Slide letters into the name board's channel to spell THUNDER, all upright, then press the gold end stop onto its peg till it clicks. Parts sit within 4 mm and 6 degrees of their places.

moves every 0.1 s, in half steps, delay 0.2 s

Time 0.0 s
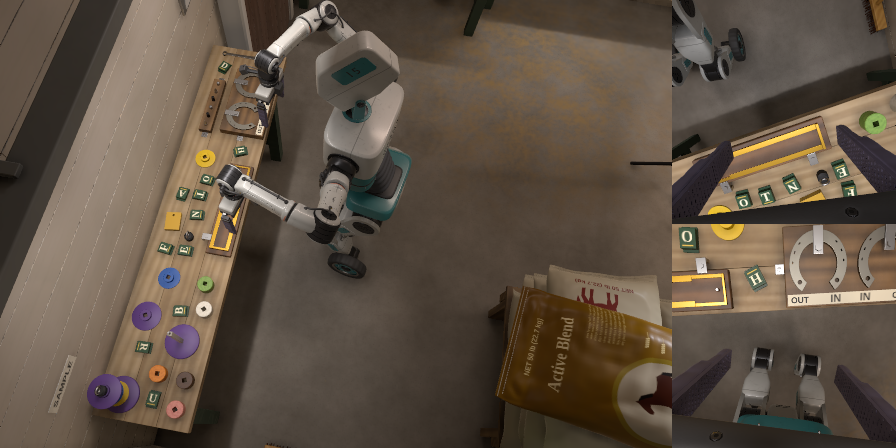C569 R457905516500600500536500593128e502849576 L436904413500600500464500407128e504849382

hold
R500494500 L500494500
R500480500e500482500 L500480500e500482500
R500464500e500464500 L500464500e500464500
R500456500e500456500 L500456500e500456500
R500456500e500458500 L500456500e500458500
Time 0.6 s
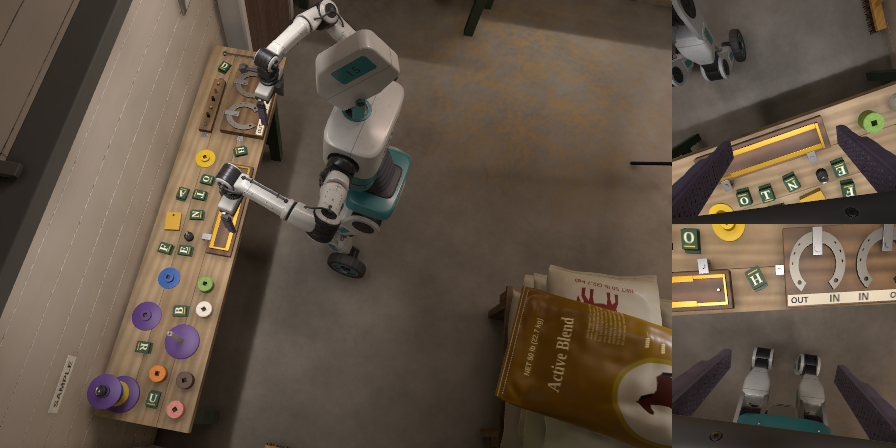C569 R457900516500600500536500593128e502845575 L436899413500600500464500407128e504845383

R500462500e500460500 L500462500e500460500
R500478500e499470502 L500478500e499470498
hold
L500500500
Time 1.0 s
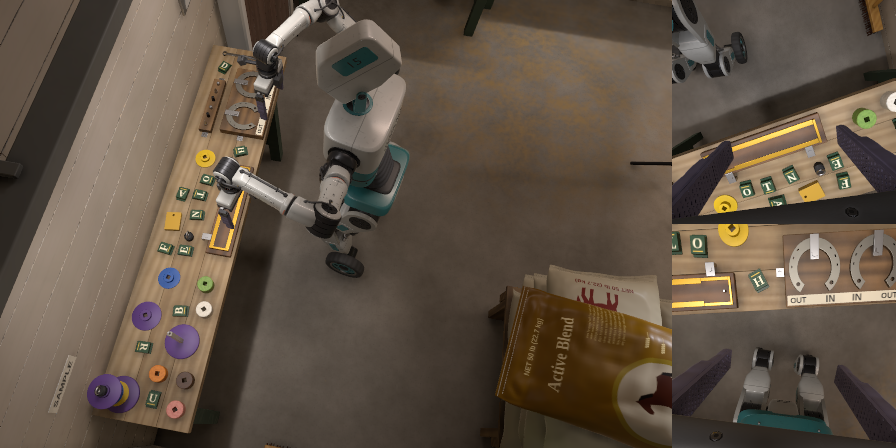C569 R458892516500600500536500593128e502837575 L436891413500600500464500407128e504837383

hold
hold
R500498500
hold
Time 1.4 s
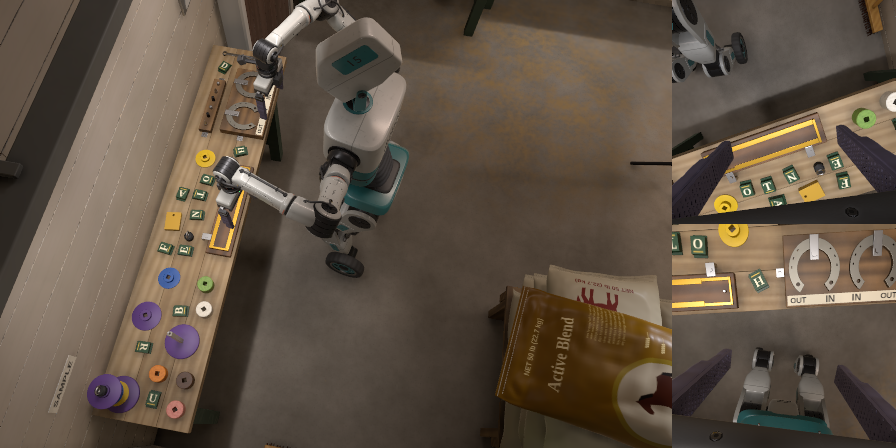C569 R457892516500600500536500593128e502837576 L437891413500600500464500407128e504837382

L496500499501498502500
L491502498501496504500
L486506496500492506500
L481508493501488510500
L476508490501484512500
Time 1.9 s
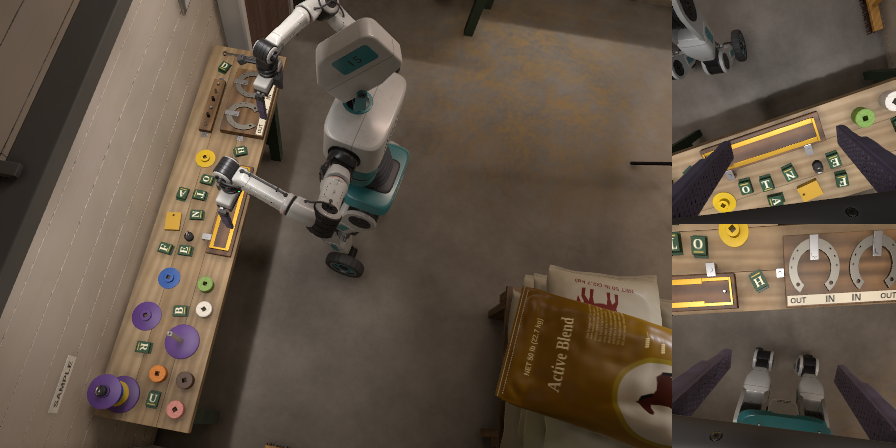C569 R457892516500600500536500593128e502837576 L435892413498600500466500406128e504837382

L470510490504480515500
L463510488505478517500e515504496
L458510485506476521500e518502497
L455508482505472524500
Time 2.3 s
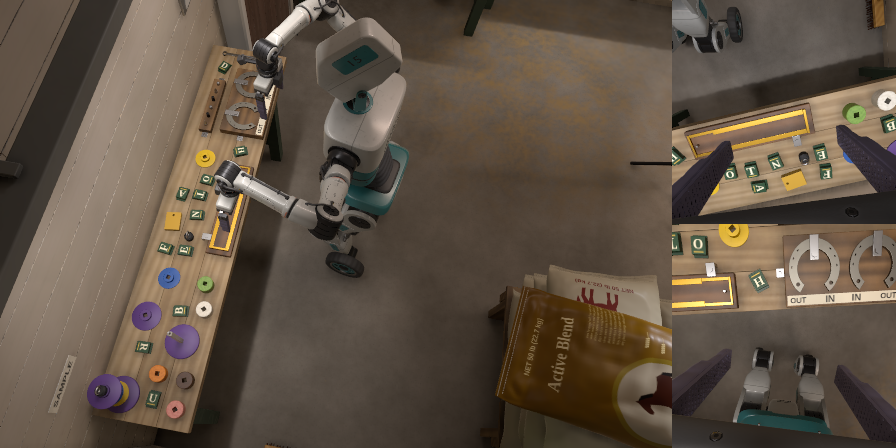C569 R457892516500600500536500593128e502837576 L429894411487599502479499402128e506839381

L451508481508470527500
L446506478511470530500
L445504476513470532500
L444500479518468532500
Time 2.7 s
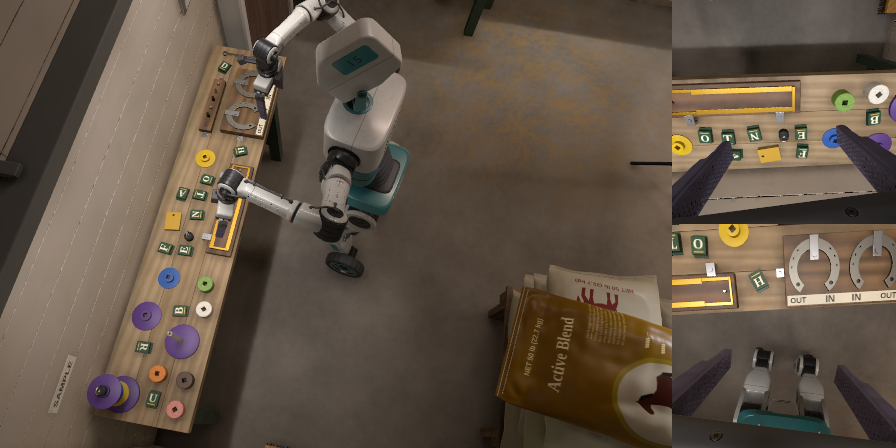C569 R457892516500600500536500593128e502837576 L419896407469595502501502400128e510841379

L444496479520468534500
L444494481523470535500
L445490483528470538500
L449484488532472539500
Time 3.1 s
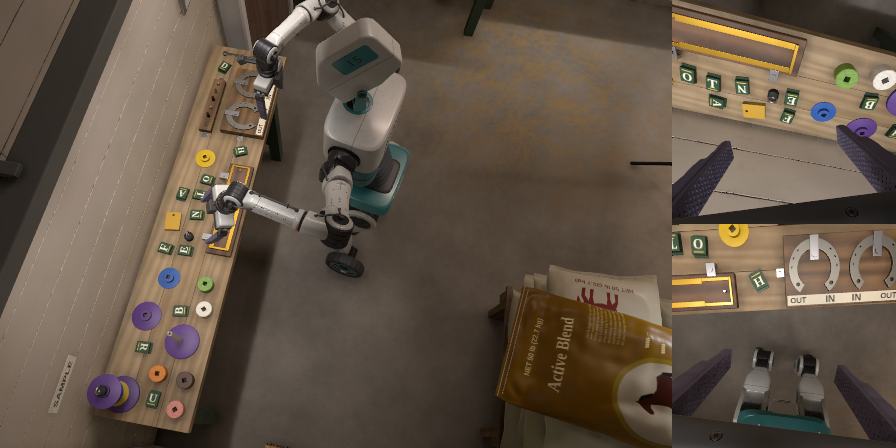C569 R457892516500600500536500593128e502837576 L406896401446584504522519404128e515845376

L454476491534476538500
L457470496537480539500
L461462503538486543500
L468450505538492545500e525532486
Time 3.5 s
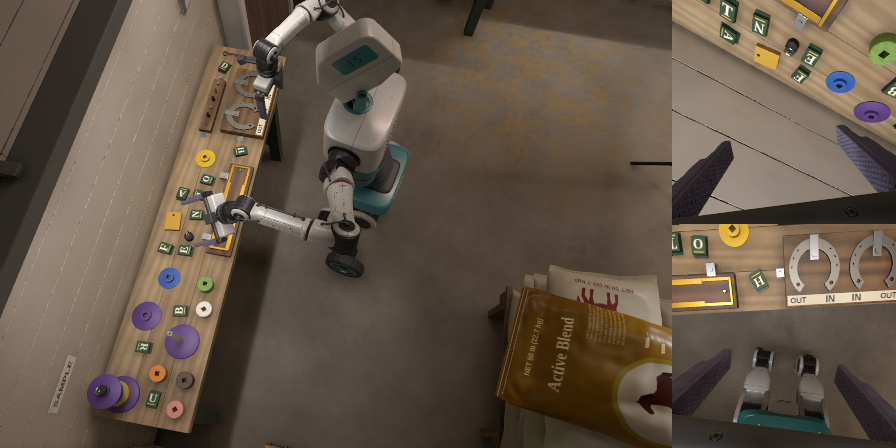C569 R457892516500600500536500593128e502837576 L395892399423563509530549418128e521850373

L476438509534500546500e523538485
L486426515527508548500
L497414518513516552500
L508410521497522555500e514534490
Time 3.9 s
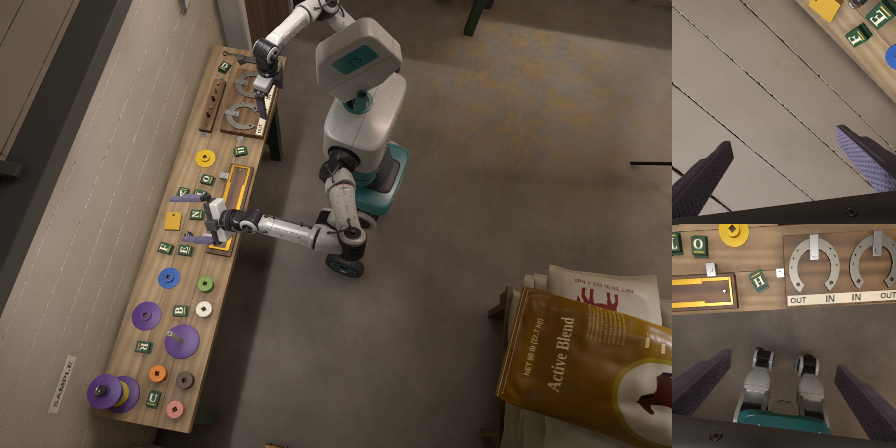C569 R457892516500600500536500593128e502837576 L389880400406529519511576436128e526857371

L517418524484524553500e512526492
L527432529472526548500e506528492
L534448532463524544500e504530493
L539468532457524540500e505524494
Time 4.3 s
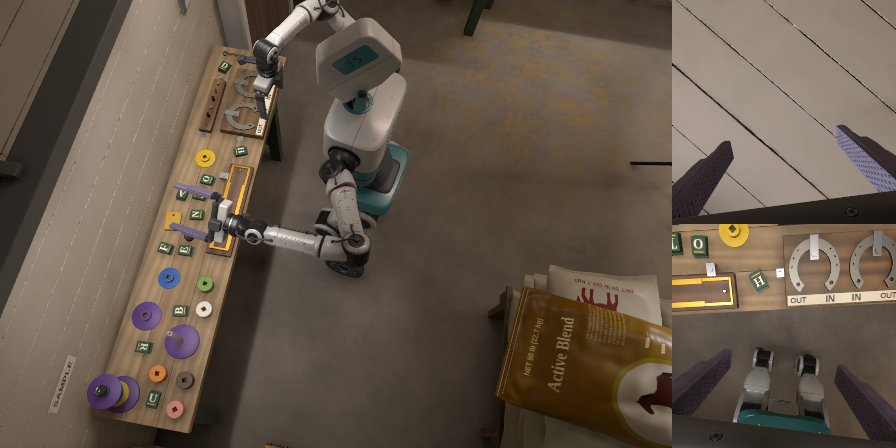C569 R457892516500600500536500593128e502837576 L391862405407492535470569435128e529864369

L542488536452524537500e501522496
L542510538451526531500e503520495
L544530535449526525500e503522495
L546550528447526520500e501522496
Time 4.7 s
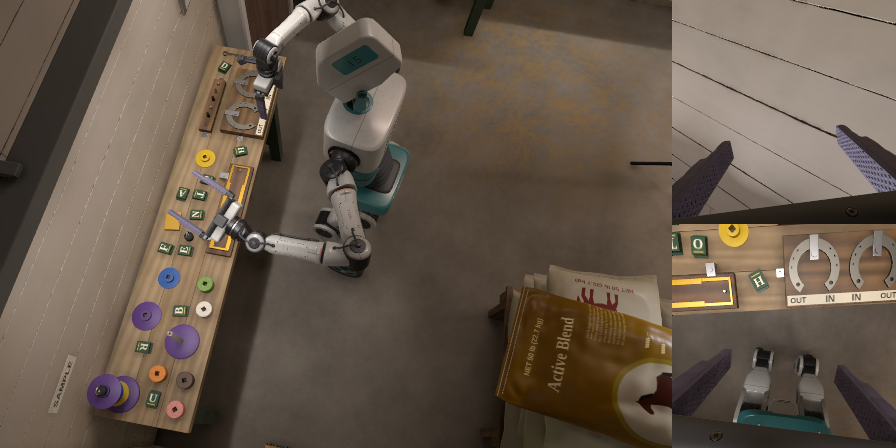C569 R457892516500600500536500593128e502837576 L399856412418482554444537426128e529868368

L544568523448526515500e499520496
L541584513449524511500e499518496
L540596503447524505500e499520496
L540604488446522499500e497520497
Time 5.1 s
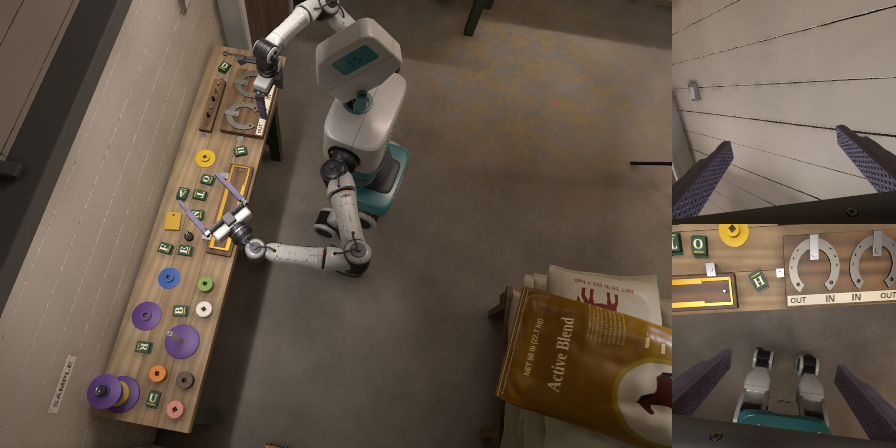C569 R457892516500600500536500593128e502837575 L410869419434498575425494434128e530874367

L539610476448520494500e499514498
L538612466450518492500e499516498
L537612454451516489500e495518497
L536608444452514485500e493512498
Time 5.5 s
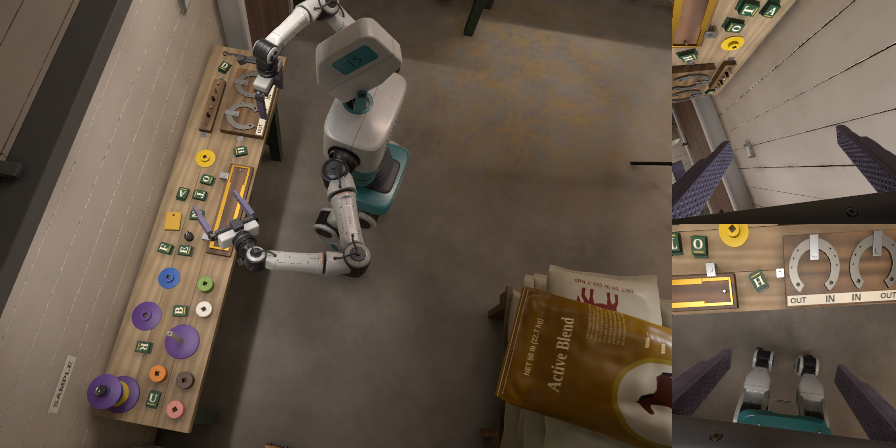C569 R457892516500600500536500593128e502837576 L419892416447530580415473454128e529879366

L537602435453510482500e498512499
L540594430457508481500e498514499
L541586426459506481500e498514499
L540578424461506480500e493514498
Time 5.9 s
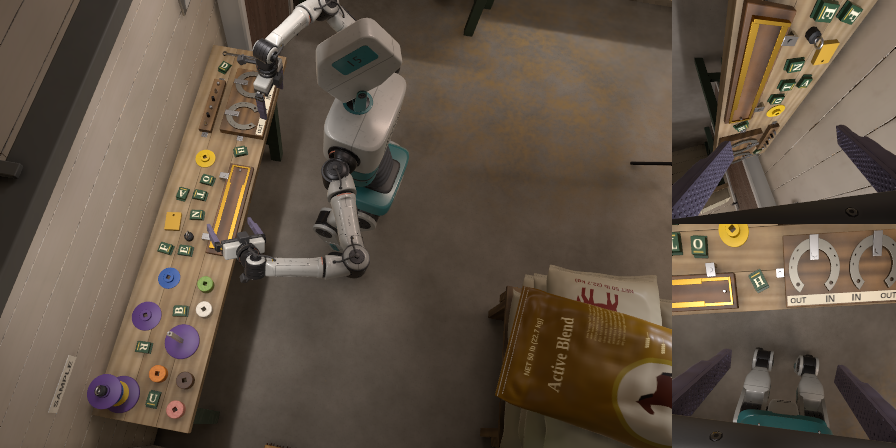C569 R457892516500600500536500593128e502837576 L427915403460562568409470473128e529882366

L538568422465504479500e491508498
L538560424467502479500e493508498
L539550428469500480500e498510499
L537540433472498481500e499506498
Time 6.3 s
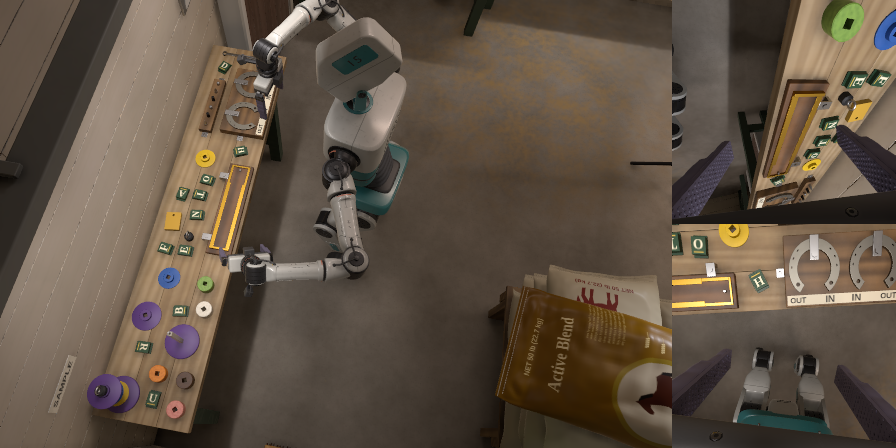C569 R457892516500600500536500593128e502837576 L437932386474583549404479484128e528885365

L536536437476498482500e495506497
Re501502502 L534528444478498483500e496508499
L529522450481498485500e494510500
L525516457483498486500e496504499
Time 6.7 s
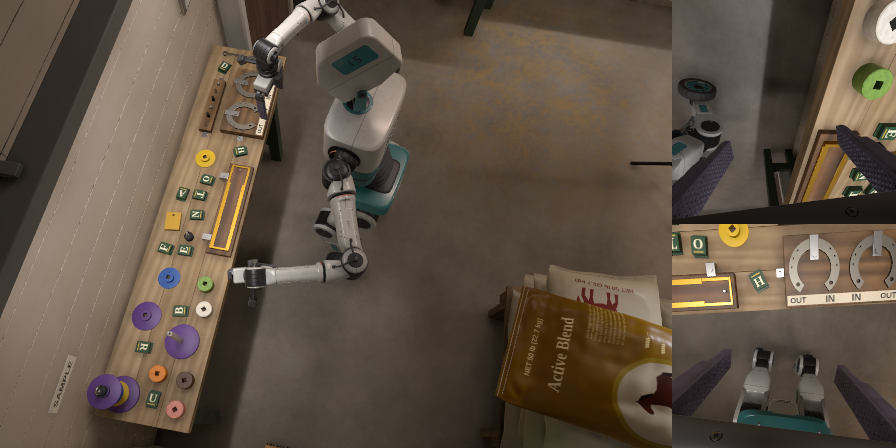C569 R457892516500600500536500593128e502837576 L445940372486594532402490486128e527887365

L523512466486498489500e500500500
L519508472489498491500e498506501
L513506480492498494500
L507506488494498495500
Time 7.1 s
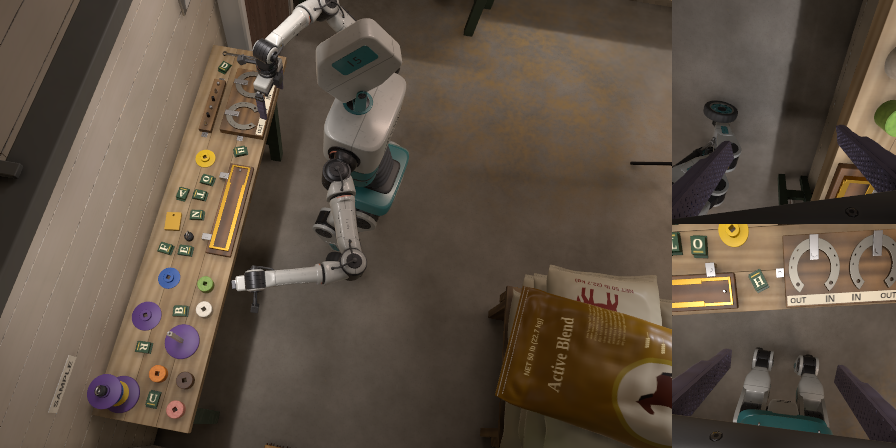C569 R457892516500600500536500593128e502837575 L451944363495598521401498485128e527888365

L505502494
hold
L500500500
hold
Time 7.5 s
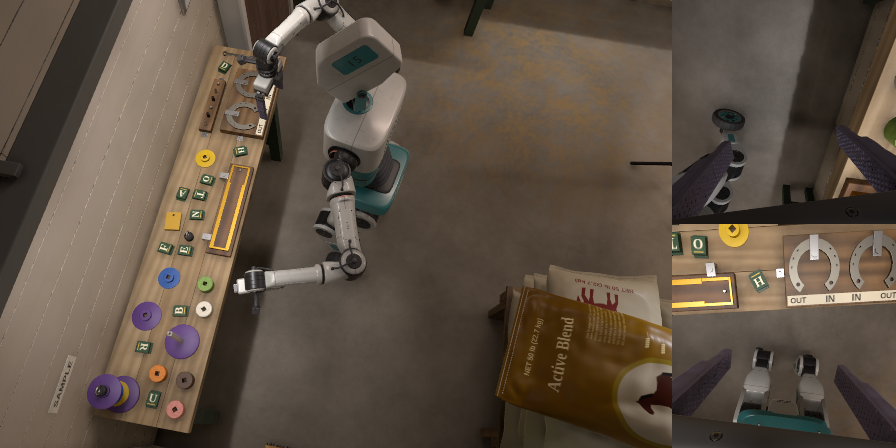C569 R457892516500600500536500593128e501837576 L452944360497598517401500484128e527888365

hold
B500500501
B500500506
B500500513
B500500521
L502500499 B500500529
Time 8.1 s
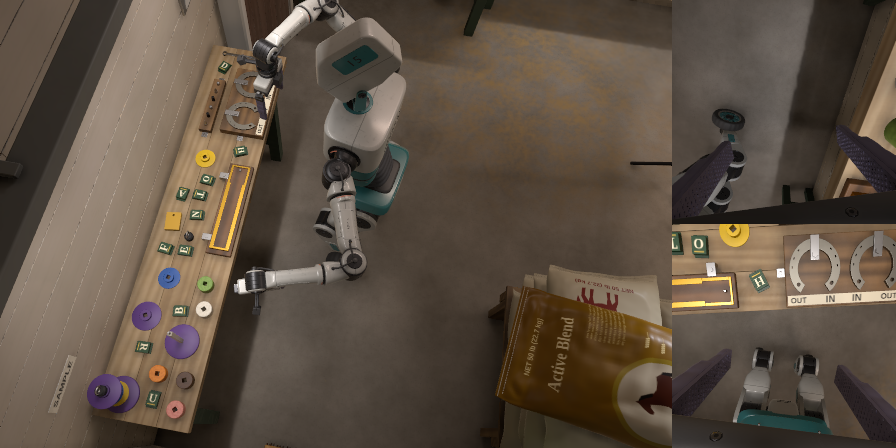C569 R457892515500600500535500594128e500837575 L454944359497598517402500483128e529888365

B500500536
B500500542
R499500498 B500500548
L501500498 B500500553
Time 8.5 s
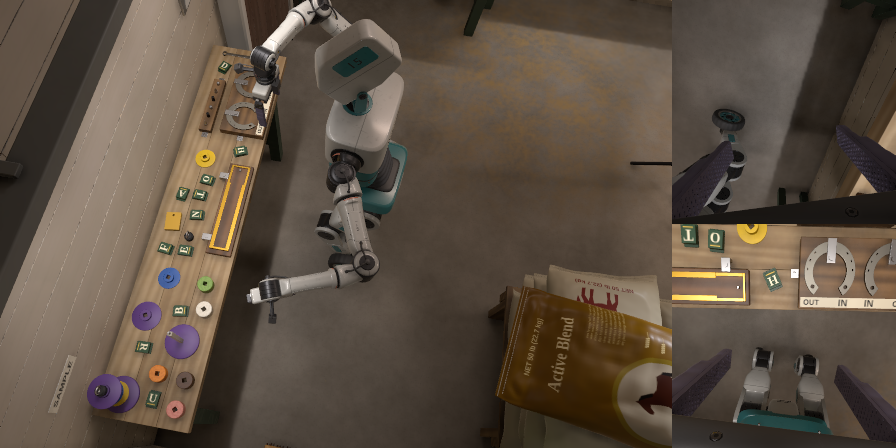C569 R455892506500600500526500597128e492837569 L467944351495598517404500473128e543888364

B500500559
B500500564
B500500569
B500500573
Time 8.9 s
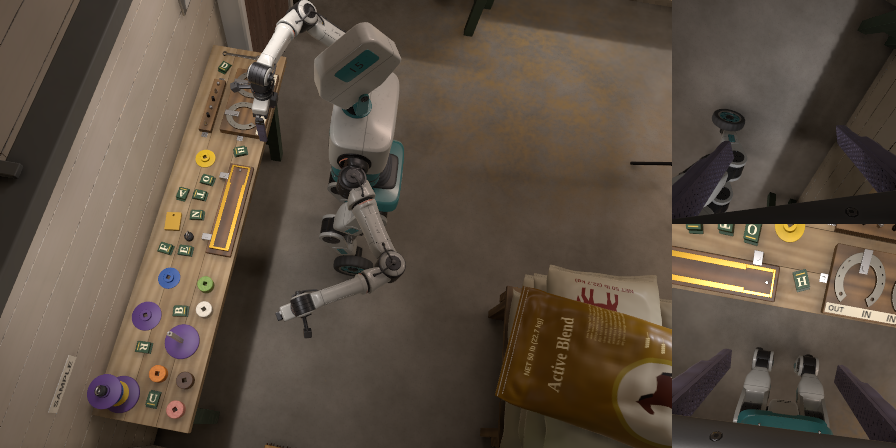C569 R455892490500600500509500600128e479837558 L493944339493598516410500457128e567888365

B500500576
R502500499 B500500578
B500500580
L502500501 B500500582
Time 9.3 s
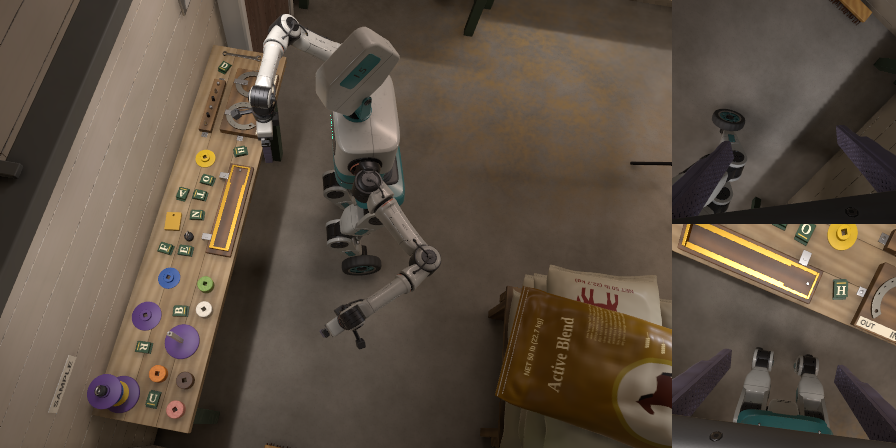C569 R457892472500600500489500599128e469837545 L525944331490598514420500440128e588888370

B500500582
L500500500 B500500582
B500500581
B500500580
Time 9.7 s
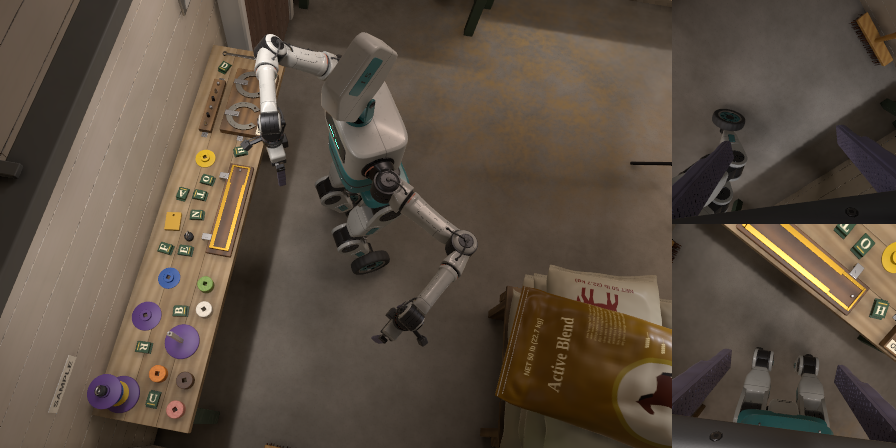C569 R467892447500600500462500592128e457837518 L571944331486598511440500420128e625888389

B500500578
B500500575
B500500571
B500500567
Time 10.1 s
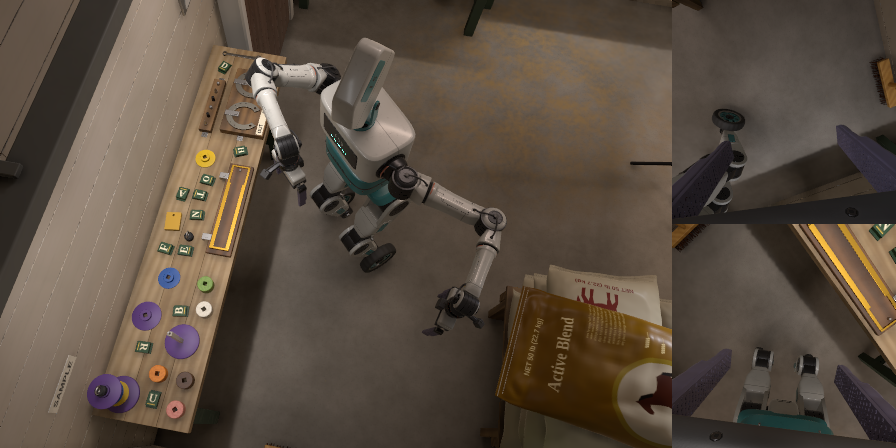C569 R481892429500600500441500580128e454837495 L610944342484598507461500408128e648888411

B500500563
B500500558
B500500553
L498500499 B500500547
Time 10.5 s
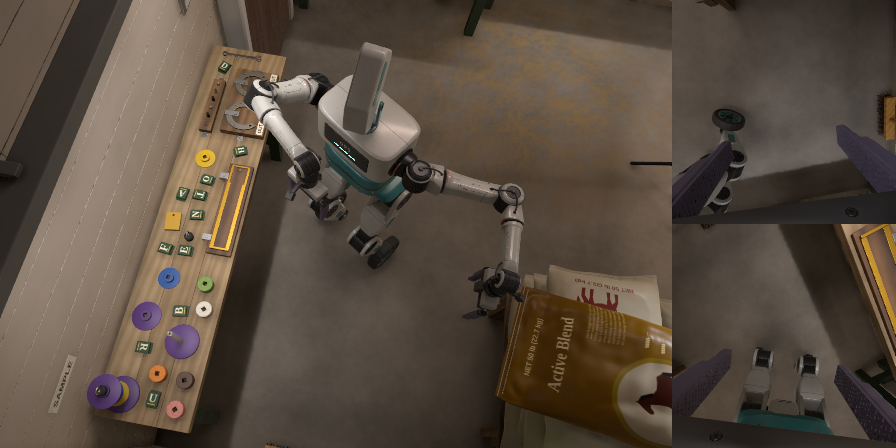C569 R496892417500600500425500567128e455837477 L640944358483598503481500402128e662888432

B500500540
B500500533
R498500501 B500500526
B500500519
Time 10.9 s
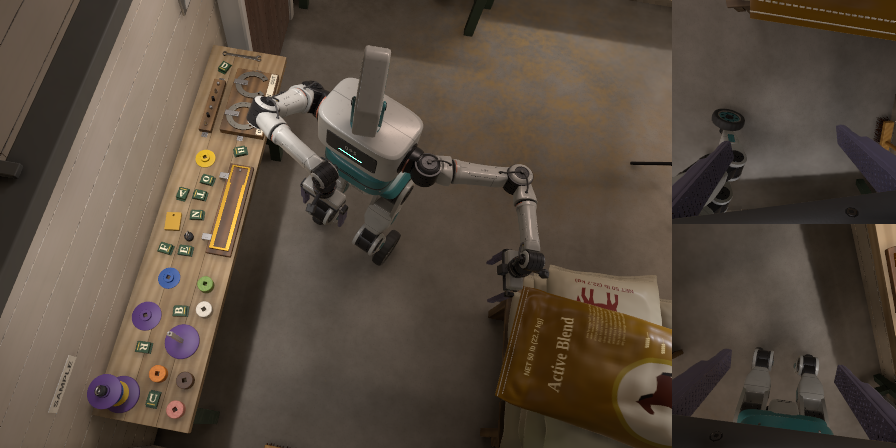C569 R507892410500600500417500556128e458837465 L657944371482598501494500400128e669888447

B500500512
R498500501 L498500499
B507500500
B519500499
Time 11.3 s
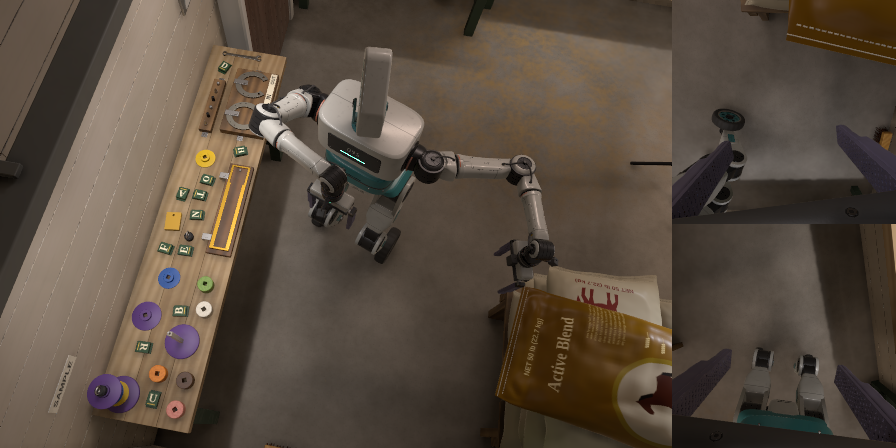C569 R511892408500600500414500551128e459837462 L663944377482598500500500400128e671888452

B532500500
B543500501
B551500500
B557500500
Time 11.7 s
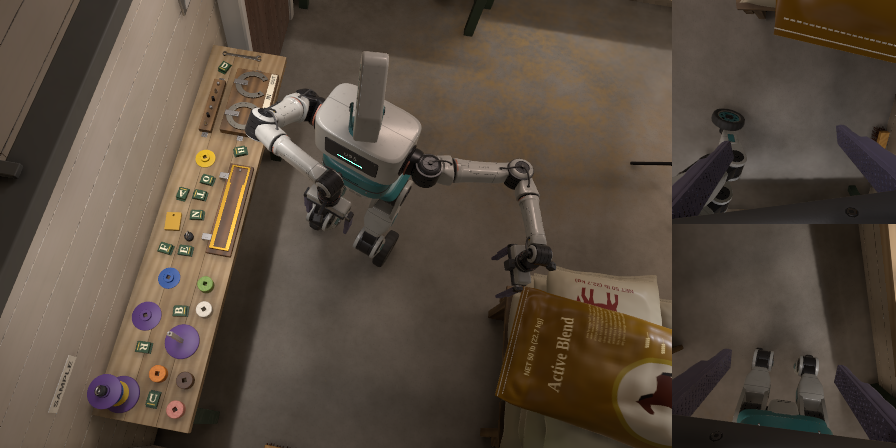C569 R507892402500600500414500552128e455837455 L659944371482598500499500400128e667888445

B561500500
B562500500
B560500500
B554500500
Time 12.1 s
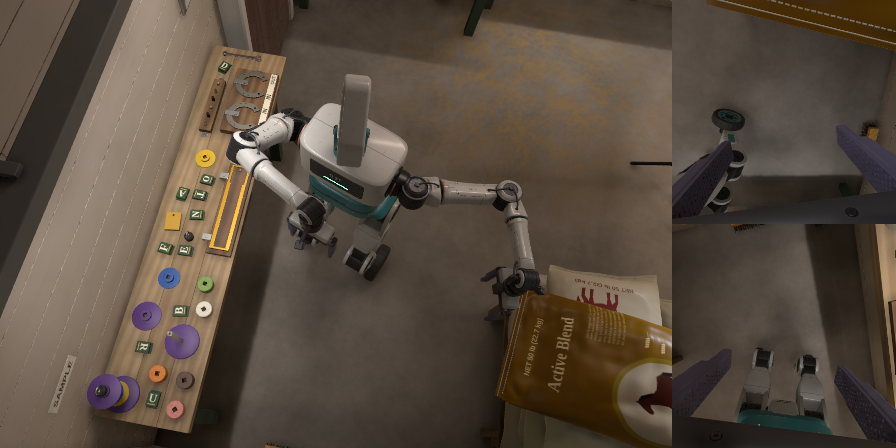C569 R492892378500600500414500552128e439837428 L645944346483598500499500400128e651888418

B546500500
B536500500
B524500500
B511500500
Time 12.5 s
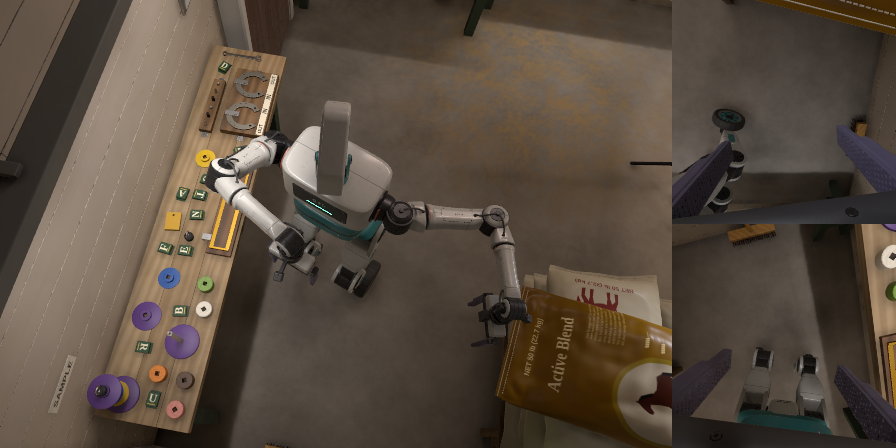C569 R480892358500600500414500552128e428837410 L633944326483598500499500400128e640888399

B502500498
B500500492
B501500484
B503500476
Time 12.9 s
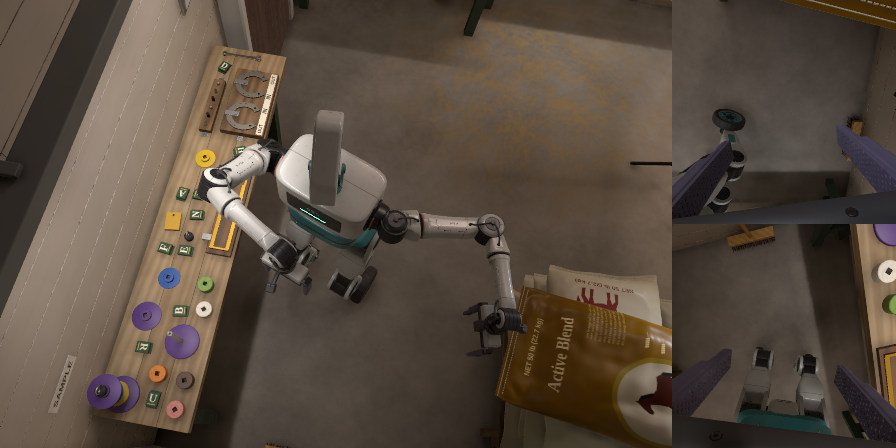C569 R478892354500600500415500552128e426837408 L630944322483598500499500400128e638888396

L497500497 B505500469
B506500462
B507500456
R498500501 B507500450
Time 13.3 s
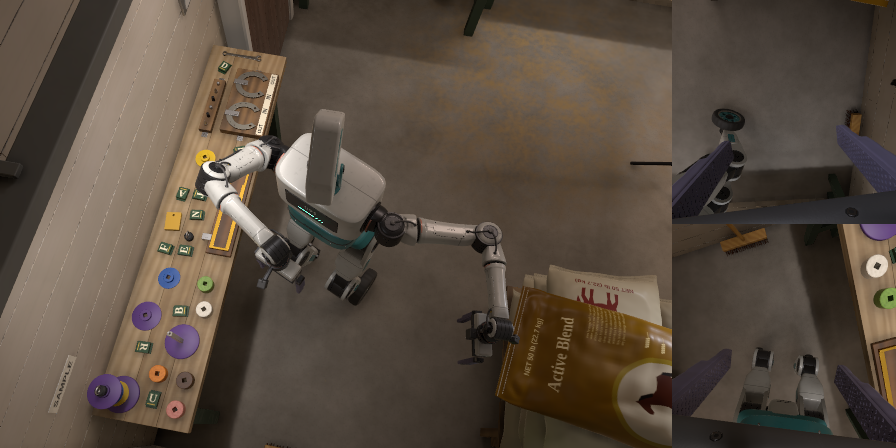C569 R470892357500600500419500559128e423837415 L619944312482598502491500400128e632888383

R498500501 B508499444
B508499438
L498498499 B509500433
B510500429
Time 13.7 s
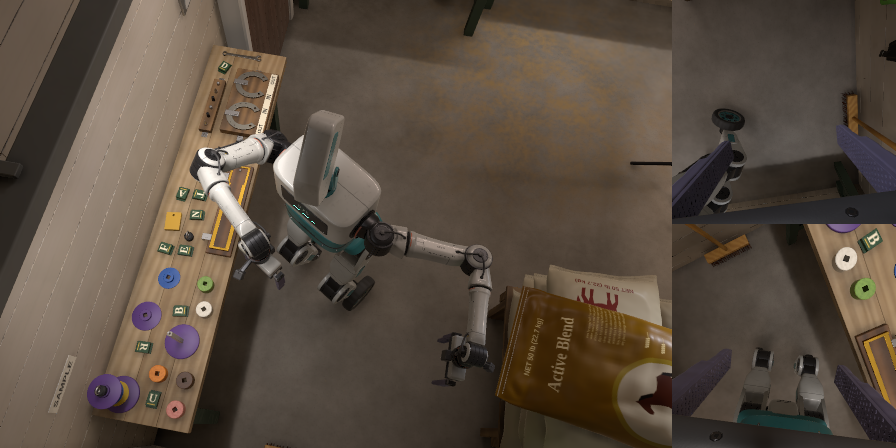C569 R455892362500600500430500571128e418837429 L595944294483598505475500403128e619887361

R500500500 B510499426
B510499423
B511499421
B511499419
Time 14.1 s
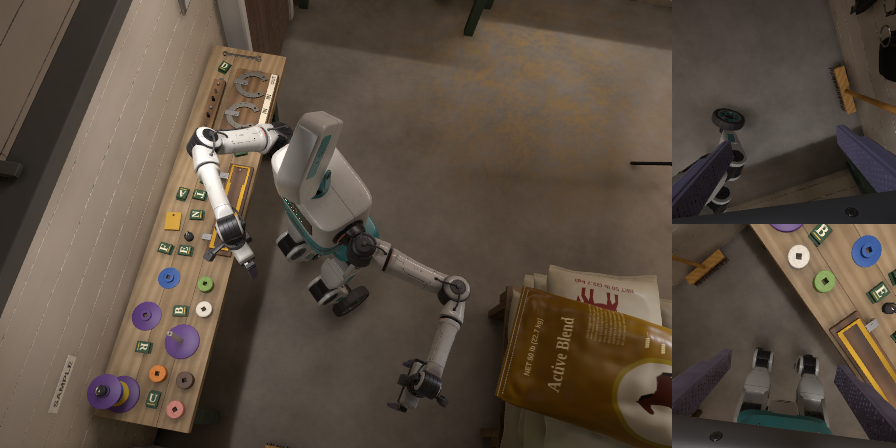C569 R437892374500600500447500585128e415837448 L558944276485598508454500411128e596887336

B511499418
B511499418
B511499419
B511499420
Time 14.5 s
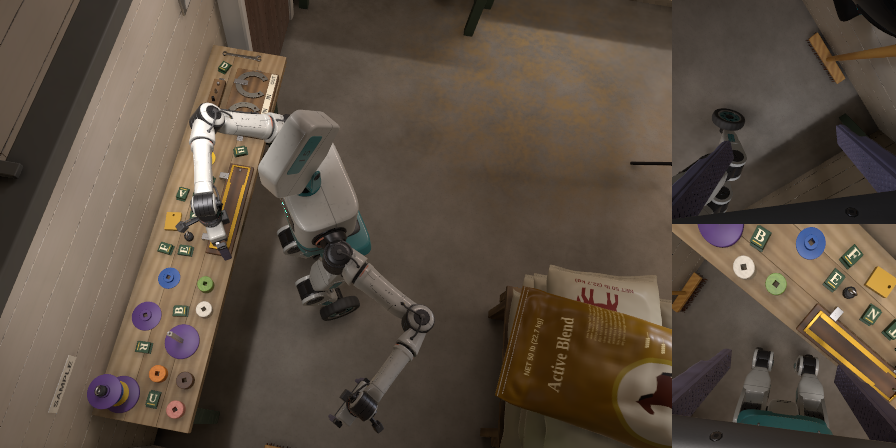C569 R420892392500600500470500595128e417837469 L513944267487598512433500426128e564887315

B511500422
B510500424
B510499427
B509499431
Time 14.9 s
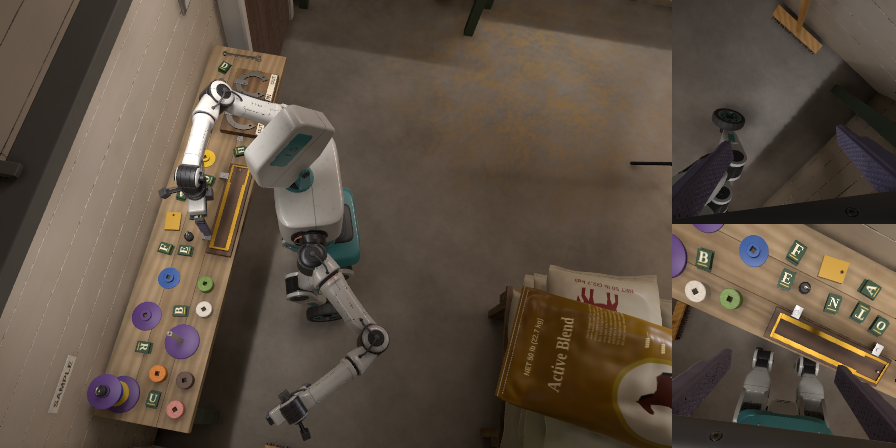C569 R408892413500600500494500600128e424837488 L468944269491598515417500444128e530887303

L501500502 B509499436
B508500441
B507500446
B506500452
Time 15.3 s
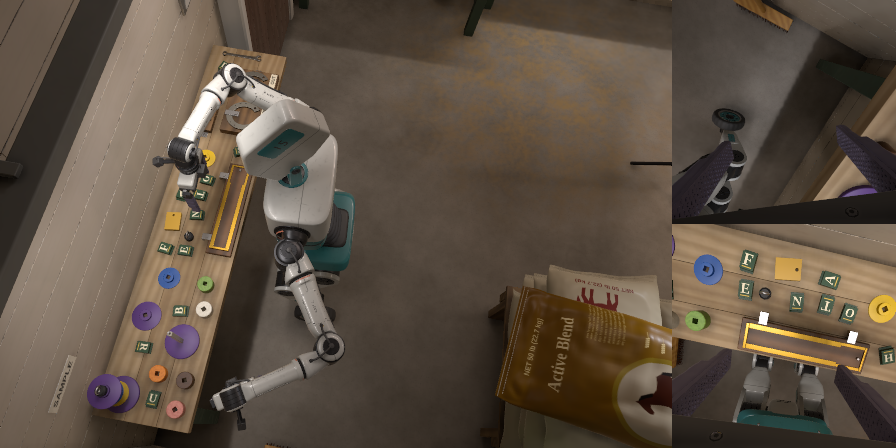C569 R403892433500600500515500599128e434837502 L431944280494598516407500462128e500887300

L502500499 B506500459
B505500466
R499500498 B504500473
B503500480
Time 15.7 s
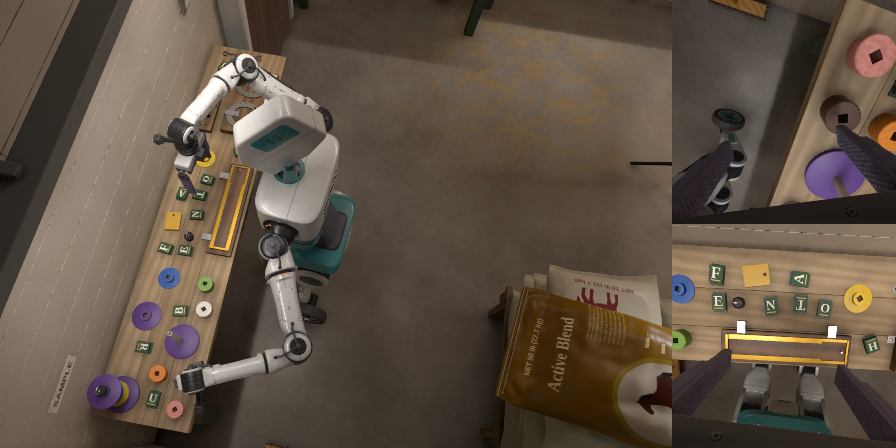C569 R401892446500600500529500596128e441837510 L408944291496598517403500476128e480887301

L501500498 B501500487
R499500498 L501500498
hold
hold
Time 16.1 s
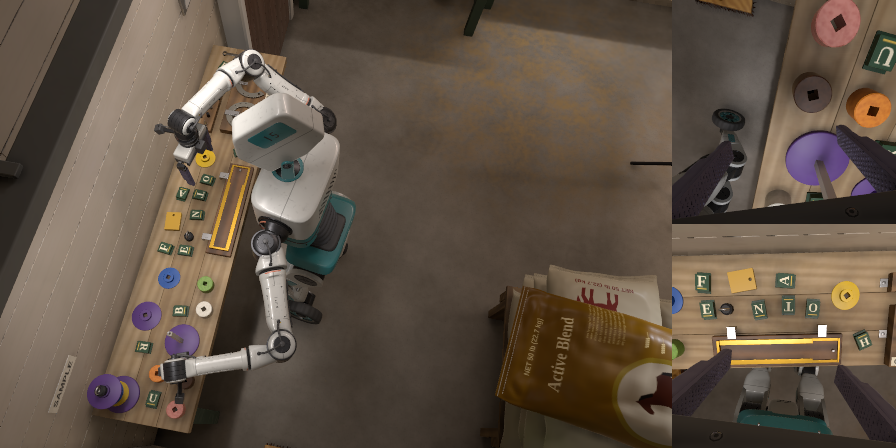C569 R401892451500600500534500594128e444837512 L400944296497598517402500481128e474887302

hold
hold
hold
R490516503500498500460 L486500489500488500460
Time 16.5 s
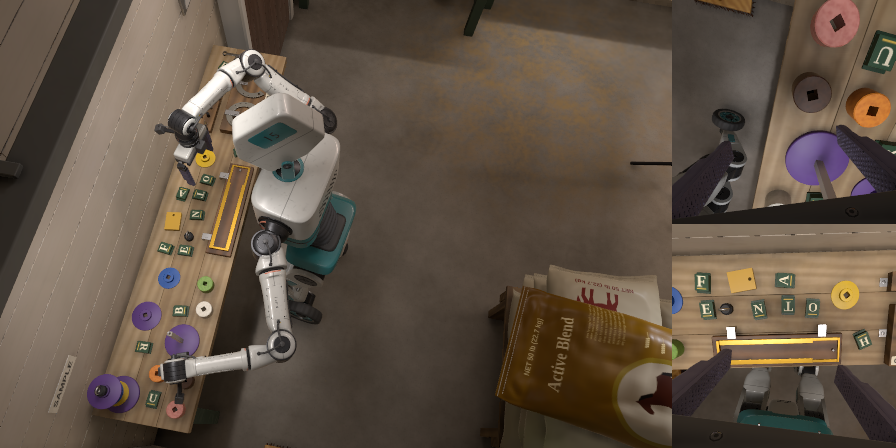C569 R401892451500600500534500594128e444837512 L400944295497598517402500481128e475887302

R479536508500494500460 L469502478500472500460
R476564509500494500460 L448506465500454500460
R476584509500494500500 L435510455500442500500
R478598509500494500460e485524506 L428514448498434501460e444502495
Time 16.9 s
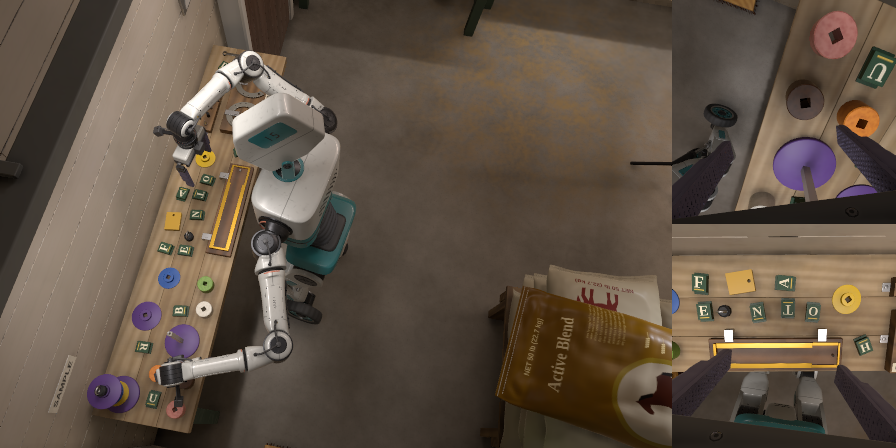C569 R398900452500600500531500595120e441841513 L394945291494598517408500461125e470887301

R478602509500494500460e478540511 L426518447498432501460e441504498
R479602508500494500471e473554514 L425518445498432501468e436500502
R479602506498496501500 L425518445498432501500
R481602508501496502500 L431518449498436501500
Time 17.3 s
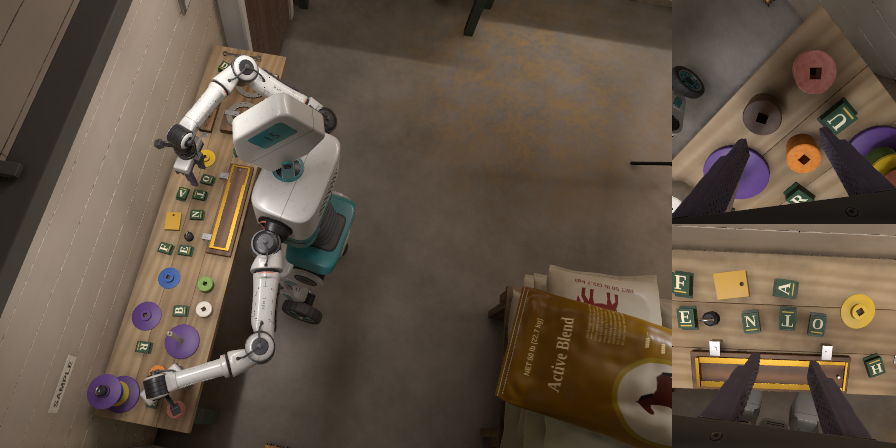C569 R393922454501600500526500596051e436851515 L378948279487598512438501421074e456887301

R481600508501494502500 L441518455498444501500
R479592508500494500500 L456516465498458501500
R478580509500494500500 L472514477498472501500
R479558506 L486508487
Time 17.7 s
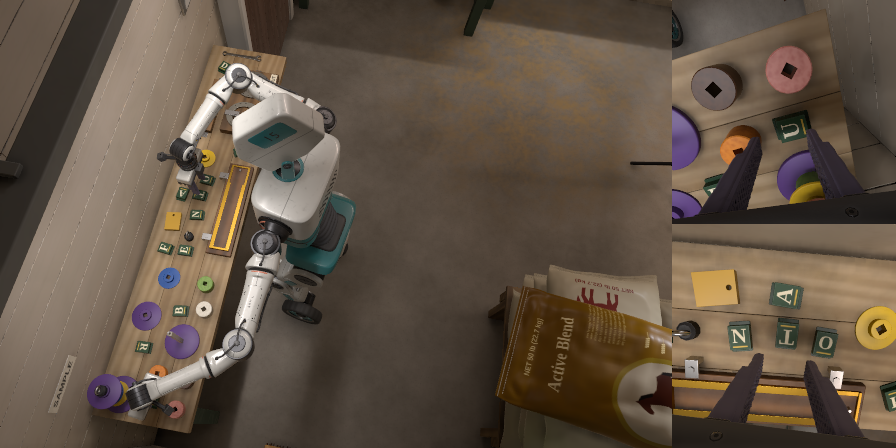C569 R388944456501600500522500597051e431862516 L365952269484599505475501403056e442886303

R483536505499496502500 L494502495498496501500
R490516503 L499500498
hold
R500500500
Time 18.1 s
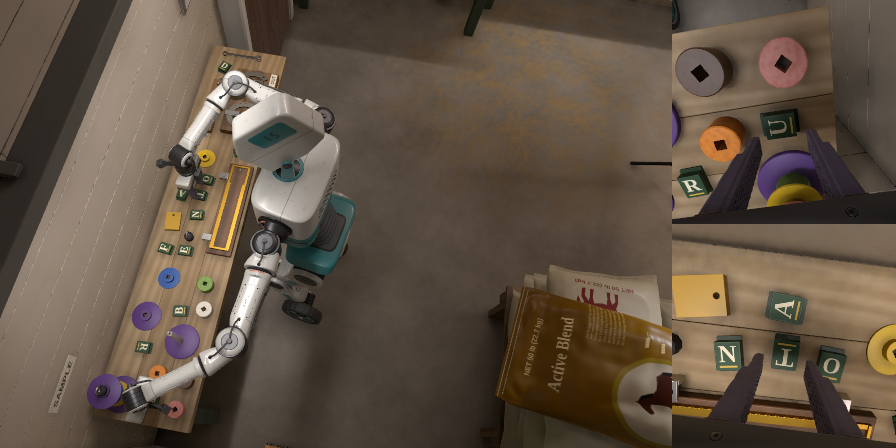C569 R385954457500600500519500598051e429868515 L364953268483599503482500402056e439886304

hold
R500504500
R501520502
R501536502502500499500e496510493
R500542500
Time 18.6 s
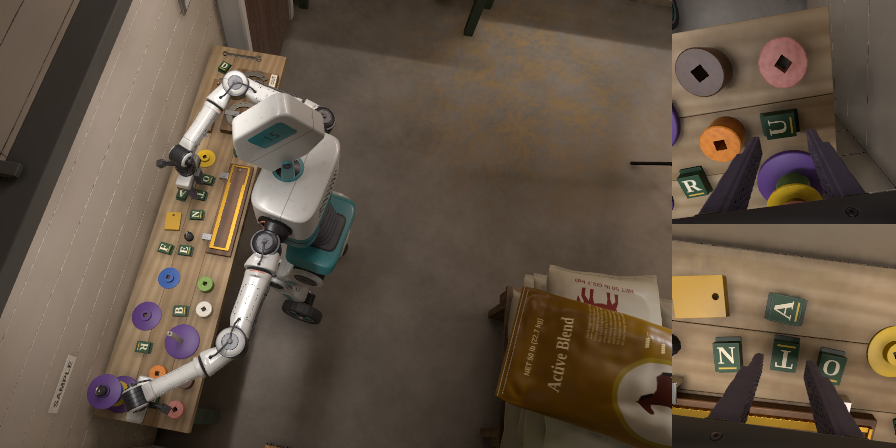C569 R385954457500600500520500598051e429869515 L364953268483599503482500402056e440886304

R500538500
R500526500
R500514500
hold
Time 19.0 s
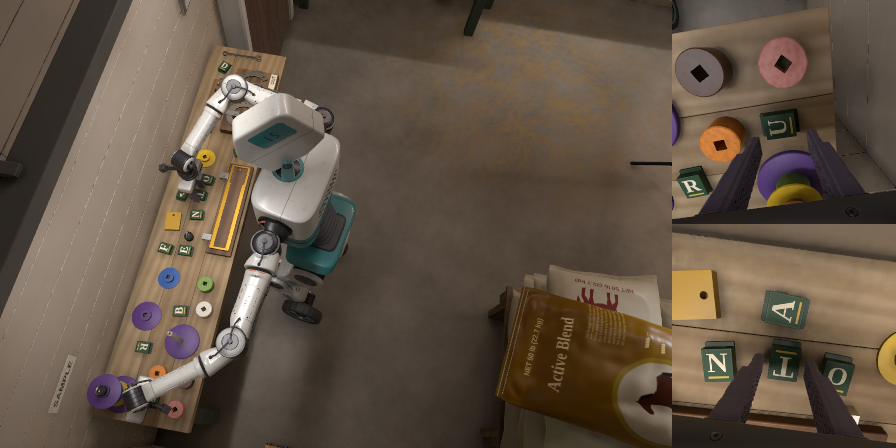C569 R385963457500600501520499598051e428872514 L364953268483599503482500402056e440886304

hold
R500500500500500500460
R500500500500500500460
R500500500500500500460
hold
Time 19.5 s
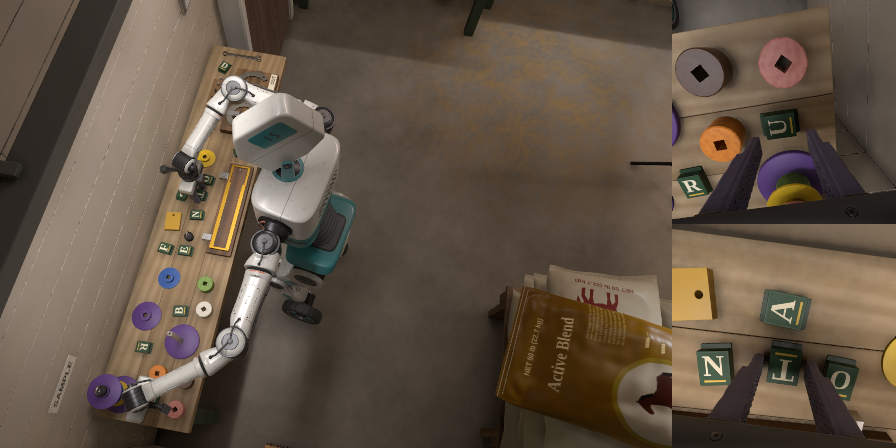C569 R385964457500600501520500598051e427873514 L364953268483599503482500402056e440886304

R500500500500500500463
hold
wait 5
R500478500
R502456501500506500500
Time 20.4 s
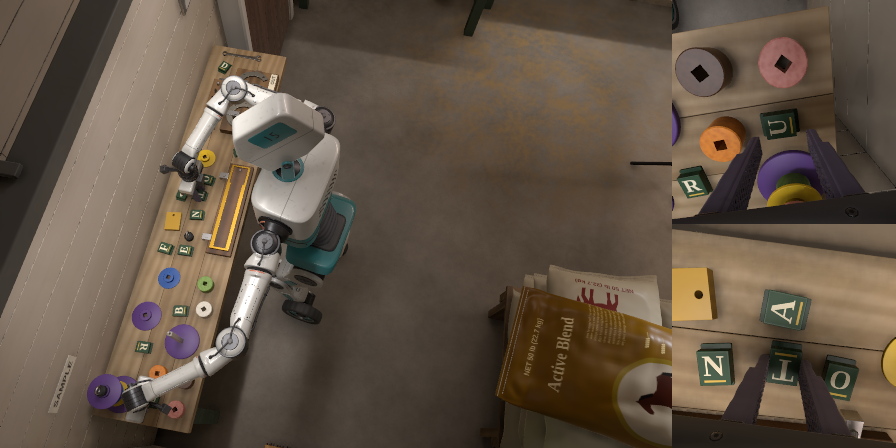C569 R385964457500600500520500598037e427873514 L364953268483599503482500402056e440886304

R510440505500526500500
R519438509500548500500
R522452512501560502500
R527470513501566502500e518460513
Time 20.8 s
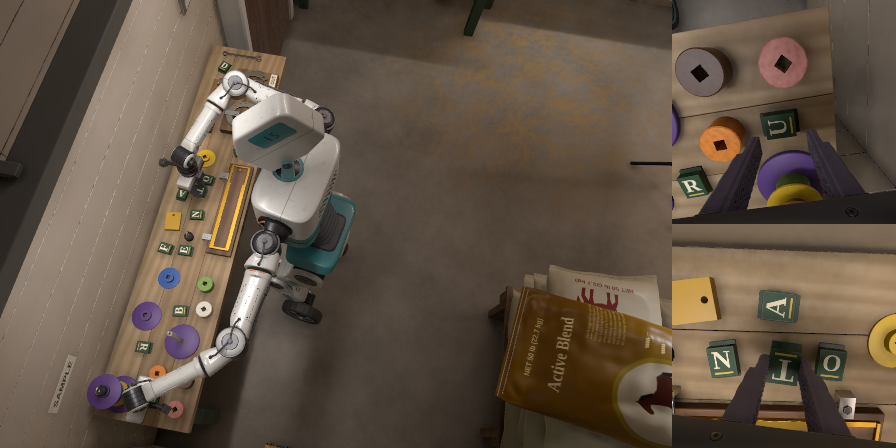C569 R387952458499600501538500592037e430865516 L364953268483599503482500402056e440886304

R527486513501568502500e515466508
R527494513502568499500e514470506
R527498513502568499500
R527500513502568499500
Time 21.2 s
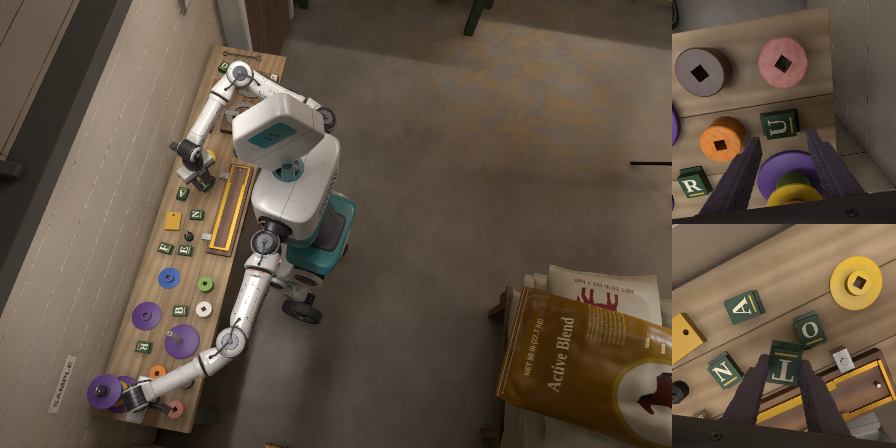C569 R393948461499600502579500562037e434857519 L364953268483599503482500402056e440886304

R527500513502566501500
R527500513502566501500
R529500512502568499500
R529500512502568499500
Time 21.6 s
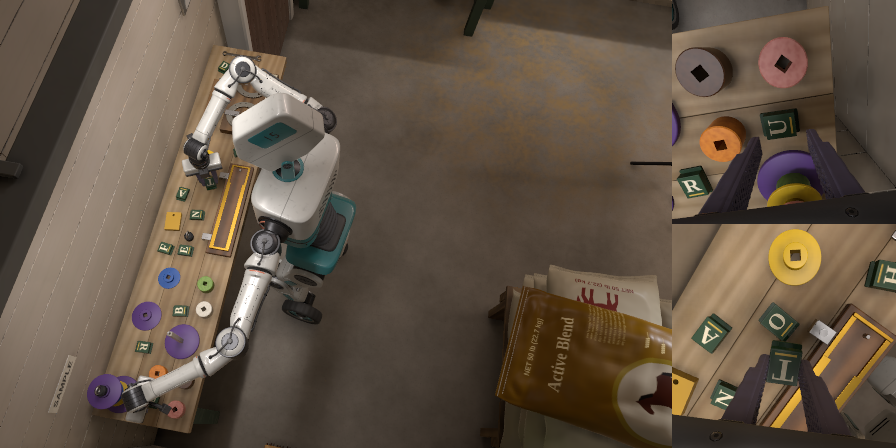C569 R399948464499600504599500515037e436852520 L364953268483599503482500402056e440886304

R527500513502568499500e514474498
R529500512502568499500e515472496
R529500512503568497500e514476498
R529500512503568497500
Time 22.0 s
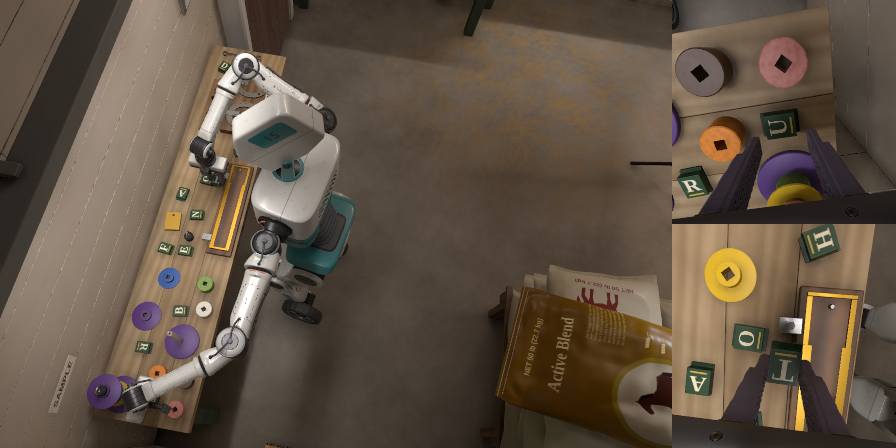C569 R405948467502600505593500464037e440847520 L364953268483599503482500402056e440886304

R528500511501568498500
R528500511502568499500
R529504512502568499500
R527506513501566498500
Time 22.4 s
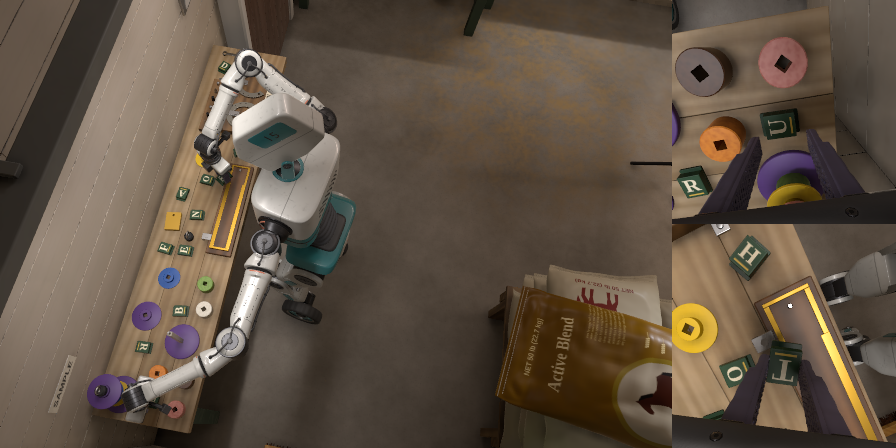C569 R411948470506600505563500422037e443843520 L364953268483599503482500402056e440886304

R526508511501566496500e516480497
R528510511501566498500e515478496
R526514509501562498500e514482498
R521516508499554498500e510488497
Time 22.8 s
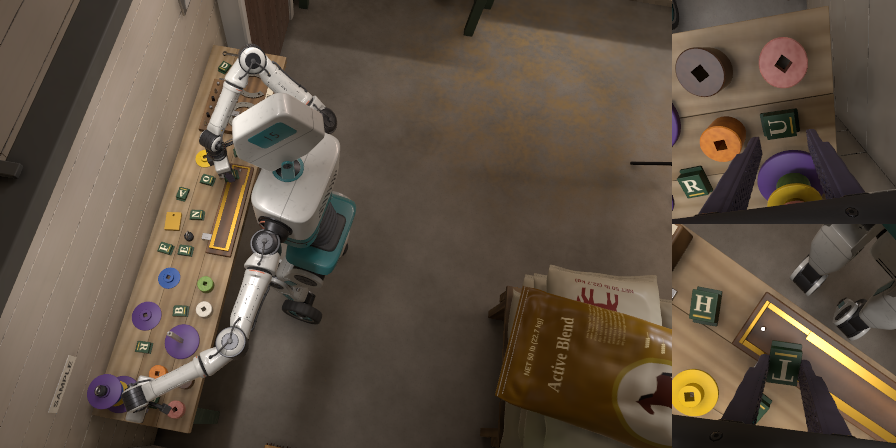C569 R417950472510600501516500401037e446838520 L364953268483599503482500402056e440886304

R516520506499540498500e503496497
R511520503502524499500e497500497
R505514503502512499500e497502497
R500504500e499500498
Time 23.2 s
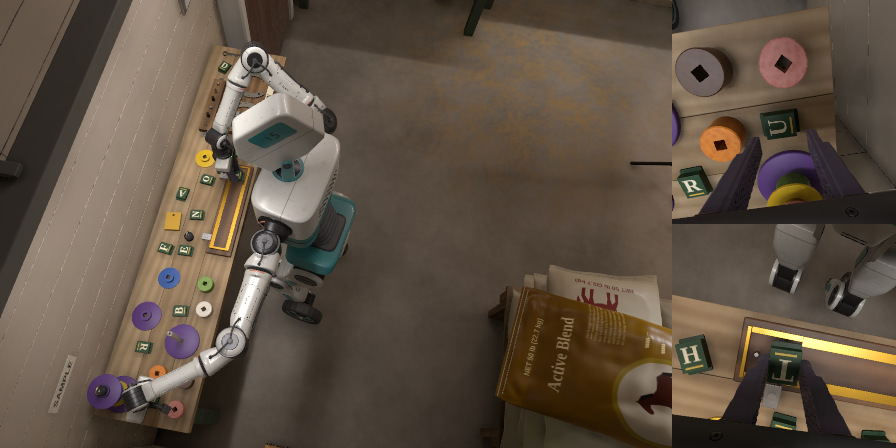C569 R421954474511599498485500401037e447837520 L364953268483599503482500402056e440886304

Re500498500
hold
R500502500
R500508500
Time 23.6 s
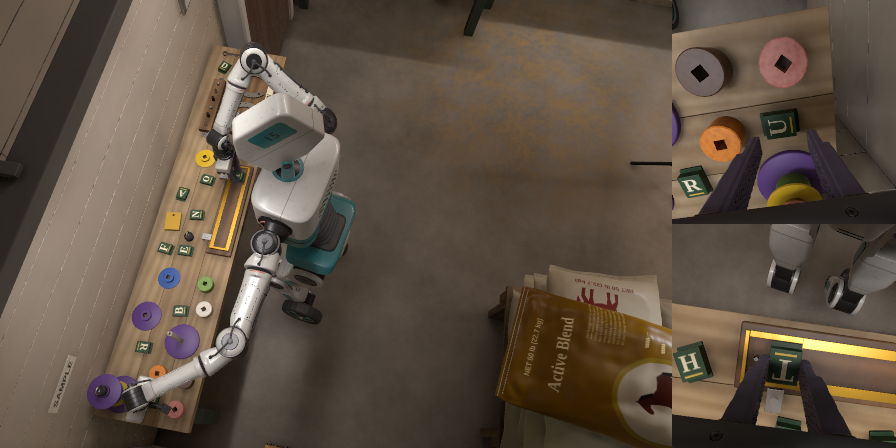C569 R421955474511599498483500401037e447837519 L364953268483599503482500402056e440886304

R500516500
R498518501
R498514501
R496508501
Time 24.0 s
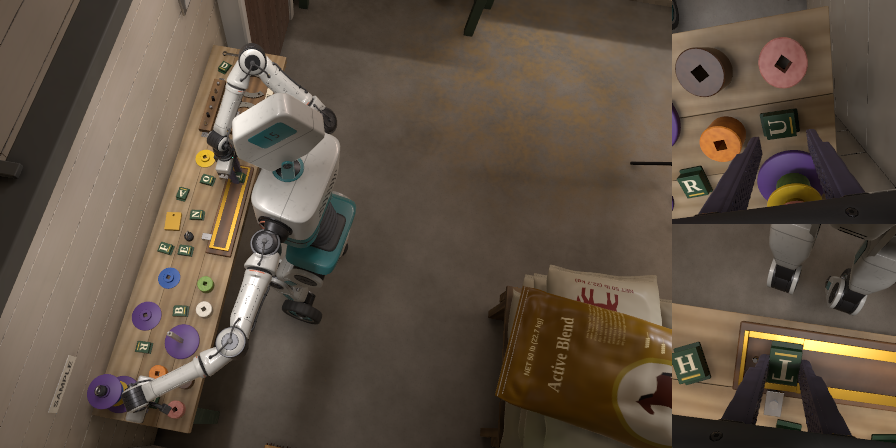C569 R421957474511599498483500401037e446838519 L364953268483599503482500402056e440886304

R492502502499500502500
R494502502500500508500
R496504501502500514500e507486490
R498504499504500515500e507486490
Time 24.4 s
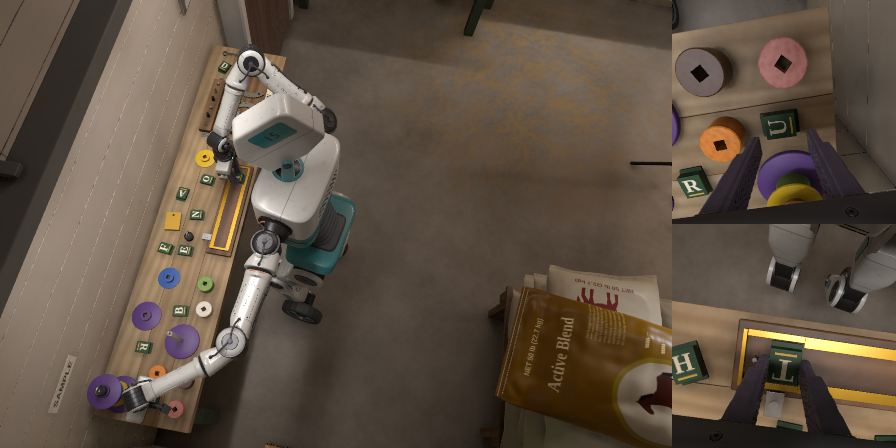C569 R421959474509600498483499401037e445838518 L364953268483599503482500402056e440886304

R501504496503500512500
R499502488500500506500
R498502480
R495500470
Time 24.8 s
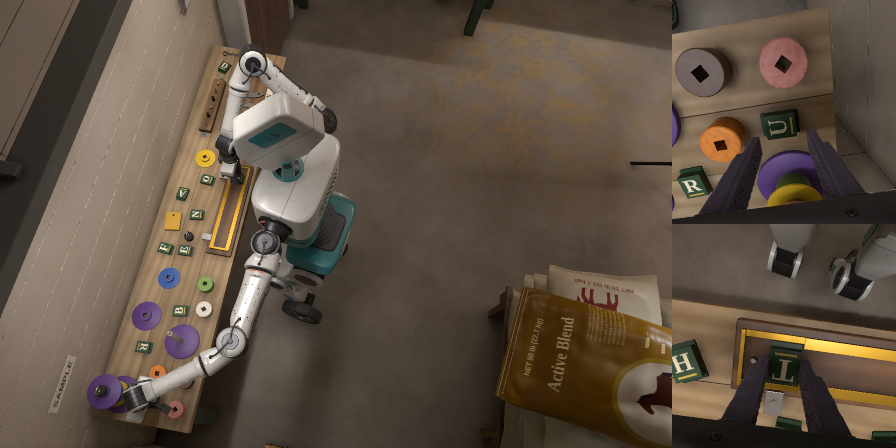C569 R421960473500600500483500401037e446836515 L364953268483599503482500402056e440886304

R493500462
R493500460
R493500462
R495500470
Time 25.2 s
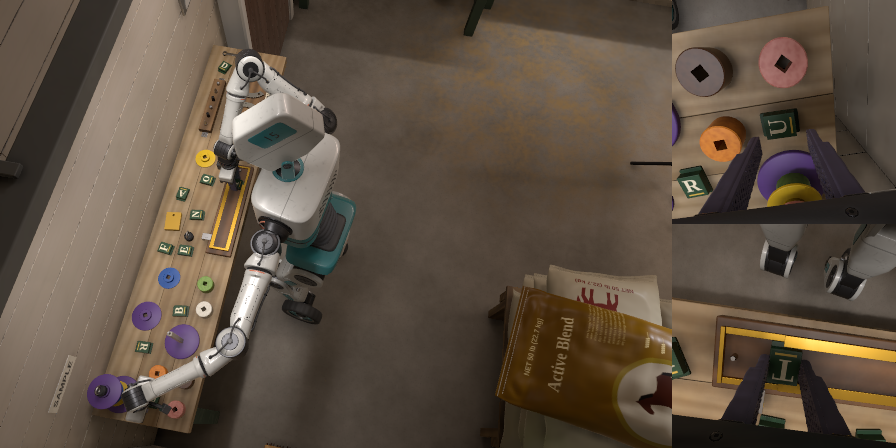C569 R419960465500600500483500401037e444836510 L364953268483599503482500402056e440886304

R497500476500500500510
R499500488500500500507
hold
hold
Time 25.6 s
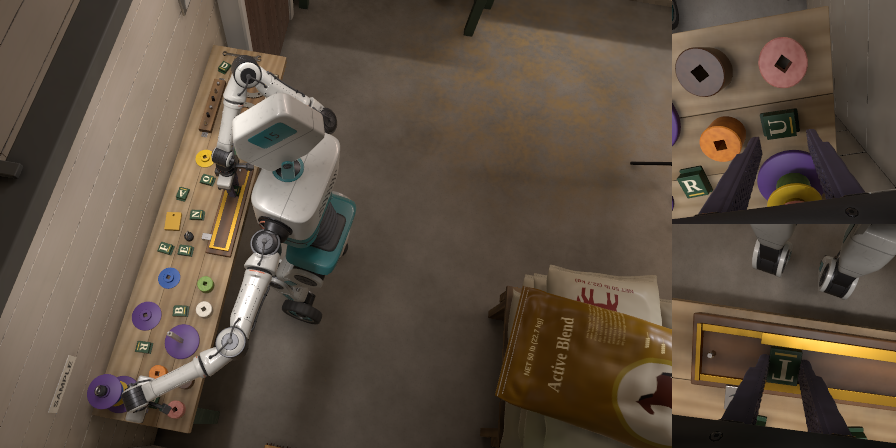C569 R419960460500600500483500401045e442837506 L364953268483599503482500402056e440886304

hold
hold
hold
hold
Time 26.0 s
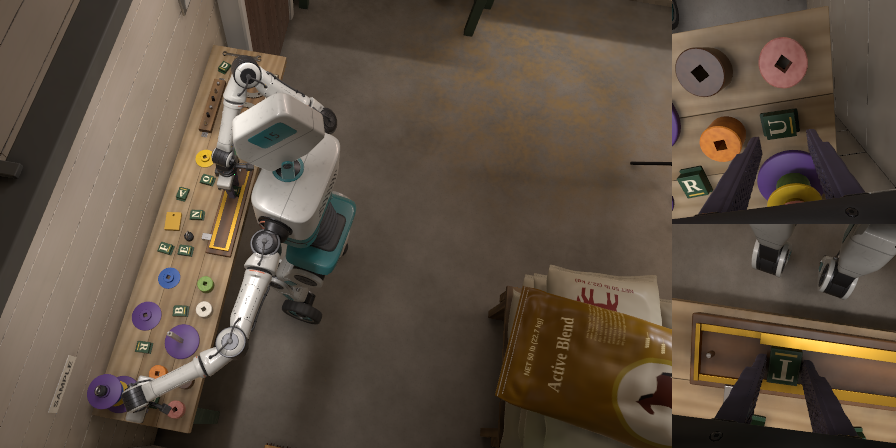C569 R419960460500600500483500401044e442837506 L364953268483599503482500402056e440886304

hold
R499478502500502500500
R500456513500508500500
R503456545500532500500
R506470577500556500512
R505484594500568500500 L501500502
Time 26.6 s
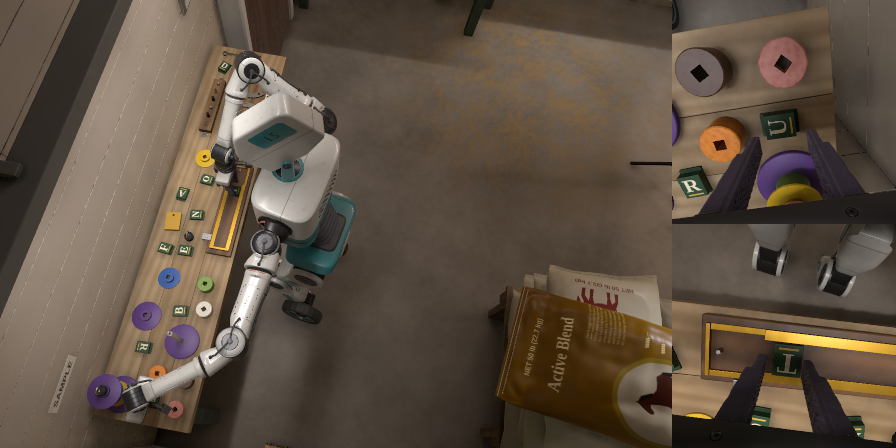C569 R419953465500600500472500404044e447833511 L364953268483599503482500402056e440886304

R506494600500572500500e542498571
R506500600500572500500e539518591
R506504600501570498500e542530592
R504506593501566498500e542538586
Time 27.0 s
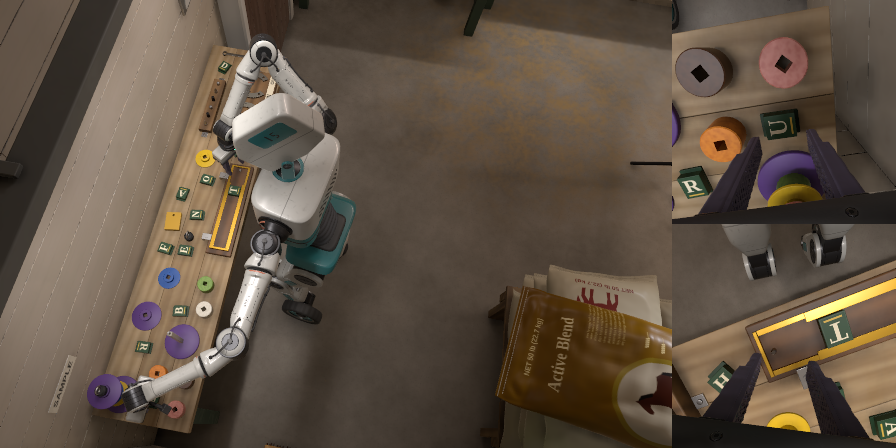C569 R420950486499600499427499432056e457832527 L364954268483599503482500402056e440886304

R503508582502558499500e542542579
R503512562502544501500e530538560
R502514541502528499500e517530537
R499508519502514499500e507516517
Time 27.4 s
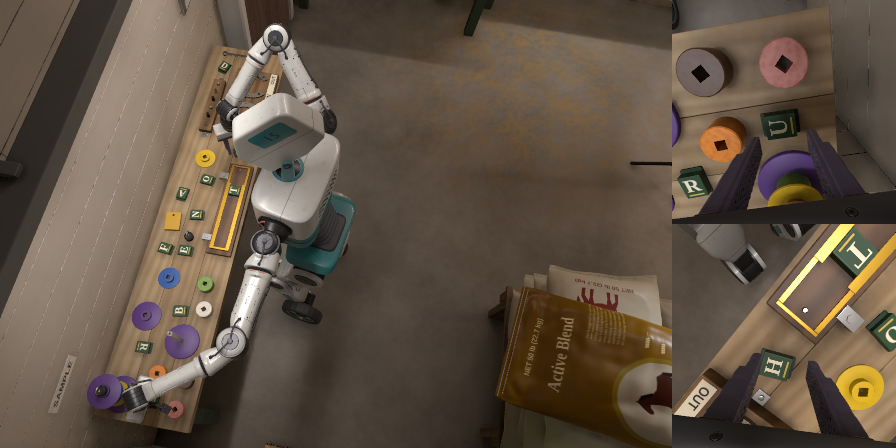C569 R421952504499600499405499469056e466841545 L364953268483599503482500402056e440886304

R499502504
hold
hold
R500520500e490518507
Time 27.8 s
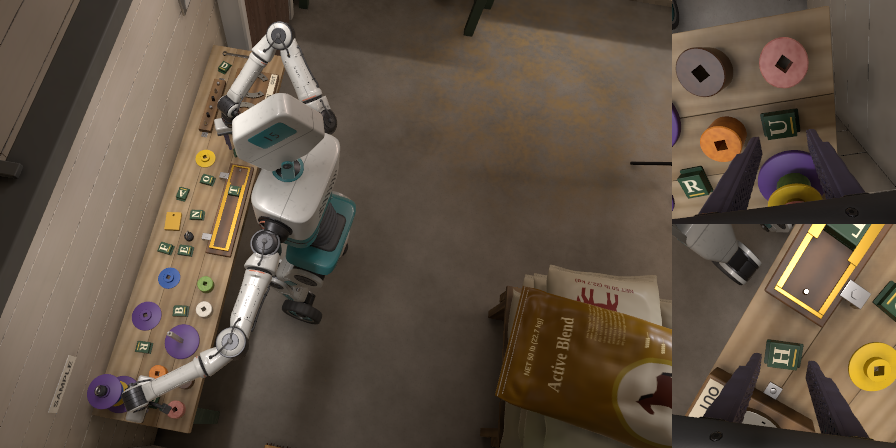C569 R421954506500600500403500476056e467843547 L364953268483599503482500402056e440886304

R500540500e482536516
R500546500e480544518
R500540500e484542515
R500528500e492534515
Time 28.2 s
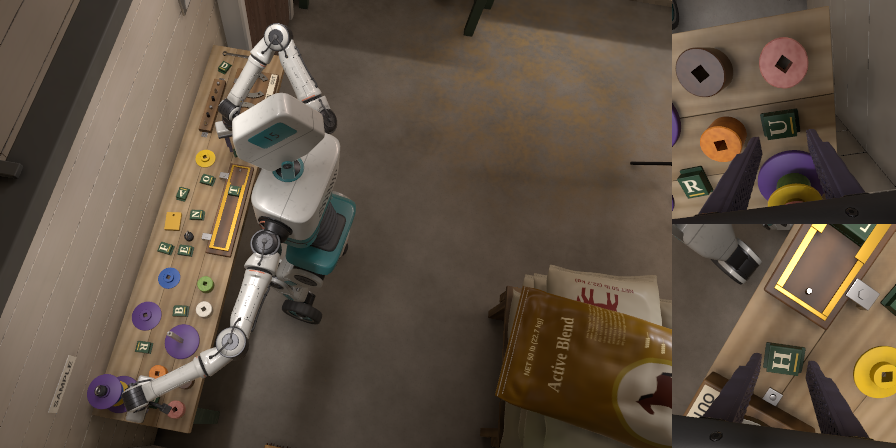C569 R421960506500600500403500475056e464849550 L364953268483599503482500402056e440886304

R500514500e499522511
Re502510506
hold
hold
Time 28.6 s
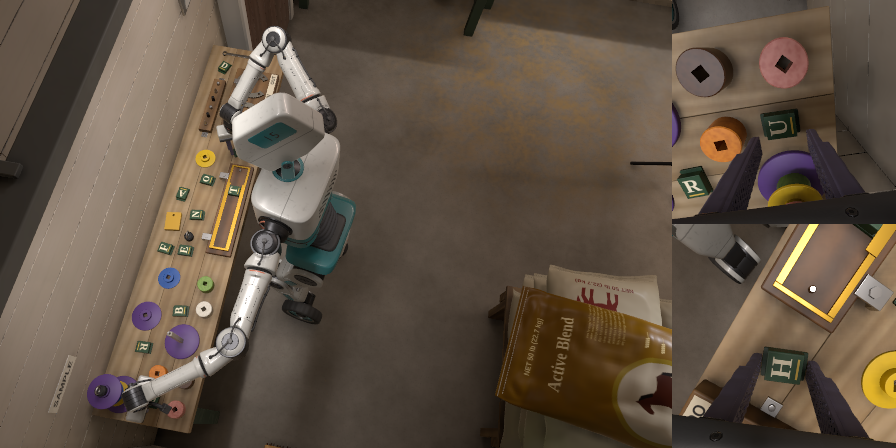C569 R421964506500600500403500475056e463854552 L364954268483599503482500402056e440886304

R500500500500498500460
R500500500500500500460
R500500500500500500460
R500500500500500500460
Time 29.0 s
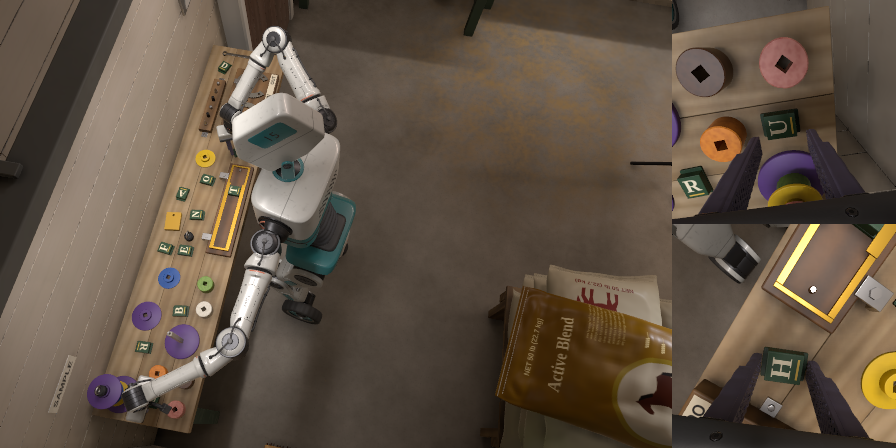C569 R421964506500600500403500475053e463854552 L364953268483599503482500402056e440886304

R500500500500500500490
R500500500500500500490
R500500500500500500490
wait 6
R500478500500498500500e513502509
R499454498500494500500e523506516
R500440487500472500500e525512520
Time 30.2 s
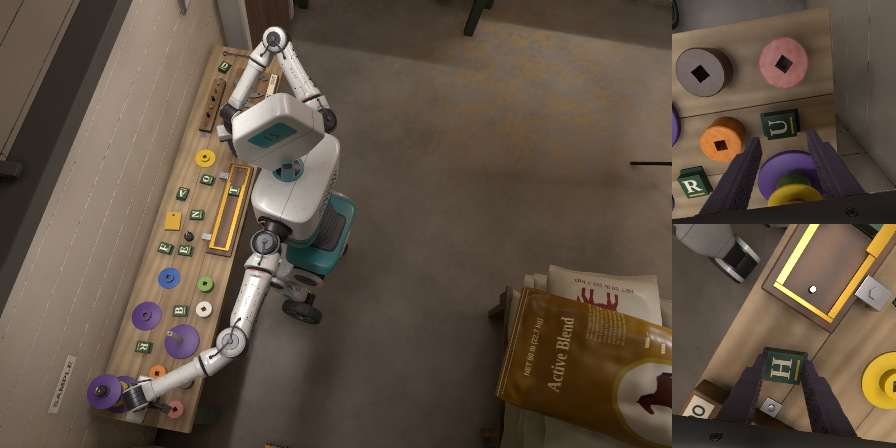C569 R421964506500600500403500475043e464855553 L364954268483599503482500402056e440886304

R500438479500448500500e516506512
R499452475499436502500e506496500
R498470471499432502500
R498486471498430501500
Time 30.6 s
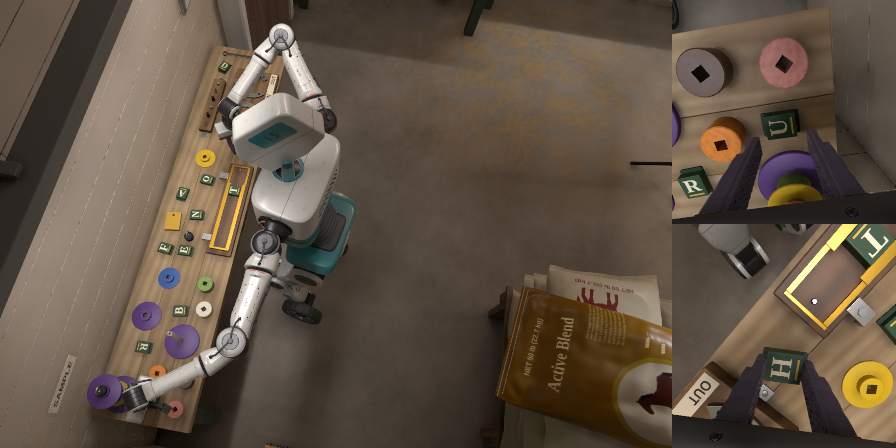C569 R421951503499600500414499449043e468855555 L364953268483599503482500402056e440886304

R500496471496430501500
R500500471496430501500
R500500471496430501500
R500500471496430501500e483504492
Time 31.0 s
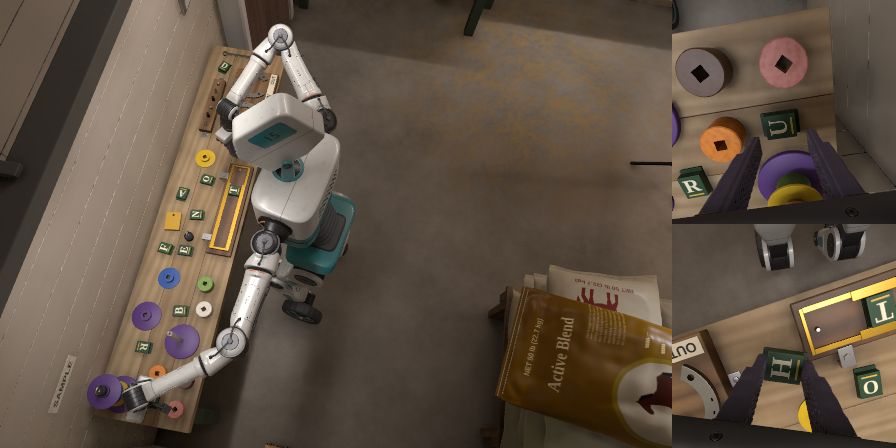C569 R420948498499600498446497416043e466856555 L364954268483599503482500402056e440886304

R500500471496430501500
R500500471496430501500
R500500473496430501500
R500500473498430499500
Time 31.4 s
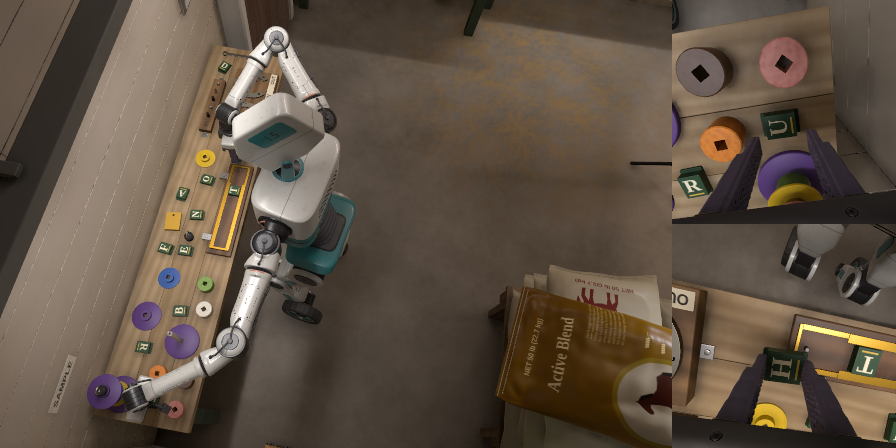C569 R421948490500600494503494400043e461858553 L364953268483599503482500402056e440886304

R502502472498430499500
R502504472498430499500e474506483
R500506473498430499500e472506481
R500508473498430499500e469512480
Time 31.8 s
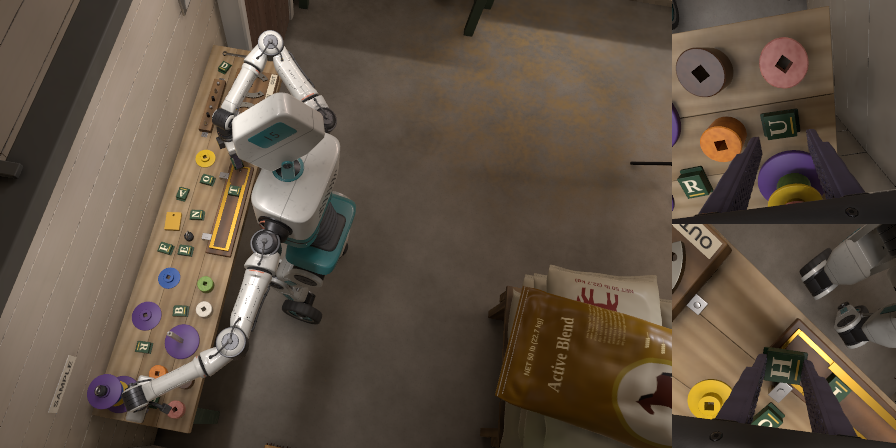C569 R421948484504600494554492416043e455861550 L364954268483599503482500402056e440886304

R501510475498430499500e468514476
R501514477498434499500
R502516479498442499500
R501520483499458498500
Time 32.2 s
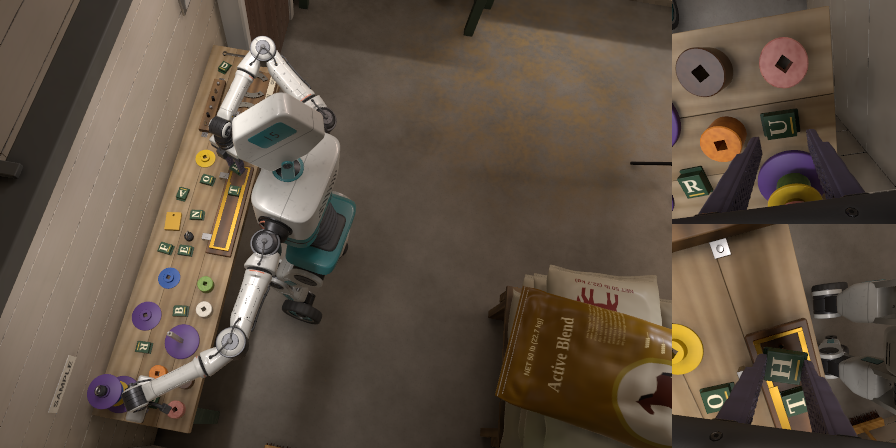C569 R421950478509600496589490456043e448864545 L364954268483599503482500402056e440886304

R499520490499474498500
R501514496500488500500
hold
R500500500
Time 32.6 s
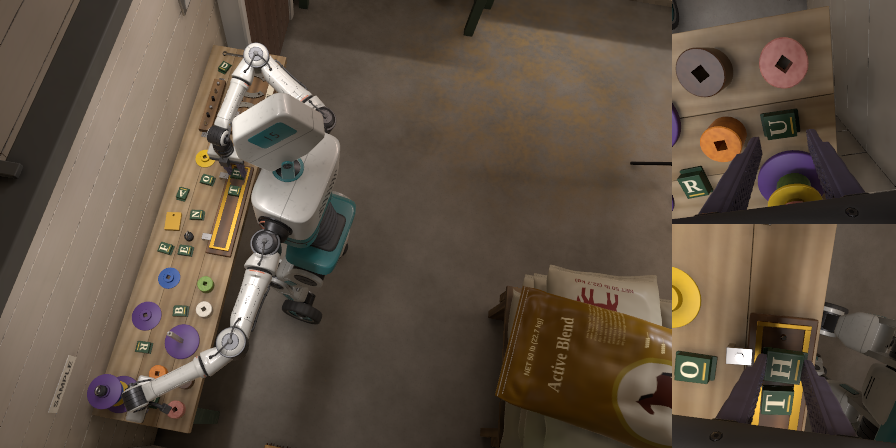C569 R421955475511599498598489482043e445867542 L364954268483599503482500402056e440886304

R500498500500500500500
R500500500 L500504500
R501510502 L505520503
R501518502 L508538506
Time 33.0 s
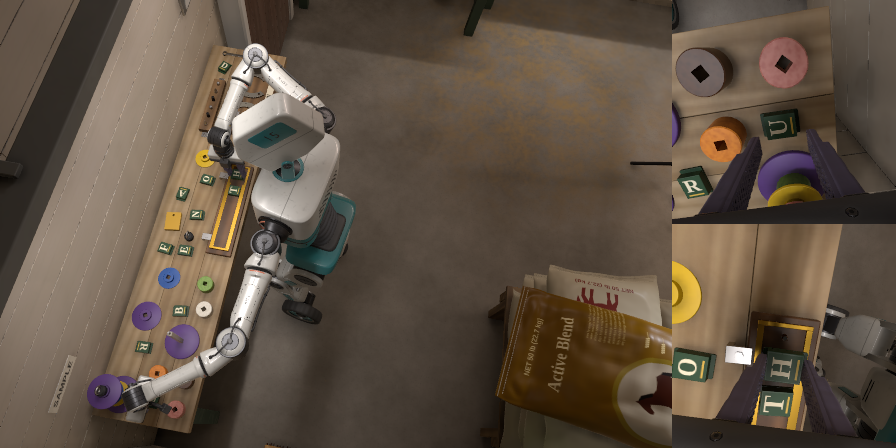C569 R421955475511599498598489483043e445867542 L364954268483599503482500402056e440886304

R500518500 L505544503
R498514501 L500540500501502502500
R494508500 L500526500
R491504498 L500514500500500500460
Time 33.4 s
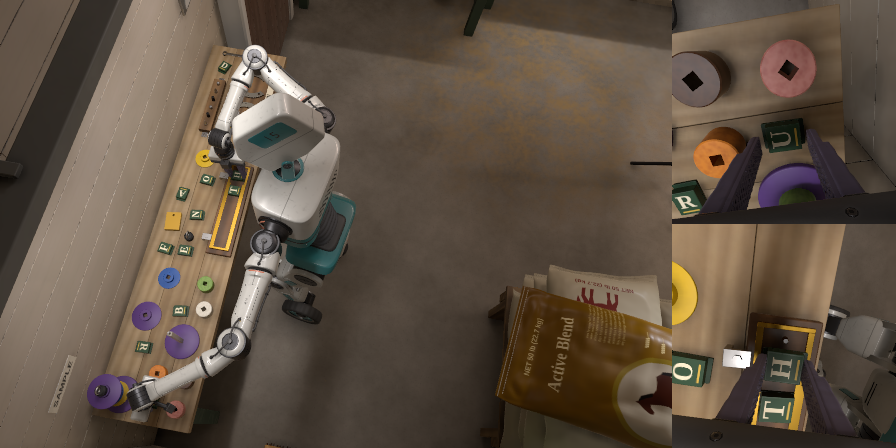C569 R421958475511599498598489483043e444869542 L365962268483598504481500402056e441886303

R496504499502500508500 L500504500500500500460
R495504497503500516500 L498500501500500500460
R498504494503500516500 L500500500500500500460
R499504490501500512500 L498500501500500500490
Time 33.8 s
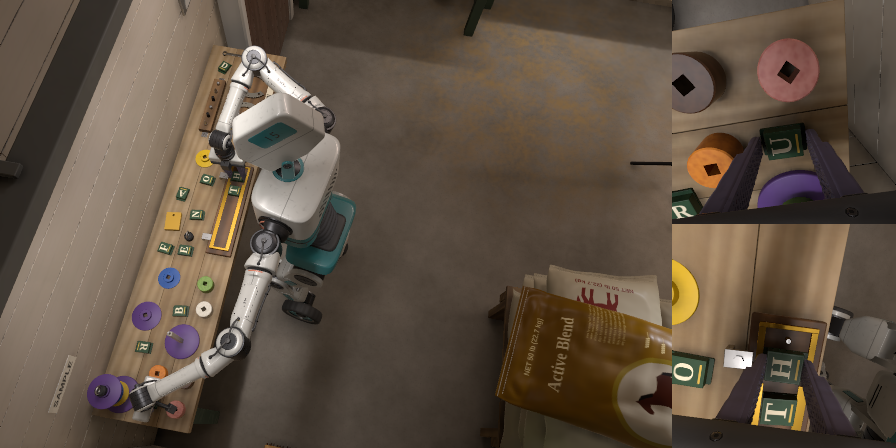C569 R421959475506600499598494483043e444868542 L365964268483598504481500402043e440886303

R497502482 L500500500500500500490
R497500474e483492476 L500500500500500500490
R493500462
R491500455
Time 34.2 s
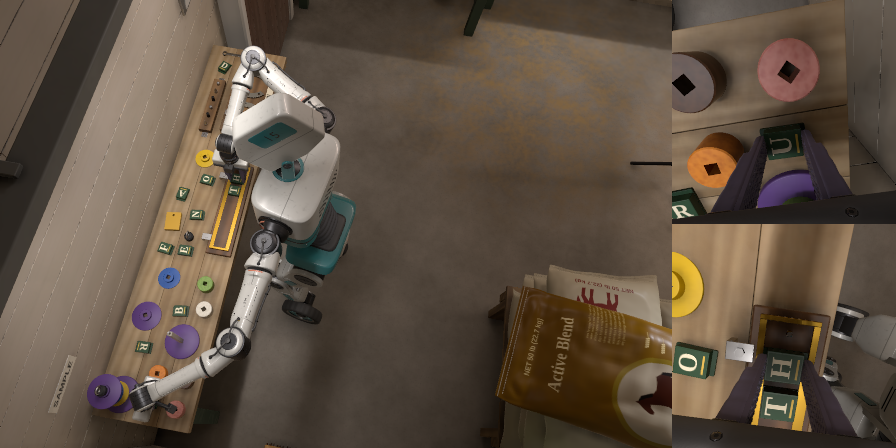C569 R420960471500600500599500483043e442867539 L365964269483598503481500402043e441886303

R493500462
R495500476500500500513
R499500488
hold
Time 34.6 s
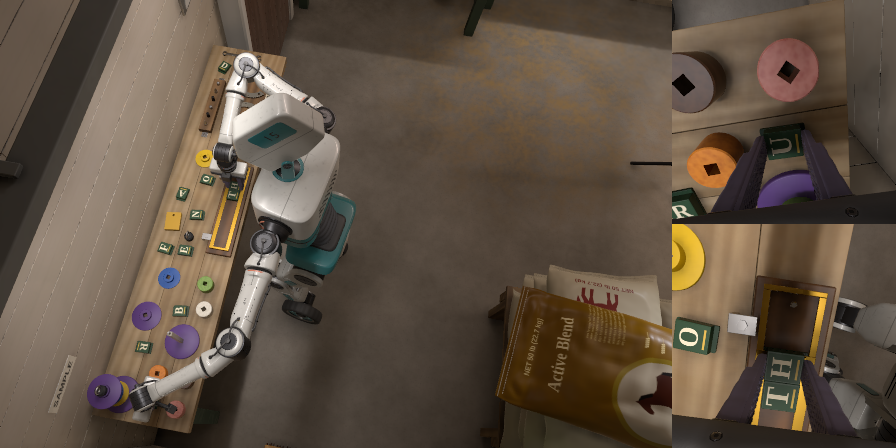C569 R419960463501600500599500483043e437867532 L365964269483598504481500402043e441886303

hold
hold
hold
R500478500 L501476502
R498454507 L500448506500502500500
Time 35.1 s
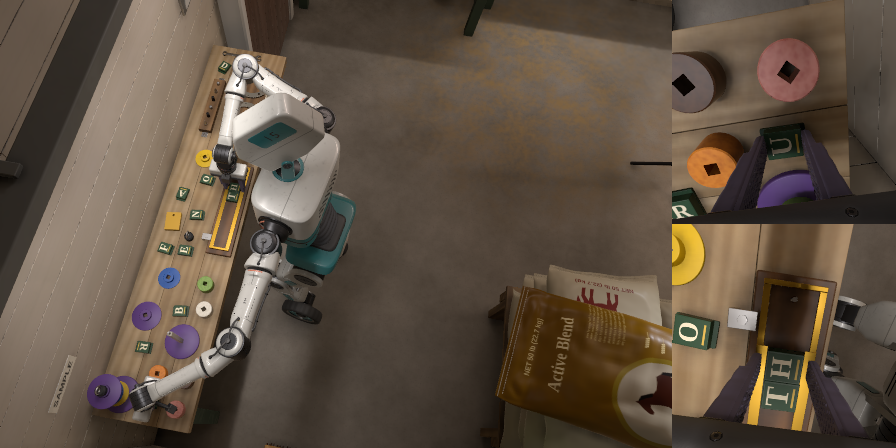C569 R419960463500600500599500483056e437867531 L365964268483598504481500402043e441886303

R497438532498510501500 L499424523500512500500e513500496
R493436562496520501500 L495412547500524500500e515504496
R490454588494532502500 L495426576498540501500e515502496
R489474603494540502500 L495452604498554501500e513500496
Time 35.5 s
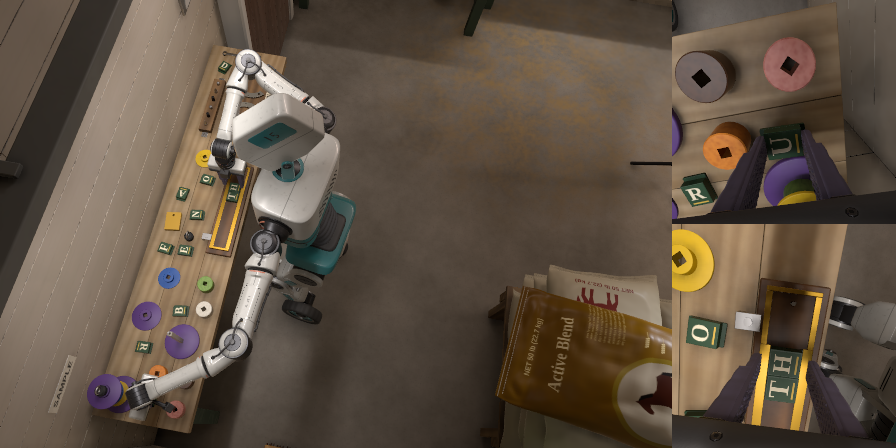C569 R419951466500600499598500480056e440863535 L364954271483598504477500403043e443886303

R486490610494546502500 L497478618500562500500e508500498
R485498611495552504500 L498494621500566500500e502502499
R483500611495556506500 L501502625500568500500
R481500614495558506500 L506502626502568499500
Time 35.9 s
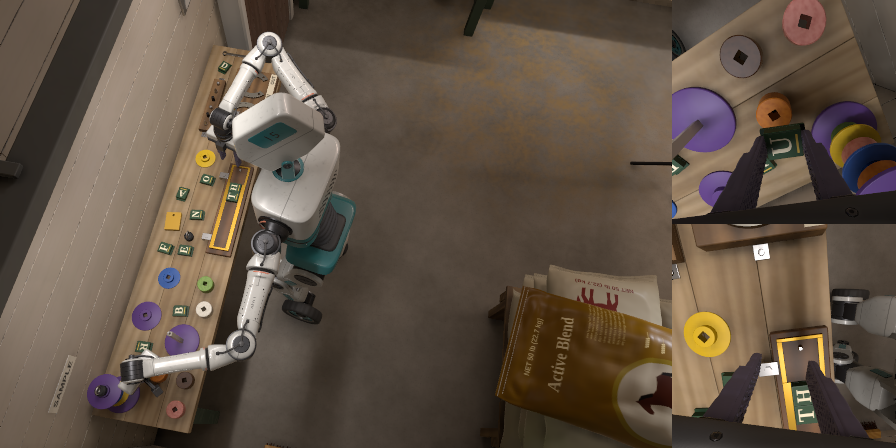C569 R415944491497600494586499448056e463863556 L363942295485598509438498422043e446886302

R481500614495558506500e577516536 L509502624502568499500
R481502614496556507500e572512527 L513502623500570500500
R481500614498554507500e560516520 L516500620501572502500
R481500614500552506500 L519500622502572501500
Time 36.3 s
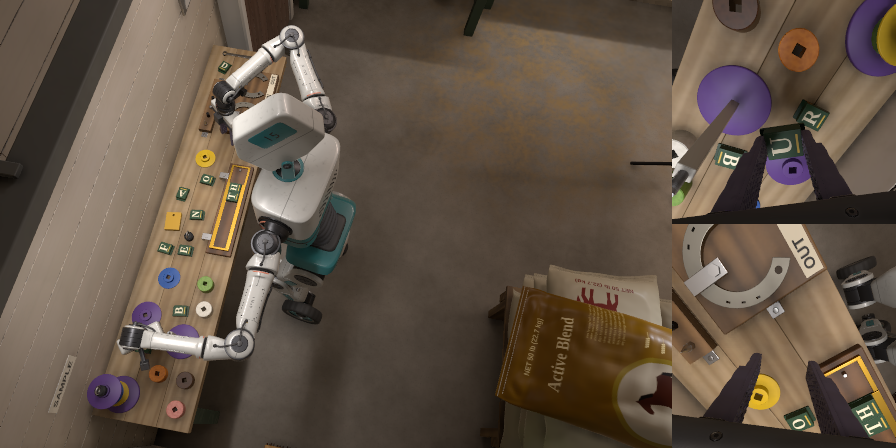C569 R411944516490599492555499417056e481868565 L364943322492599515407497464043e443886303

R481500614500548506500 L522500619502570499500
R484500615500544506500 L526500617502570499500
R484500615502542506500 L529500614502572501500
R484500615502540506500 L533500611502572501500
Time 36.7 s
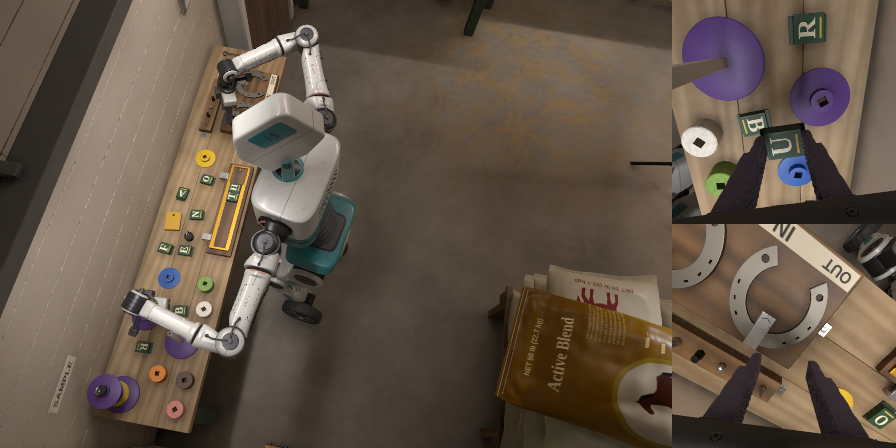C569 R407944541482598495520499402056e490872568 L368943349500599517402497518043e434885305

R486498615501538504500e504502501 L536500608502570501500
R486500617501536504500e496498499 L538500608502570501500
R486500615504532505500e498498499 L539498605502572501500e433494541
R486500615503532503500 L541498605502572499500e429488550
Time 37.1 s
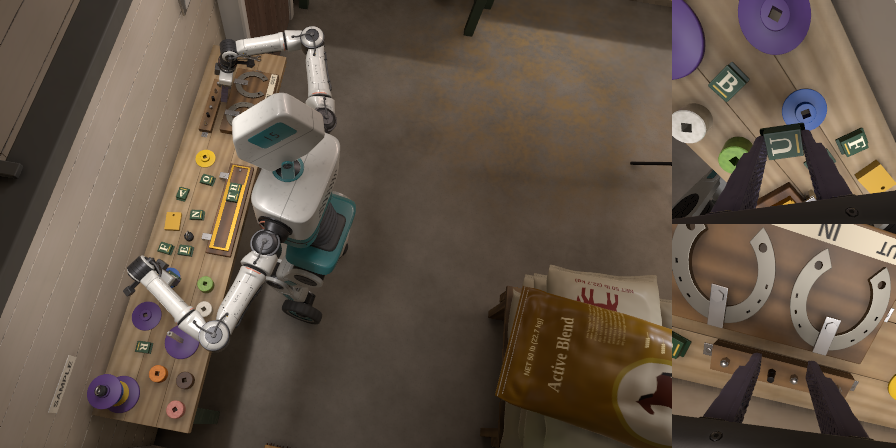C569 R403944567479598501489499401056e492873568 L376943374508598516426495567043e421885311

R486506615503530503500 L544500602502570499500
R487514612503528503500 L546502601502570499500
R488524601503524503500 L548500601504572499500
R489532584503520503500 L548498599504570499500
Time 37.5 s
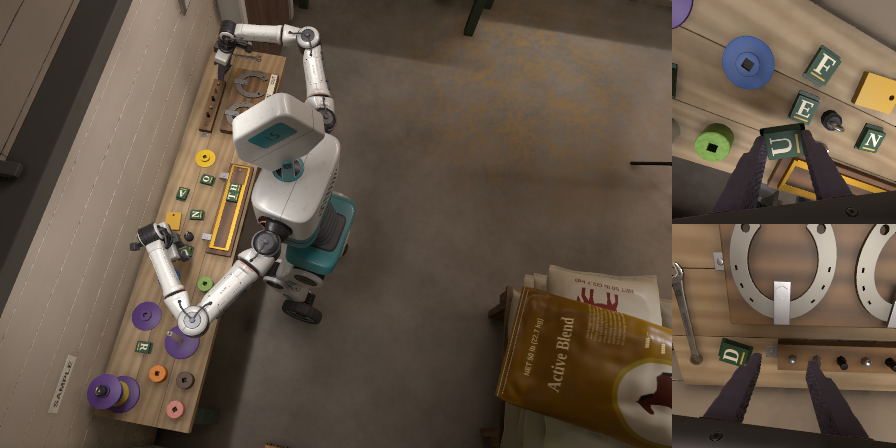C569 R400945592477597507466499406056e486874567 L385943397515598510473495596043e404883325

R493536554502514501500 L549500596504570499500
R495532526502506501500 L549500596504570499500
R496520509 L549500596504570499500e452496612
L549500596504572499500e461492618
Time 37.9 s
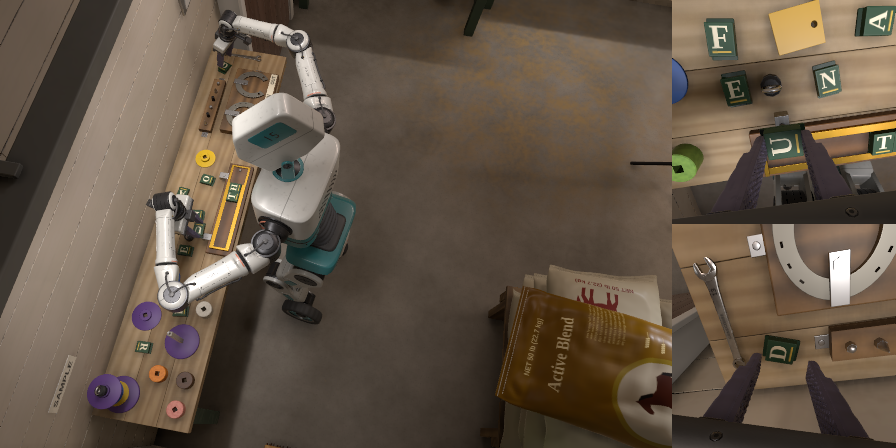C569 R398952608478597511454500411056e480878566 L395943418519598502527493596043e390883346

L548500594504572499500
L548500594502570499500
L547500597502570499500
L547500597504572499500
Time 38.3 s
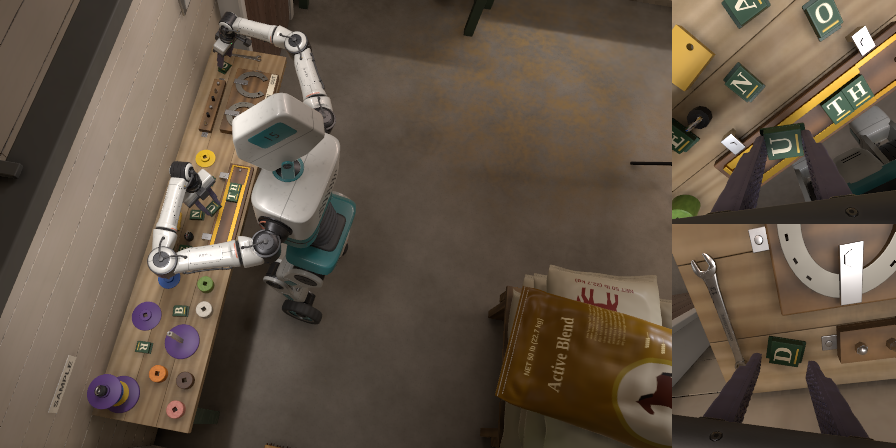C569 R398954608477597512454500411056e480878566 L406943440519598492574491567043e383882374

L547506595503572497500
L544516593501570498500
L538532587502564499500
L533546576502554499500
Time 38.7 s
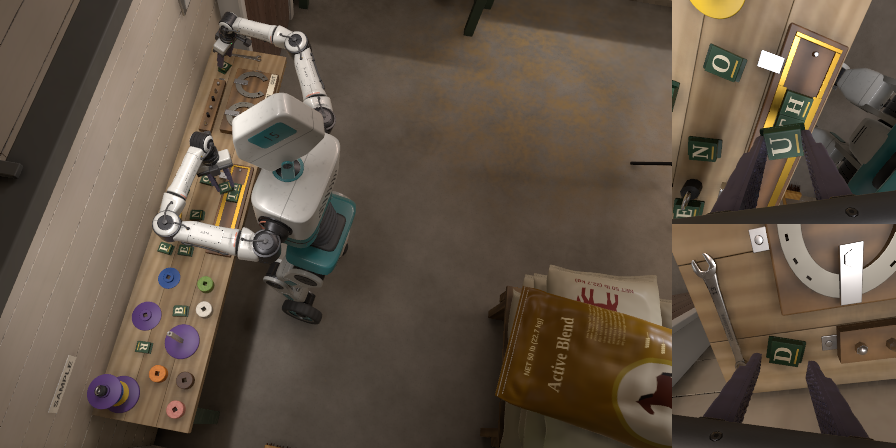C569 R398953608477597512454500411056e480878566 L416944461514598484598489519043e387883403

L520548548502534499500
L509542522502518499500
L500524508
hold
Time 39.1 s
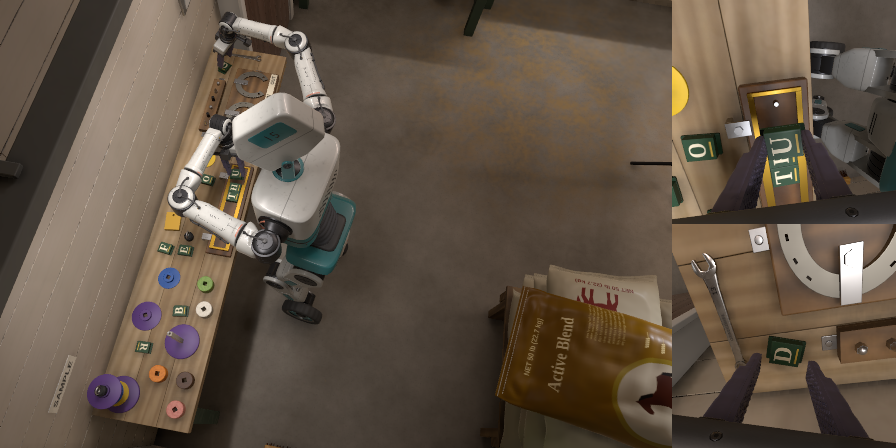C569 R398954608477597512454500411056e480878566 L422953475508598480598489484043e393887417

hold
L500500500
L500502500
L500510500
L500518500
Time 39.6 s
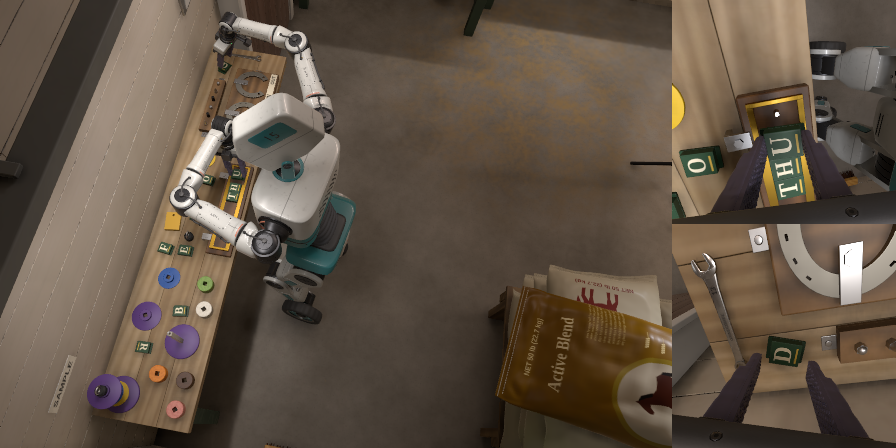C569 R398954608477597512454500411056e480878566 L422955475508598481598489483043e393888417

L500518500
L498514501502498501500
L494508502
L492502500501500502500
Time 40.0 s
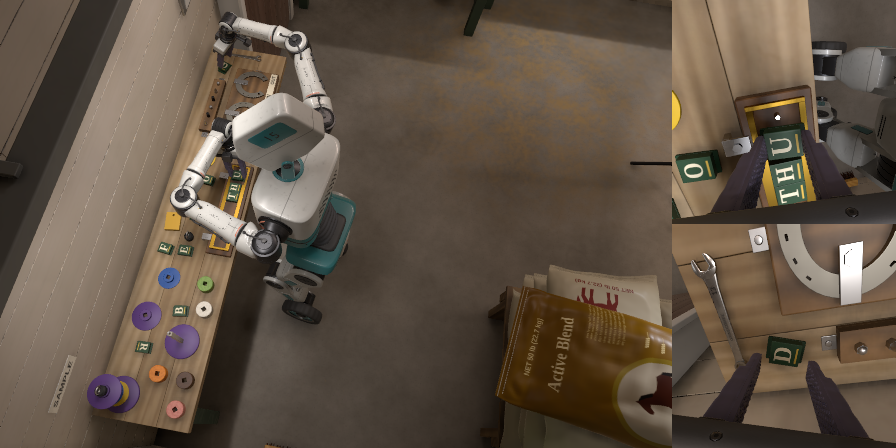C569 R398954608477597512454500411056e480878566 L422958475508598481598489483043e393890417

L493502498500500506500
L497504497502500514500
L498506494503500516500
L499506490501500512500
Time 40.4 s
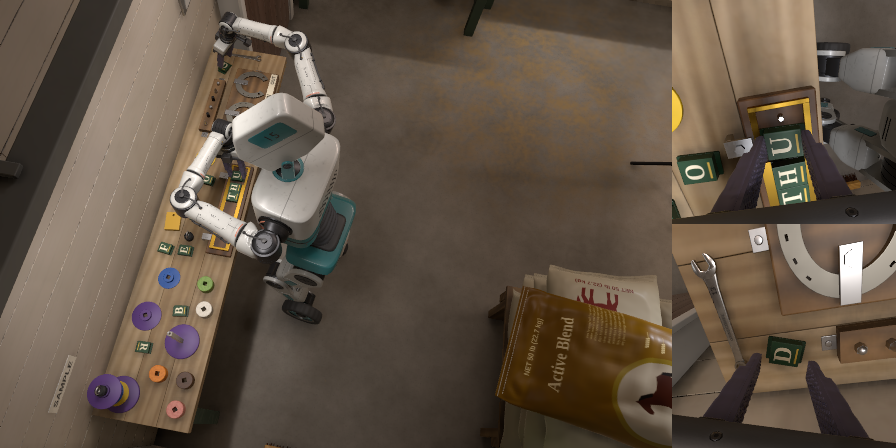C569 R398953608477597512454500411056e480878566 L421959475505598482598492483043e393889417

L499504482502500506500
L496502472
L493500460
L492500452
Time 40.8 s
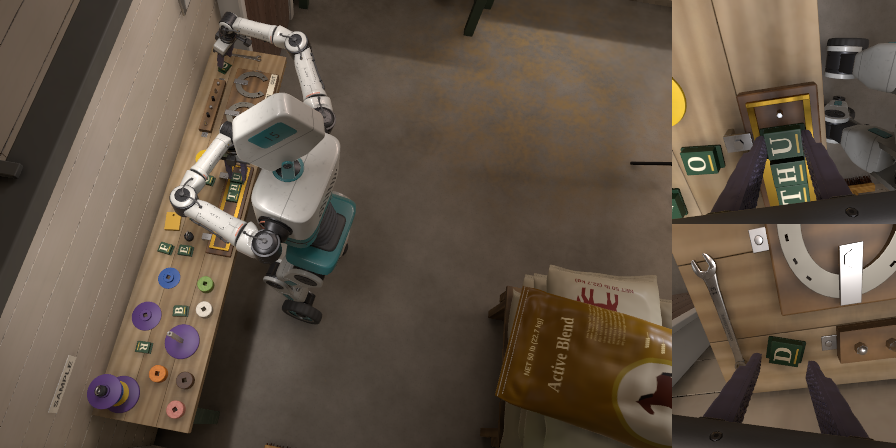C569 R398954608477597512454500411056e480878566 L421960473497599483599500483043e391888414

L495500460
L497500474498500501513
hold
L499500496
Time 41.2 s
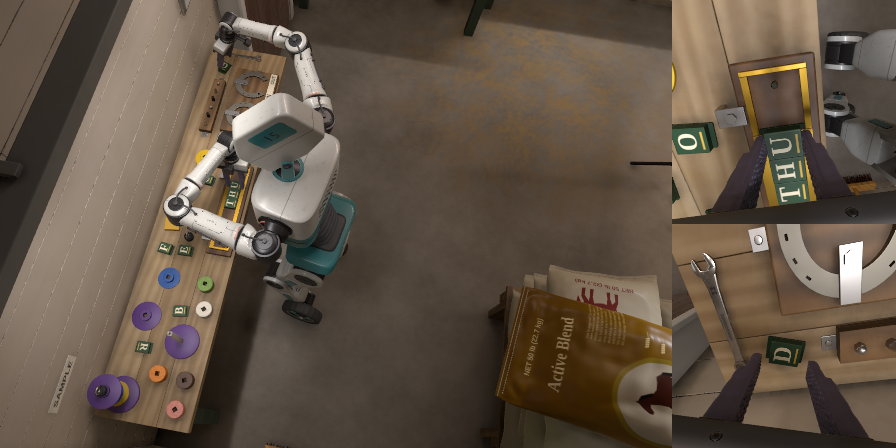C569 R398953608477597512454500411056e480878566 L419960464497599484599500483043e388888407

hold
L500500500
hold
hold
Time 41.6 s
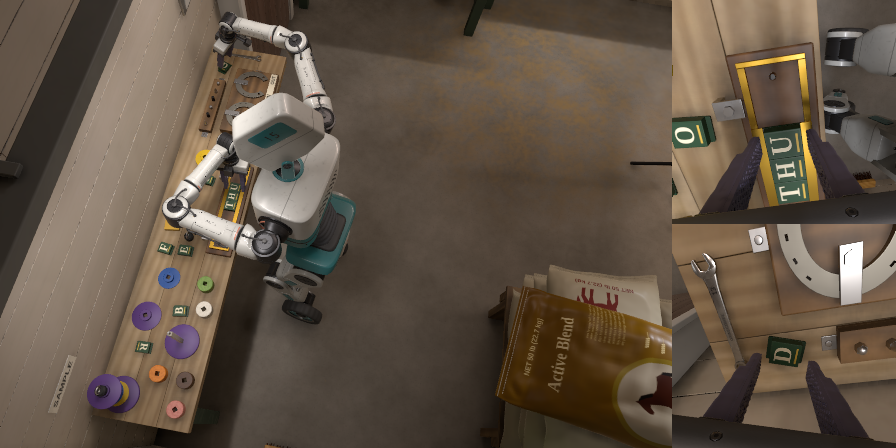C569 R398954608477597512454500411056e480878566 L419960463497598483599500483056e388888407

hold
L500480500
L494462495
L470458477504496499500
L444464458508492498500
L427480444510492497500
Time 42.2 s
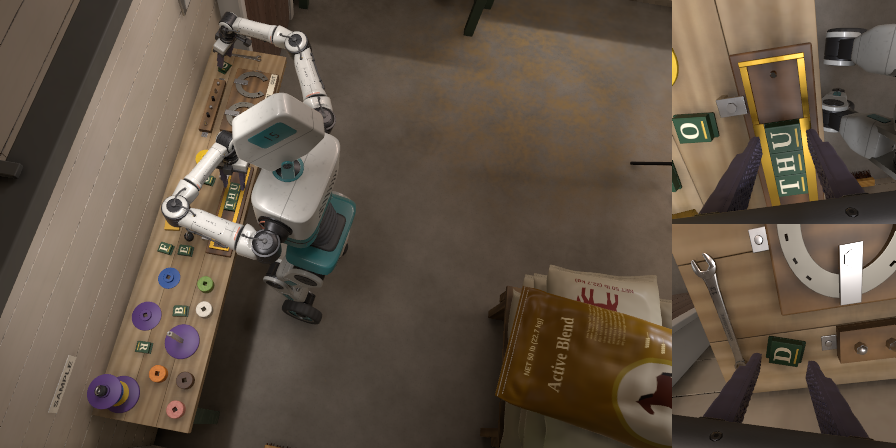C569 R398954608477597512454500411056e480878566 L418954462497599484599500483056e387884403

L422494440512492499500
L420500440510490499500
L420502440510490499500
L425506445510492499500
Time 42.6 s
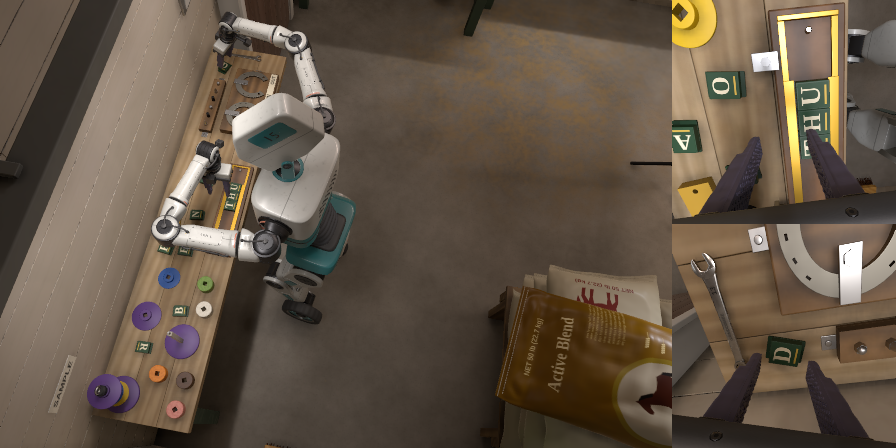C569 R398954608477597512454500411056e480878566 L402951450499600492599500490056e383884380

L436508452508494500500
L453512466504494501500
L470512477502496501500
L486508489
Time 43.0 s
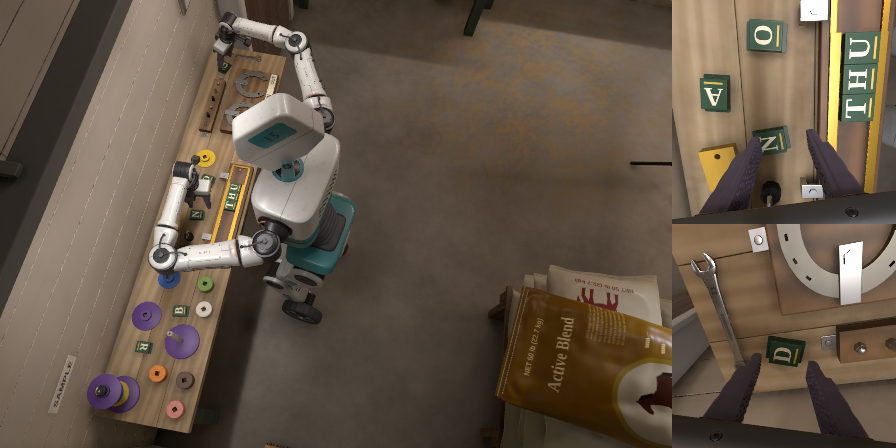C569 R398953608477597512454500411056e480878566 L387952438500600499600500496056e384886363

hold
L500500500500500500500
L500500500
L501504502
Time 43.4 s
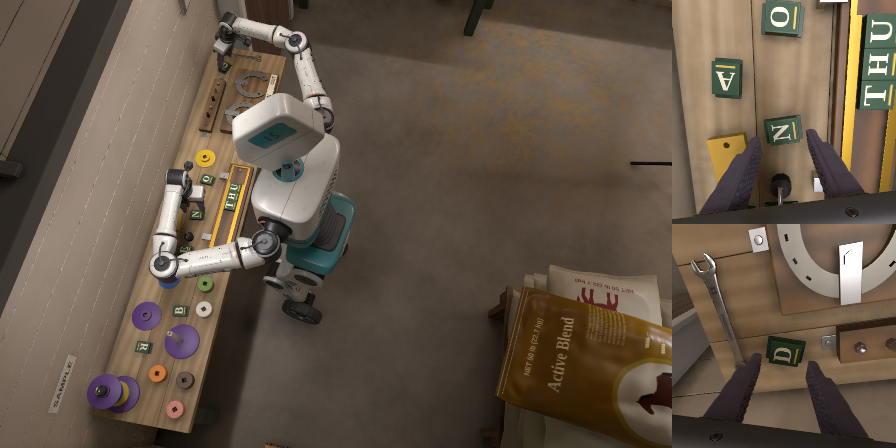C569 R398954608477597512454500411056e480878566 L384953436500600500600500497056e385887361

L499522502
L498540501
L500544500
L500540500
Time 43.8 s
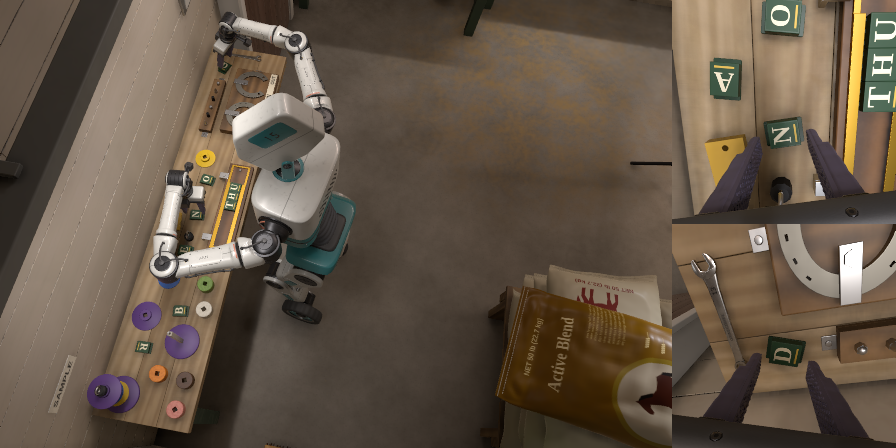C569 R398954608477597512454500411056e480878566 L384958436500600500600500497056e385889361

L500526500
L500512500
L500506500
L500502500
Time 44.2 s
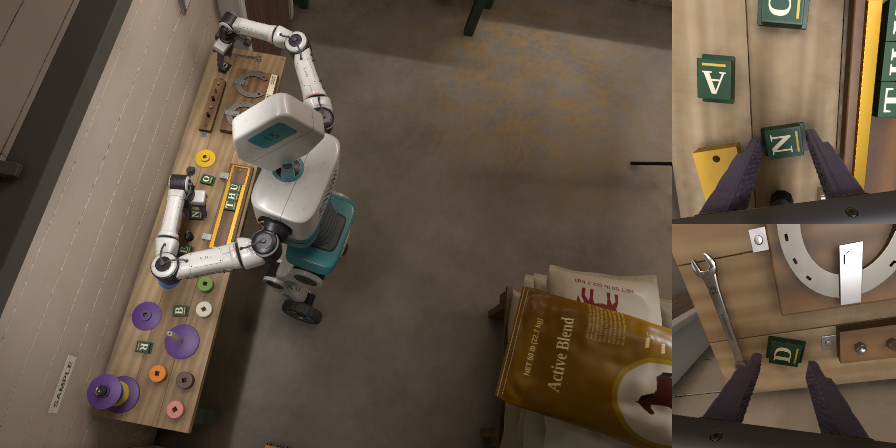C569 R398953608477597512454500411056e480878566 L384964436500600500600500497056e385892361

hold
L500500500500500500460
L500500500500500500460
L500500500500500500460
hold
L500500500500500500460
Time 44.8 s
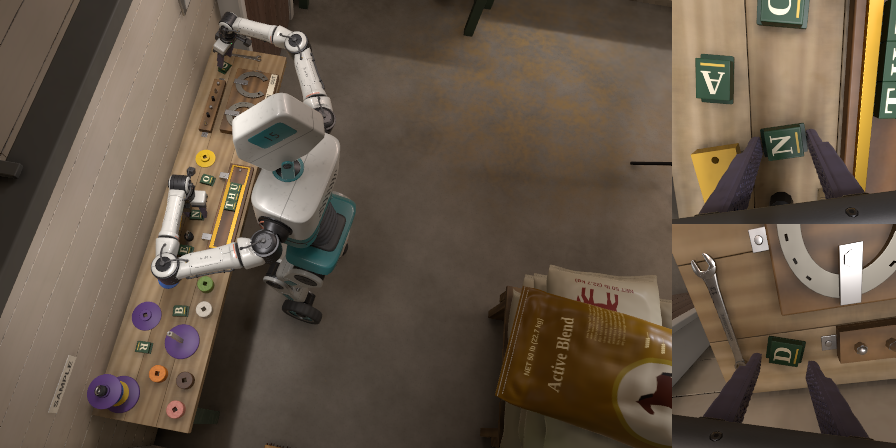C569 R398954608477597512454500411056e480878566 L384964436500600500600500497050e385892361

L500500500500500500490
L500500500500500500490
L500500500500500500490
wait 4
L500478500
L503454503
L518434518499500498500
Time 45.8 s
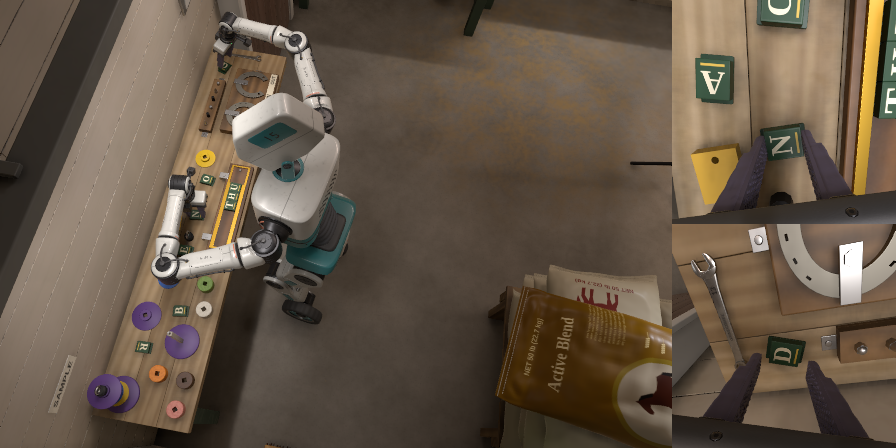C569 R398954608477597512454500411056e480878566 L384964436500600500600500497043e385891361

Re500500500 L535426534499504496500e492460536
L554446555499506496500
L569476572500508494500
L575494578500508492500
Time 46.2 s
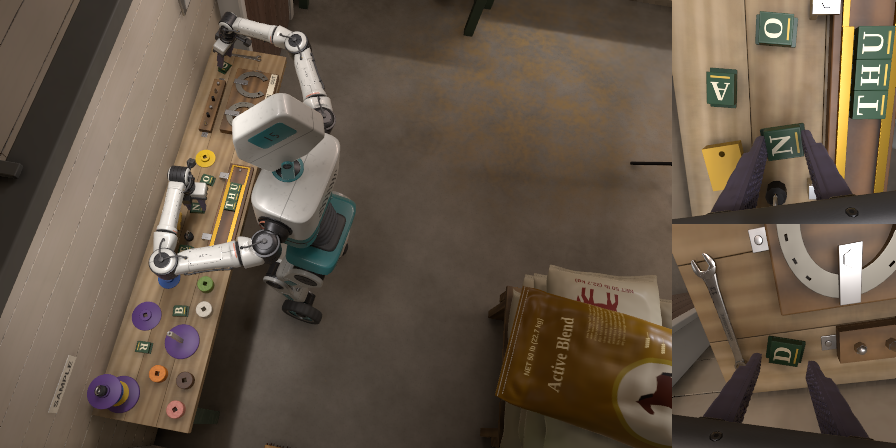C569 R398953608477597512454500411056e480878566 L388951440501600500600499496043e384886365

L577500579500508494500
L577502579500508494500
L577504578500508494500
L571514571500506494500
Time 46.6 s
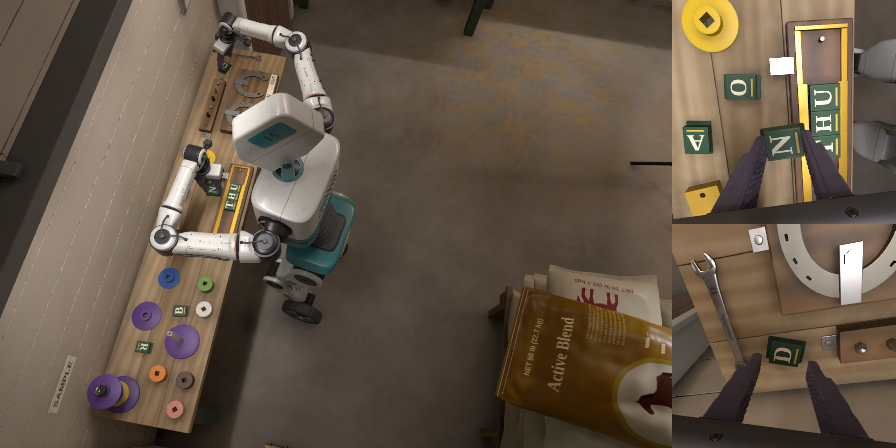C569 R398954608477597512454500411056e480878566 L406948459506600499599494489043e383885390

L559524560501506496500
L539528541501504496500
L521528521501502498500
L509518508
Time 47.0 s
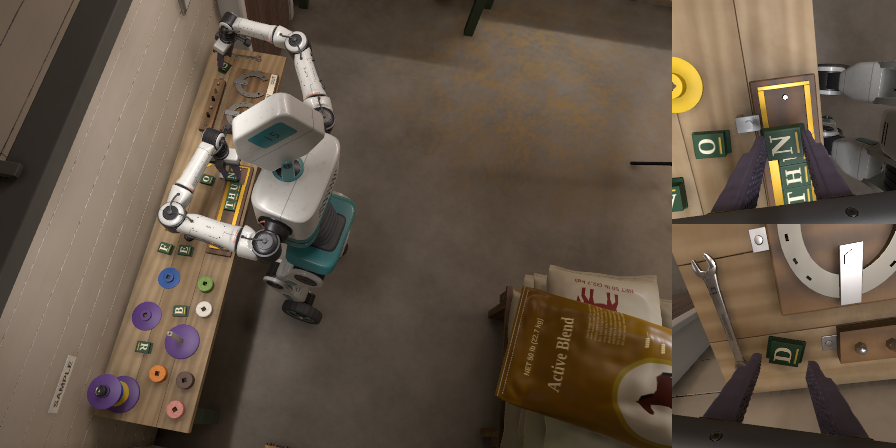C569 R398954608477597512454500411056e480878566 L420952474510599497598490484043e387888406

hold
L500500500
hold
R500502500 L500502500
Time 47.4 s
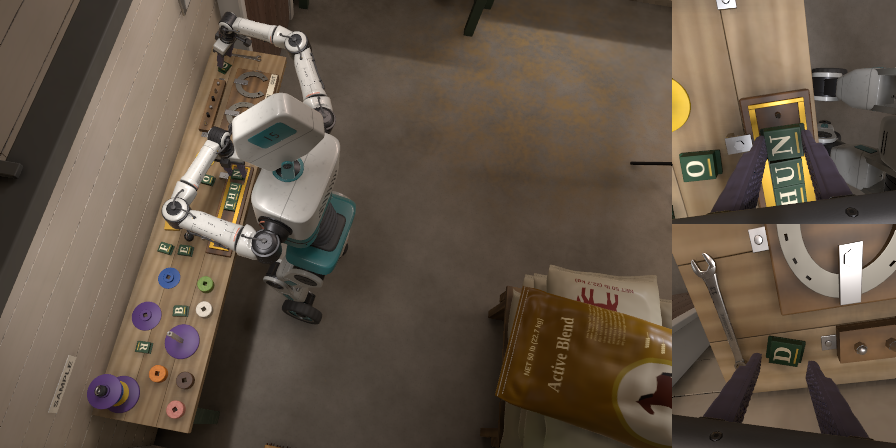C569 R398953608477597512454500411056e480878566 L422955475511599498598489484043e388889406

R496508501500502500500 L500508500500502500500
R490516503 L500516500
R490522503500502500500 L500518500
R495528504 L498516501
R499532502 L494510500
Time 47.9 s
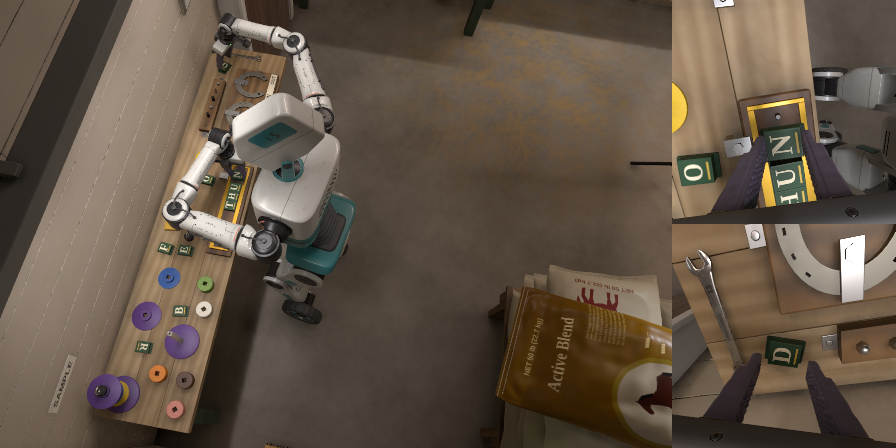C569 R396957609477597512453500412056e477880566 L422958475511599498598489483043e388890407

R500534500 L491502498
R500524500 L493502498502500508500
R500514500500500500460 L497506497503500516500
R500504500500500500460 L498506492503500516500
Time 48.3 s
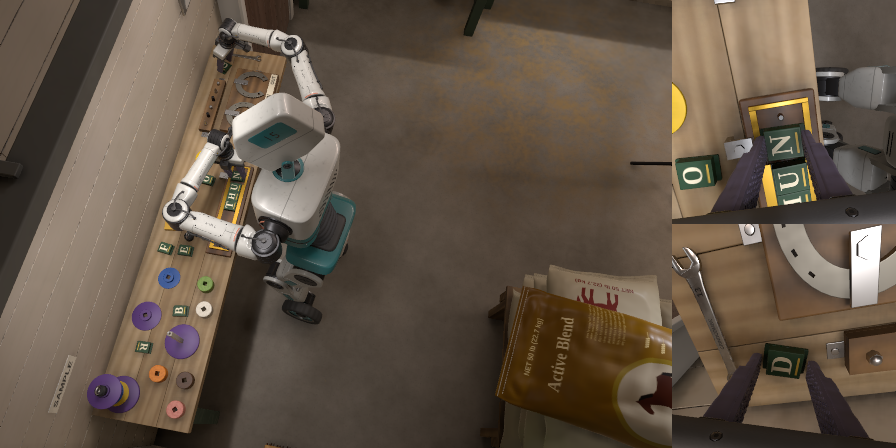C569 R396963609477597512452500412056e476882566 L421959475509600499598491483043e388891406

R498502499500500500460 L499506490501500510500
L497504482502500506500
R500500500500500500460 L496502472
R500500500500500500490 L493502460
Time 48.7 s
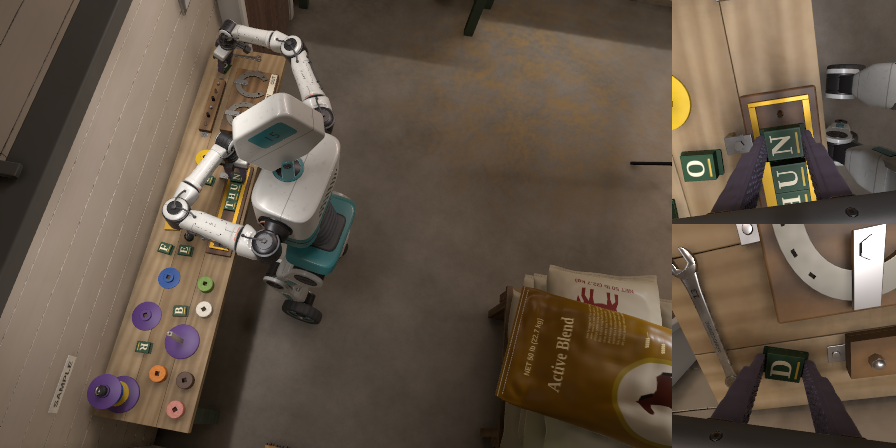C569 R396964609477597512452500412043e476883566 L421960473500600500598500482043e387889406

R500500500500500500490 L493502454
R500500500500500500490 L495500460
L496500472498500501513
hold
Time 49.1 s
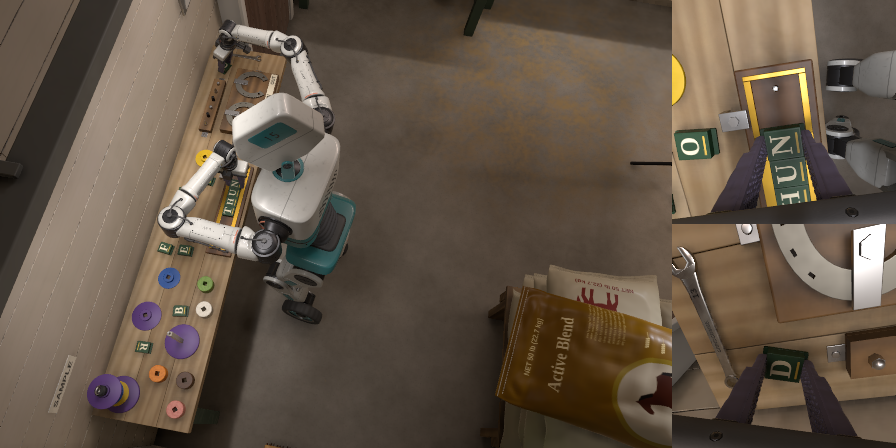C569 R396964609477597512452500412043e476883566 L419960465500600501598500483043e385889397

L499500496
hold
hold
hold
hold
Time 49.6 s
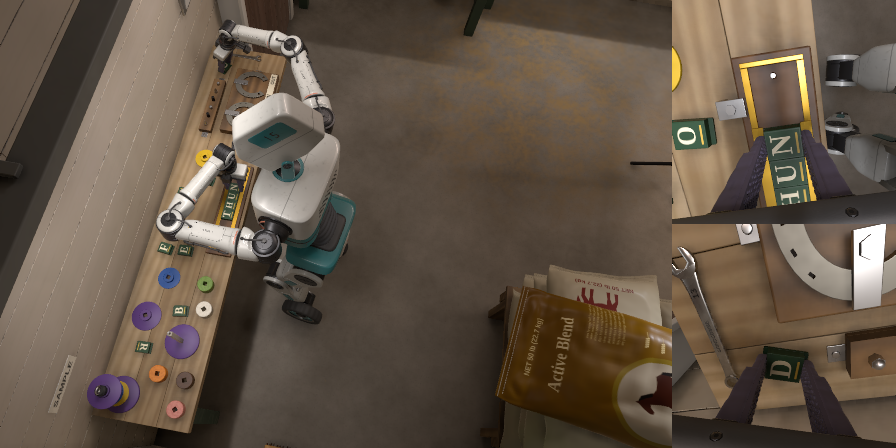C569 R396964609477597512452500412043e476883566 L419960463500600500598500483043e385889396

hold
hold
hold
R500478500 L500482500
R501452496500498500500 L497460497
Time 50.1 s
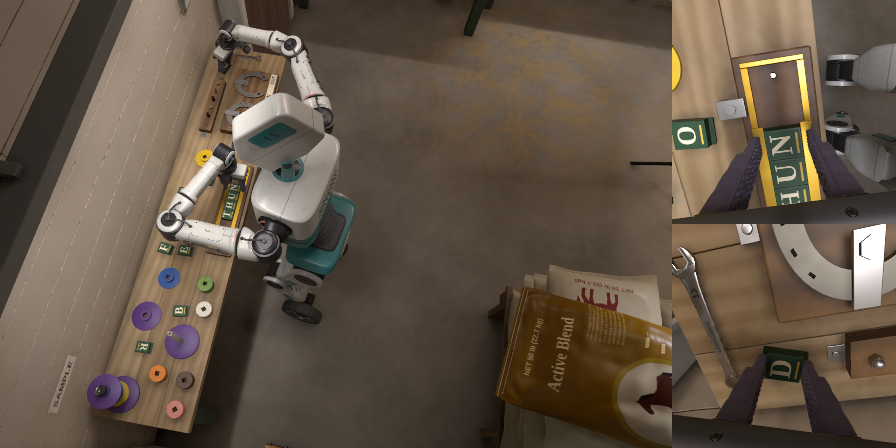C569 R396964609477597512452500412043e476883566 L419960463500600500598500483056e385889396

R503430476500492500500 L483446476500498500500
R507422452500486500500 L465444452
R512440419498474501500e548468509 L451460433500498500500
R515470396496464501500 L444480423500498500500
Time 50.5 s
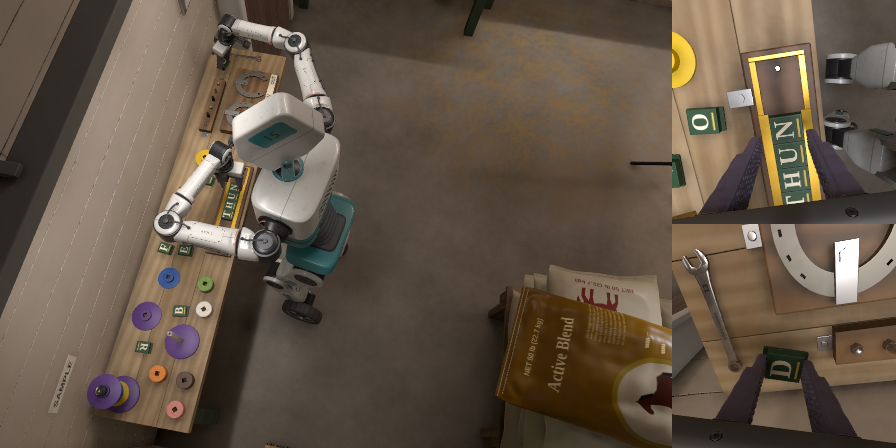C569 R397950604476596511458500409043e482877567 L415949458500600500599500484056e383883389

R516492385496458499500 L440494417499498498500
R517500380496452499500 L440500416498498499500e508496398
R518502378496446499500 L440502416498498501500
R519502380496444499500 L440500416
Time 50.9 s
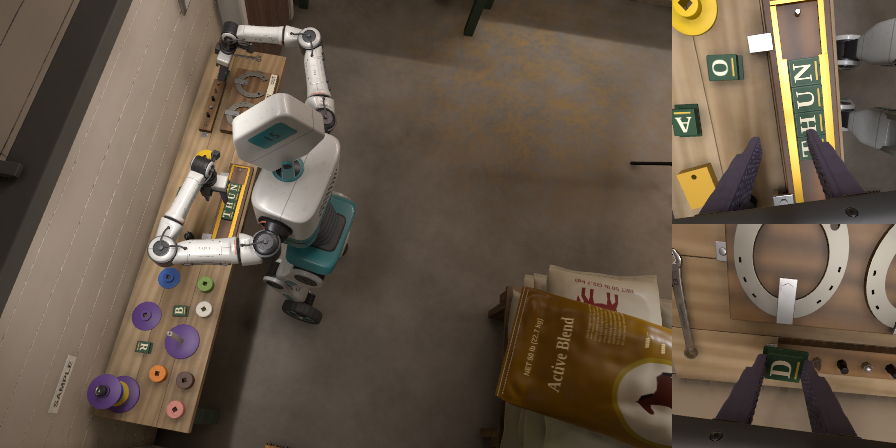C569 R401946579474597502487499401043e493875568 L403947440501600501599499485056e384882366

R521502379495442497500 L442500415
R521502379495440497500 L444500414498498501500
R521502381496440499500 L444504414
R521500379495440497500e485492498 L444510416
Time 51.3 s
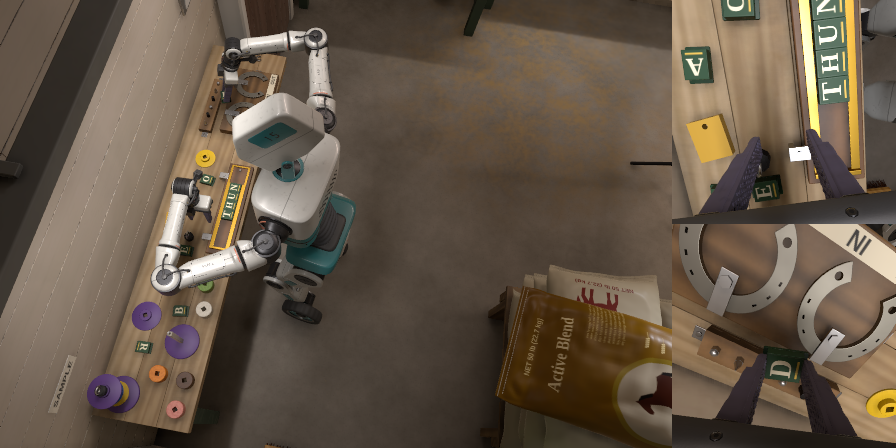C569 R406946553477597489531497405043e496876569 L390947421500600501599500486056e390883345

R521500381495440497500e472486496 L450516423
R522500383495442497500e463488494 L458522433498498501500
R524500383495444497500e458490493 L471526457
R524500383497446497500e447486489 L484526475
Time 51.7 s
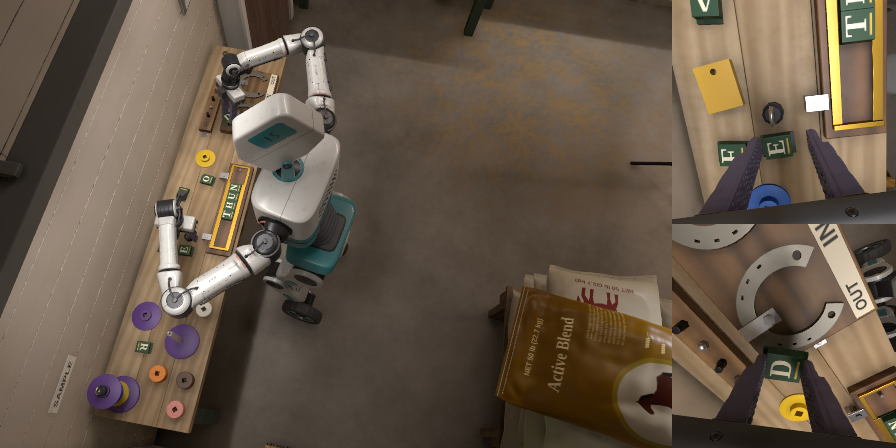C569 R411946527486597478569494428043e490874568 L379950403500600500599500487056e399885331

R523500385497450497500 L493516490
R523500385497454497500
R521504386498460499500
R521508387498466499500
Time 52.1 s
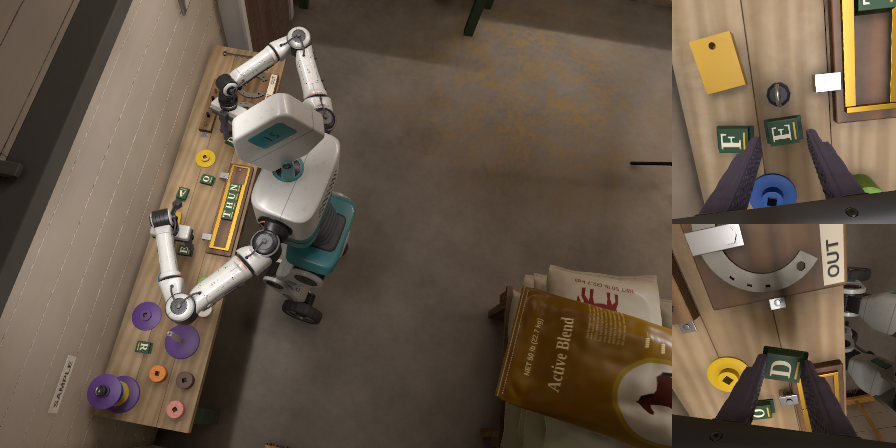C569 R416946501498596474591491460043e477871564 L377954400500600500599500487056e400887329

R519518401498474499500e427492463
R515528416497480497500
R509534445498488499500 L500500500
R504532472
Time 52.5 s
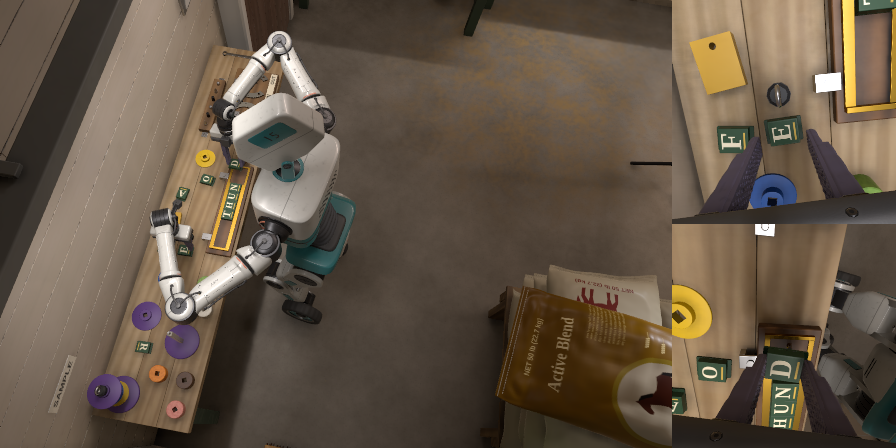C569 R421950479506596473598489481043e461870556 L377953400500600500599500487056e400886329

R503518489
R499506498500500500500
hold
hold
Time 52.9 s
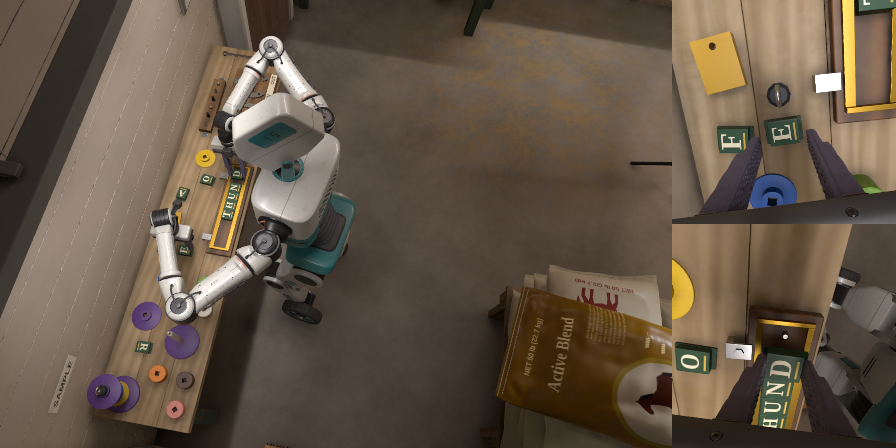C569 R421955475506596473598489483043e457872555 L377953400500600500599500487056e400886329

R501508502 L500520500
R502516501 L500540500
R500516500 L500546500
R498514501 L500540500
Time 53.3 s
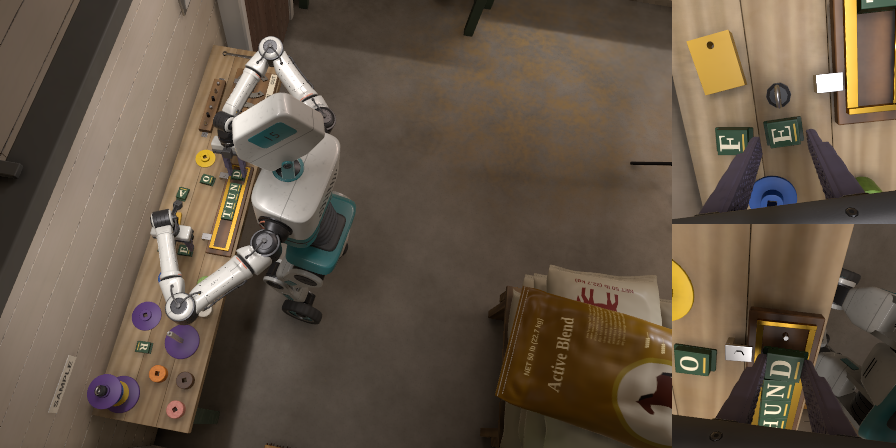C569 R422957475506596473598489483043e457873555 L377958400500600500599500487056e400888329

R496508501 L500528500
R494504500501500502500 L500514500502500499460
R494502500502500508500 L500504500502500499460
R497504497502500514500 L500500500500500500460
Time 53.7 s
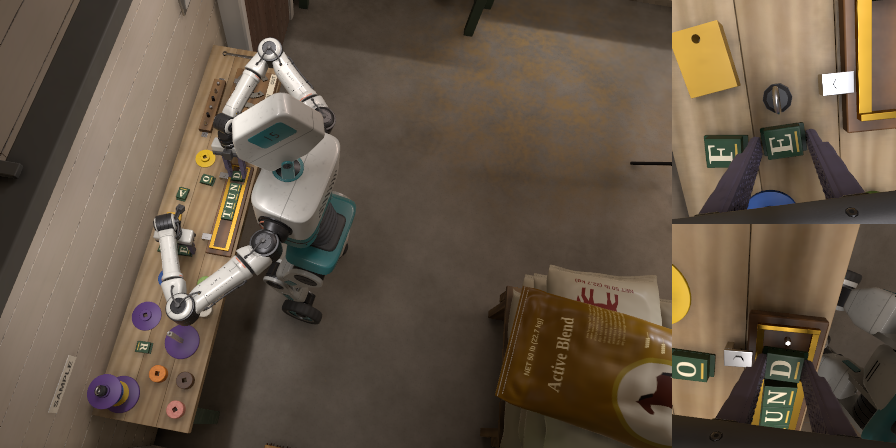C569 R421959475506596473598489483043e456874554 L377964400500600500599500487056e400890329

R498506494503500516500 L498500501500500500460
R500504492501500512500 L498500501500500500490
R499502482 L500500500500500500490
R497502474e475494480 L500500500500500500490
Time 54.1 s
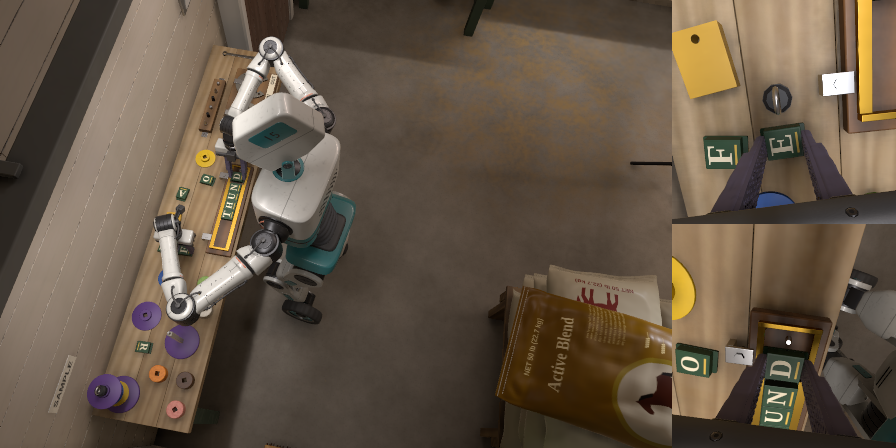C569 R421959474496597474599500483043e457873555 L377964400500600500599500487043e401890329

R493500462500500500500e467490474
R493500454
R493500460
R495500474500500500513
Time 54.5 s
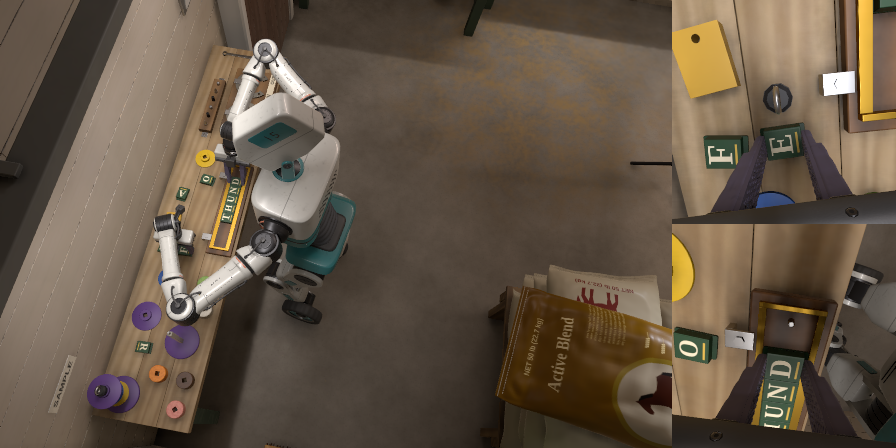C569 R420959466496597475599500483043e451871549 L377964400500600500599500487043e401890329

R499500488
R499500496
hold
hold
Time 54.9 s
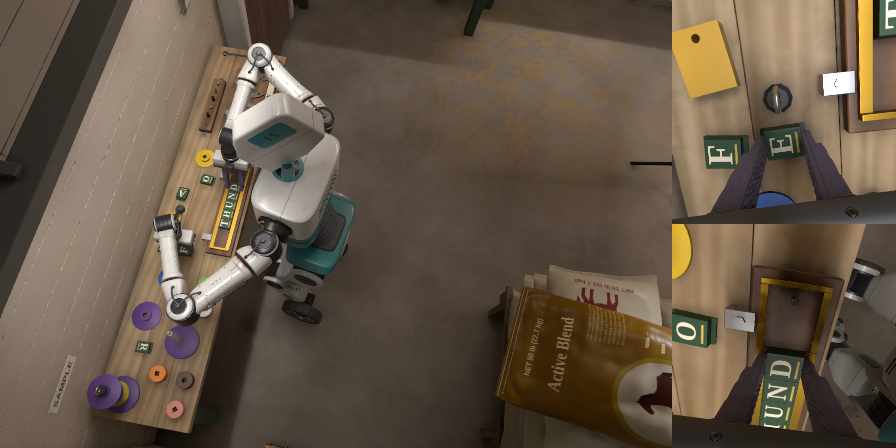C569 R419959463496597475599500483055e448871547 L377964400500600500599500487043e401890329

hold
R501482502 L500478500
R504462505 L502454501
R514448525502500499500 L517430508499500498500e496472501
R527444550506500498514 L531418520499502496500
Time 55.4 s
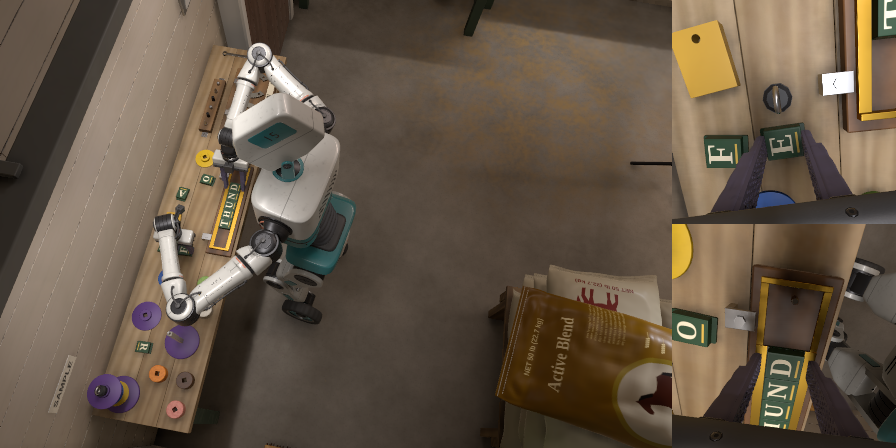C569 R419957463496597475599500483056e449869548 L377961400500600500599500487043e401889329

R538456572508500500500 L546436549499502496500
R544470585510500497500 L555466575498502494500
R547474588510500497500e588488543 L556486590498502494500
R547472588510500497500 L553496597e454488591
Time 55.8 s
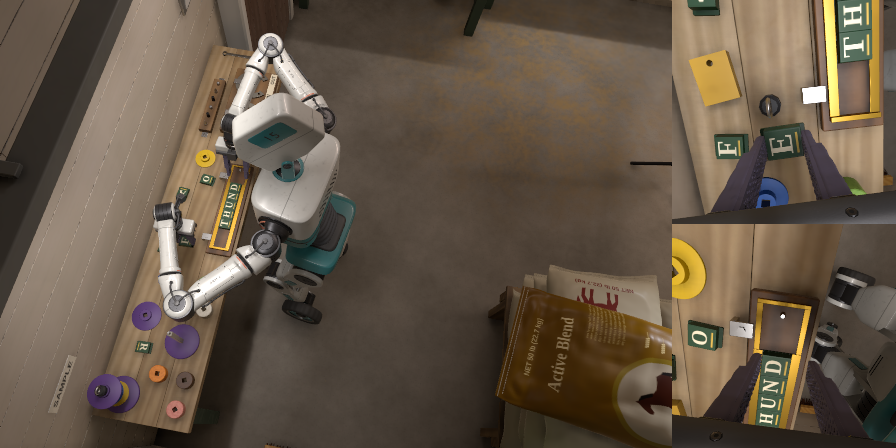C569 R426946475496598479599501483056e464865557 L385947408502600500599498486043e395884336

R547468588512500497500 L554500599501500496500
R547468588512500497500 L553500597501500496500
R547468588512500497500 L551500597501502496500
R547468588512500497500 L552500599
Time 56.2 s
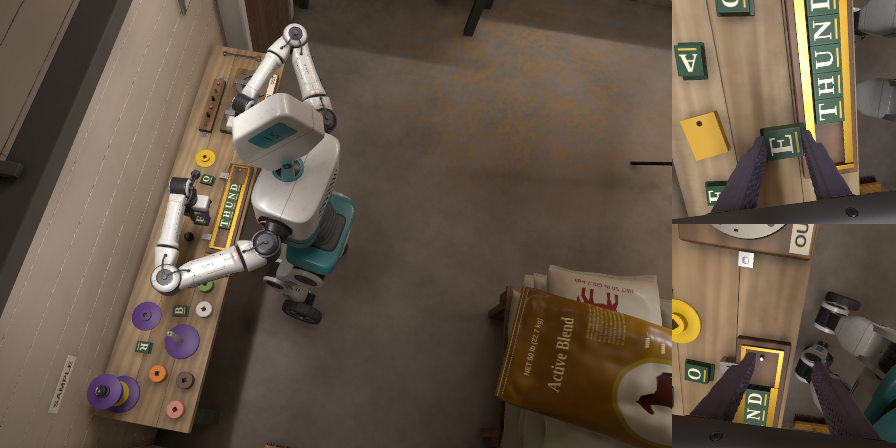C569 R435939495497599486599501483070e485866565 L396946429506600499599494486043e385882358

R545470589512500497500 L552500599501502498500
R547474588512500497500 L553502597501500496500
R543480583512500497500 L553504597501500496500
R536486575510500497500 L555508594501502498500
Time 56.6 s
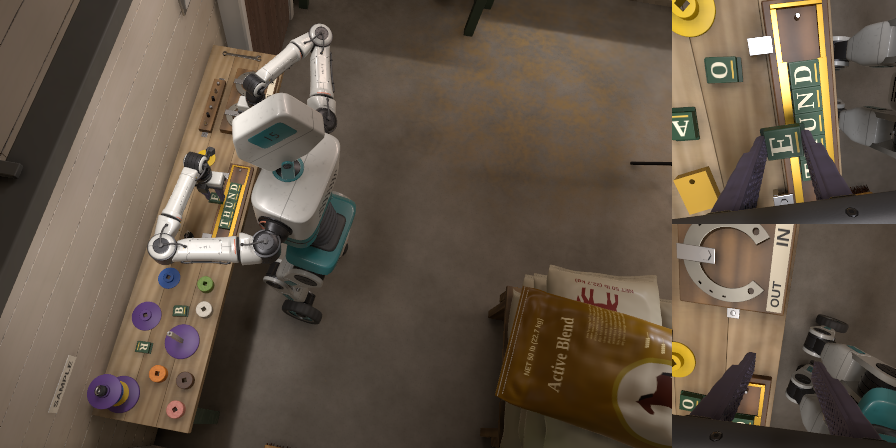C569 R445933514498600493599501483070e505873568 L408946451508600498598492485043e383882383

R527494557508500498500 L549522583
R519498538506500498500 L541534567501502498500
R509498518 L527538542
R502500506 L514534521
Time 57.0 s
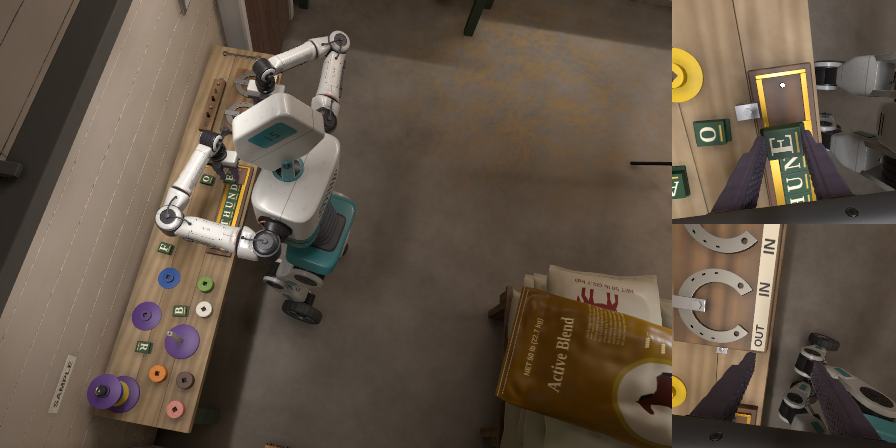C569 R453930529499600499599501483070e516879568 L419949471510599497598490484043e387885404

L504520507
hold
hold
hold
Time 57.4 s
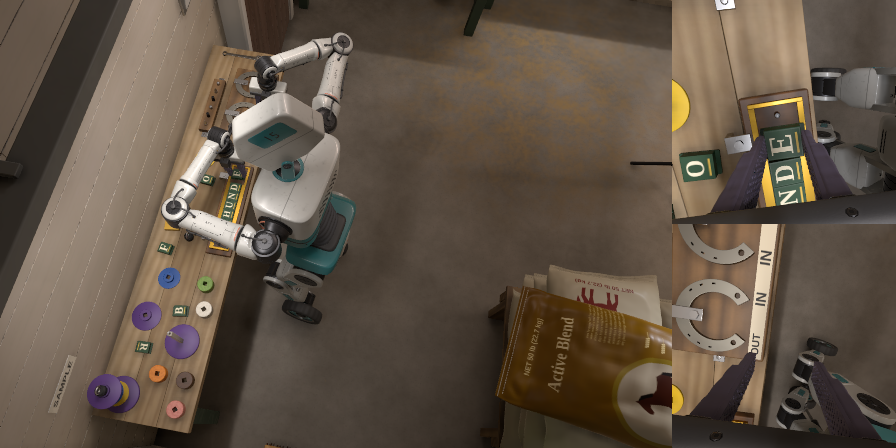C569 R453930530500600500599500483070e516880568 L422955475511599498598489483043e388887406

L500510500
L500518500
L500520500
L498514501
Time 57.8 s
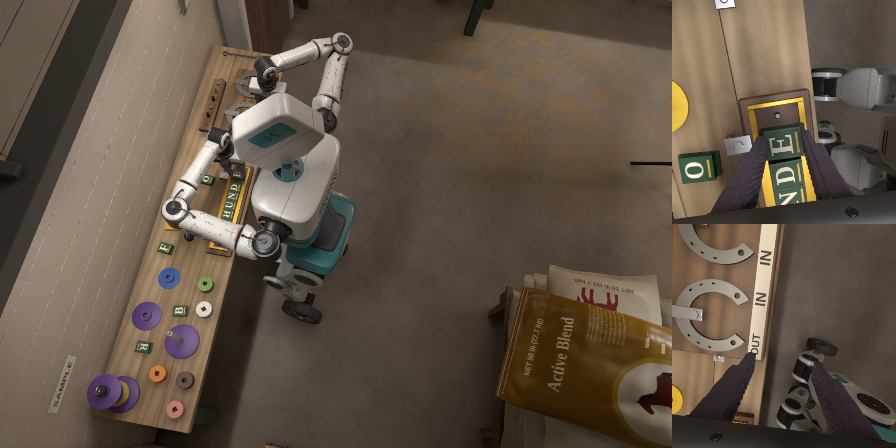C569 R453930530500600500599500483070e516880568 L422957475511599498598489483043e388888406

L494508500
L491502498501500502500
L493502498502500508500
L497504497502500514500
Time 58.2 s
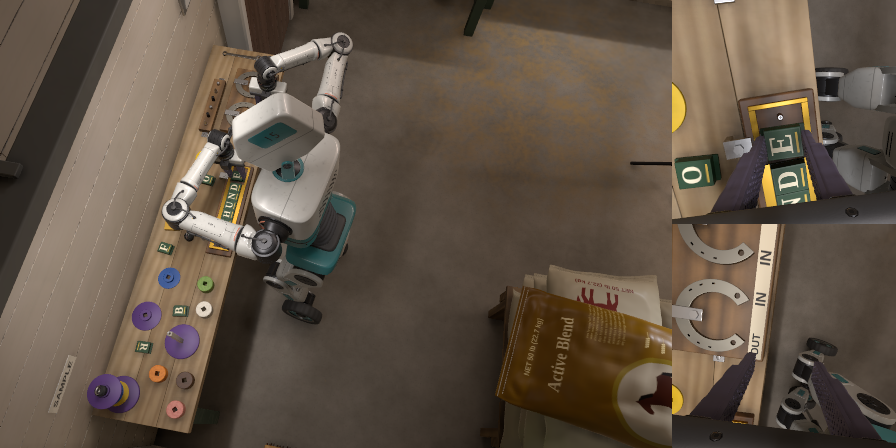C569 R453930530500600500599500483070e516880568 L421959475511599498598489483043e388889406

L498506494503500516500
L499506490501500512500
L499504482500500506500e495486489
L496502472e492490479
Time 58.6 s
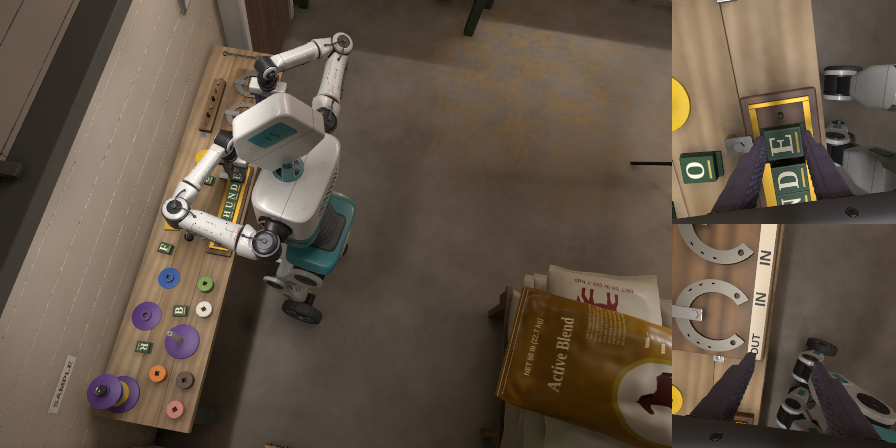C569 R453930530500600500599500483070e516880568 L421960474501600500599499483043e388887406

L493502460
L492500452
L495500460
L497500474500500500513
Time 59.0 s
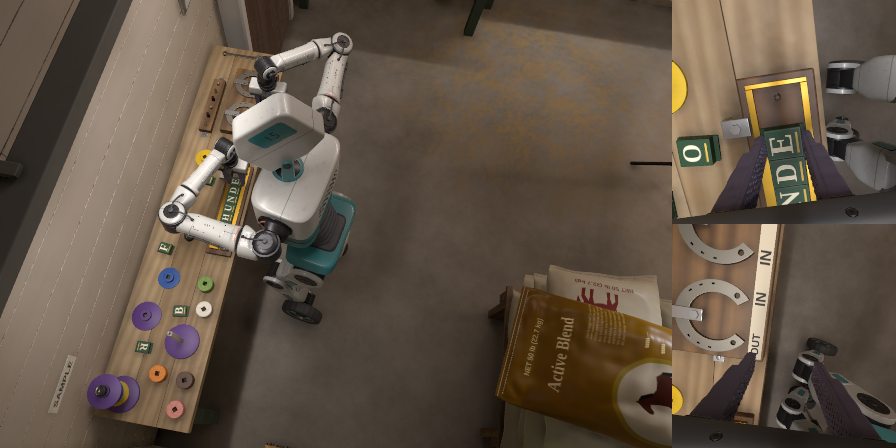C569 R453930530500600500599500483070e516880568 L420960466500600500599500483043e385886399

L499500488
hold
hold
L500500500
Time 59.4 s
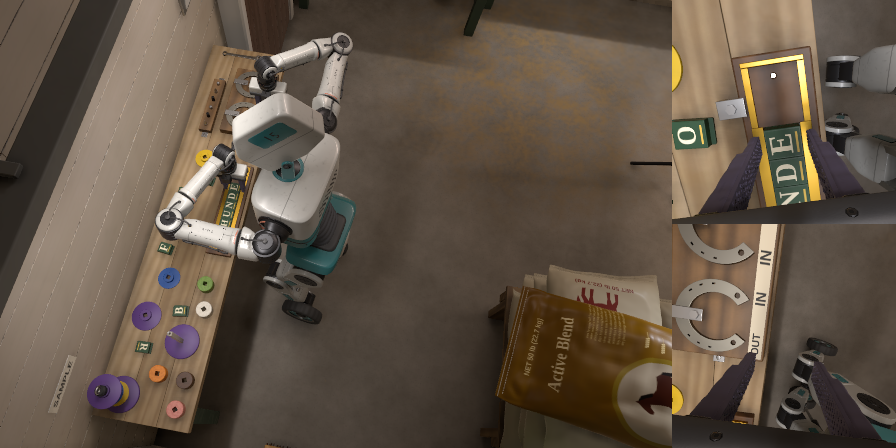C569 R453930530500600500599500483070e516880568 L419960463500600501599500483056e385886396

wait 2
L499478498
L495458491500494500500
L480458460500474500500
L466468427502454499500
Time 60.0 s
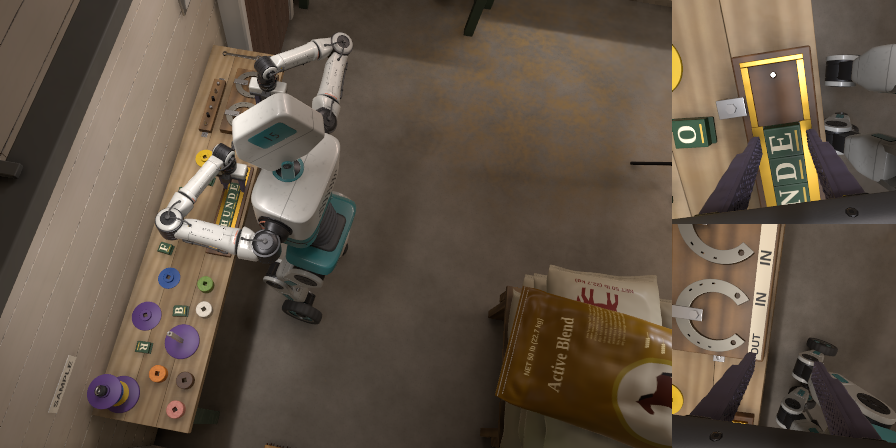C569 R453930530500600500599500483070e516880568 L419958463500600500599500483056e384885396

L456482407504444499500
L452494399502438501500
L449500398502436501500
L449500398502436501500
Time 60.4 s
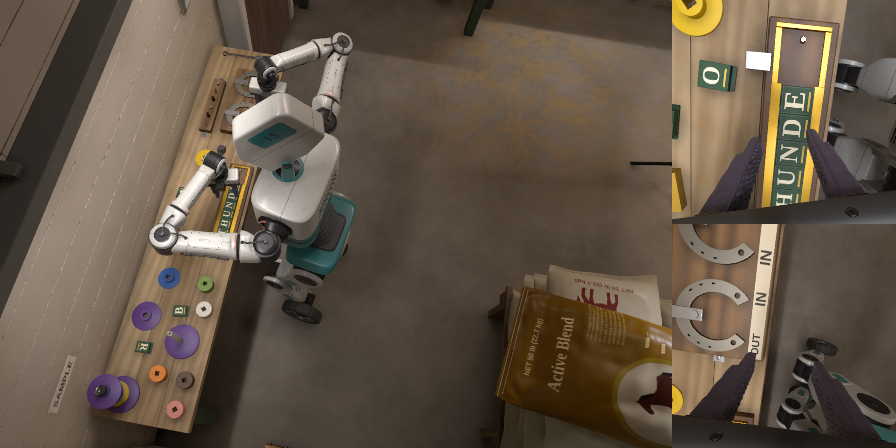C569 R453930530500600500599500483070e516880568 L413951449500600502599500513056e383881378

L451500396502436501500
L451500396501436502500e548498380
L451500396501436502500e559496389
L449500396501438502500
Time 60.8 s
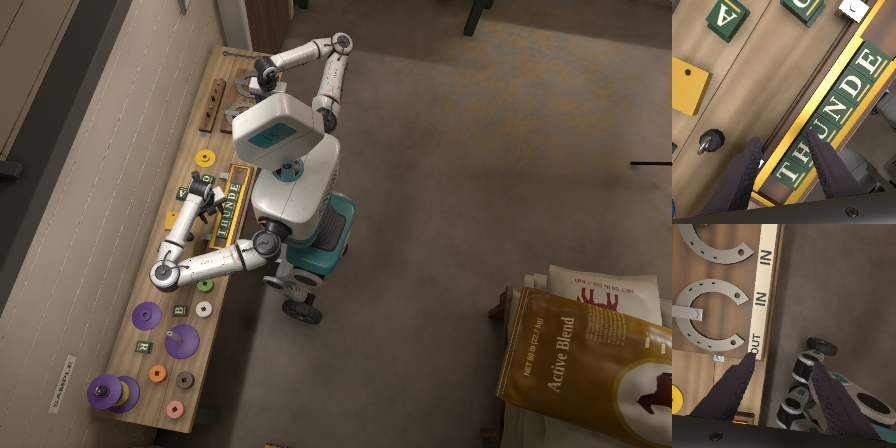C569 R453930530500600500599500483070e516880568 L401951423497600505577499564056e392882342

L449500396499438502500
L449500396499436502500
L449500396499436504500
L450500394499436504500
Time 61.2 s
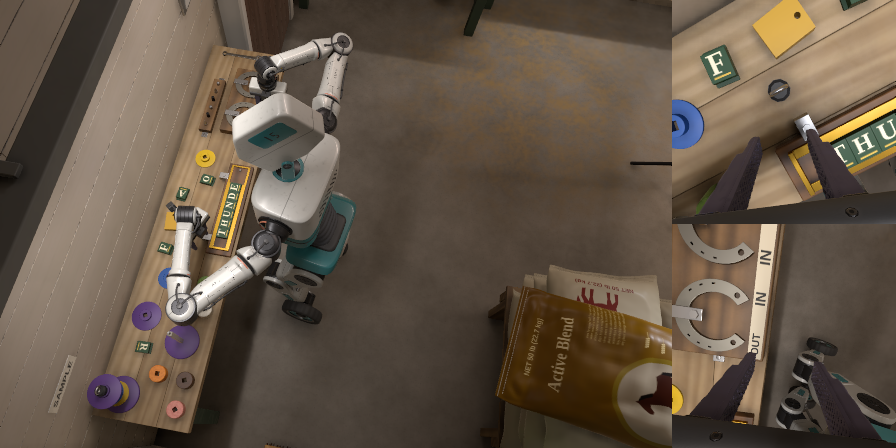C569 R453930530500600500599500483070e516880568 L390951400493600503538499592056e408884321

L450500394499436504500
L451502396499438504500
L451500396497438503500
L451500396497436503500
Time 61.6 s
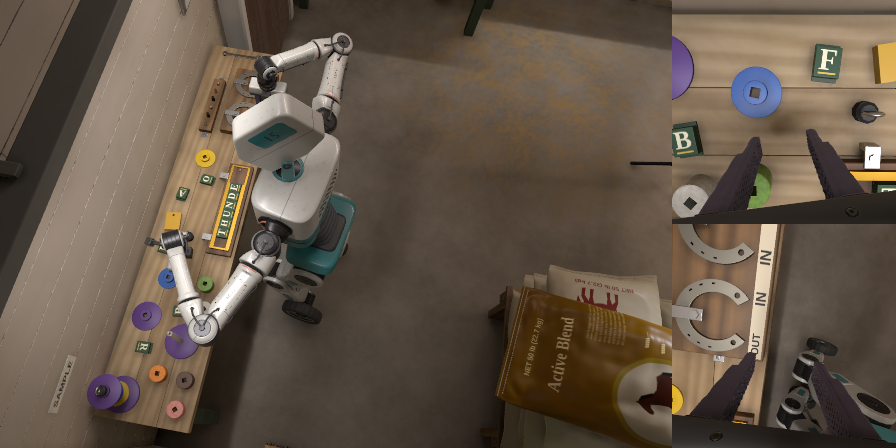C569 R453930530500600500599500483070e516880568 L379951376490599500490499599056e424886310

L450500394497436503500
L452500393497436503500
L453500395497438503500
L451500396495438504500
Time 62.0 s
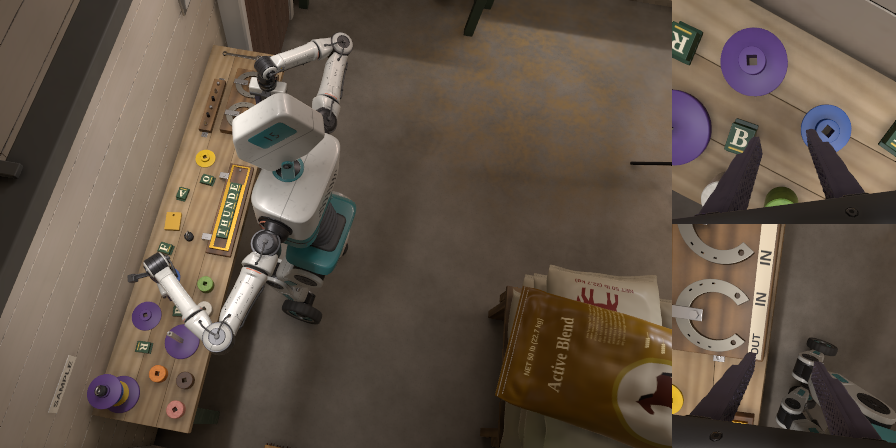C569 R453930530500600500599500483070e516880568 L368951353490599493444500583056e431886306

L451500396495436504500
L453500397495438504500
L457504404495444504500
L463508417496450501500
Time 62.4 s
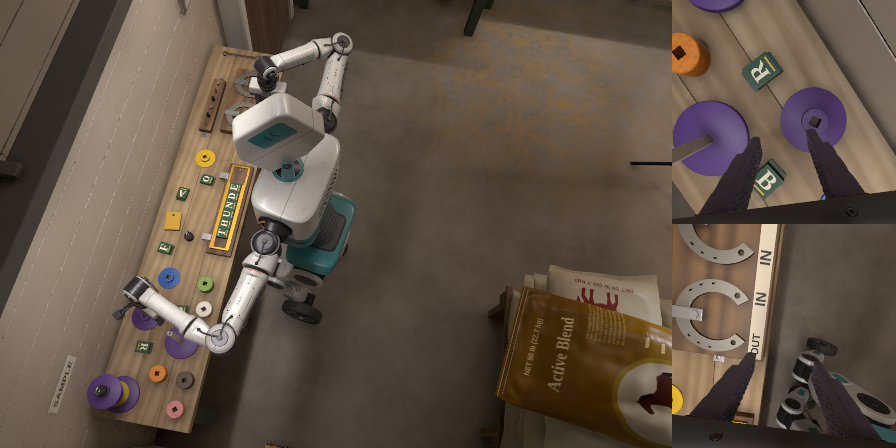C569 R453930530500600500599500483070e516880568 L358951329493599487411500547056e431886307

L472512441496464501500
L481514464496478501500
L491508484498490501500
L496502495
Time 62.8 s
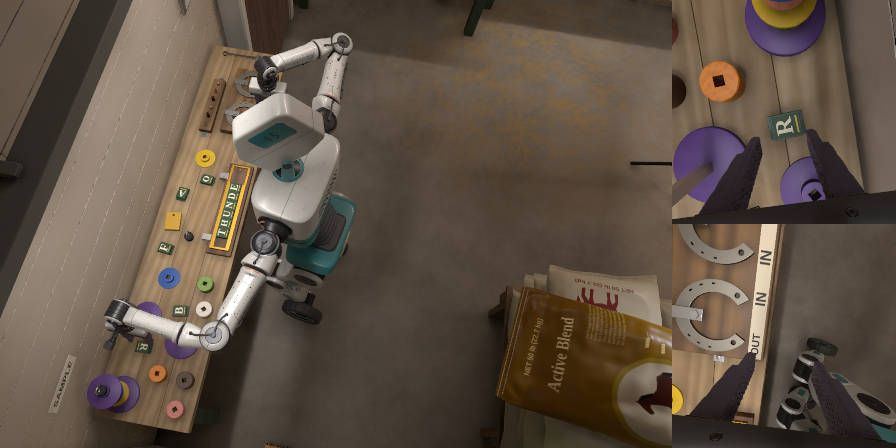C569 R453930530500600500599500483070e516880568 L352953313498599483401500515056e426886309

L498500501499500502500
hold
hold
L500522500
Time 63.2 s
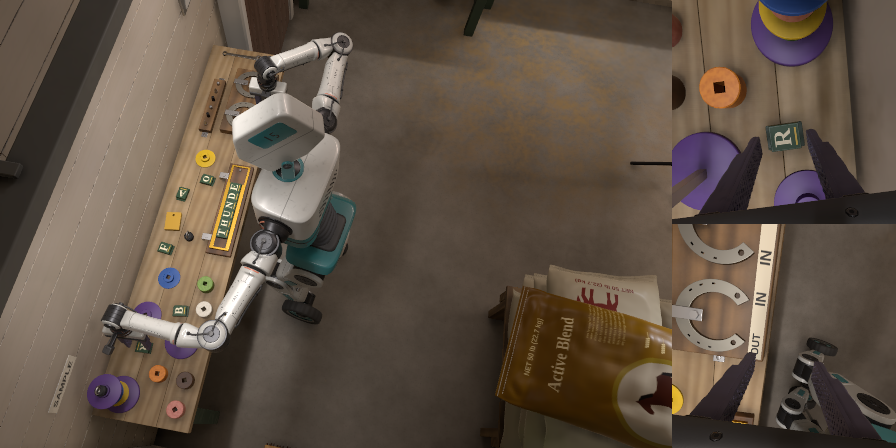C569 R453930530500600500599500483070e516880568 L351953311498598482401500512056e426886309

L500542500
L500546500
L500538500502500499500
L500526500
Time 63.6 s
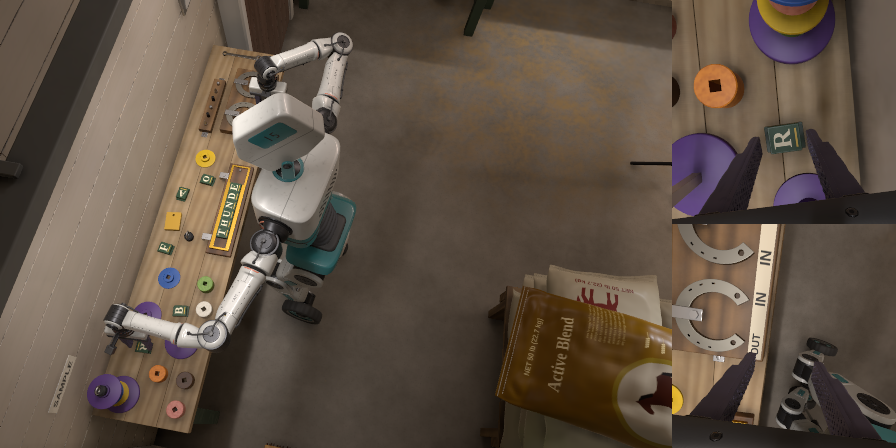C569 R453930530500600500599500483070e516880568 L351959311498598482401500512056e426887309

L501514502500500500500
hold
hold
hold
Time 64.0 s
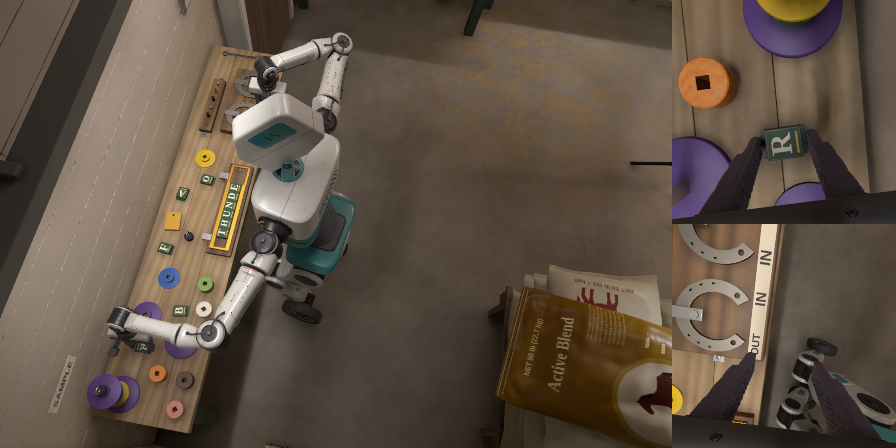C569 R453930530500600500599500483070e516880568 L351964311498598483401500512056e425887309

L499500498500500500460
L500500500500500500460
L498500501500500500460
hold
L500500500500500500460
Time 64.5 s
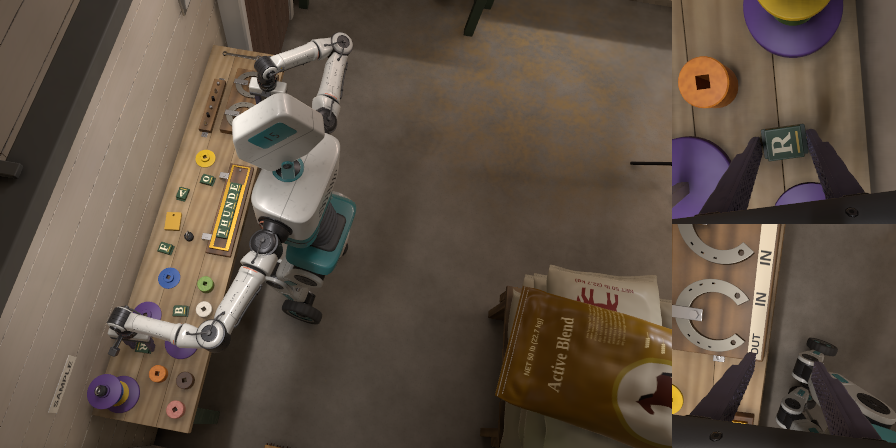C569 R453930530500600500599500483070e516880568 L351964311498598483401500512055e425887309

L500500500500500500490
L500500500500500500490
L500500500500500500490
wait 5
L501476502
L504450505500502500500
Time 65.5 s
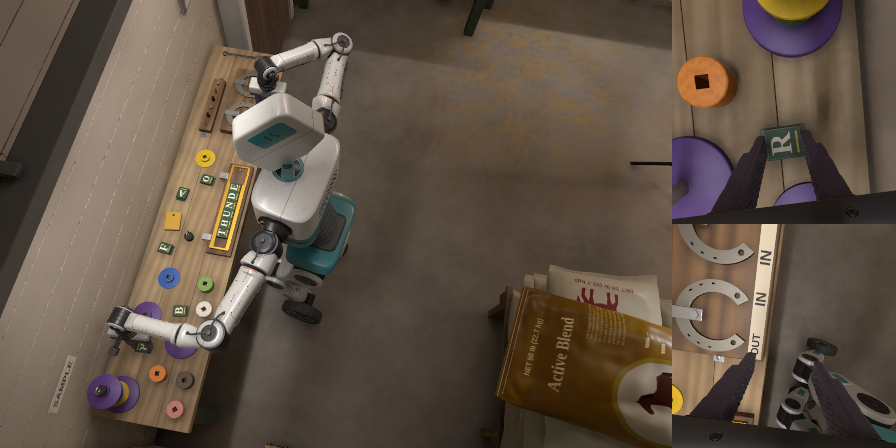C569 R453930530500600500599500483070e516880568 L351964311498598483401500512043e425887309

L511428524500510500500
L520418548500518500500
L533442576500530500500
L541474598500540500500
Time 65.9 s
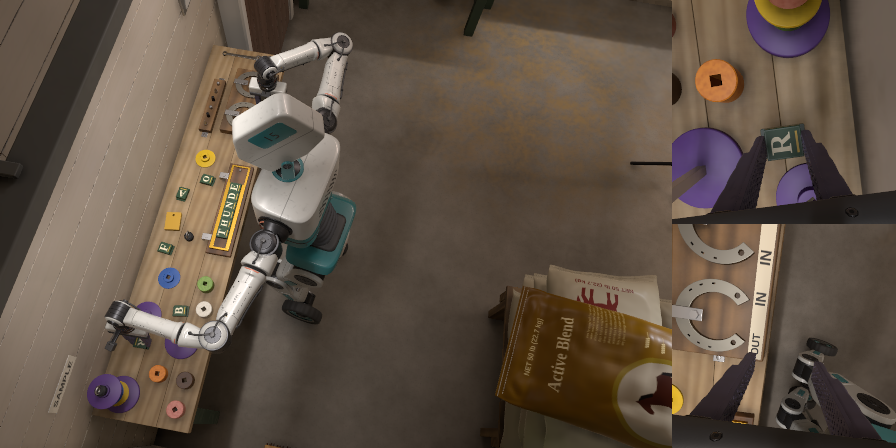C569 R453930530500600500599500483070e516880568 L353950317496598483402499519043e428886308

L545492610502546499500
L546498614502550499500
L548502613502554499500
L548502615504556499500
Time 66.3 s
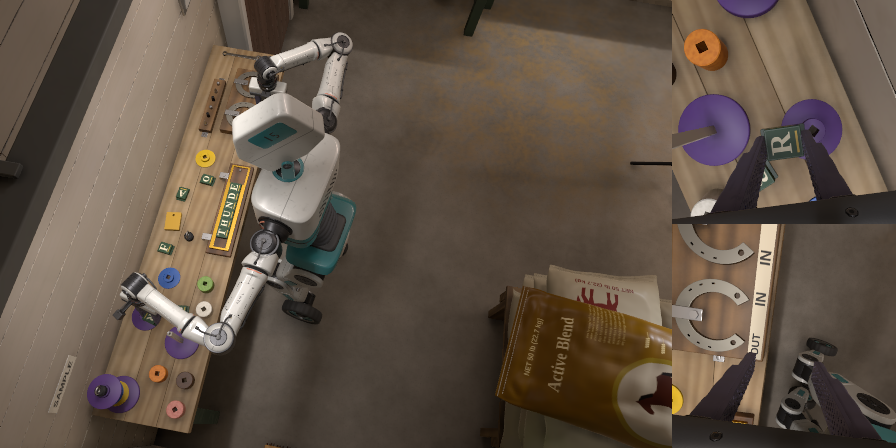C569 R453930530500600500599500483070e516880568 L362946340489598485414499551043e430886307

L548502615504560499500
L547504618504564499500
L547502618504566499500
Re499500498 L548502615504568499500e455498526
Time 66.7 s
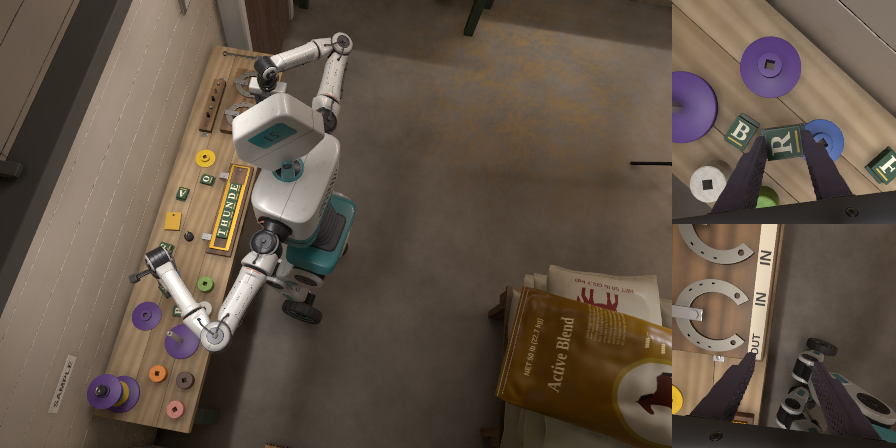C569 R453930530500600500599500483070e516880568 L372946365484598492445497583043e426886309

L548502613504570499500e449496532
L546500614504572501500e443498540
L547500611504572499500e439502547
L548500607504572499500e437500554
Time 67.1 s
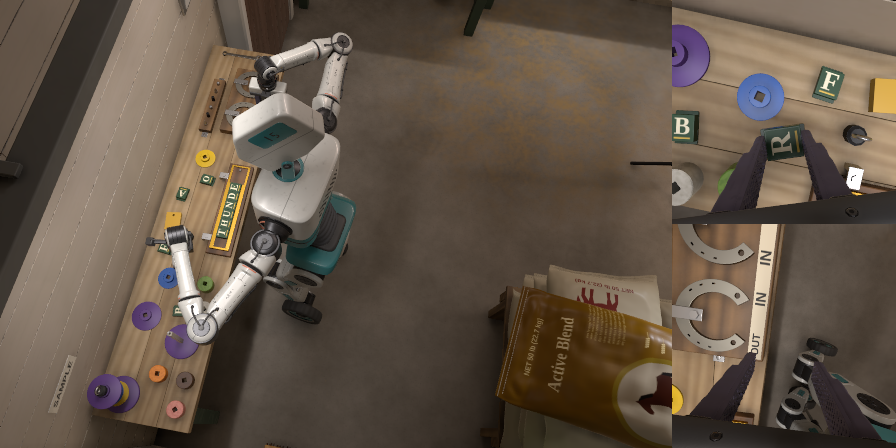C569 R453930530500600500599500483070e516880568 L382946391482598503495496600043e414886316

L547500605504572499500e437500562
L547500605504572499500e437500570
L549500604503570497500
L550500606503570497500
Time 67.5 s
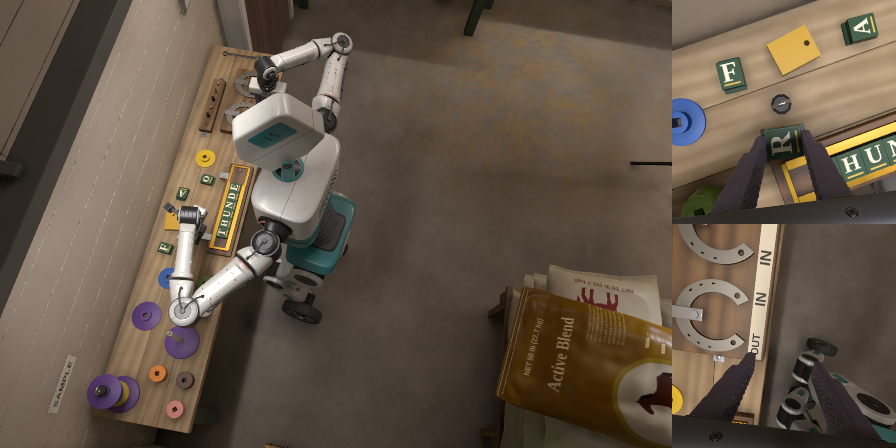C569 R453930530500600500599500483070e516880568 L392946414488598513549494587043e399886330

L550500608503570497500
L553500610504570499500
L555500609504568499500e463500617
L555500609501566498500e471496621
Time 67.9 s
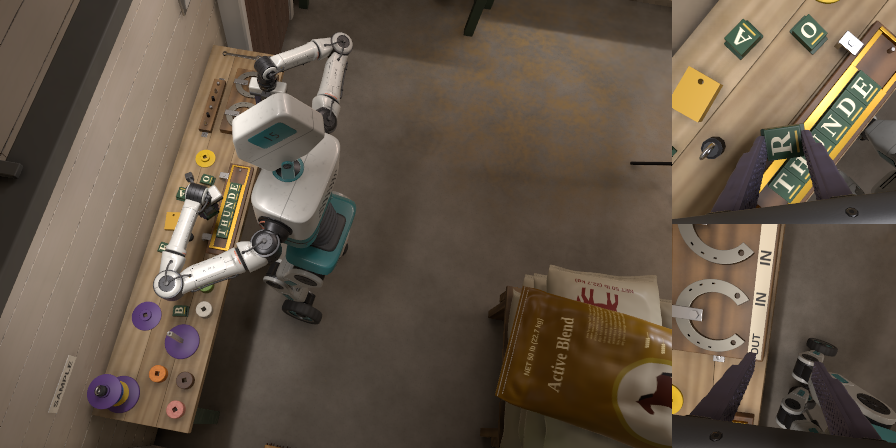C569 R453930530500600500599500483070e516880568 L404946438498598519587492549043e387887353

L552500608501562498500
L552504606501556498500
L549518596503546497500
L543530581503538497500
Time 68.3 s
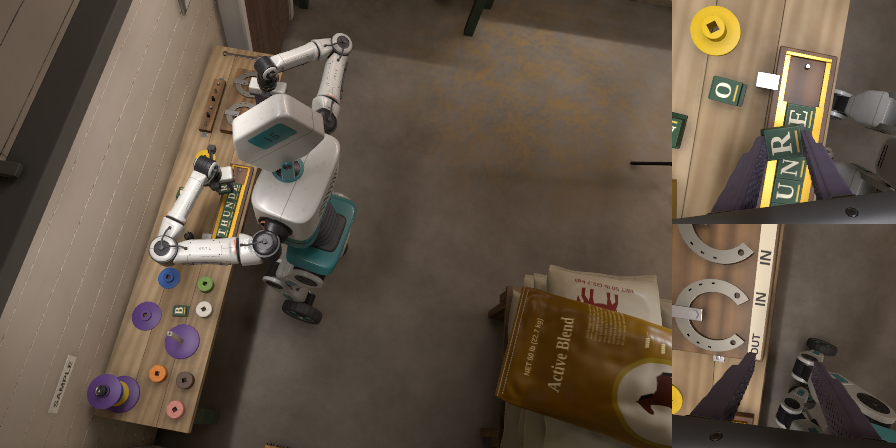C569 R453930530500600500599500483070e516880568 L415947462509598517599490504043e383887381

L526536555502524499500
L512534528502512501500
L505522509
hold
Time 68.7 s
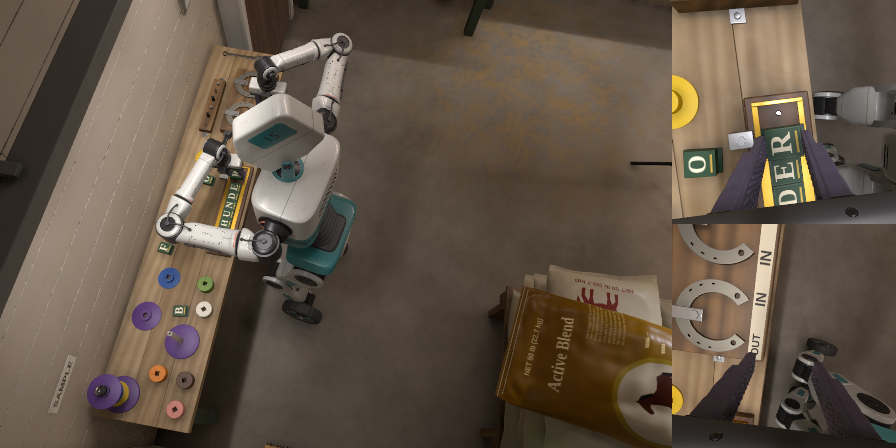C569 R453930530500600500599500483070e516880568 L422954475513598515598489483043e384892395

L498500501500500500500
hold
hold
L500508500
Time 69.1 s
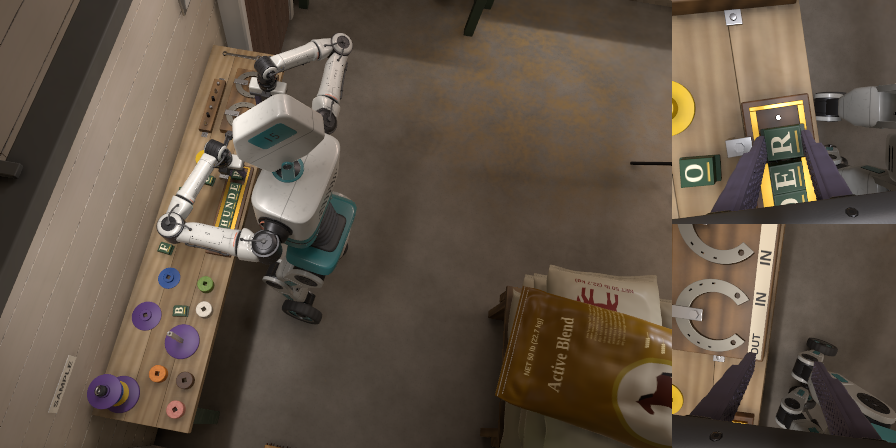C569 R453930530500600500599500483070e516880568 L422955475513598516598489483043e385892395

L500516500
L500518500
L499516498
L496510499
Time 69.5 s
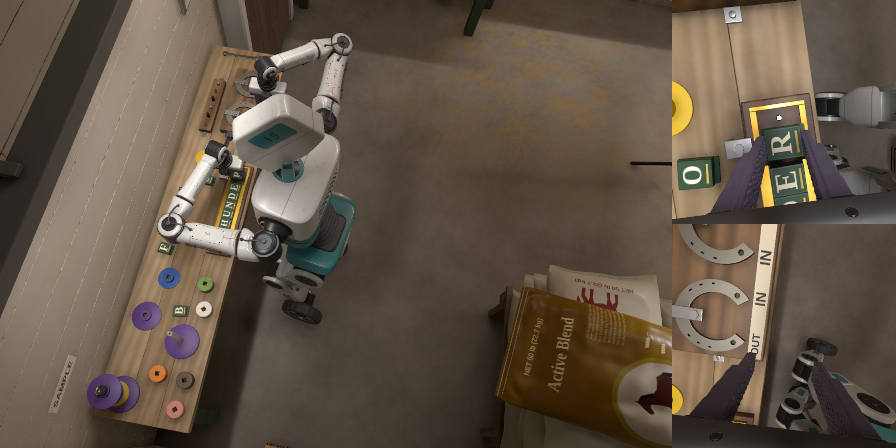C569 R453930530500600500599500483070e516880568 L422958475513598516598489483043e385894395

L491502498
L493502498500500506500
L497504497502500514500
L498506494503498516500
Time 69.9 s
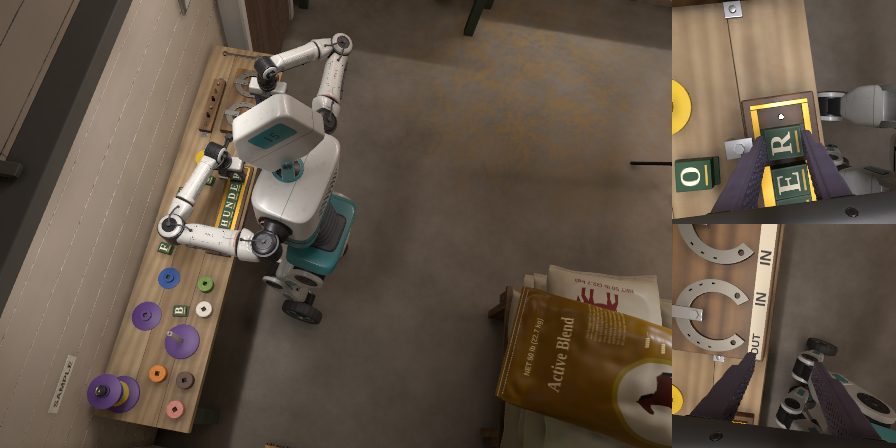C569 R453930530500600500599500483070e516880568 L421959475512598516598490483043e385894395

L499504490501498512500
L499504482500500506500
L497502474
L493500462
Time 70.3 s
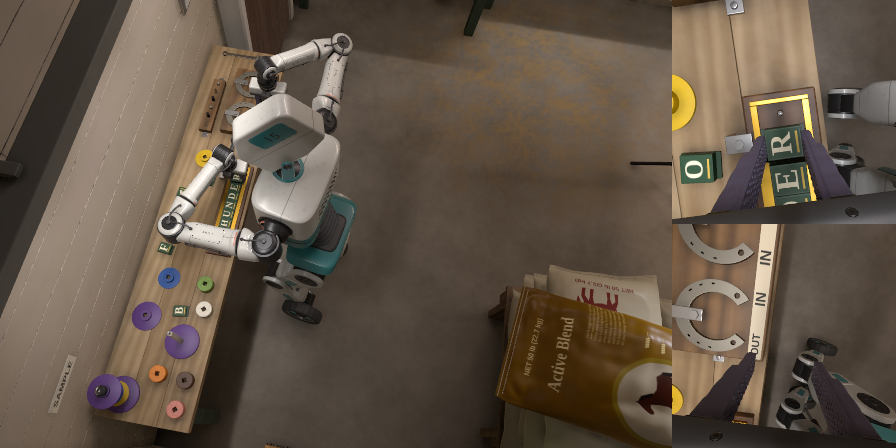C569 R453930530500600500599500483070e516880568 L421960473503598517599500483043e384893394

L491500455500500500500
L493500460
L497500474500500500513
L499500488
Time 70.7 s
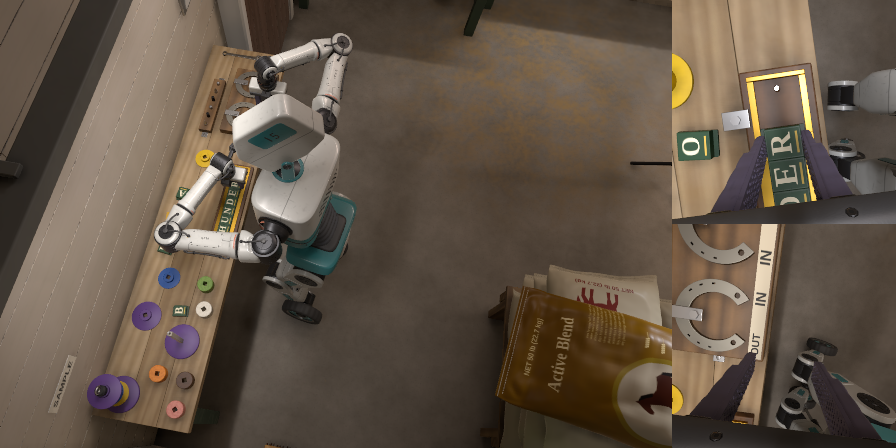C569 R453930530500600500599500483070e516880568 L419960464503598518599500483043e383893386

hold
hold
hold
hold
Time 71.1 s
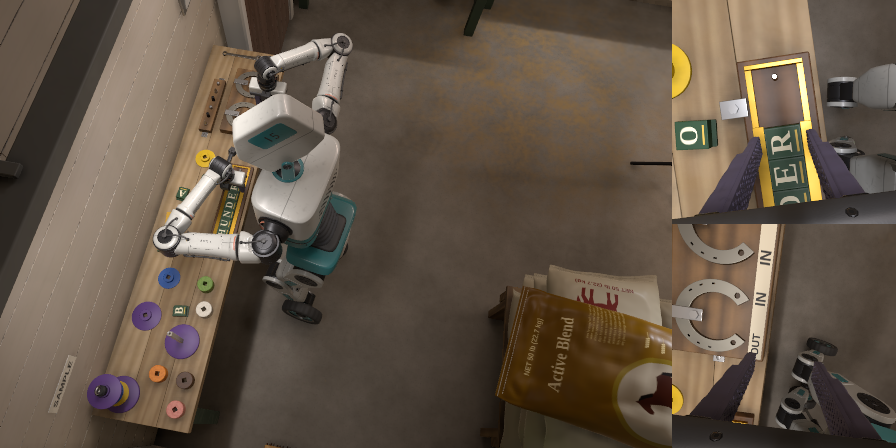C569 R453930530500600500599500483070e516880568 L419960463503598518599500483056e383893384

L498478499
L490458495498500501500
L460456478496498501500
L429466463493494504512
L409482452491492505500
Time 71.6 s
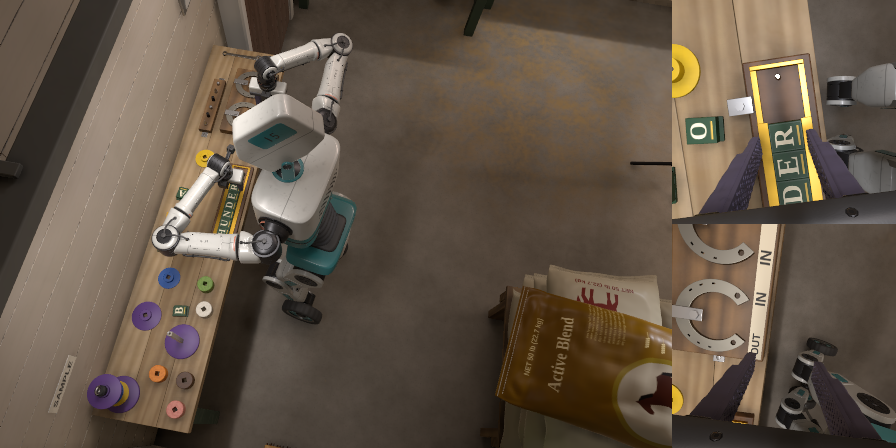C569 R453930530500600500599500483070e516880568 L415953461502599516599500484056e383889381

L403496447491492505500
L401500446491492505500e504488443
L401500446491492505500
L401502446491492505500
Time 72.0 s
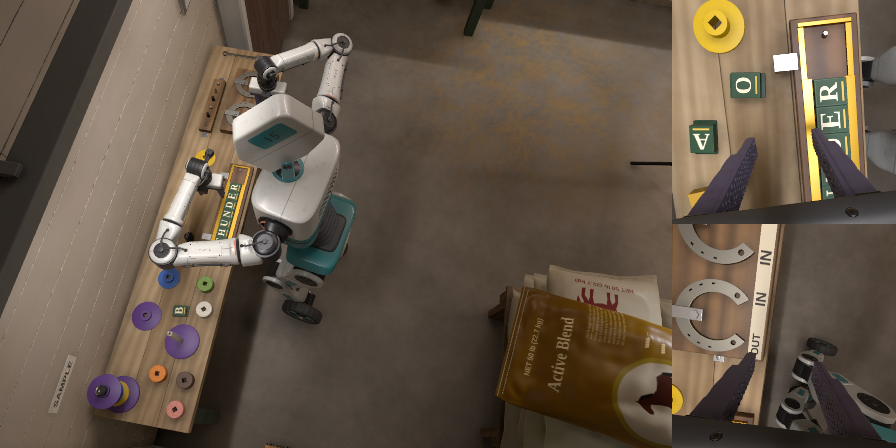C569 R453930530500600500599500483070e516880568 L395950449499600510599502490068e383886368

L403504447491492505500
L409504452491492505500
L418506455493494504500
L440510467495496504500
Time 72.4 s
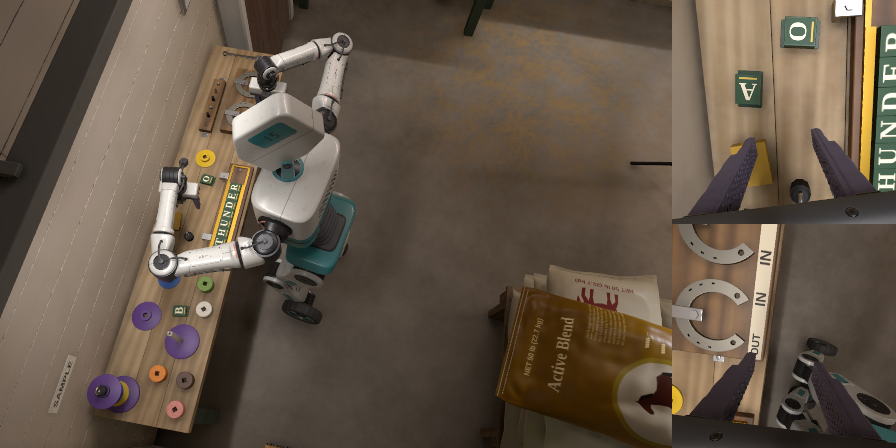C569 R453930530500600500599500483070e516880568 L374951437496600503600504496068e385885361

L463514480497496503500
L483510491
hold
hold
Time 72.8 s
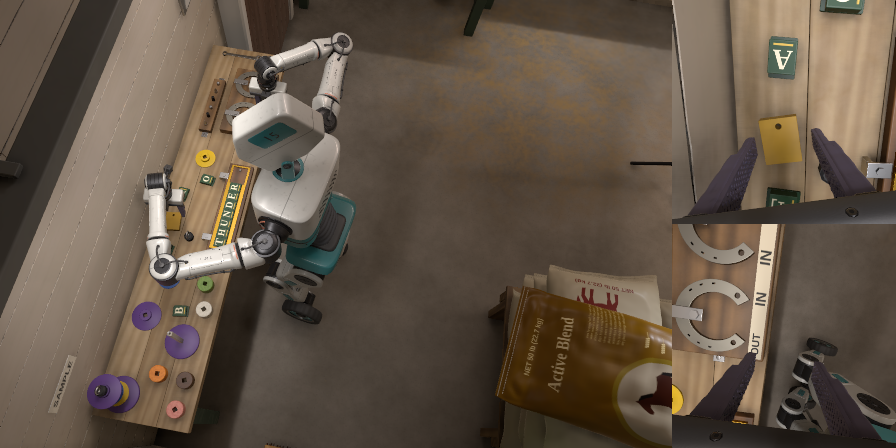C569 R453930530500600500599500483070e516880568 L364953432494600500600506498068e385886358

hold
L495508504
L492518507
L493524506
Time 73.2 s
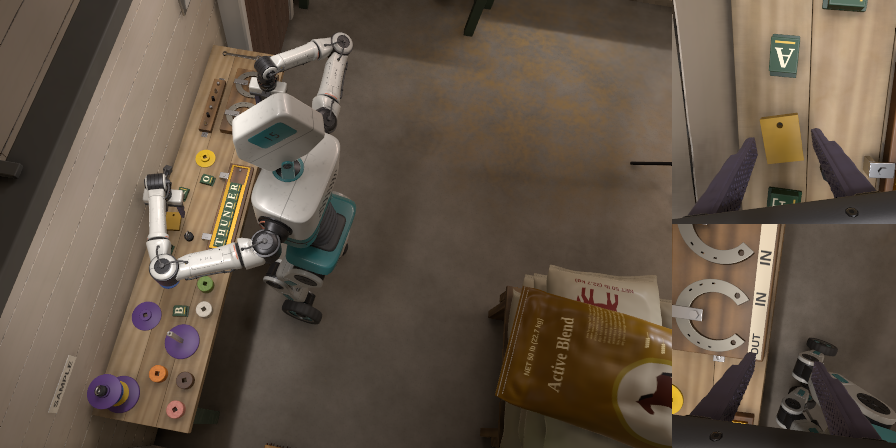C569 R453930530500600500599500483070e516880568 L364954432494600500600506498068e385886359

L495528504498500501500
L498536501
L500540500
L500528500
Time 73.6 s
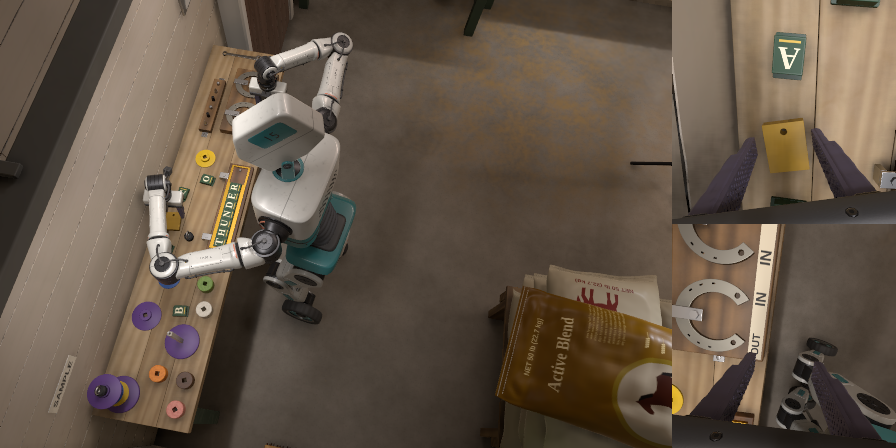C569 R453930530500600500599500483070e516880568 L363961433494600499600506498068e385889360

L500514500
L500504500
hold
L500500500500500500460
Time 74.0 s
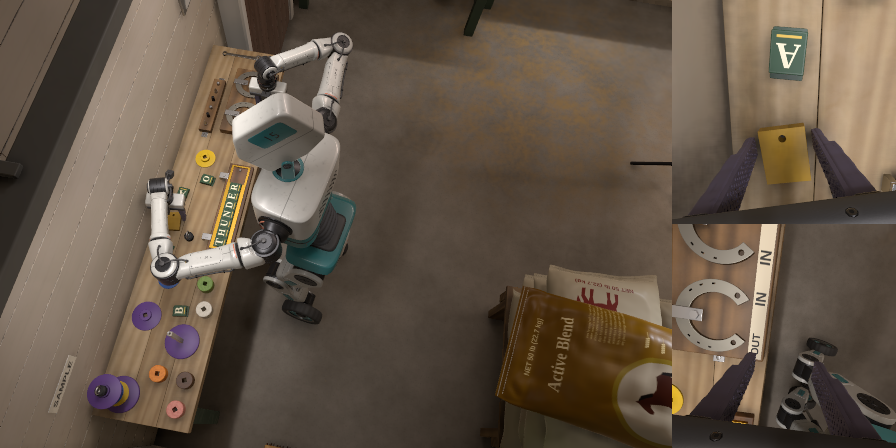C569 R453930530500600500599500483070e516880568 L363965433494600499600506498068e385891361

L500500500500500500460
L500500500500500500460
hold
L500500500500500500460
L500500500500500500490
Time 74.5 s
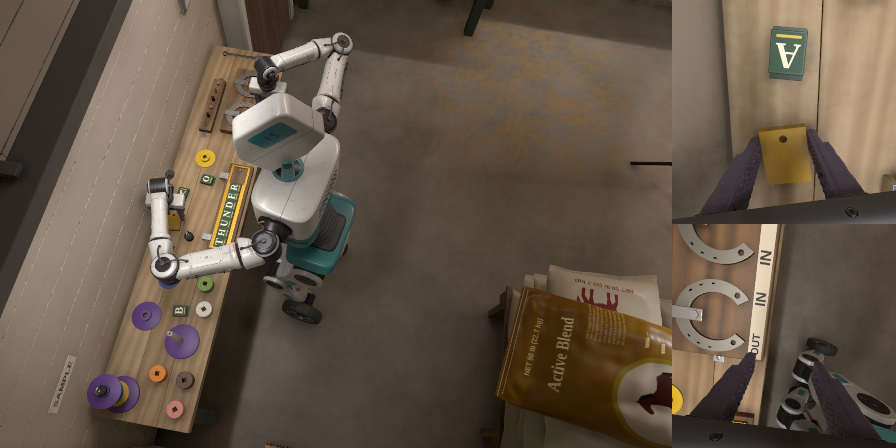C569 R453930530500600500599500483070e516880568 L363965433494600499600506498055e385891360

L500500500500500500490
L500500500500500500490
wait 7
L500478500
L502456501
L516434512502502499500
L535424525499502498500e497460518
L557444546499504498500
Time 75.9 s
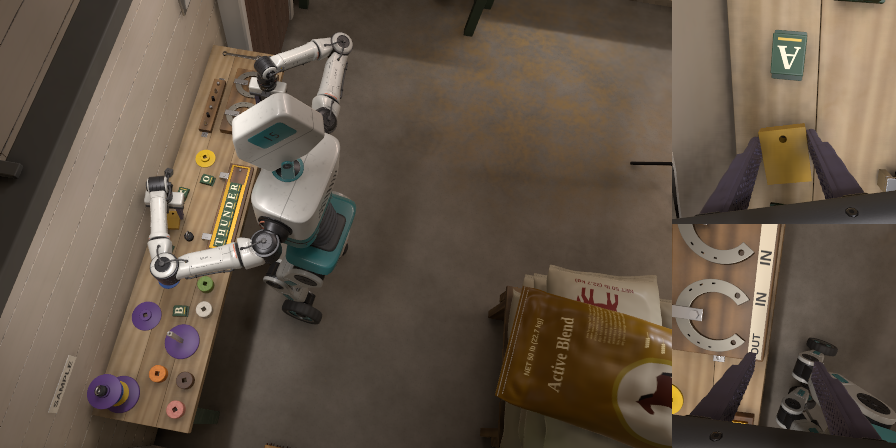C569 R453930530500600500599500483070e516880568 L363958433494600500600506498055e385887360

L576474561499506496500
L584492565499506496500
L584498567499506498500
L587500568501506498500
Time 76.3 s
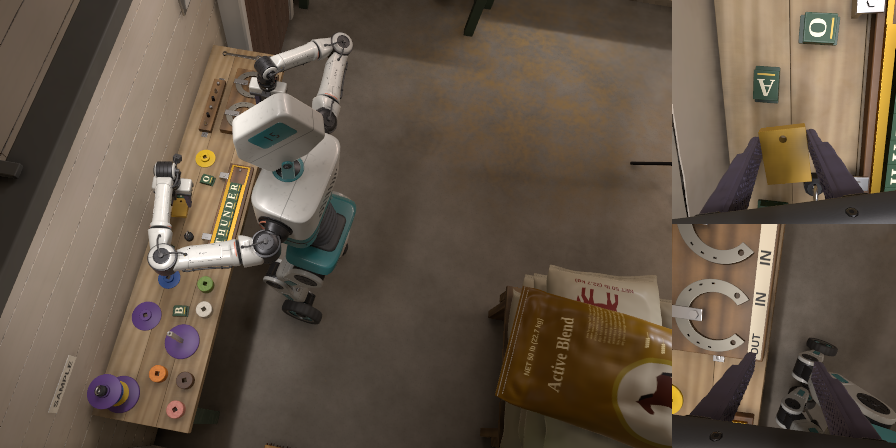C569 R453930530500600500599500483070e516880568 L377948444495600500600505494055e383883371

L587500568501506496500
L586500566501506496500
L584500567501506498500
L584502567501506498500
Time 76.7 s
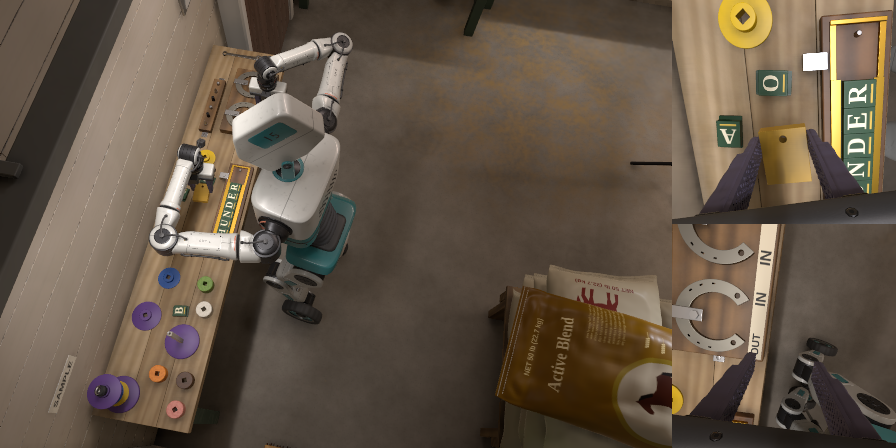C569 R453930530500600500599500483070e516880568 L396948459497600500599503490055e383883388

L584506565499506496500
L576516559499506496500
L565526550501506498500
L543530533
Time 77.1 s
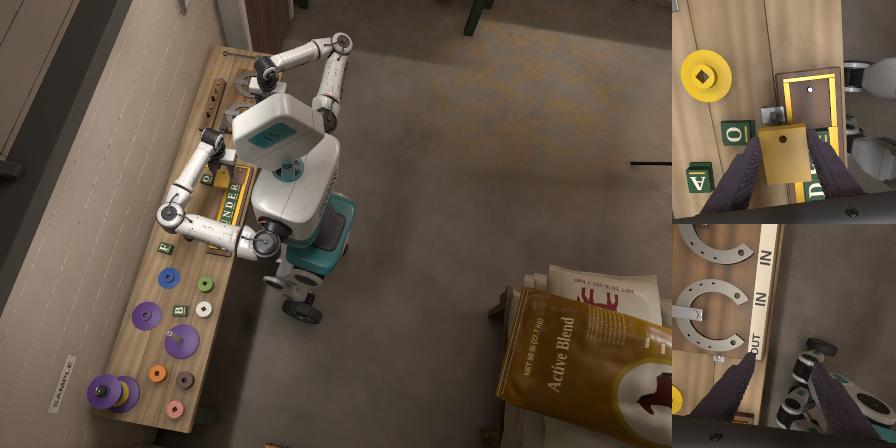C569 R453930530500600500599500483070e516880568 L414949474499600499599501485055e388884407

L522526519
L509516508
hold
L500500500
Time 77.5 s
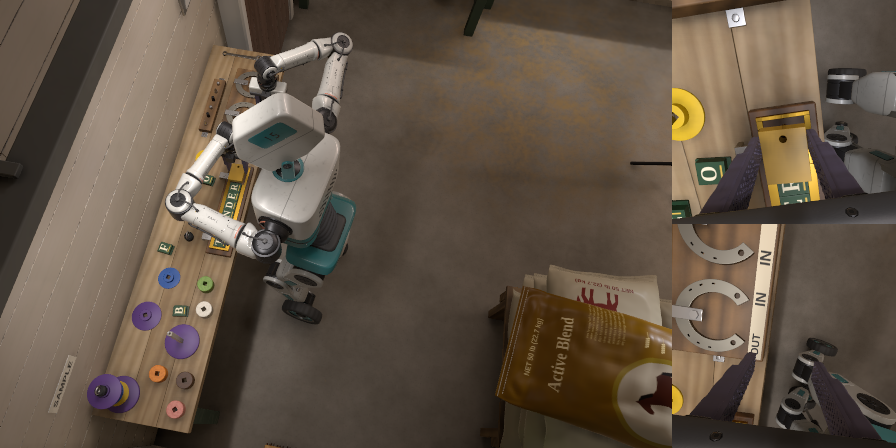C569 R453930530500600500599500483070e516880568 L422955481500600500599500483055e391887413

hold
hold
L498504501500500506500
L498506501499500511500
L500508500500500508500
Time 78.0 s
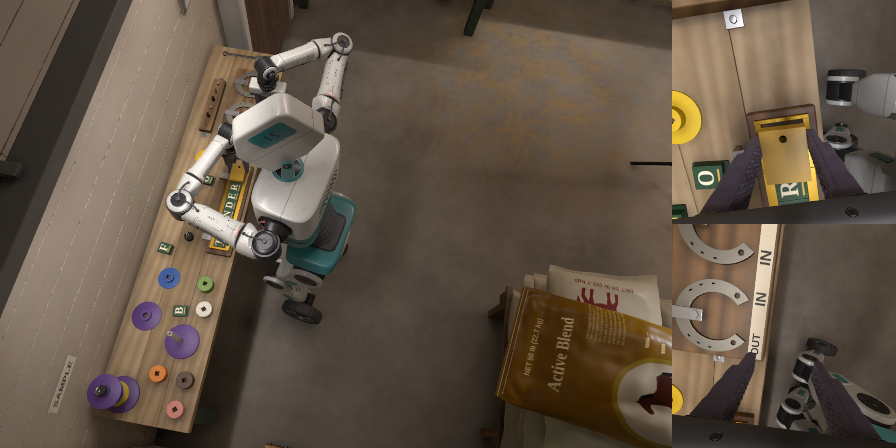C569 R453930530500600500599500483070e516880568 L422955481500600500599500483055e391887413

L500508500500498506500
L500510500
L500510500500500500500
L501510502
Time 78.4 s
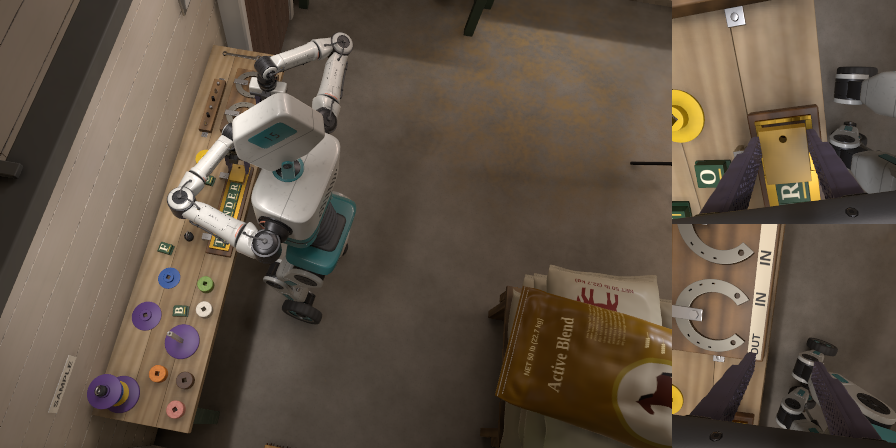C569 R453930530500600500599500483070e516880568 L422957481493600499598507484055e392886415

L501508502
L500506500
L500506500
hold
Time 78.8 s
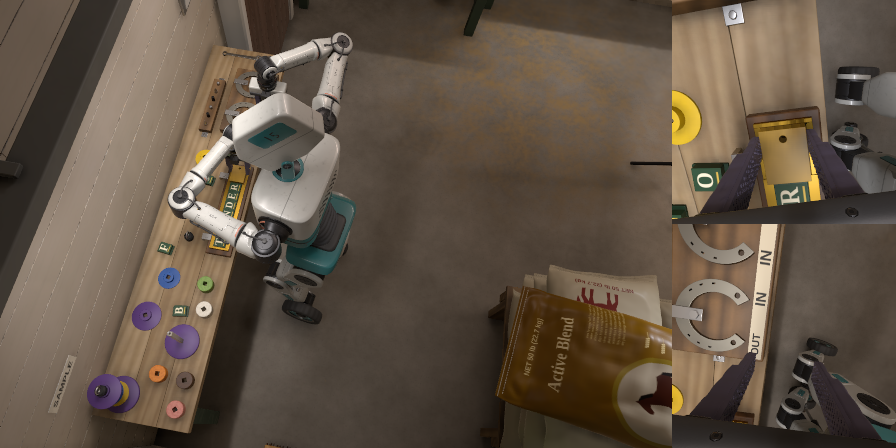C569 R453930530500600500599500483070e516880568 L422959481494600499598506484055e392887415

hold
L500500500500500500510
L500500500500500500508
hold
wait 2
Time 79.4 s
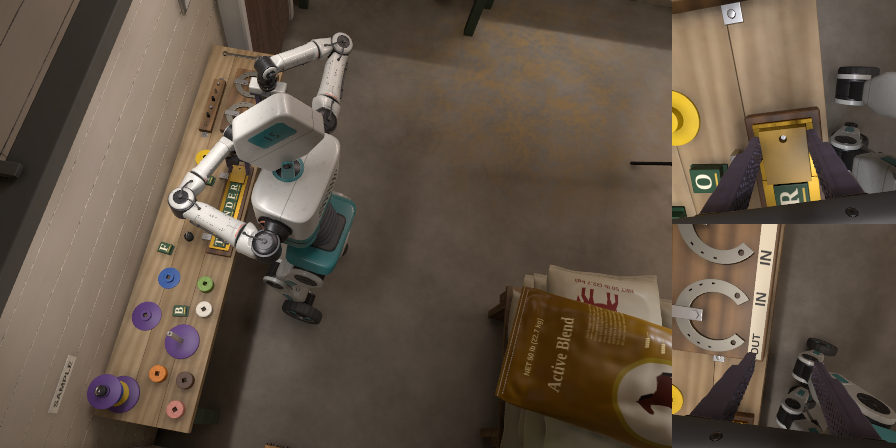C569 R453930530500600500599500483070e516880568 L422960481494600500598506484055e392888415

hold
hold
L499500498500502494500
L499498498500502487500
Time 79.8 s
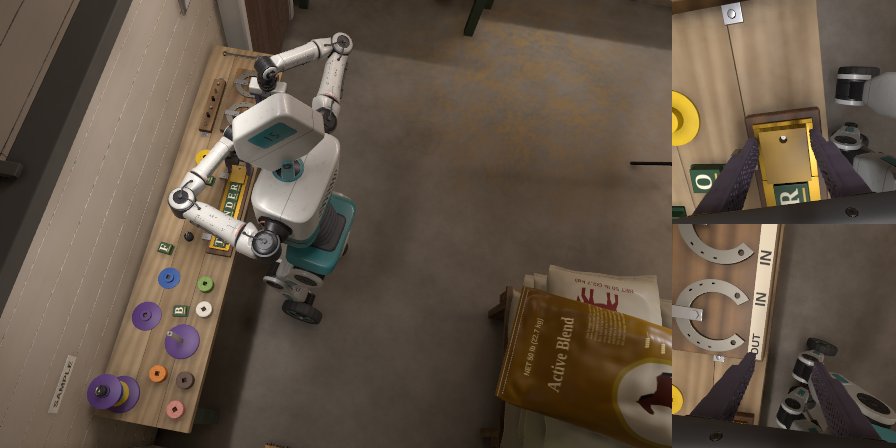C569 R453930530500600500599500483070e516880568 L422960481494600500598506484063e392888415

L499498498501500489500
hold
hold
L501500502500500500460
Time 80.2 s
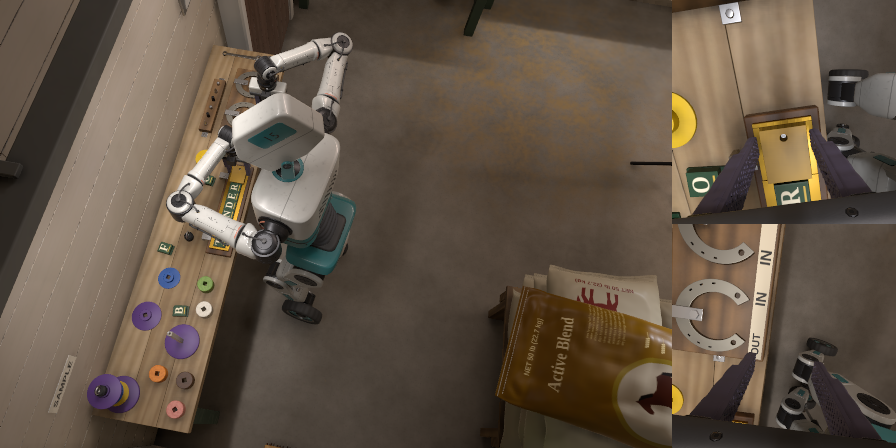C569 R453930530500600500599500483070e516880568 L422960481500600500599500483063e390889412

L500500500500500500460
L500500500500500500460
hold
hold
L500500500500500500490
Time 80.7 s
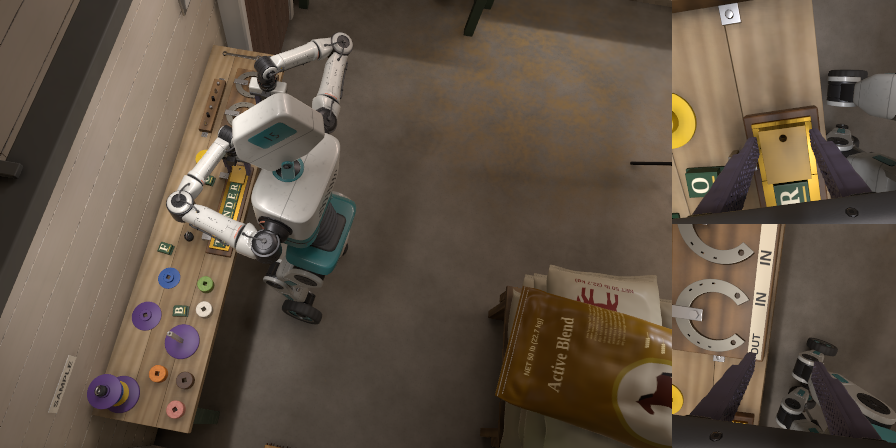C569 R453930530500600500599500483070e516880568 L422960481500600500599500483055e390889413

L500500500500500500490
L500500500500500500490
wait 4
L500508500
L500516500
R500500500 L500524500
L500530500500500500500
L500534500
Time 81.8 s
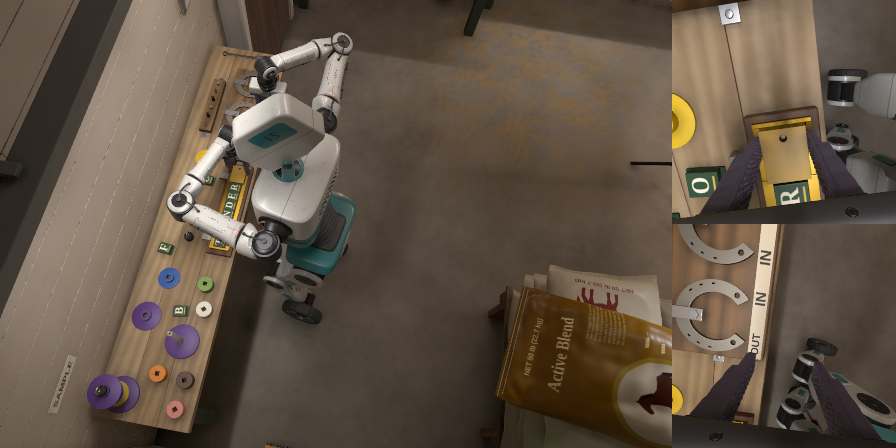C569 R453930530500600500599500483070e516880568 L422960481500600500599500483055e391889413

L500538500
L500538500
hold
hold
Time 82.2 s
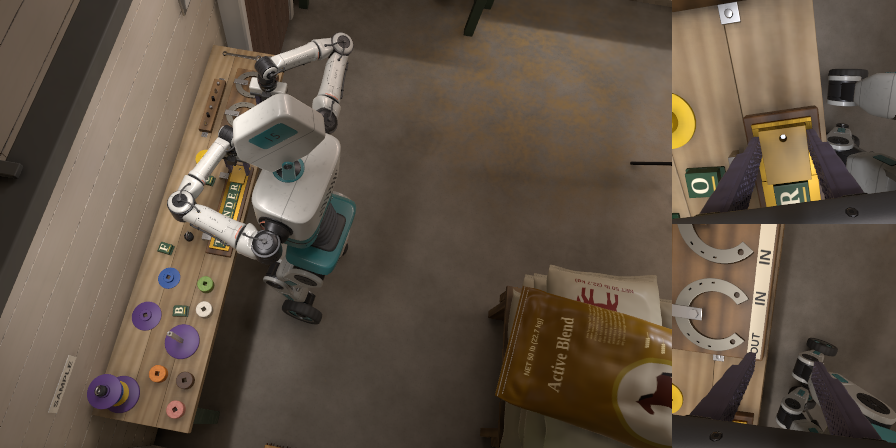C569 R454930530499600500599501483070e516880568 L422960481500600500599500483055e391889413

L500524500
L500512500
L500504500
L500498500
hold
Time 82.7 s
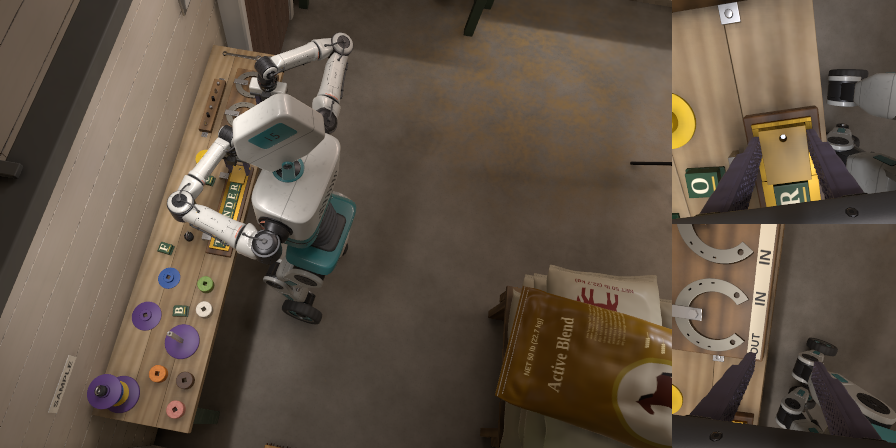C569 R453930530500600500599500483070e516880568 L422960481500600500599500483055e391889413

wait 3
L500496500
hold
hold
L500496500500500500510
L500496500500500500507
hold
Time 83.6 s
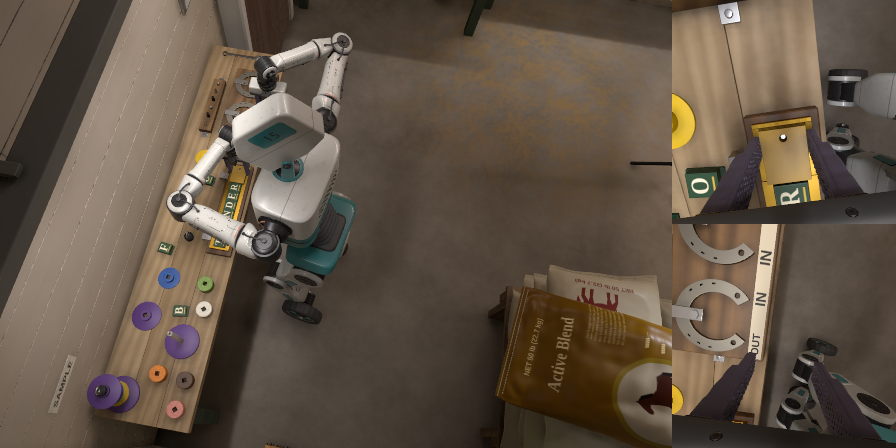C569 R453930530500600500599500483070e516880568 L422960481500600500599500483055e391889413

hold
L499492498
L501474498
L511452488
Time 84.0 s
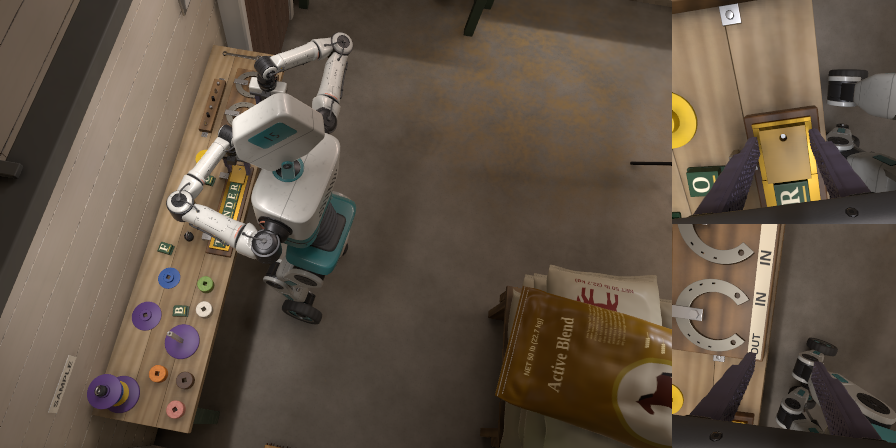C569 R453930530500600500599500483070e516880568 L422959481500600500599500483062e391888413

L525438472
L534428459500500500528
L537422454
L537424454
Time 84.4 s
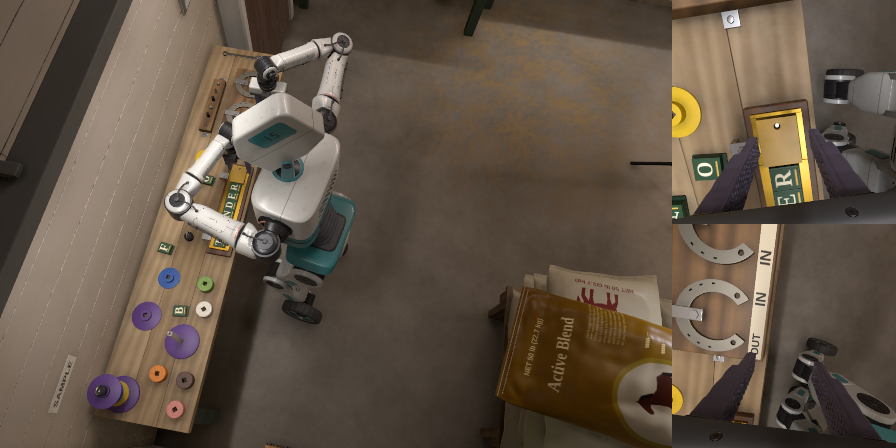C569 R453930530500600500599500483070e516880568 L426948477500600500599500483062e389882410

L535434456
L531452462
L525474470
L517490480
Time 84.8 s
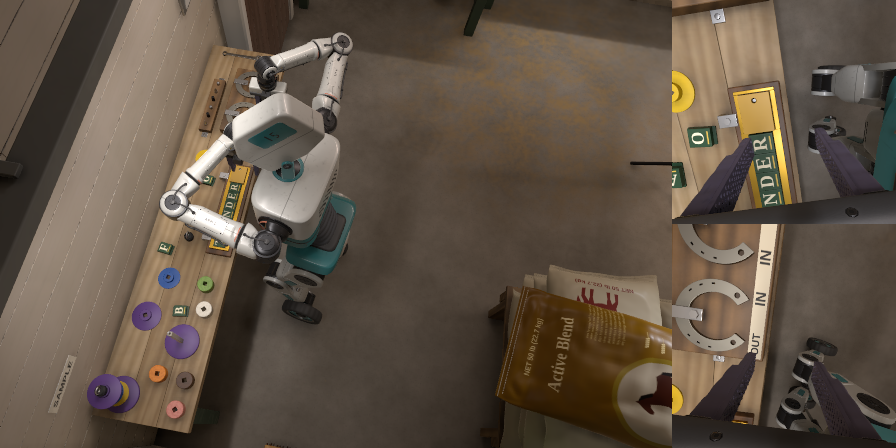C569 R453930530500600500599500483070e516880568 L434932467499600501599501483090e389874407

hold
hold
L500500500
hold
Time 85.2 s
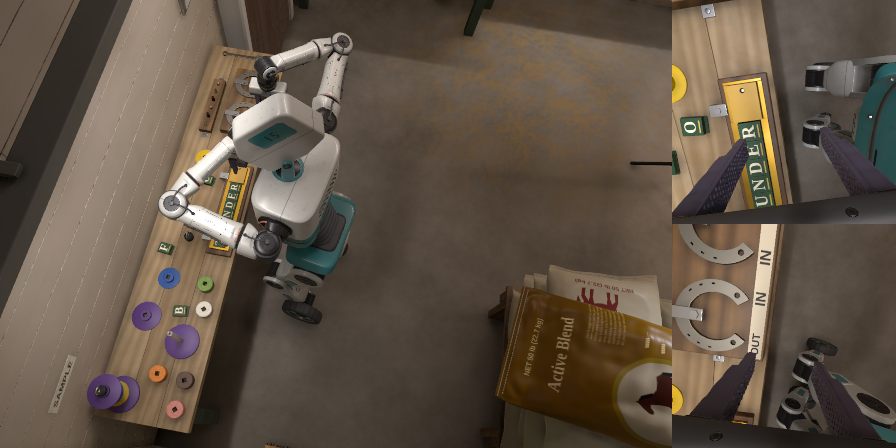C569 R453930530500600500599500483070e516880568 L437930464500600500599500483090e389873407

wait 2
L501502502
hold
L500502500
hold
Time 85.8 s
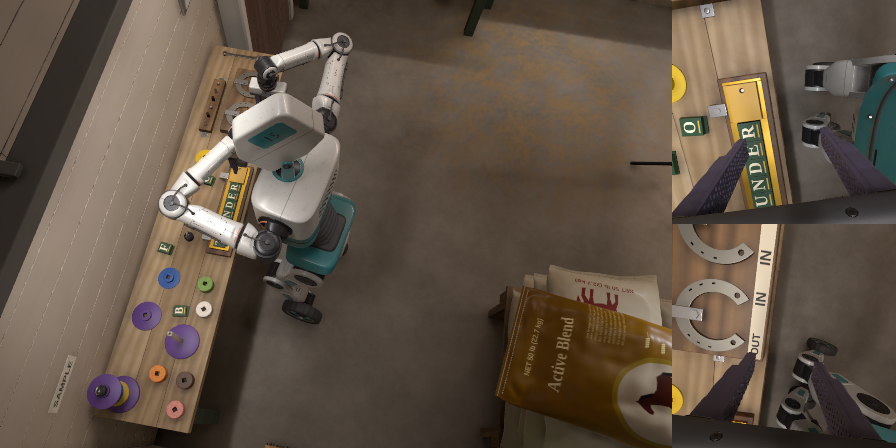C569 R453930530500600500599500483070e516880568 L437930464500600500599500483090e389873407

hold
hold
hold
hold
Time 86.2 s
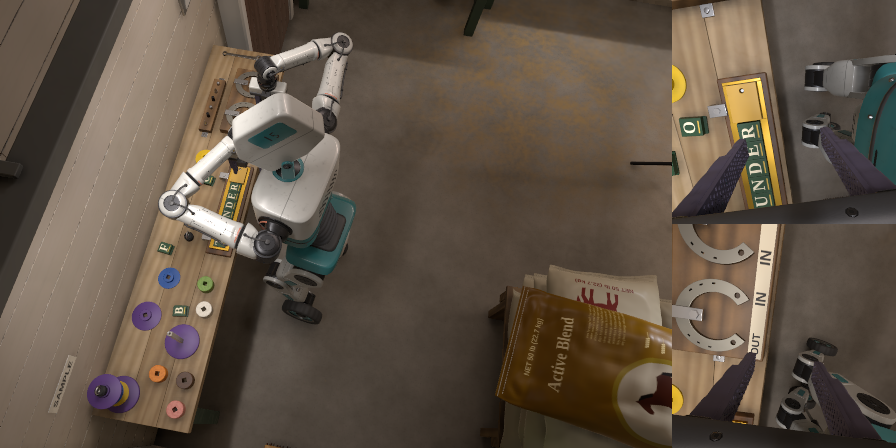C569 R453930530500600500599500483070e516880568 L437930464500600500599500483090e389873407

hold
hold
hold
hold
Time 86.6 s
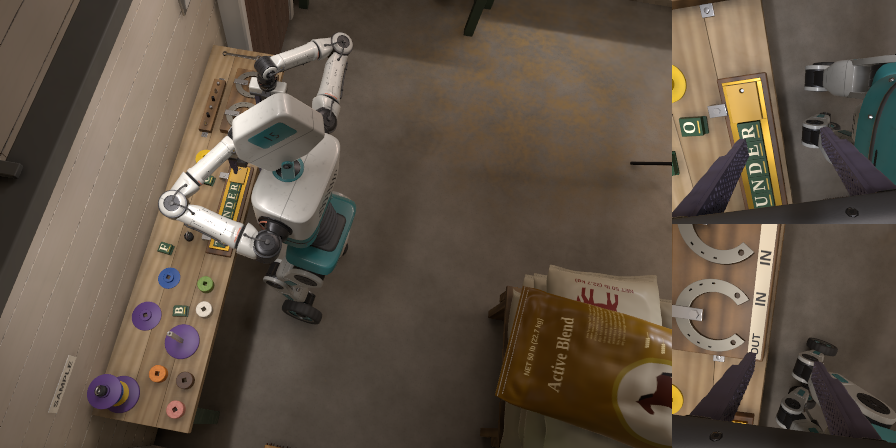C569 R453930530500600500599500483070e516880568 L437930464500600500599500483090e389873407

done
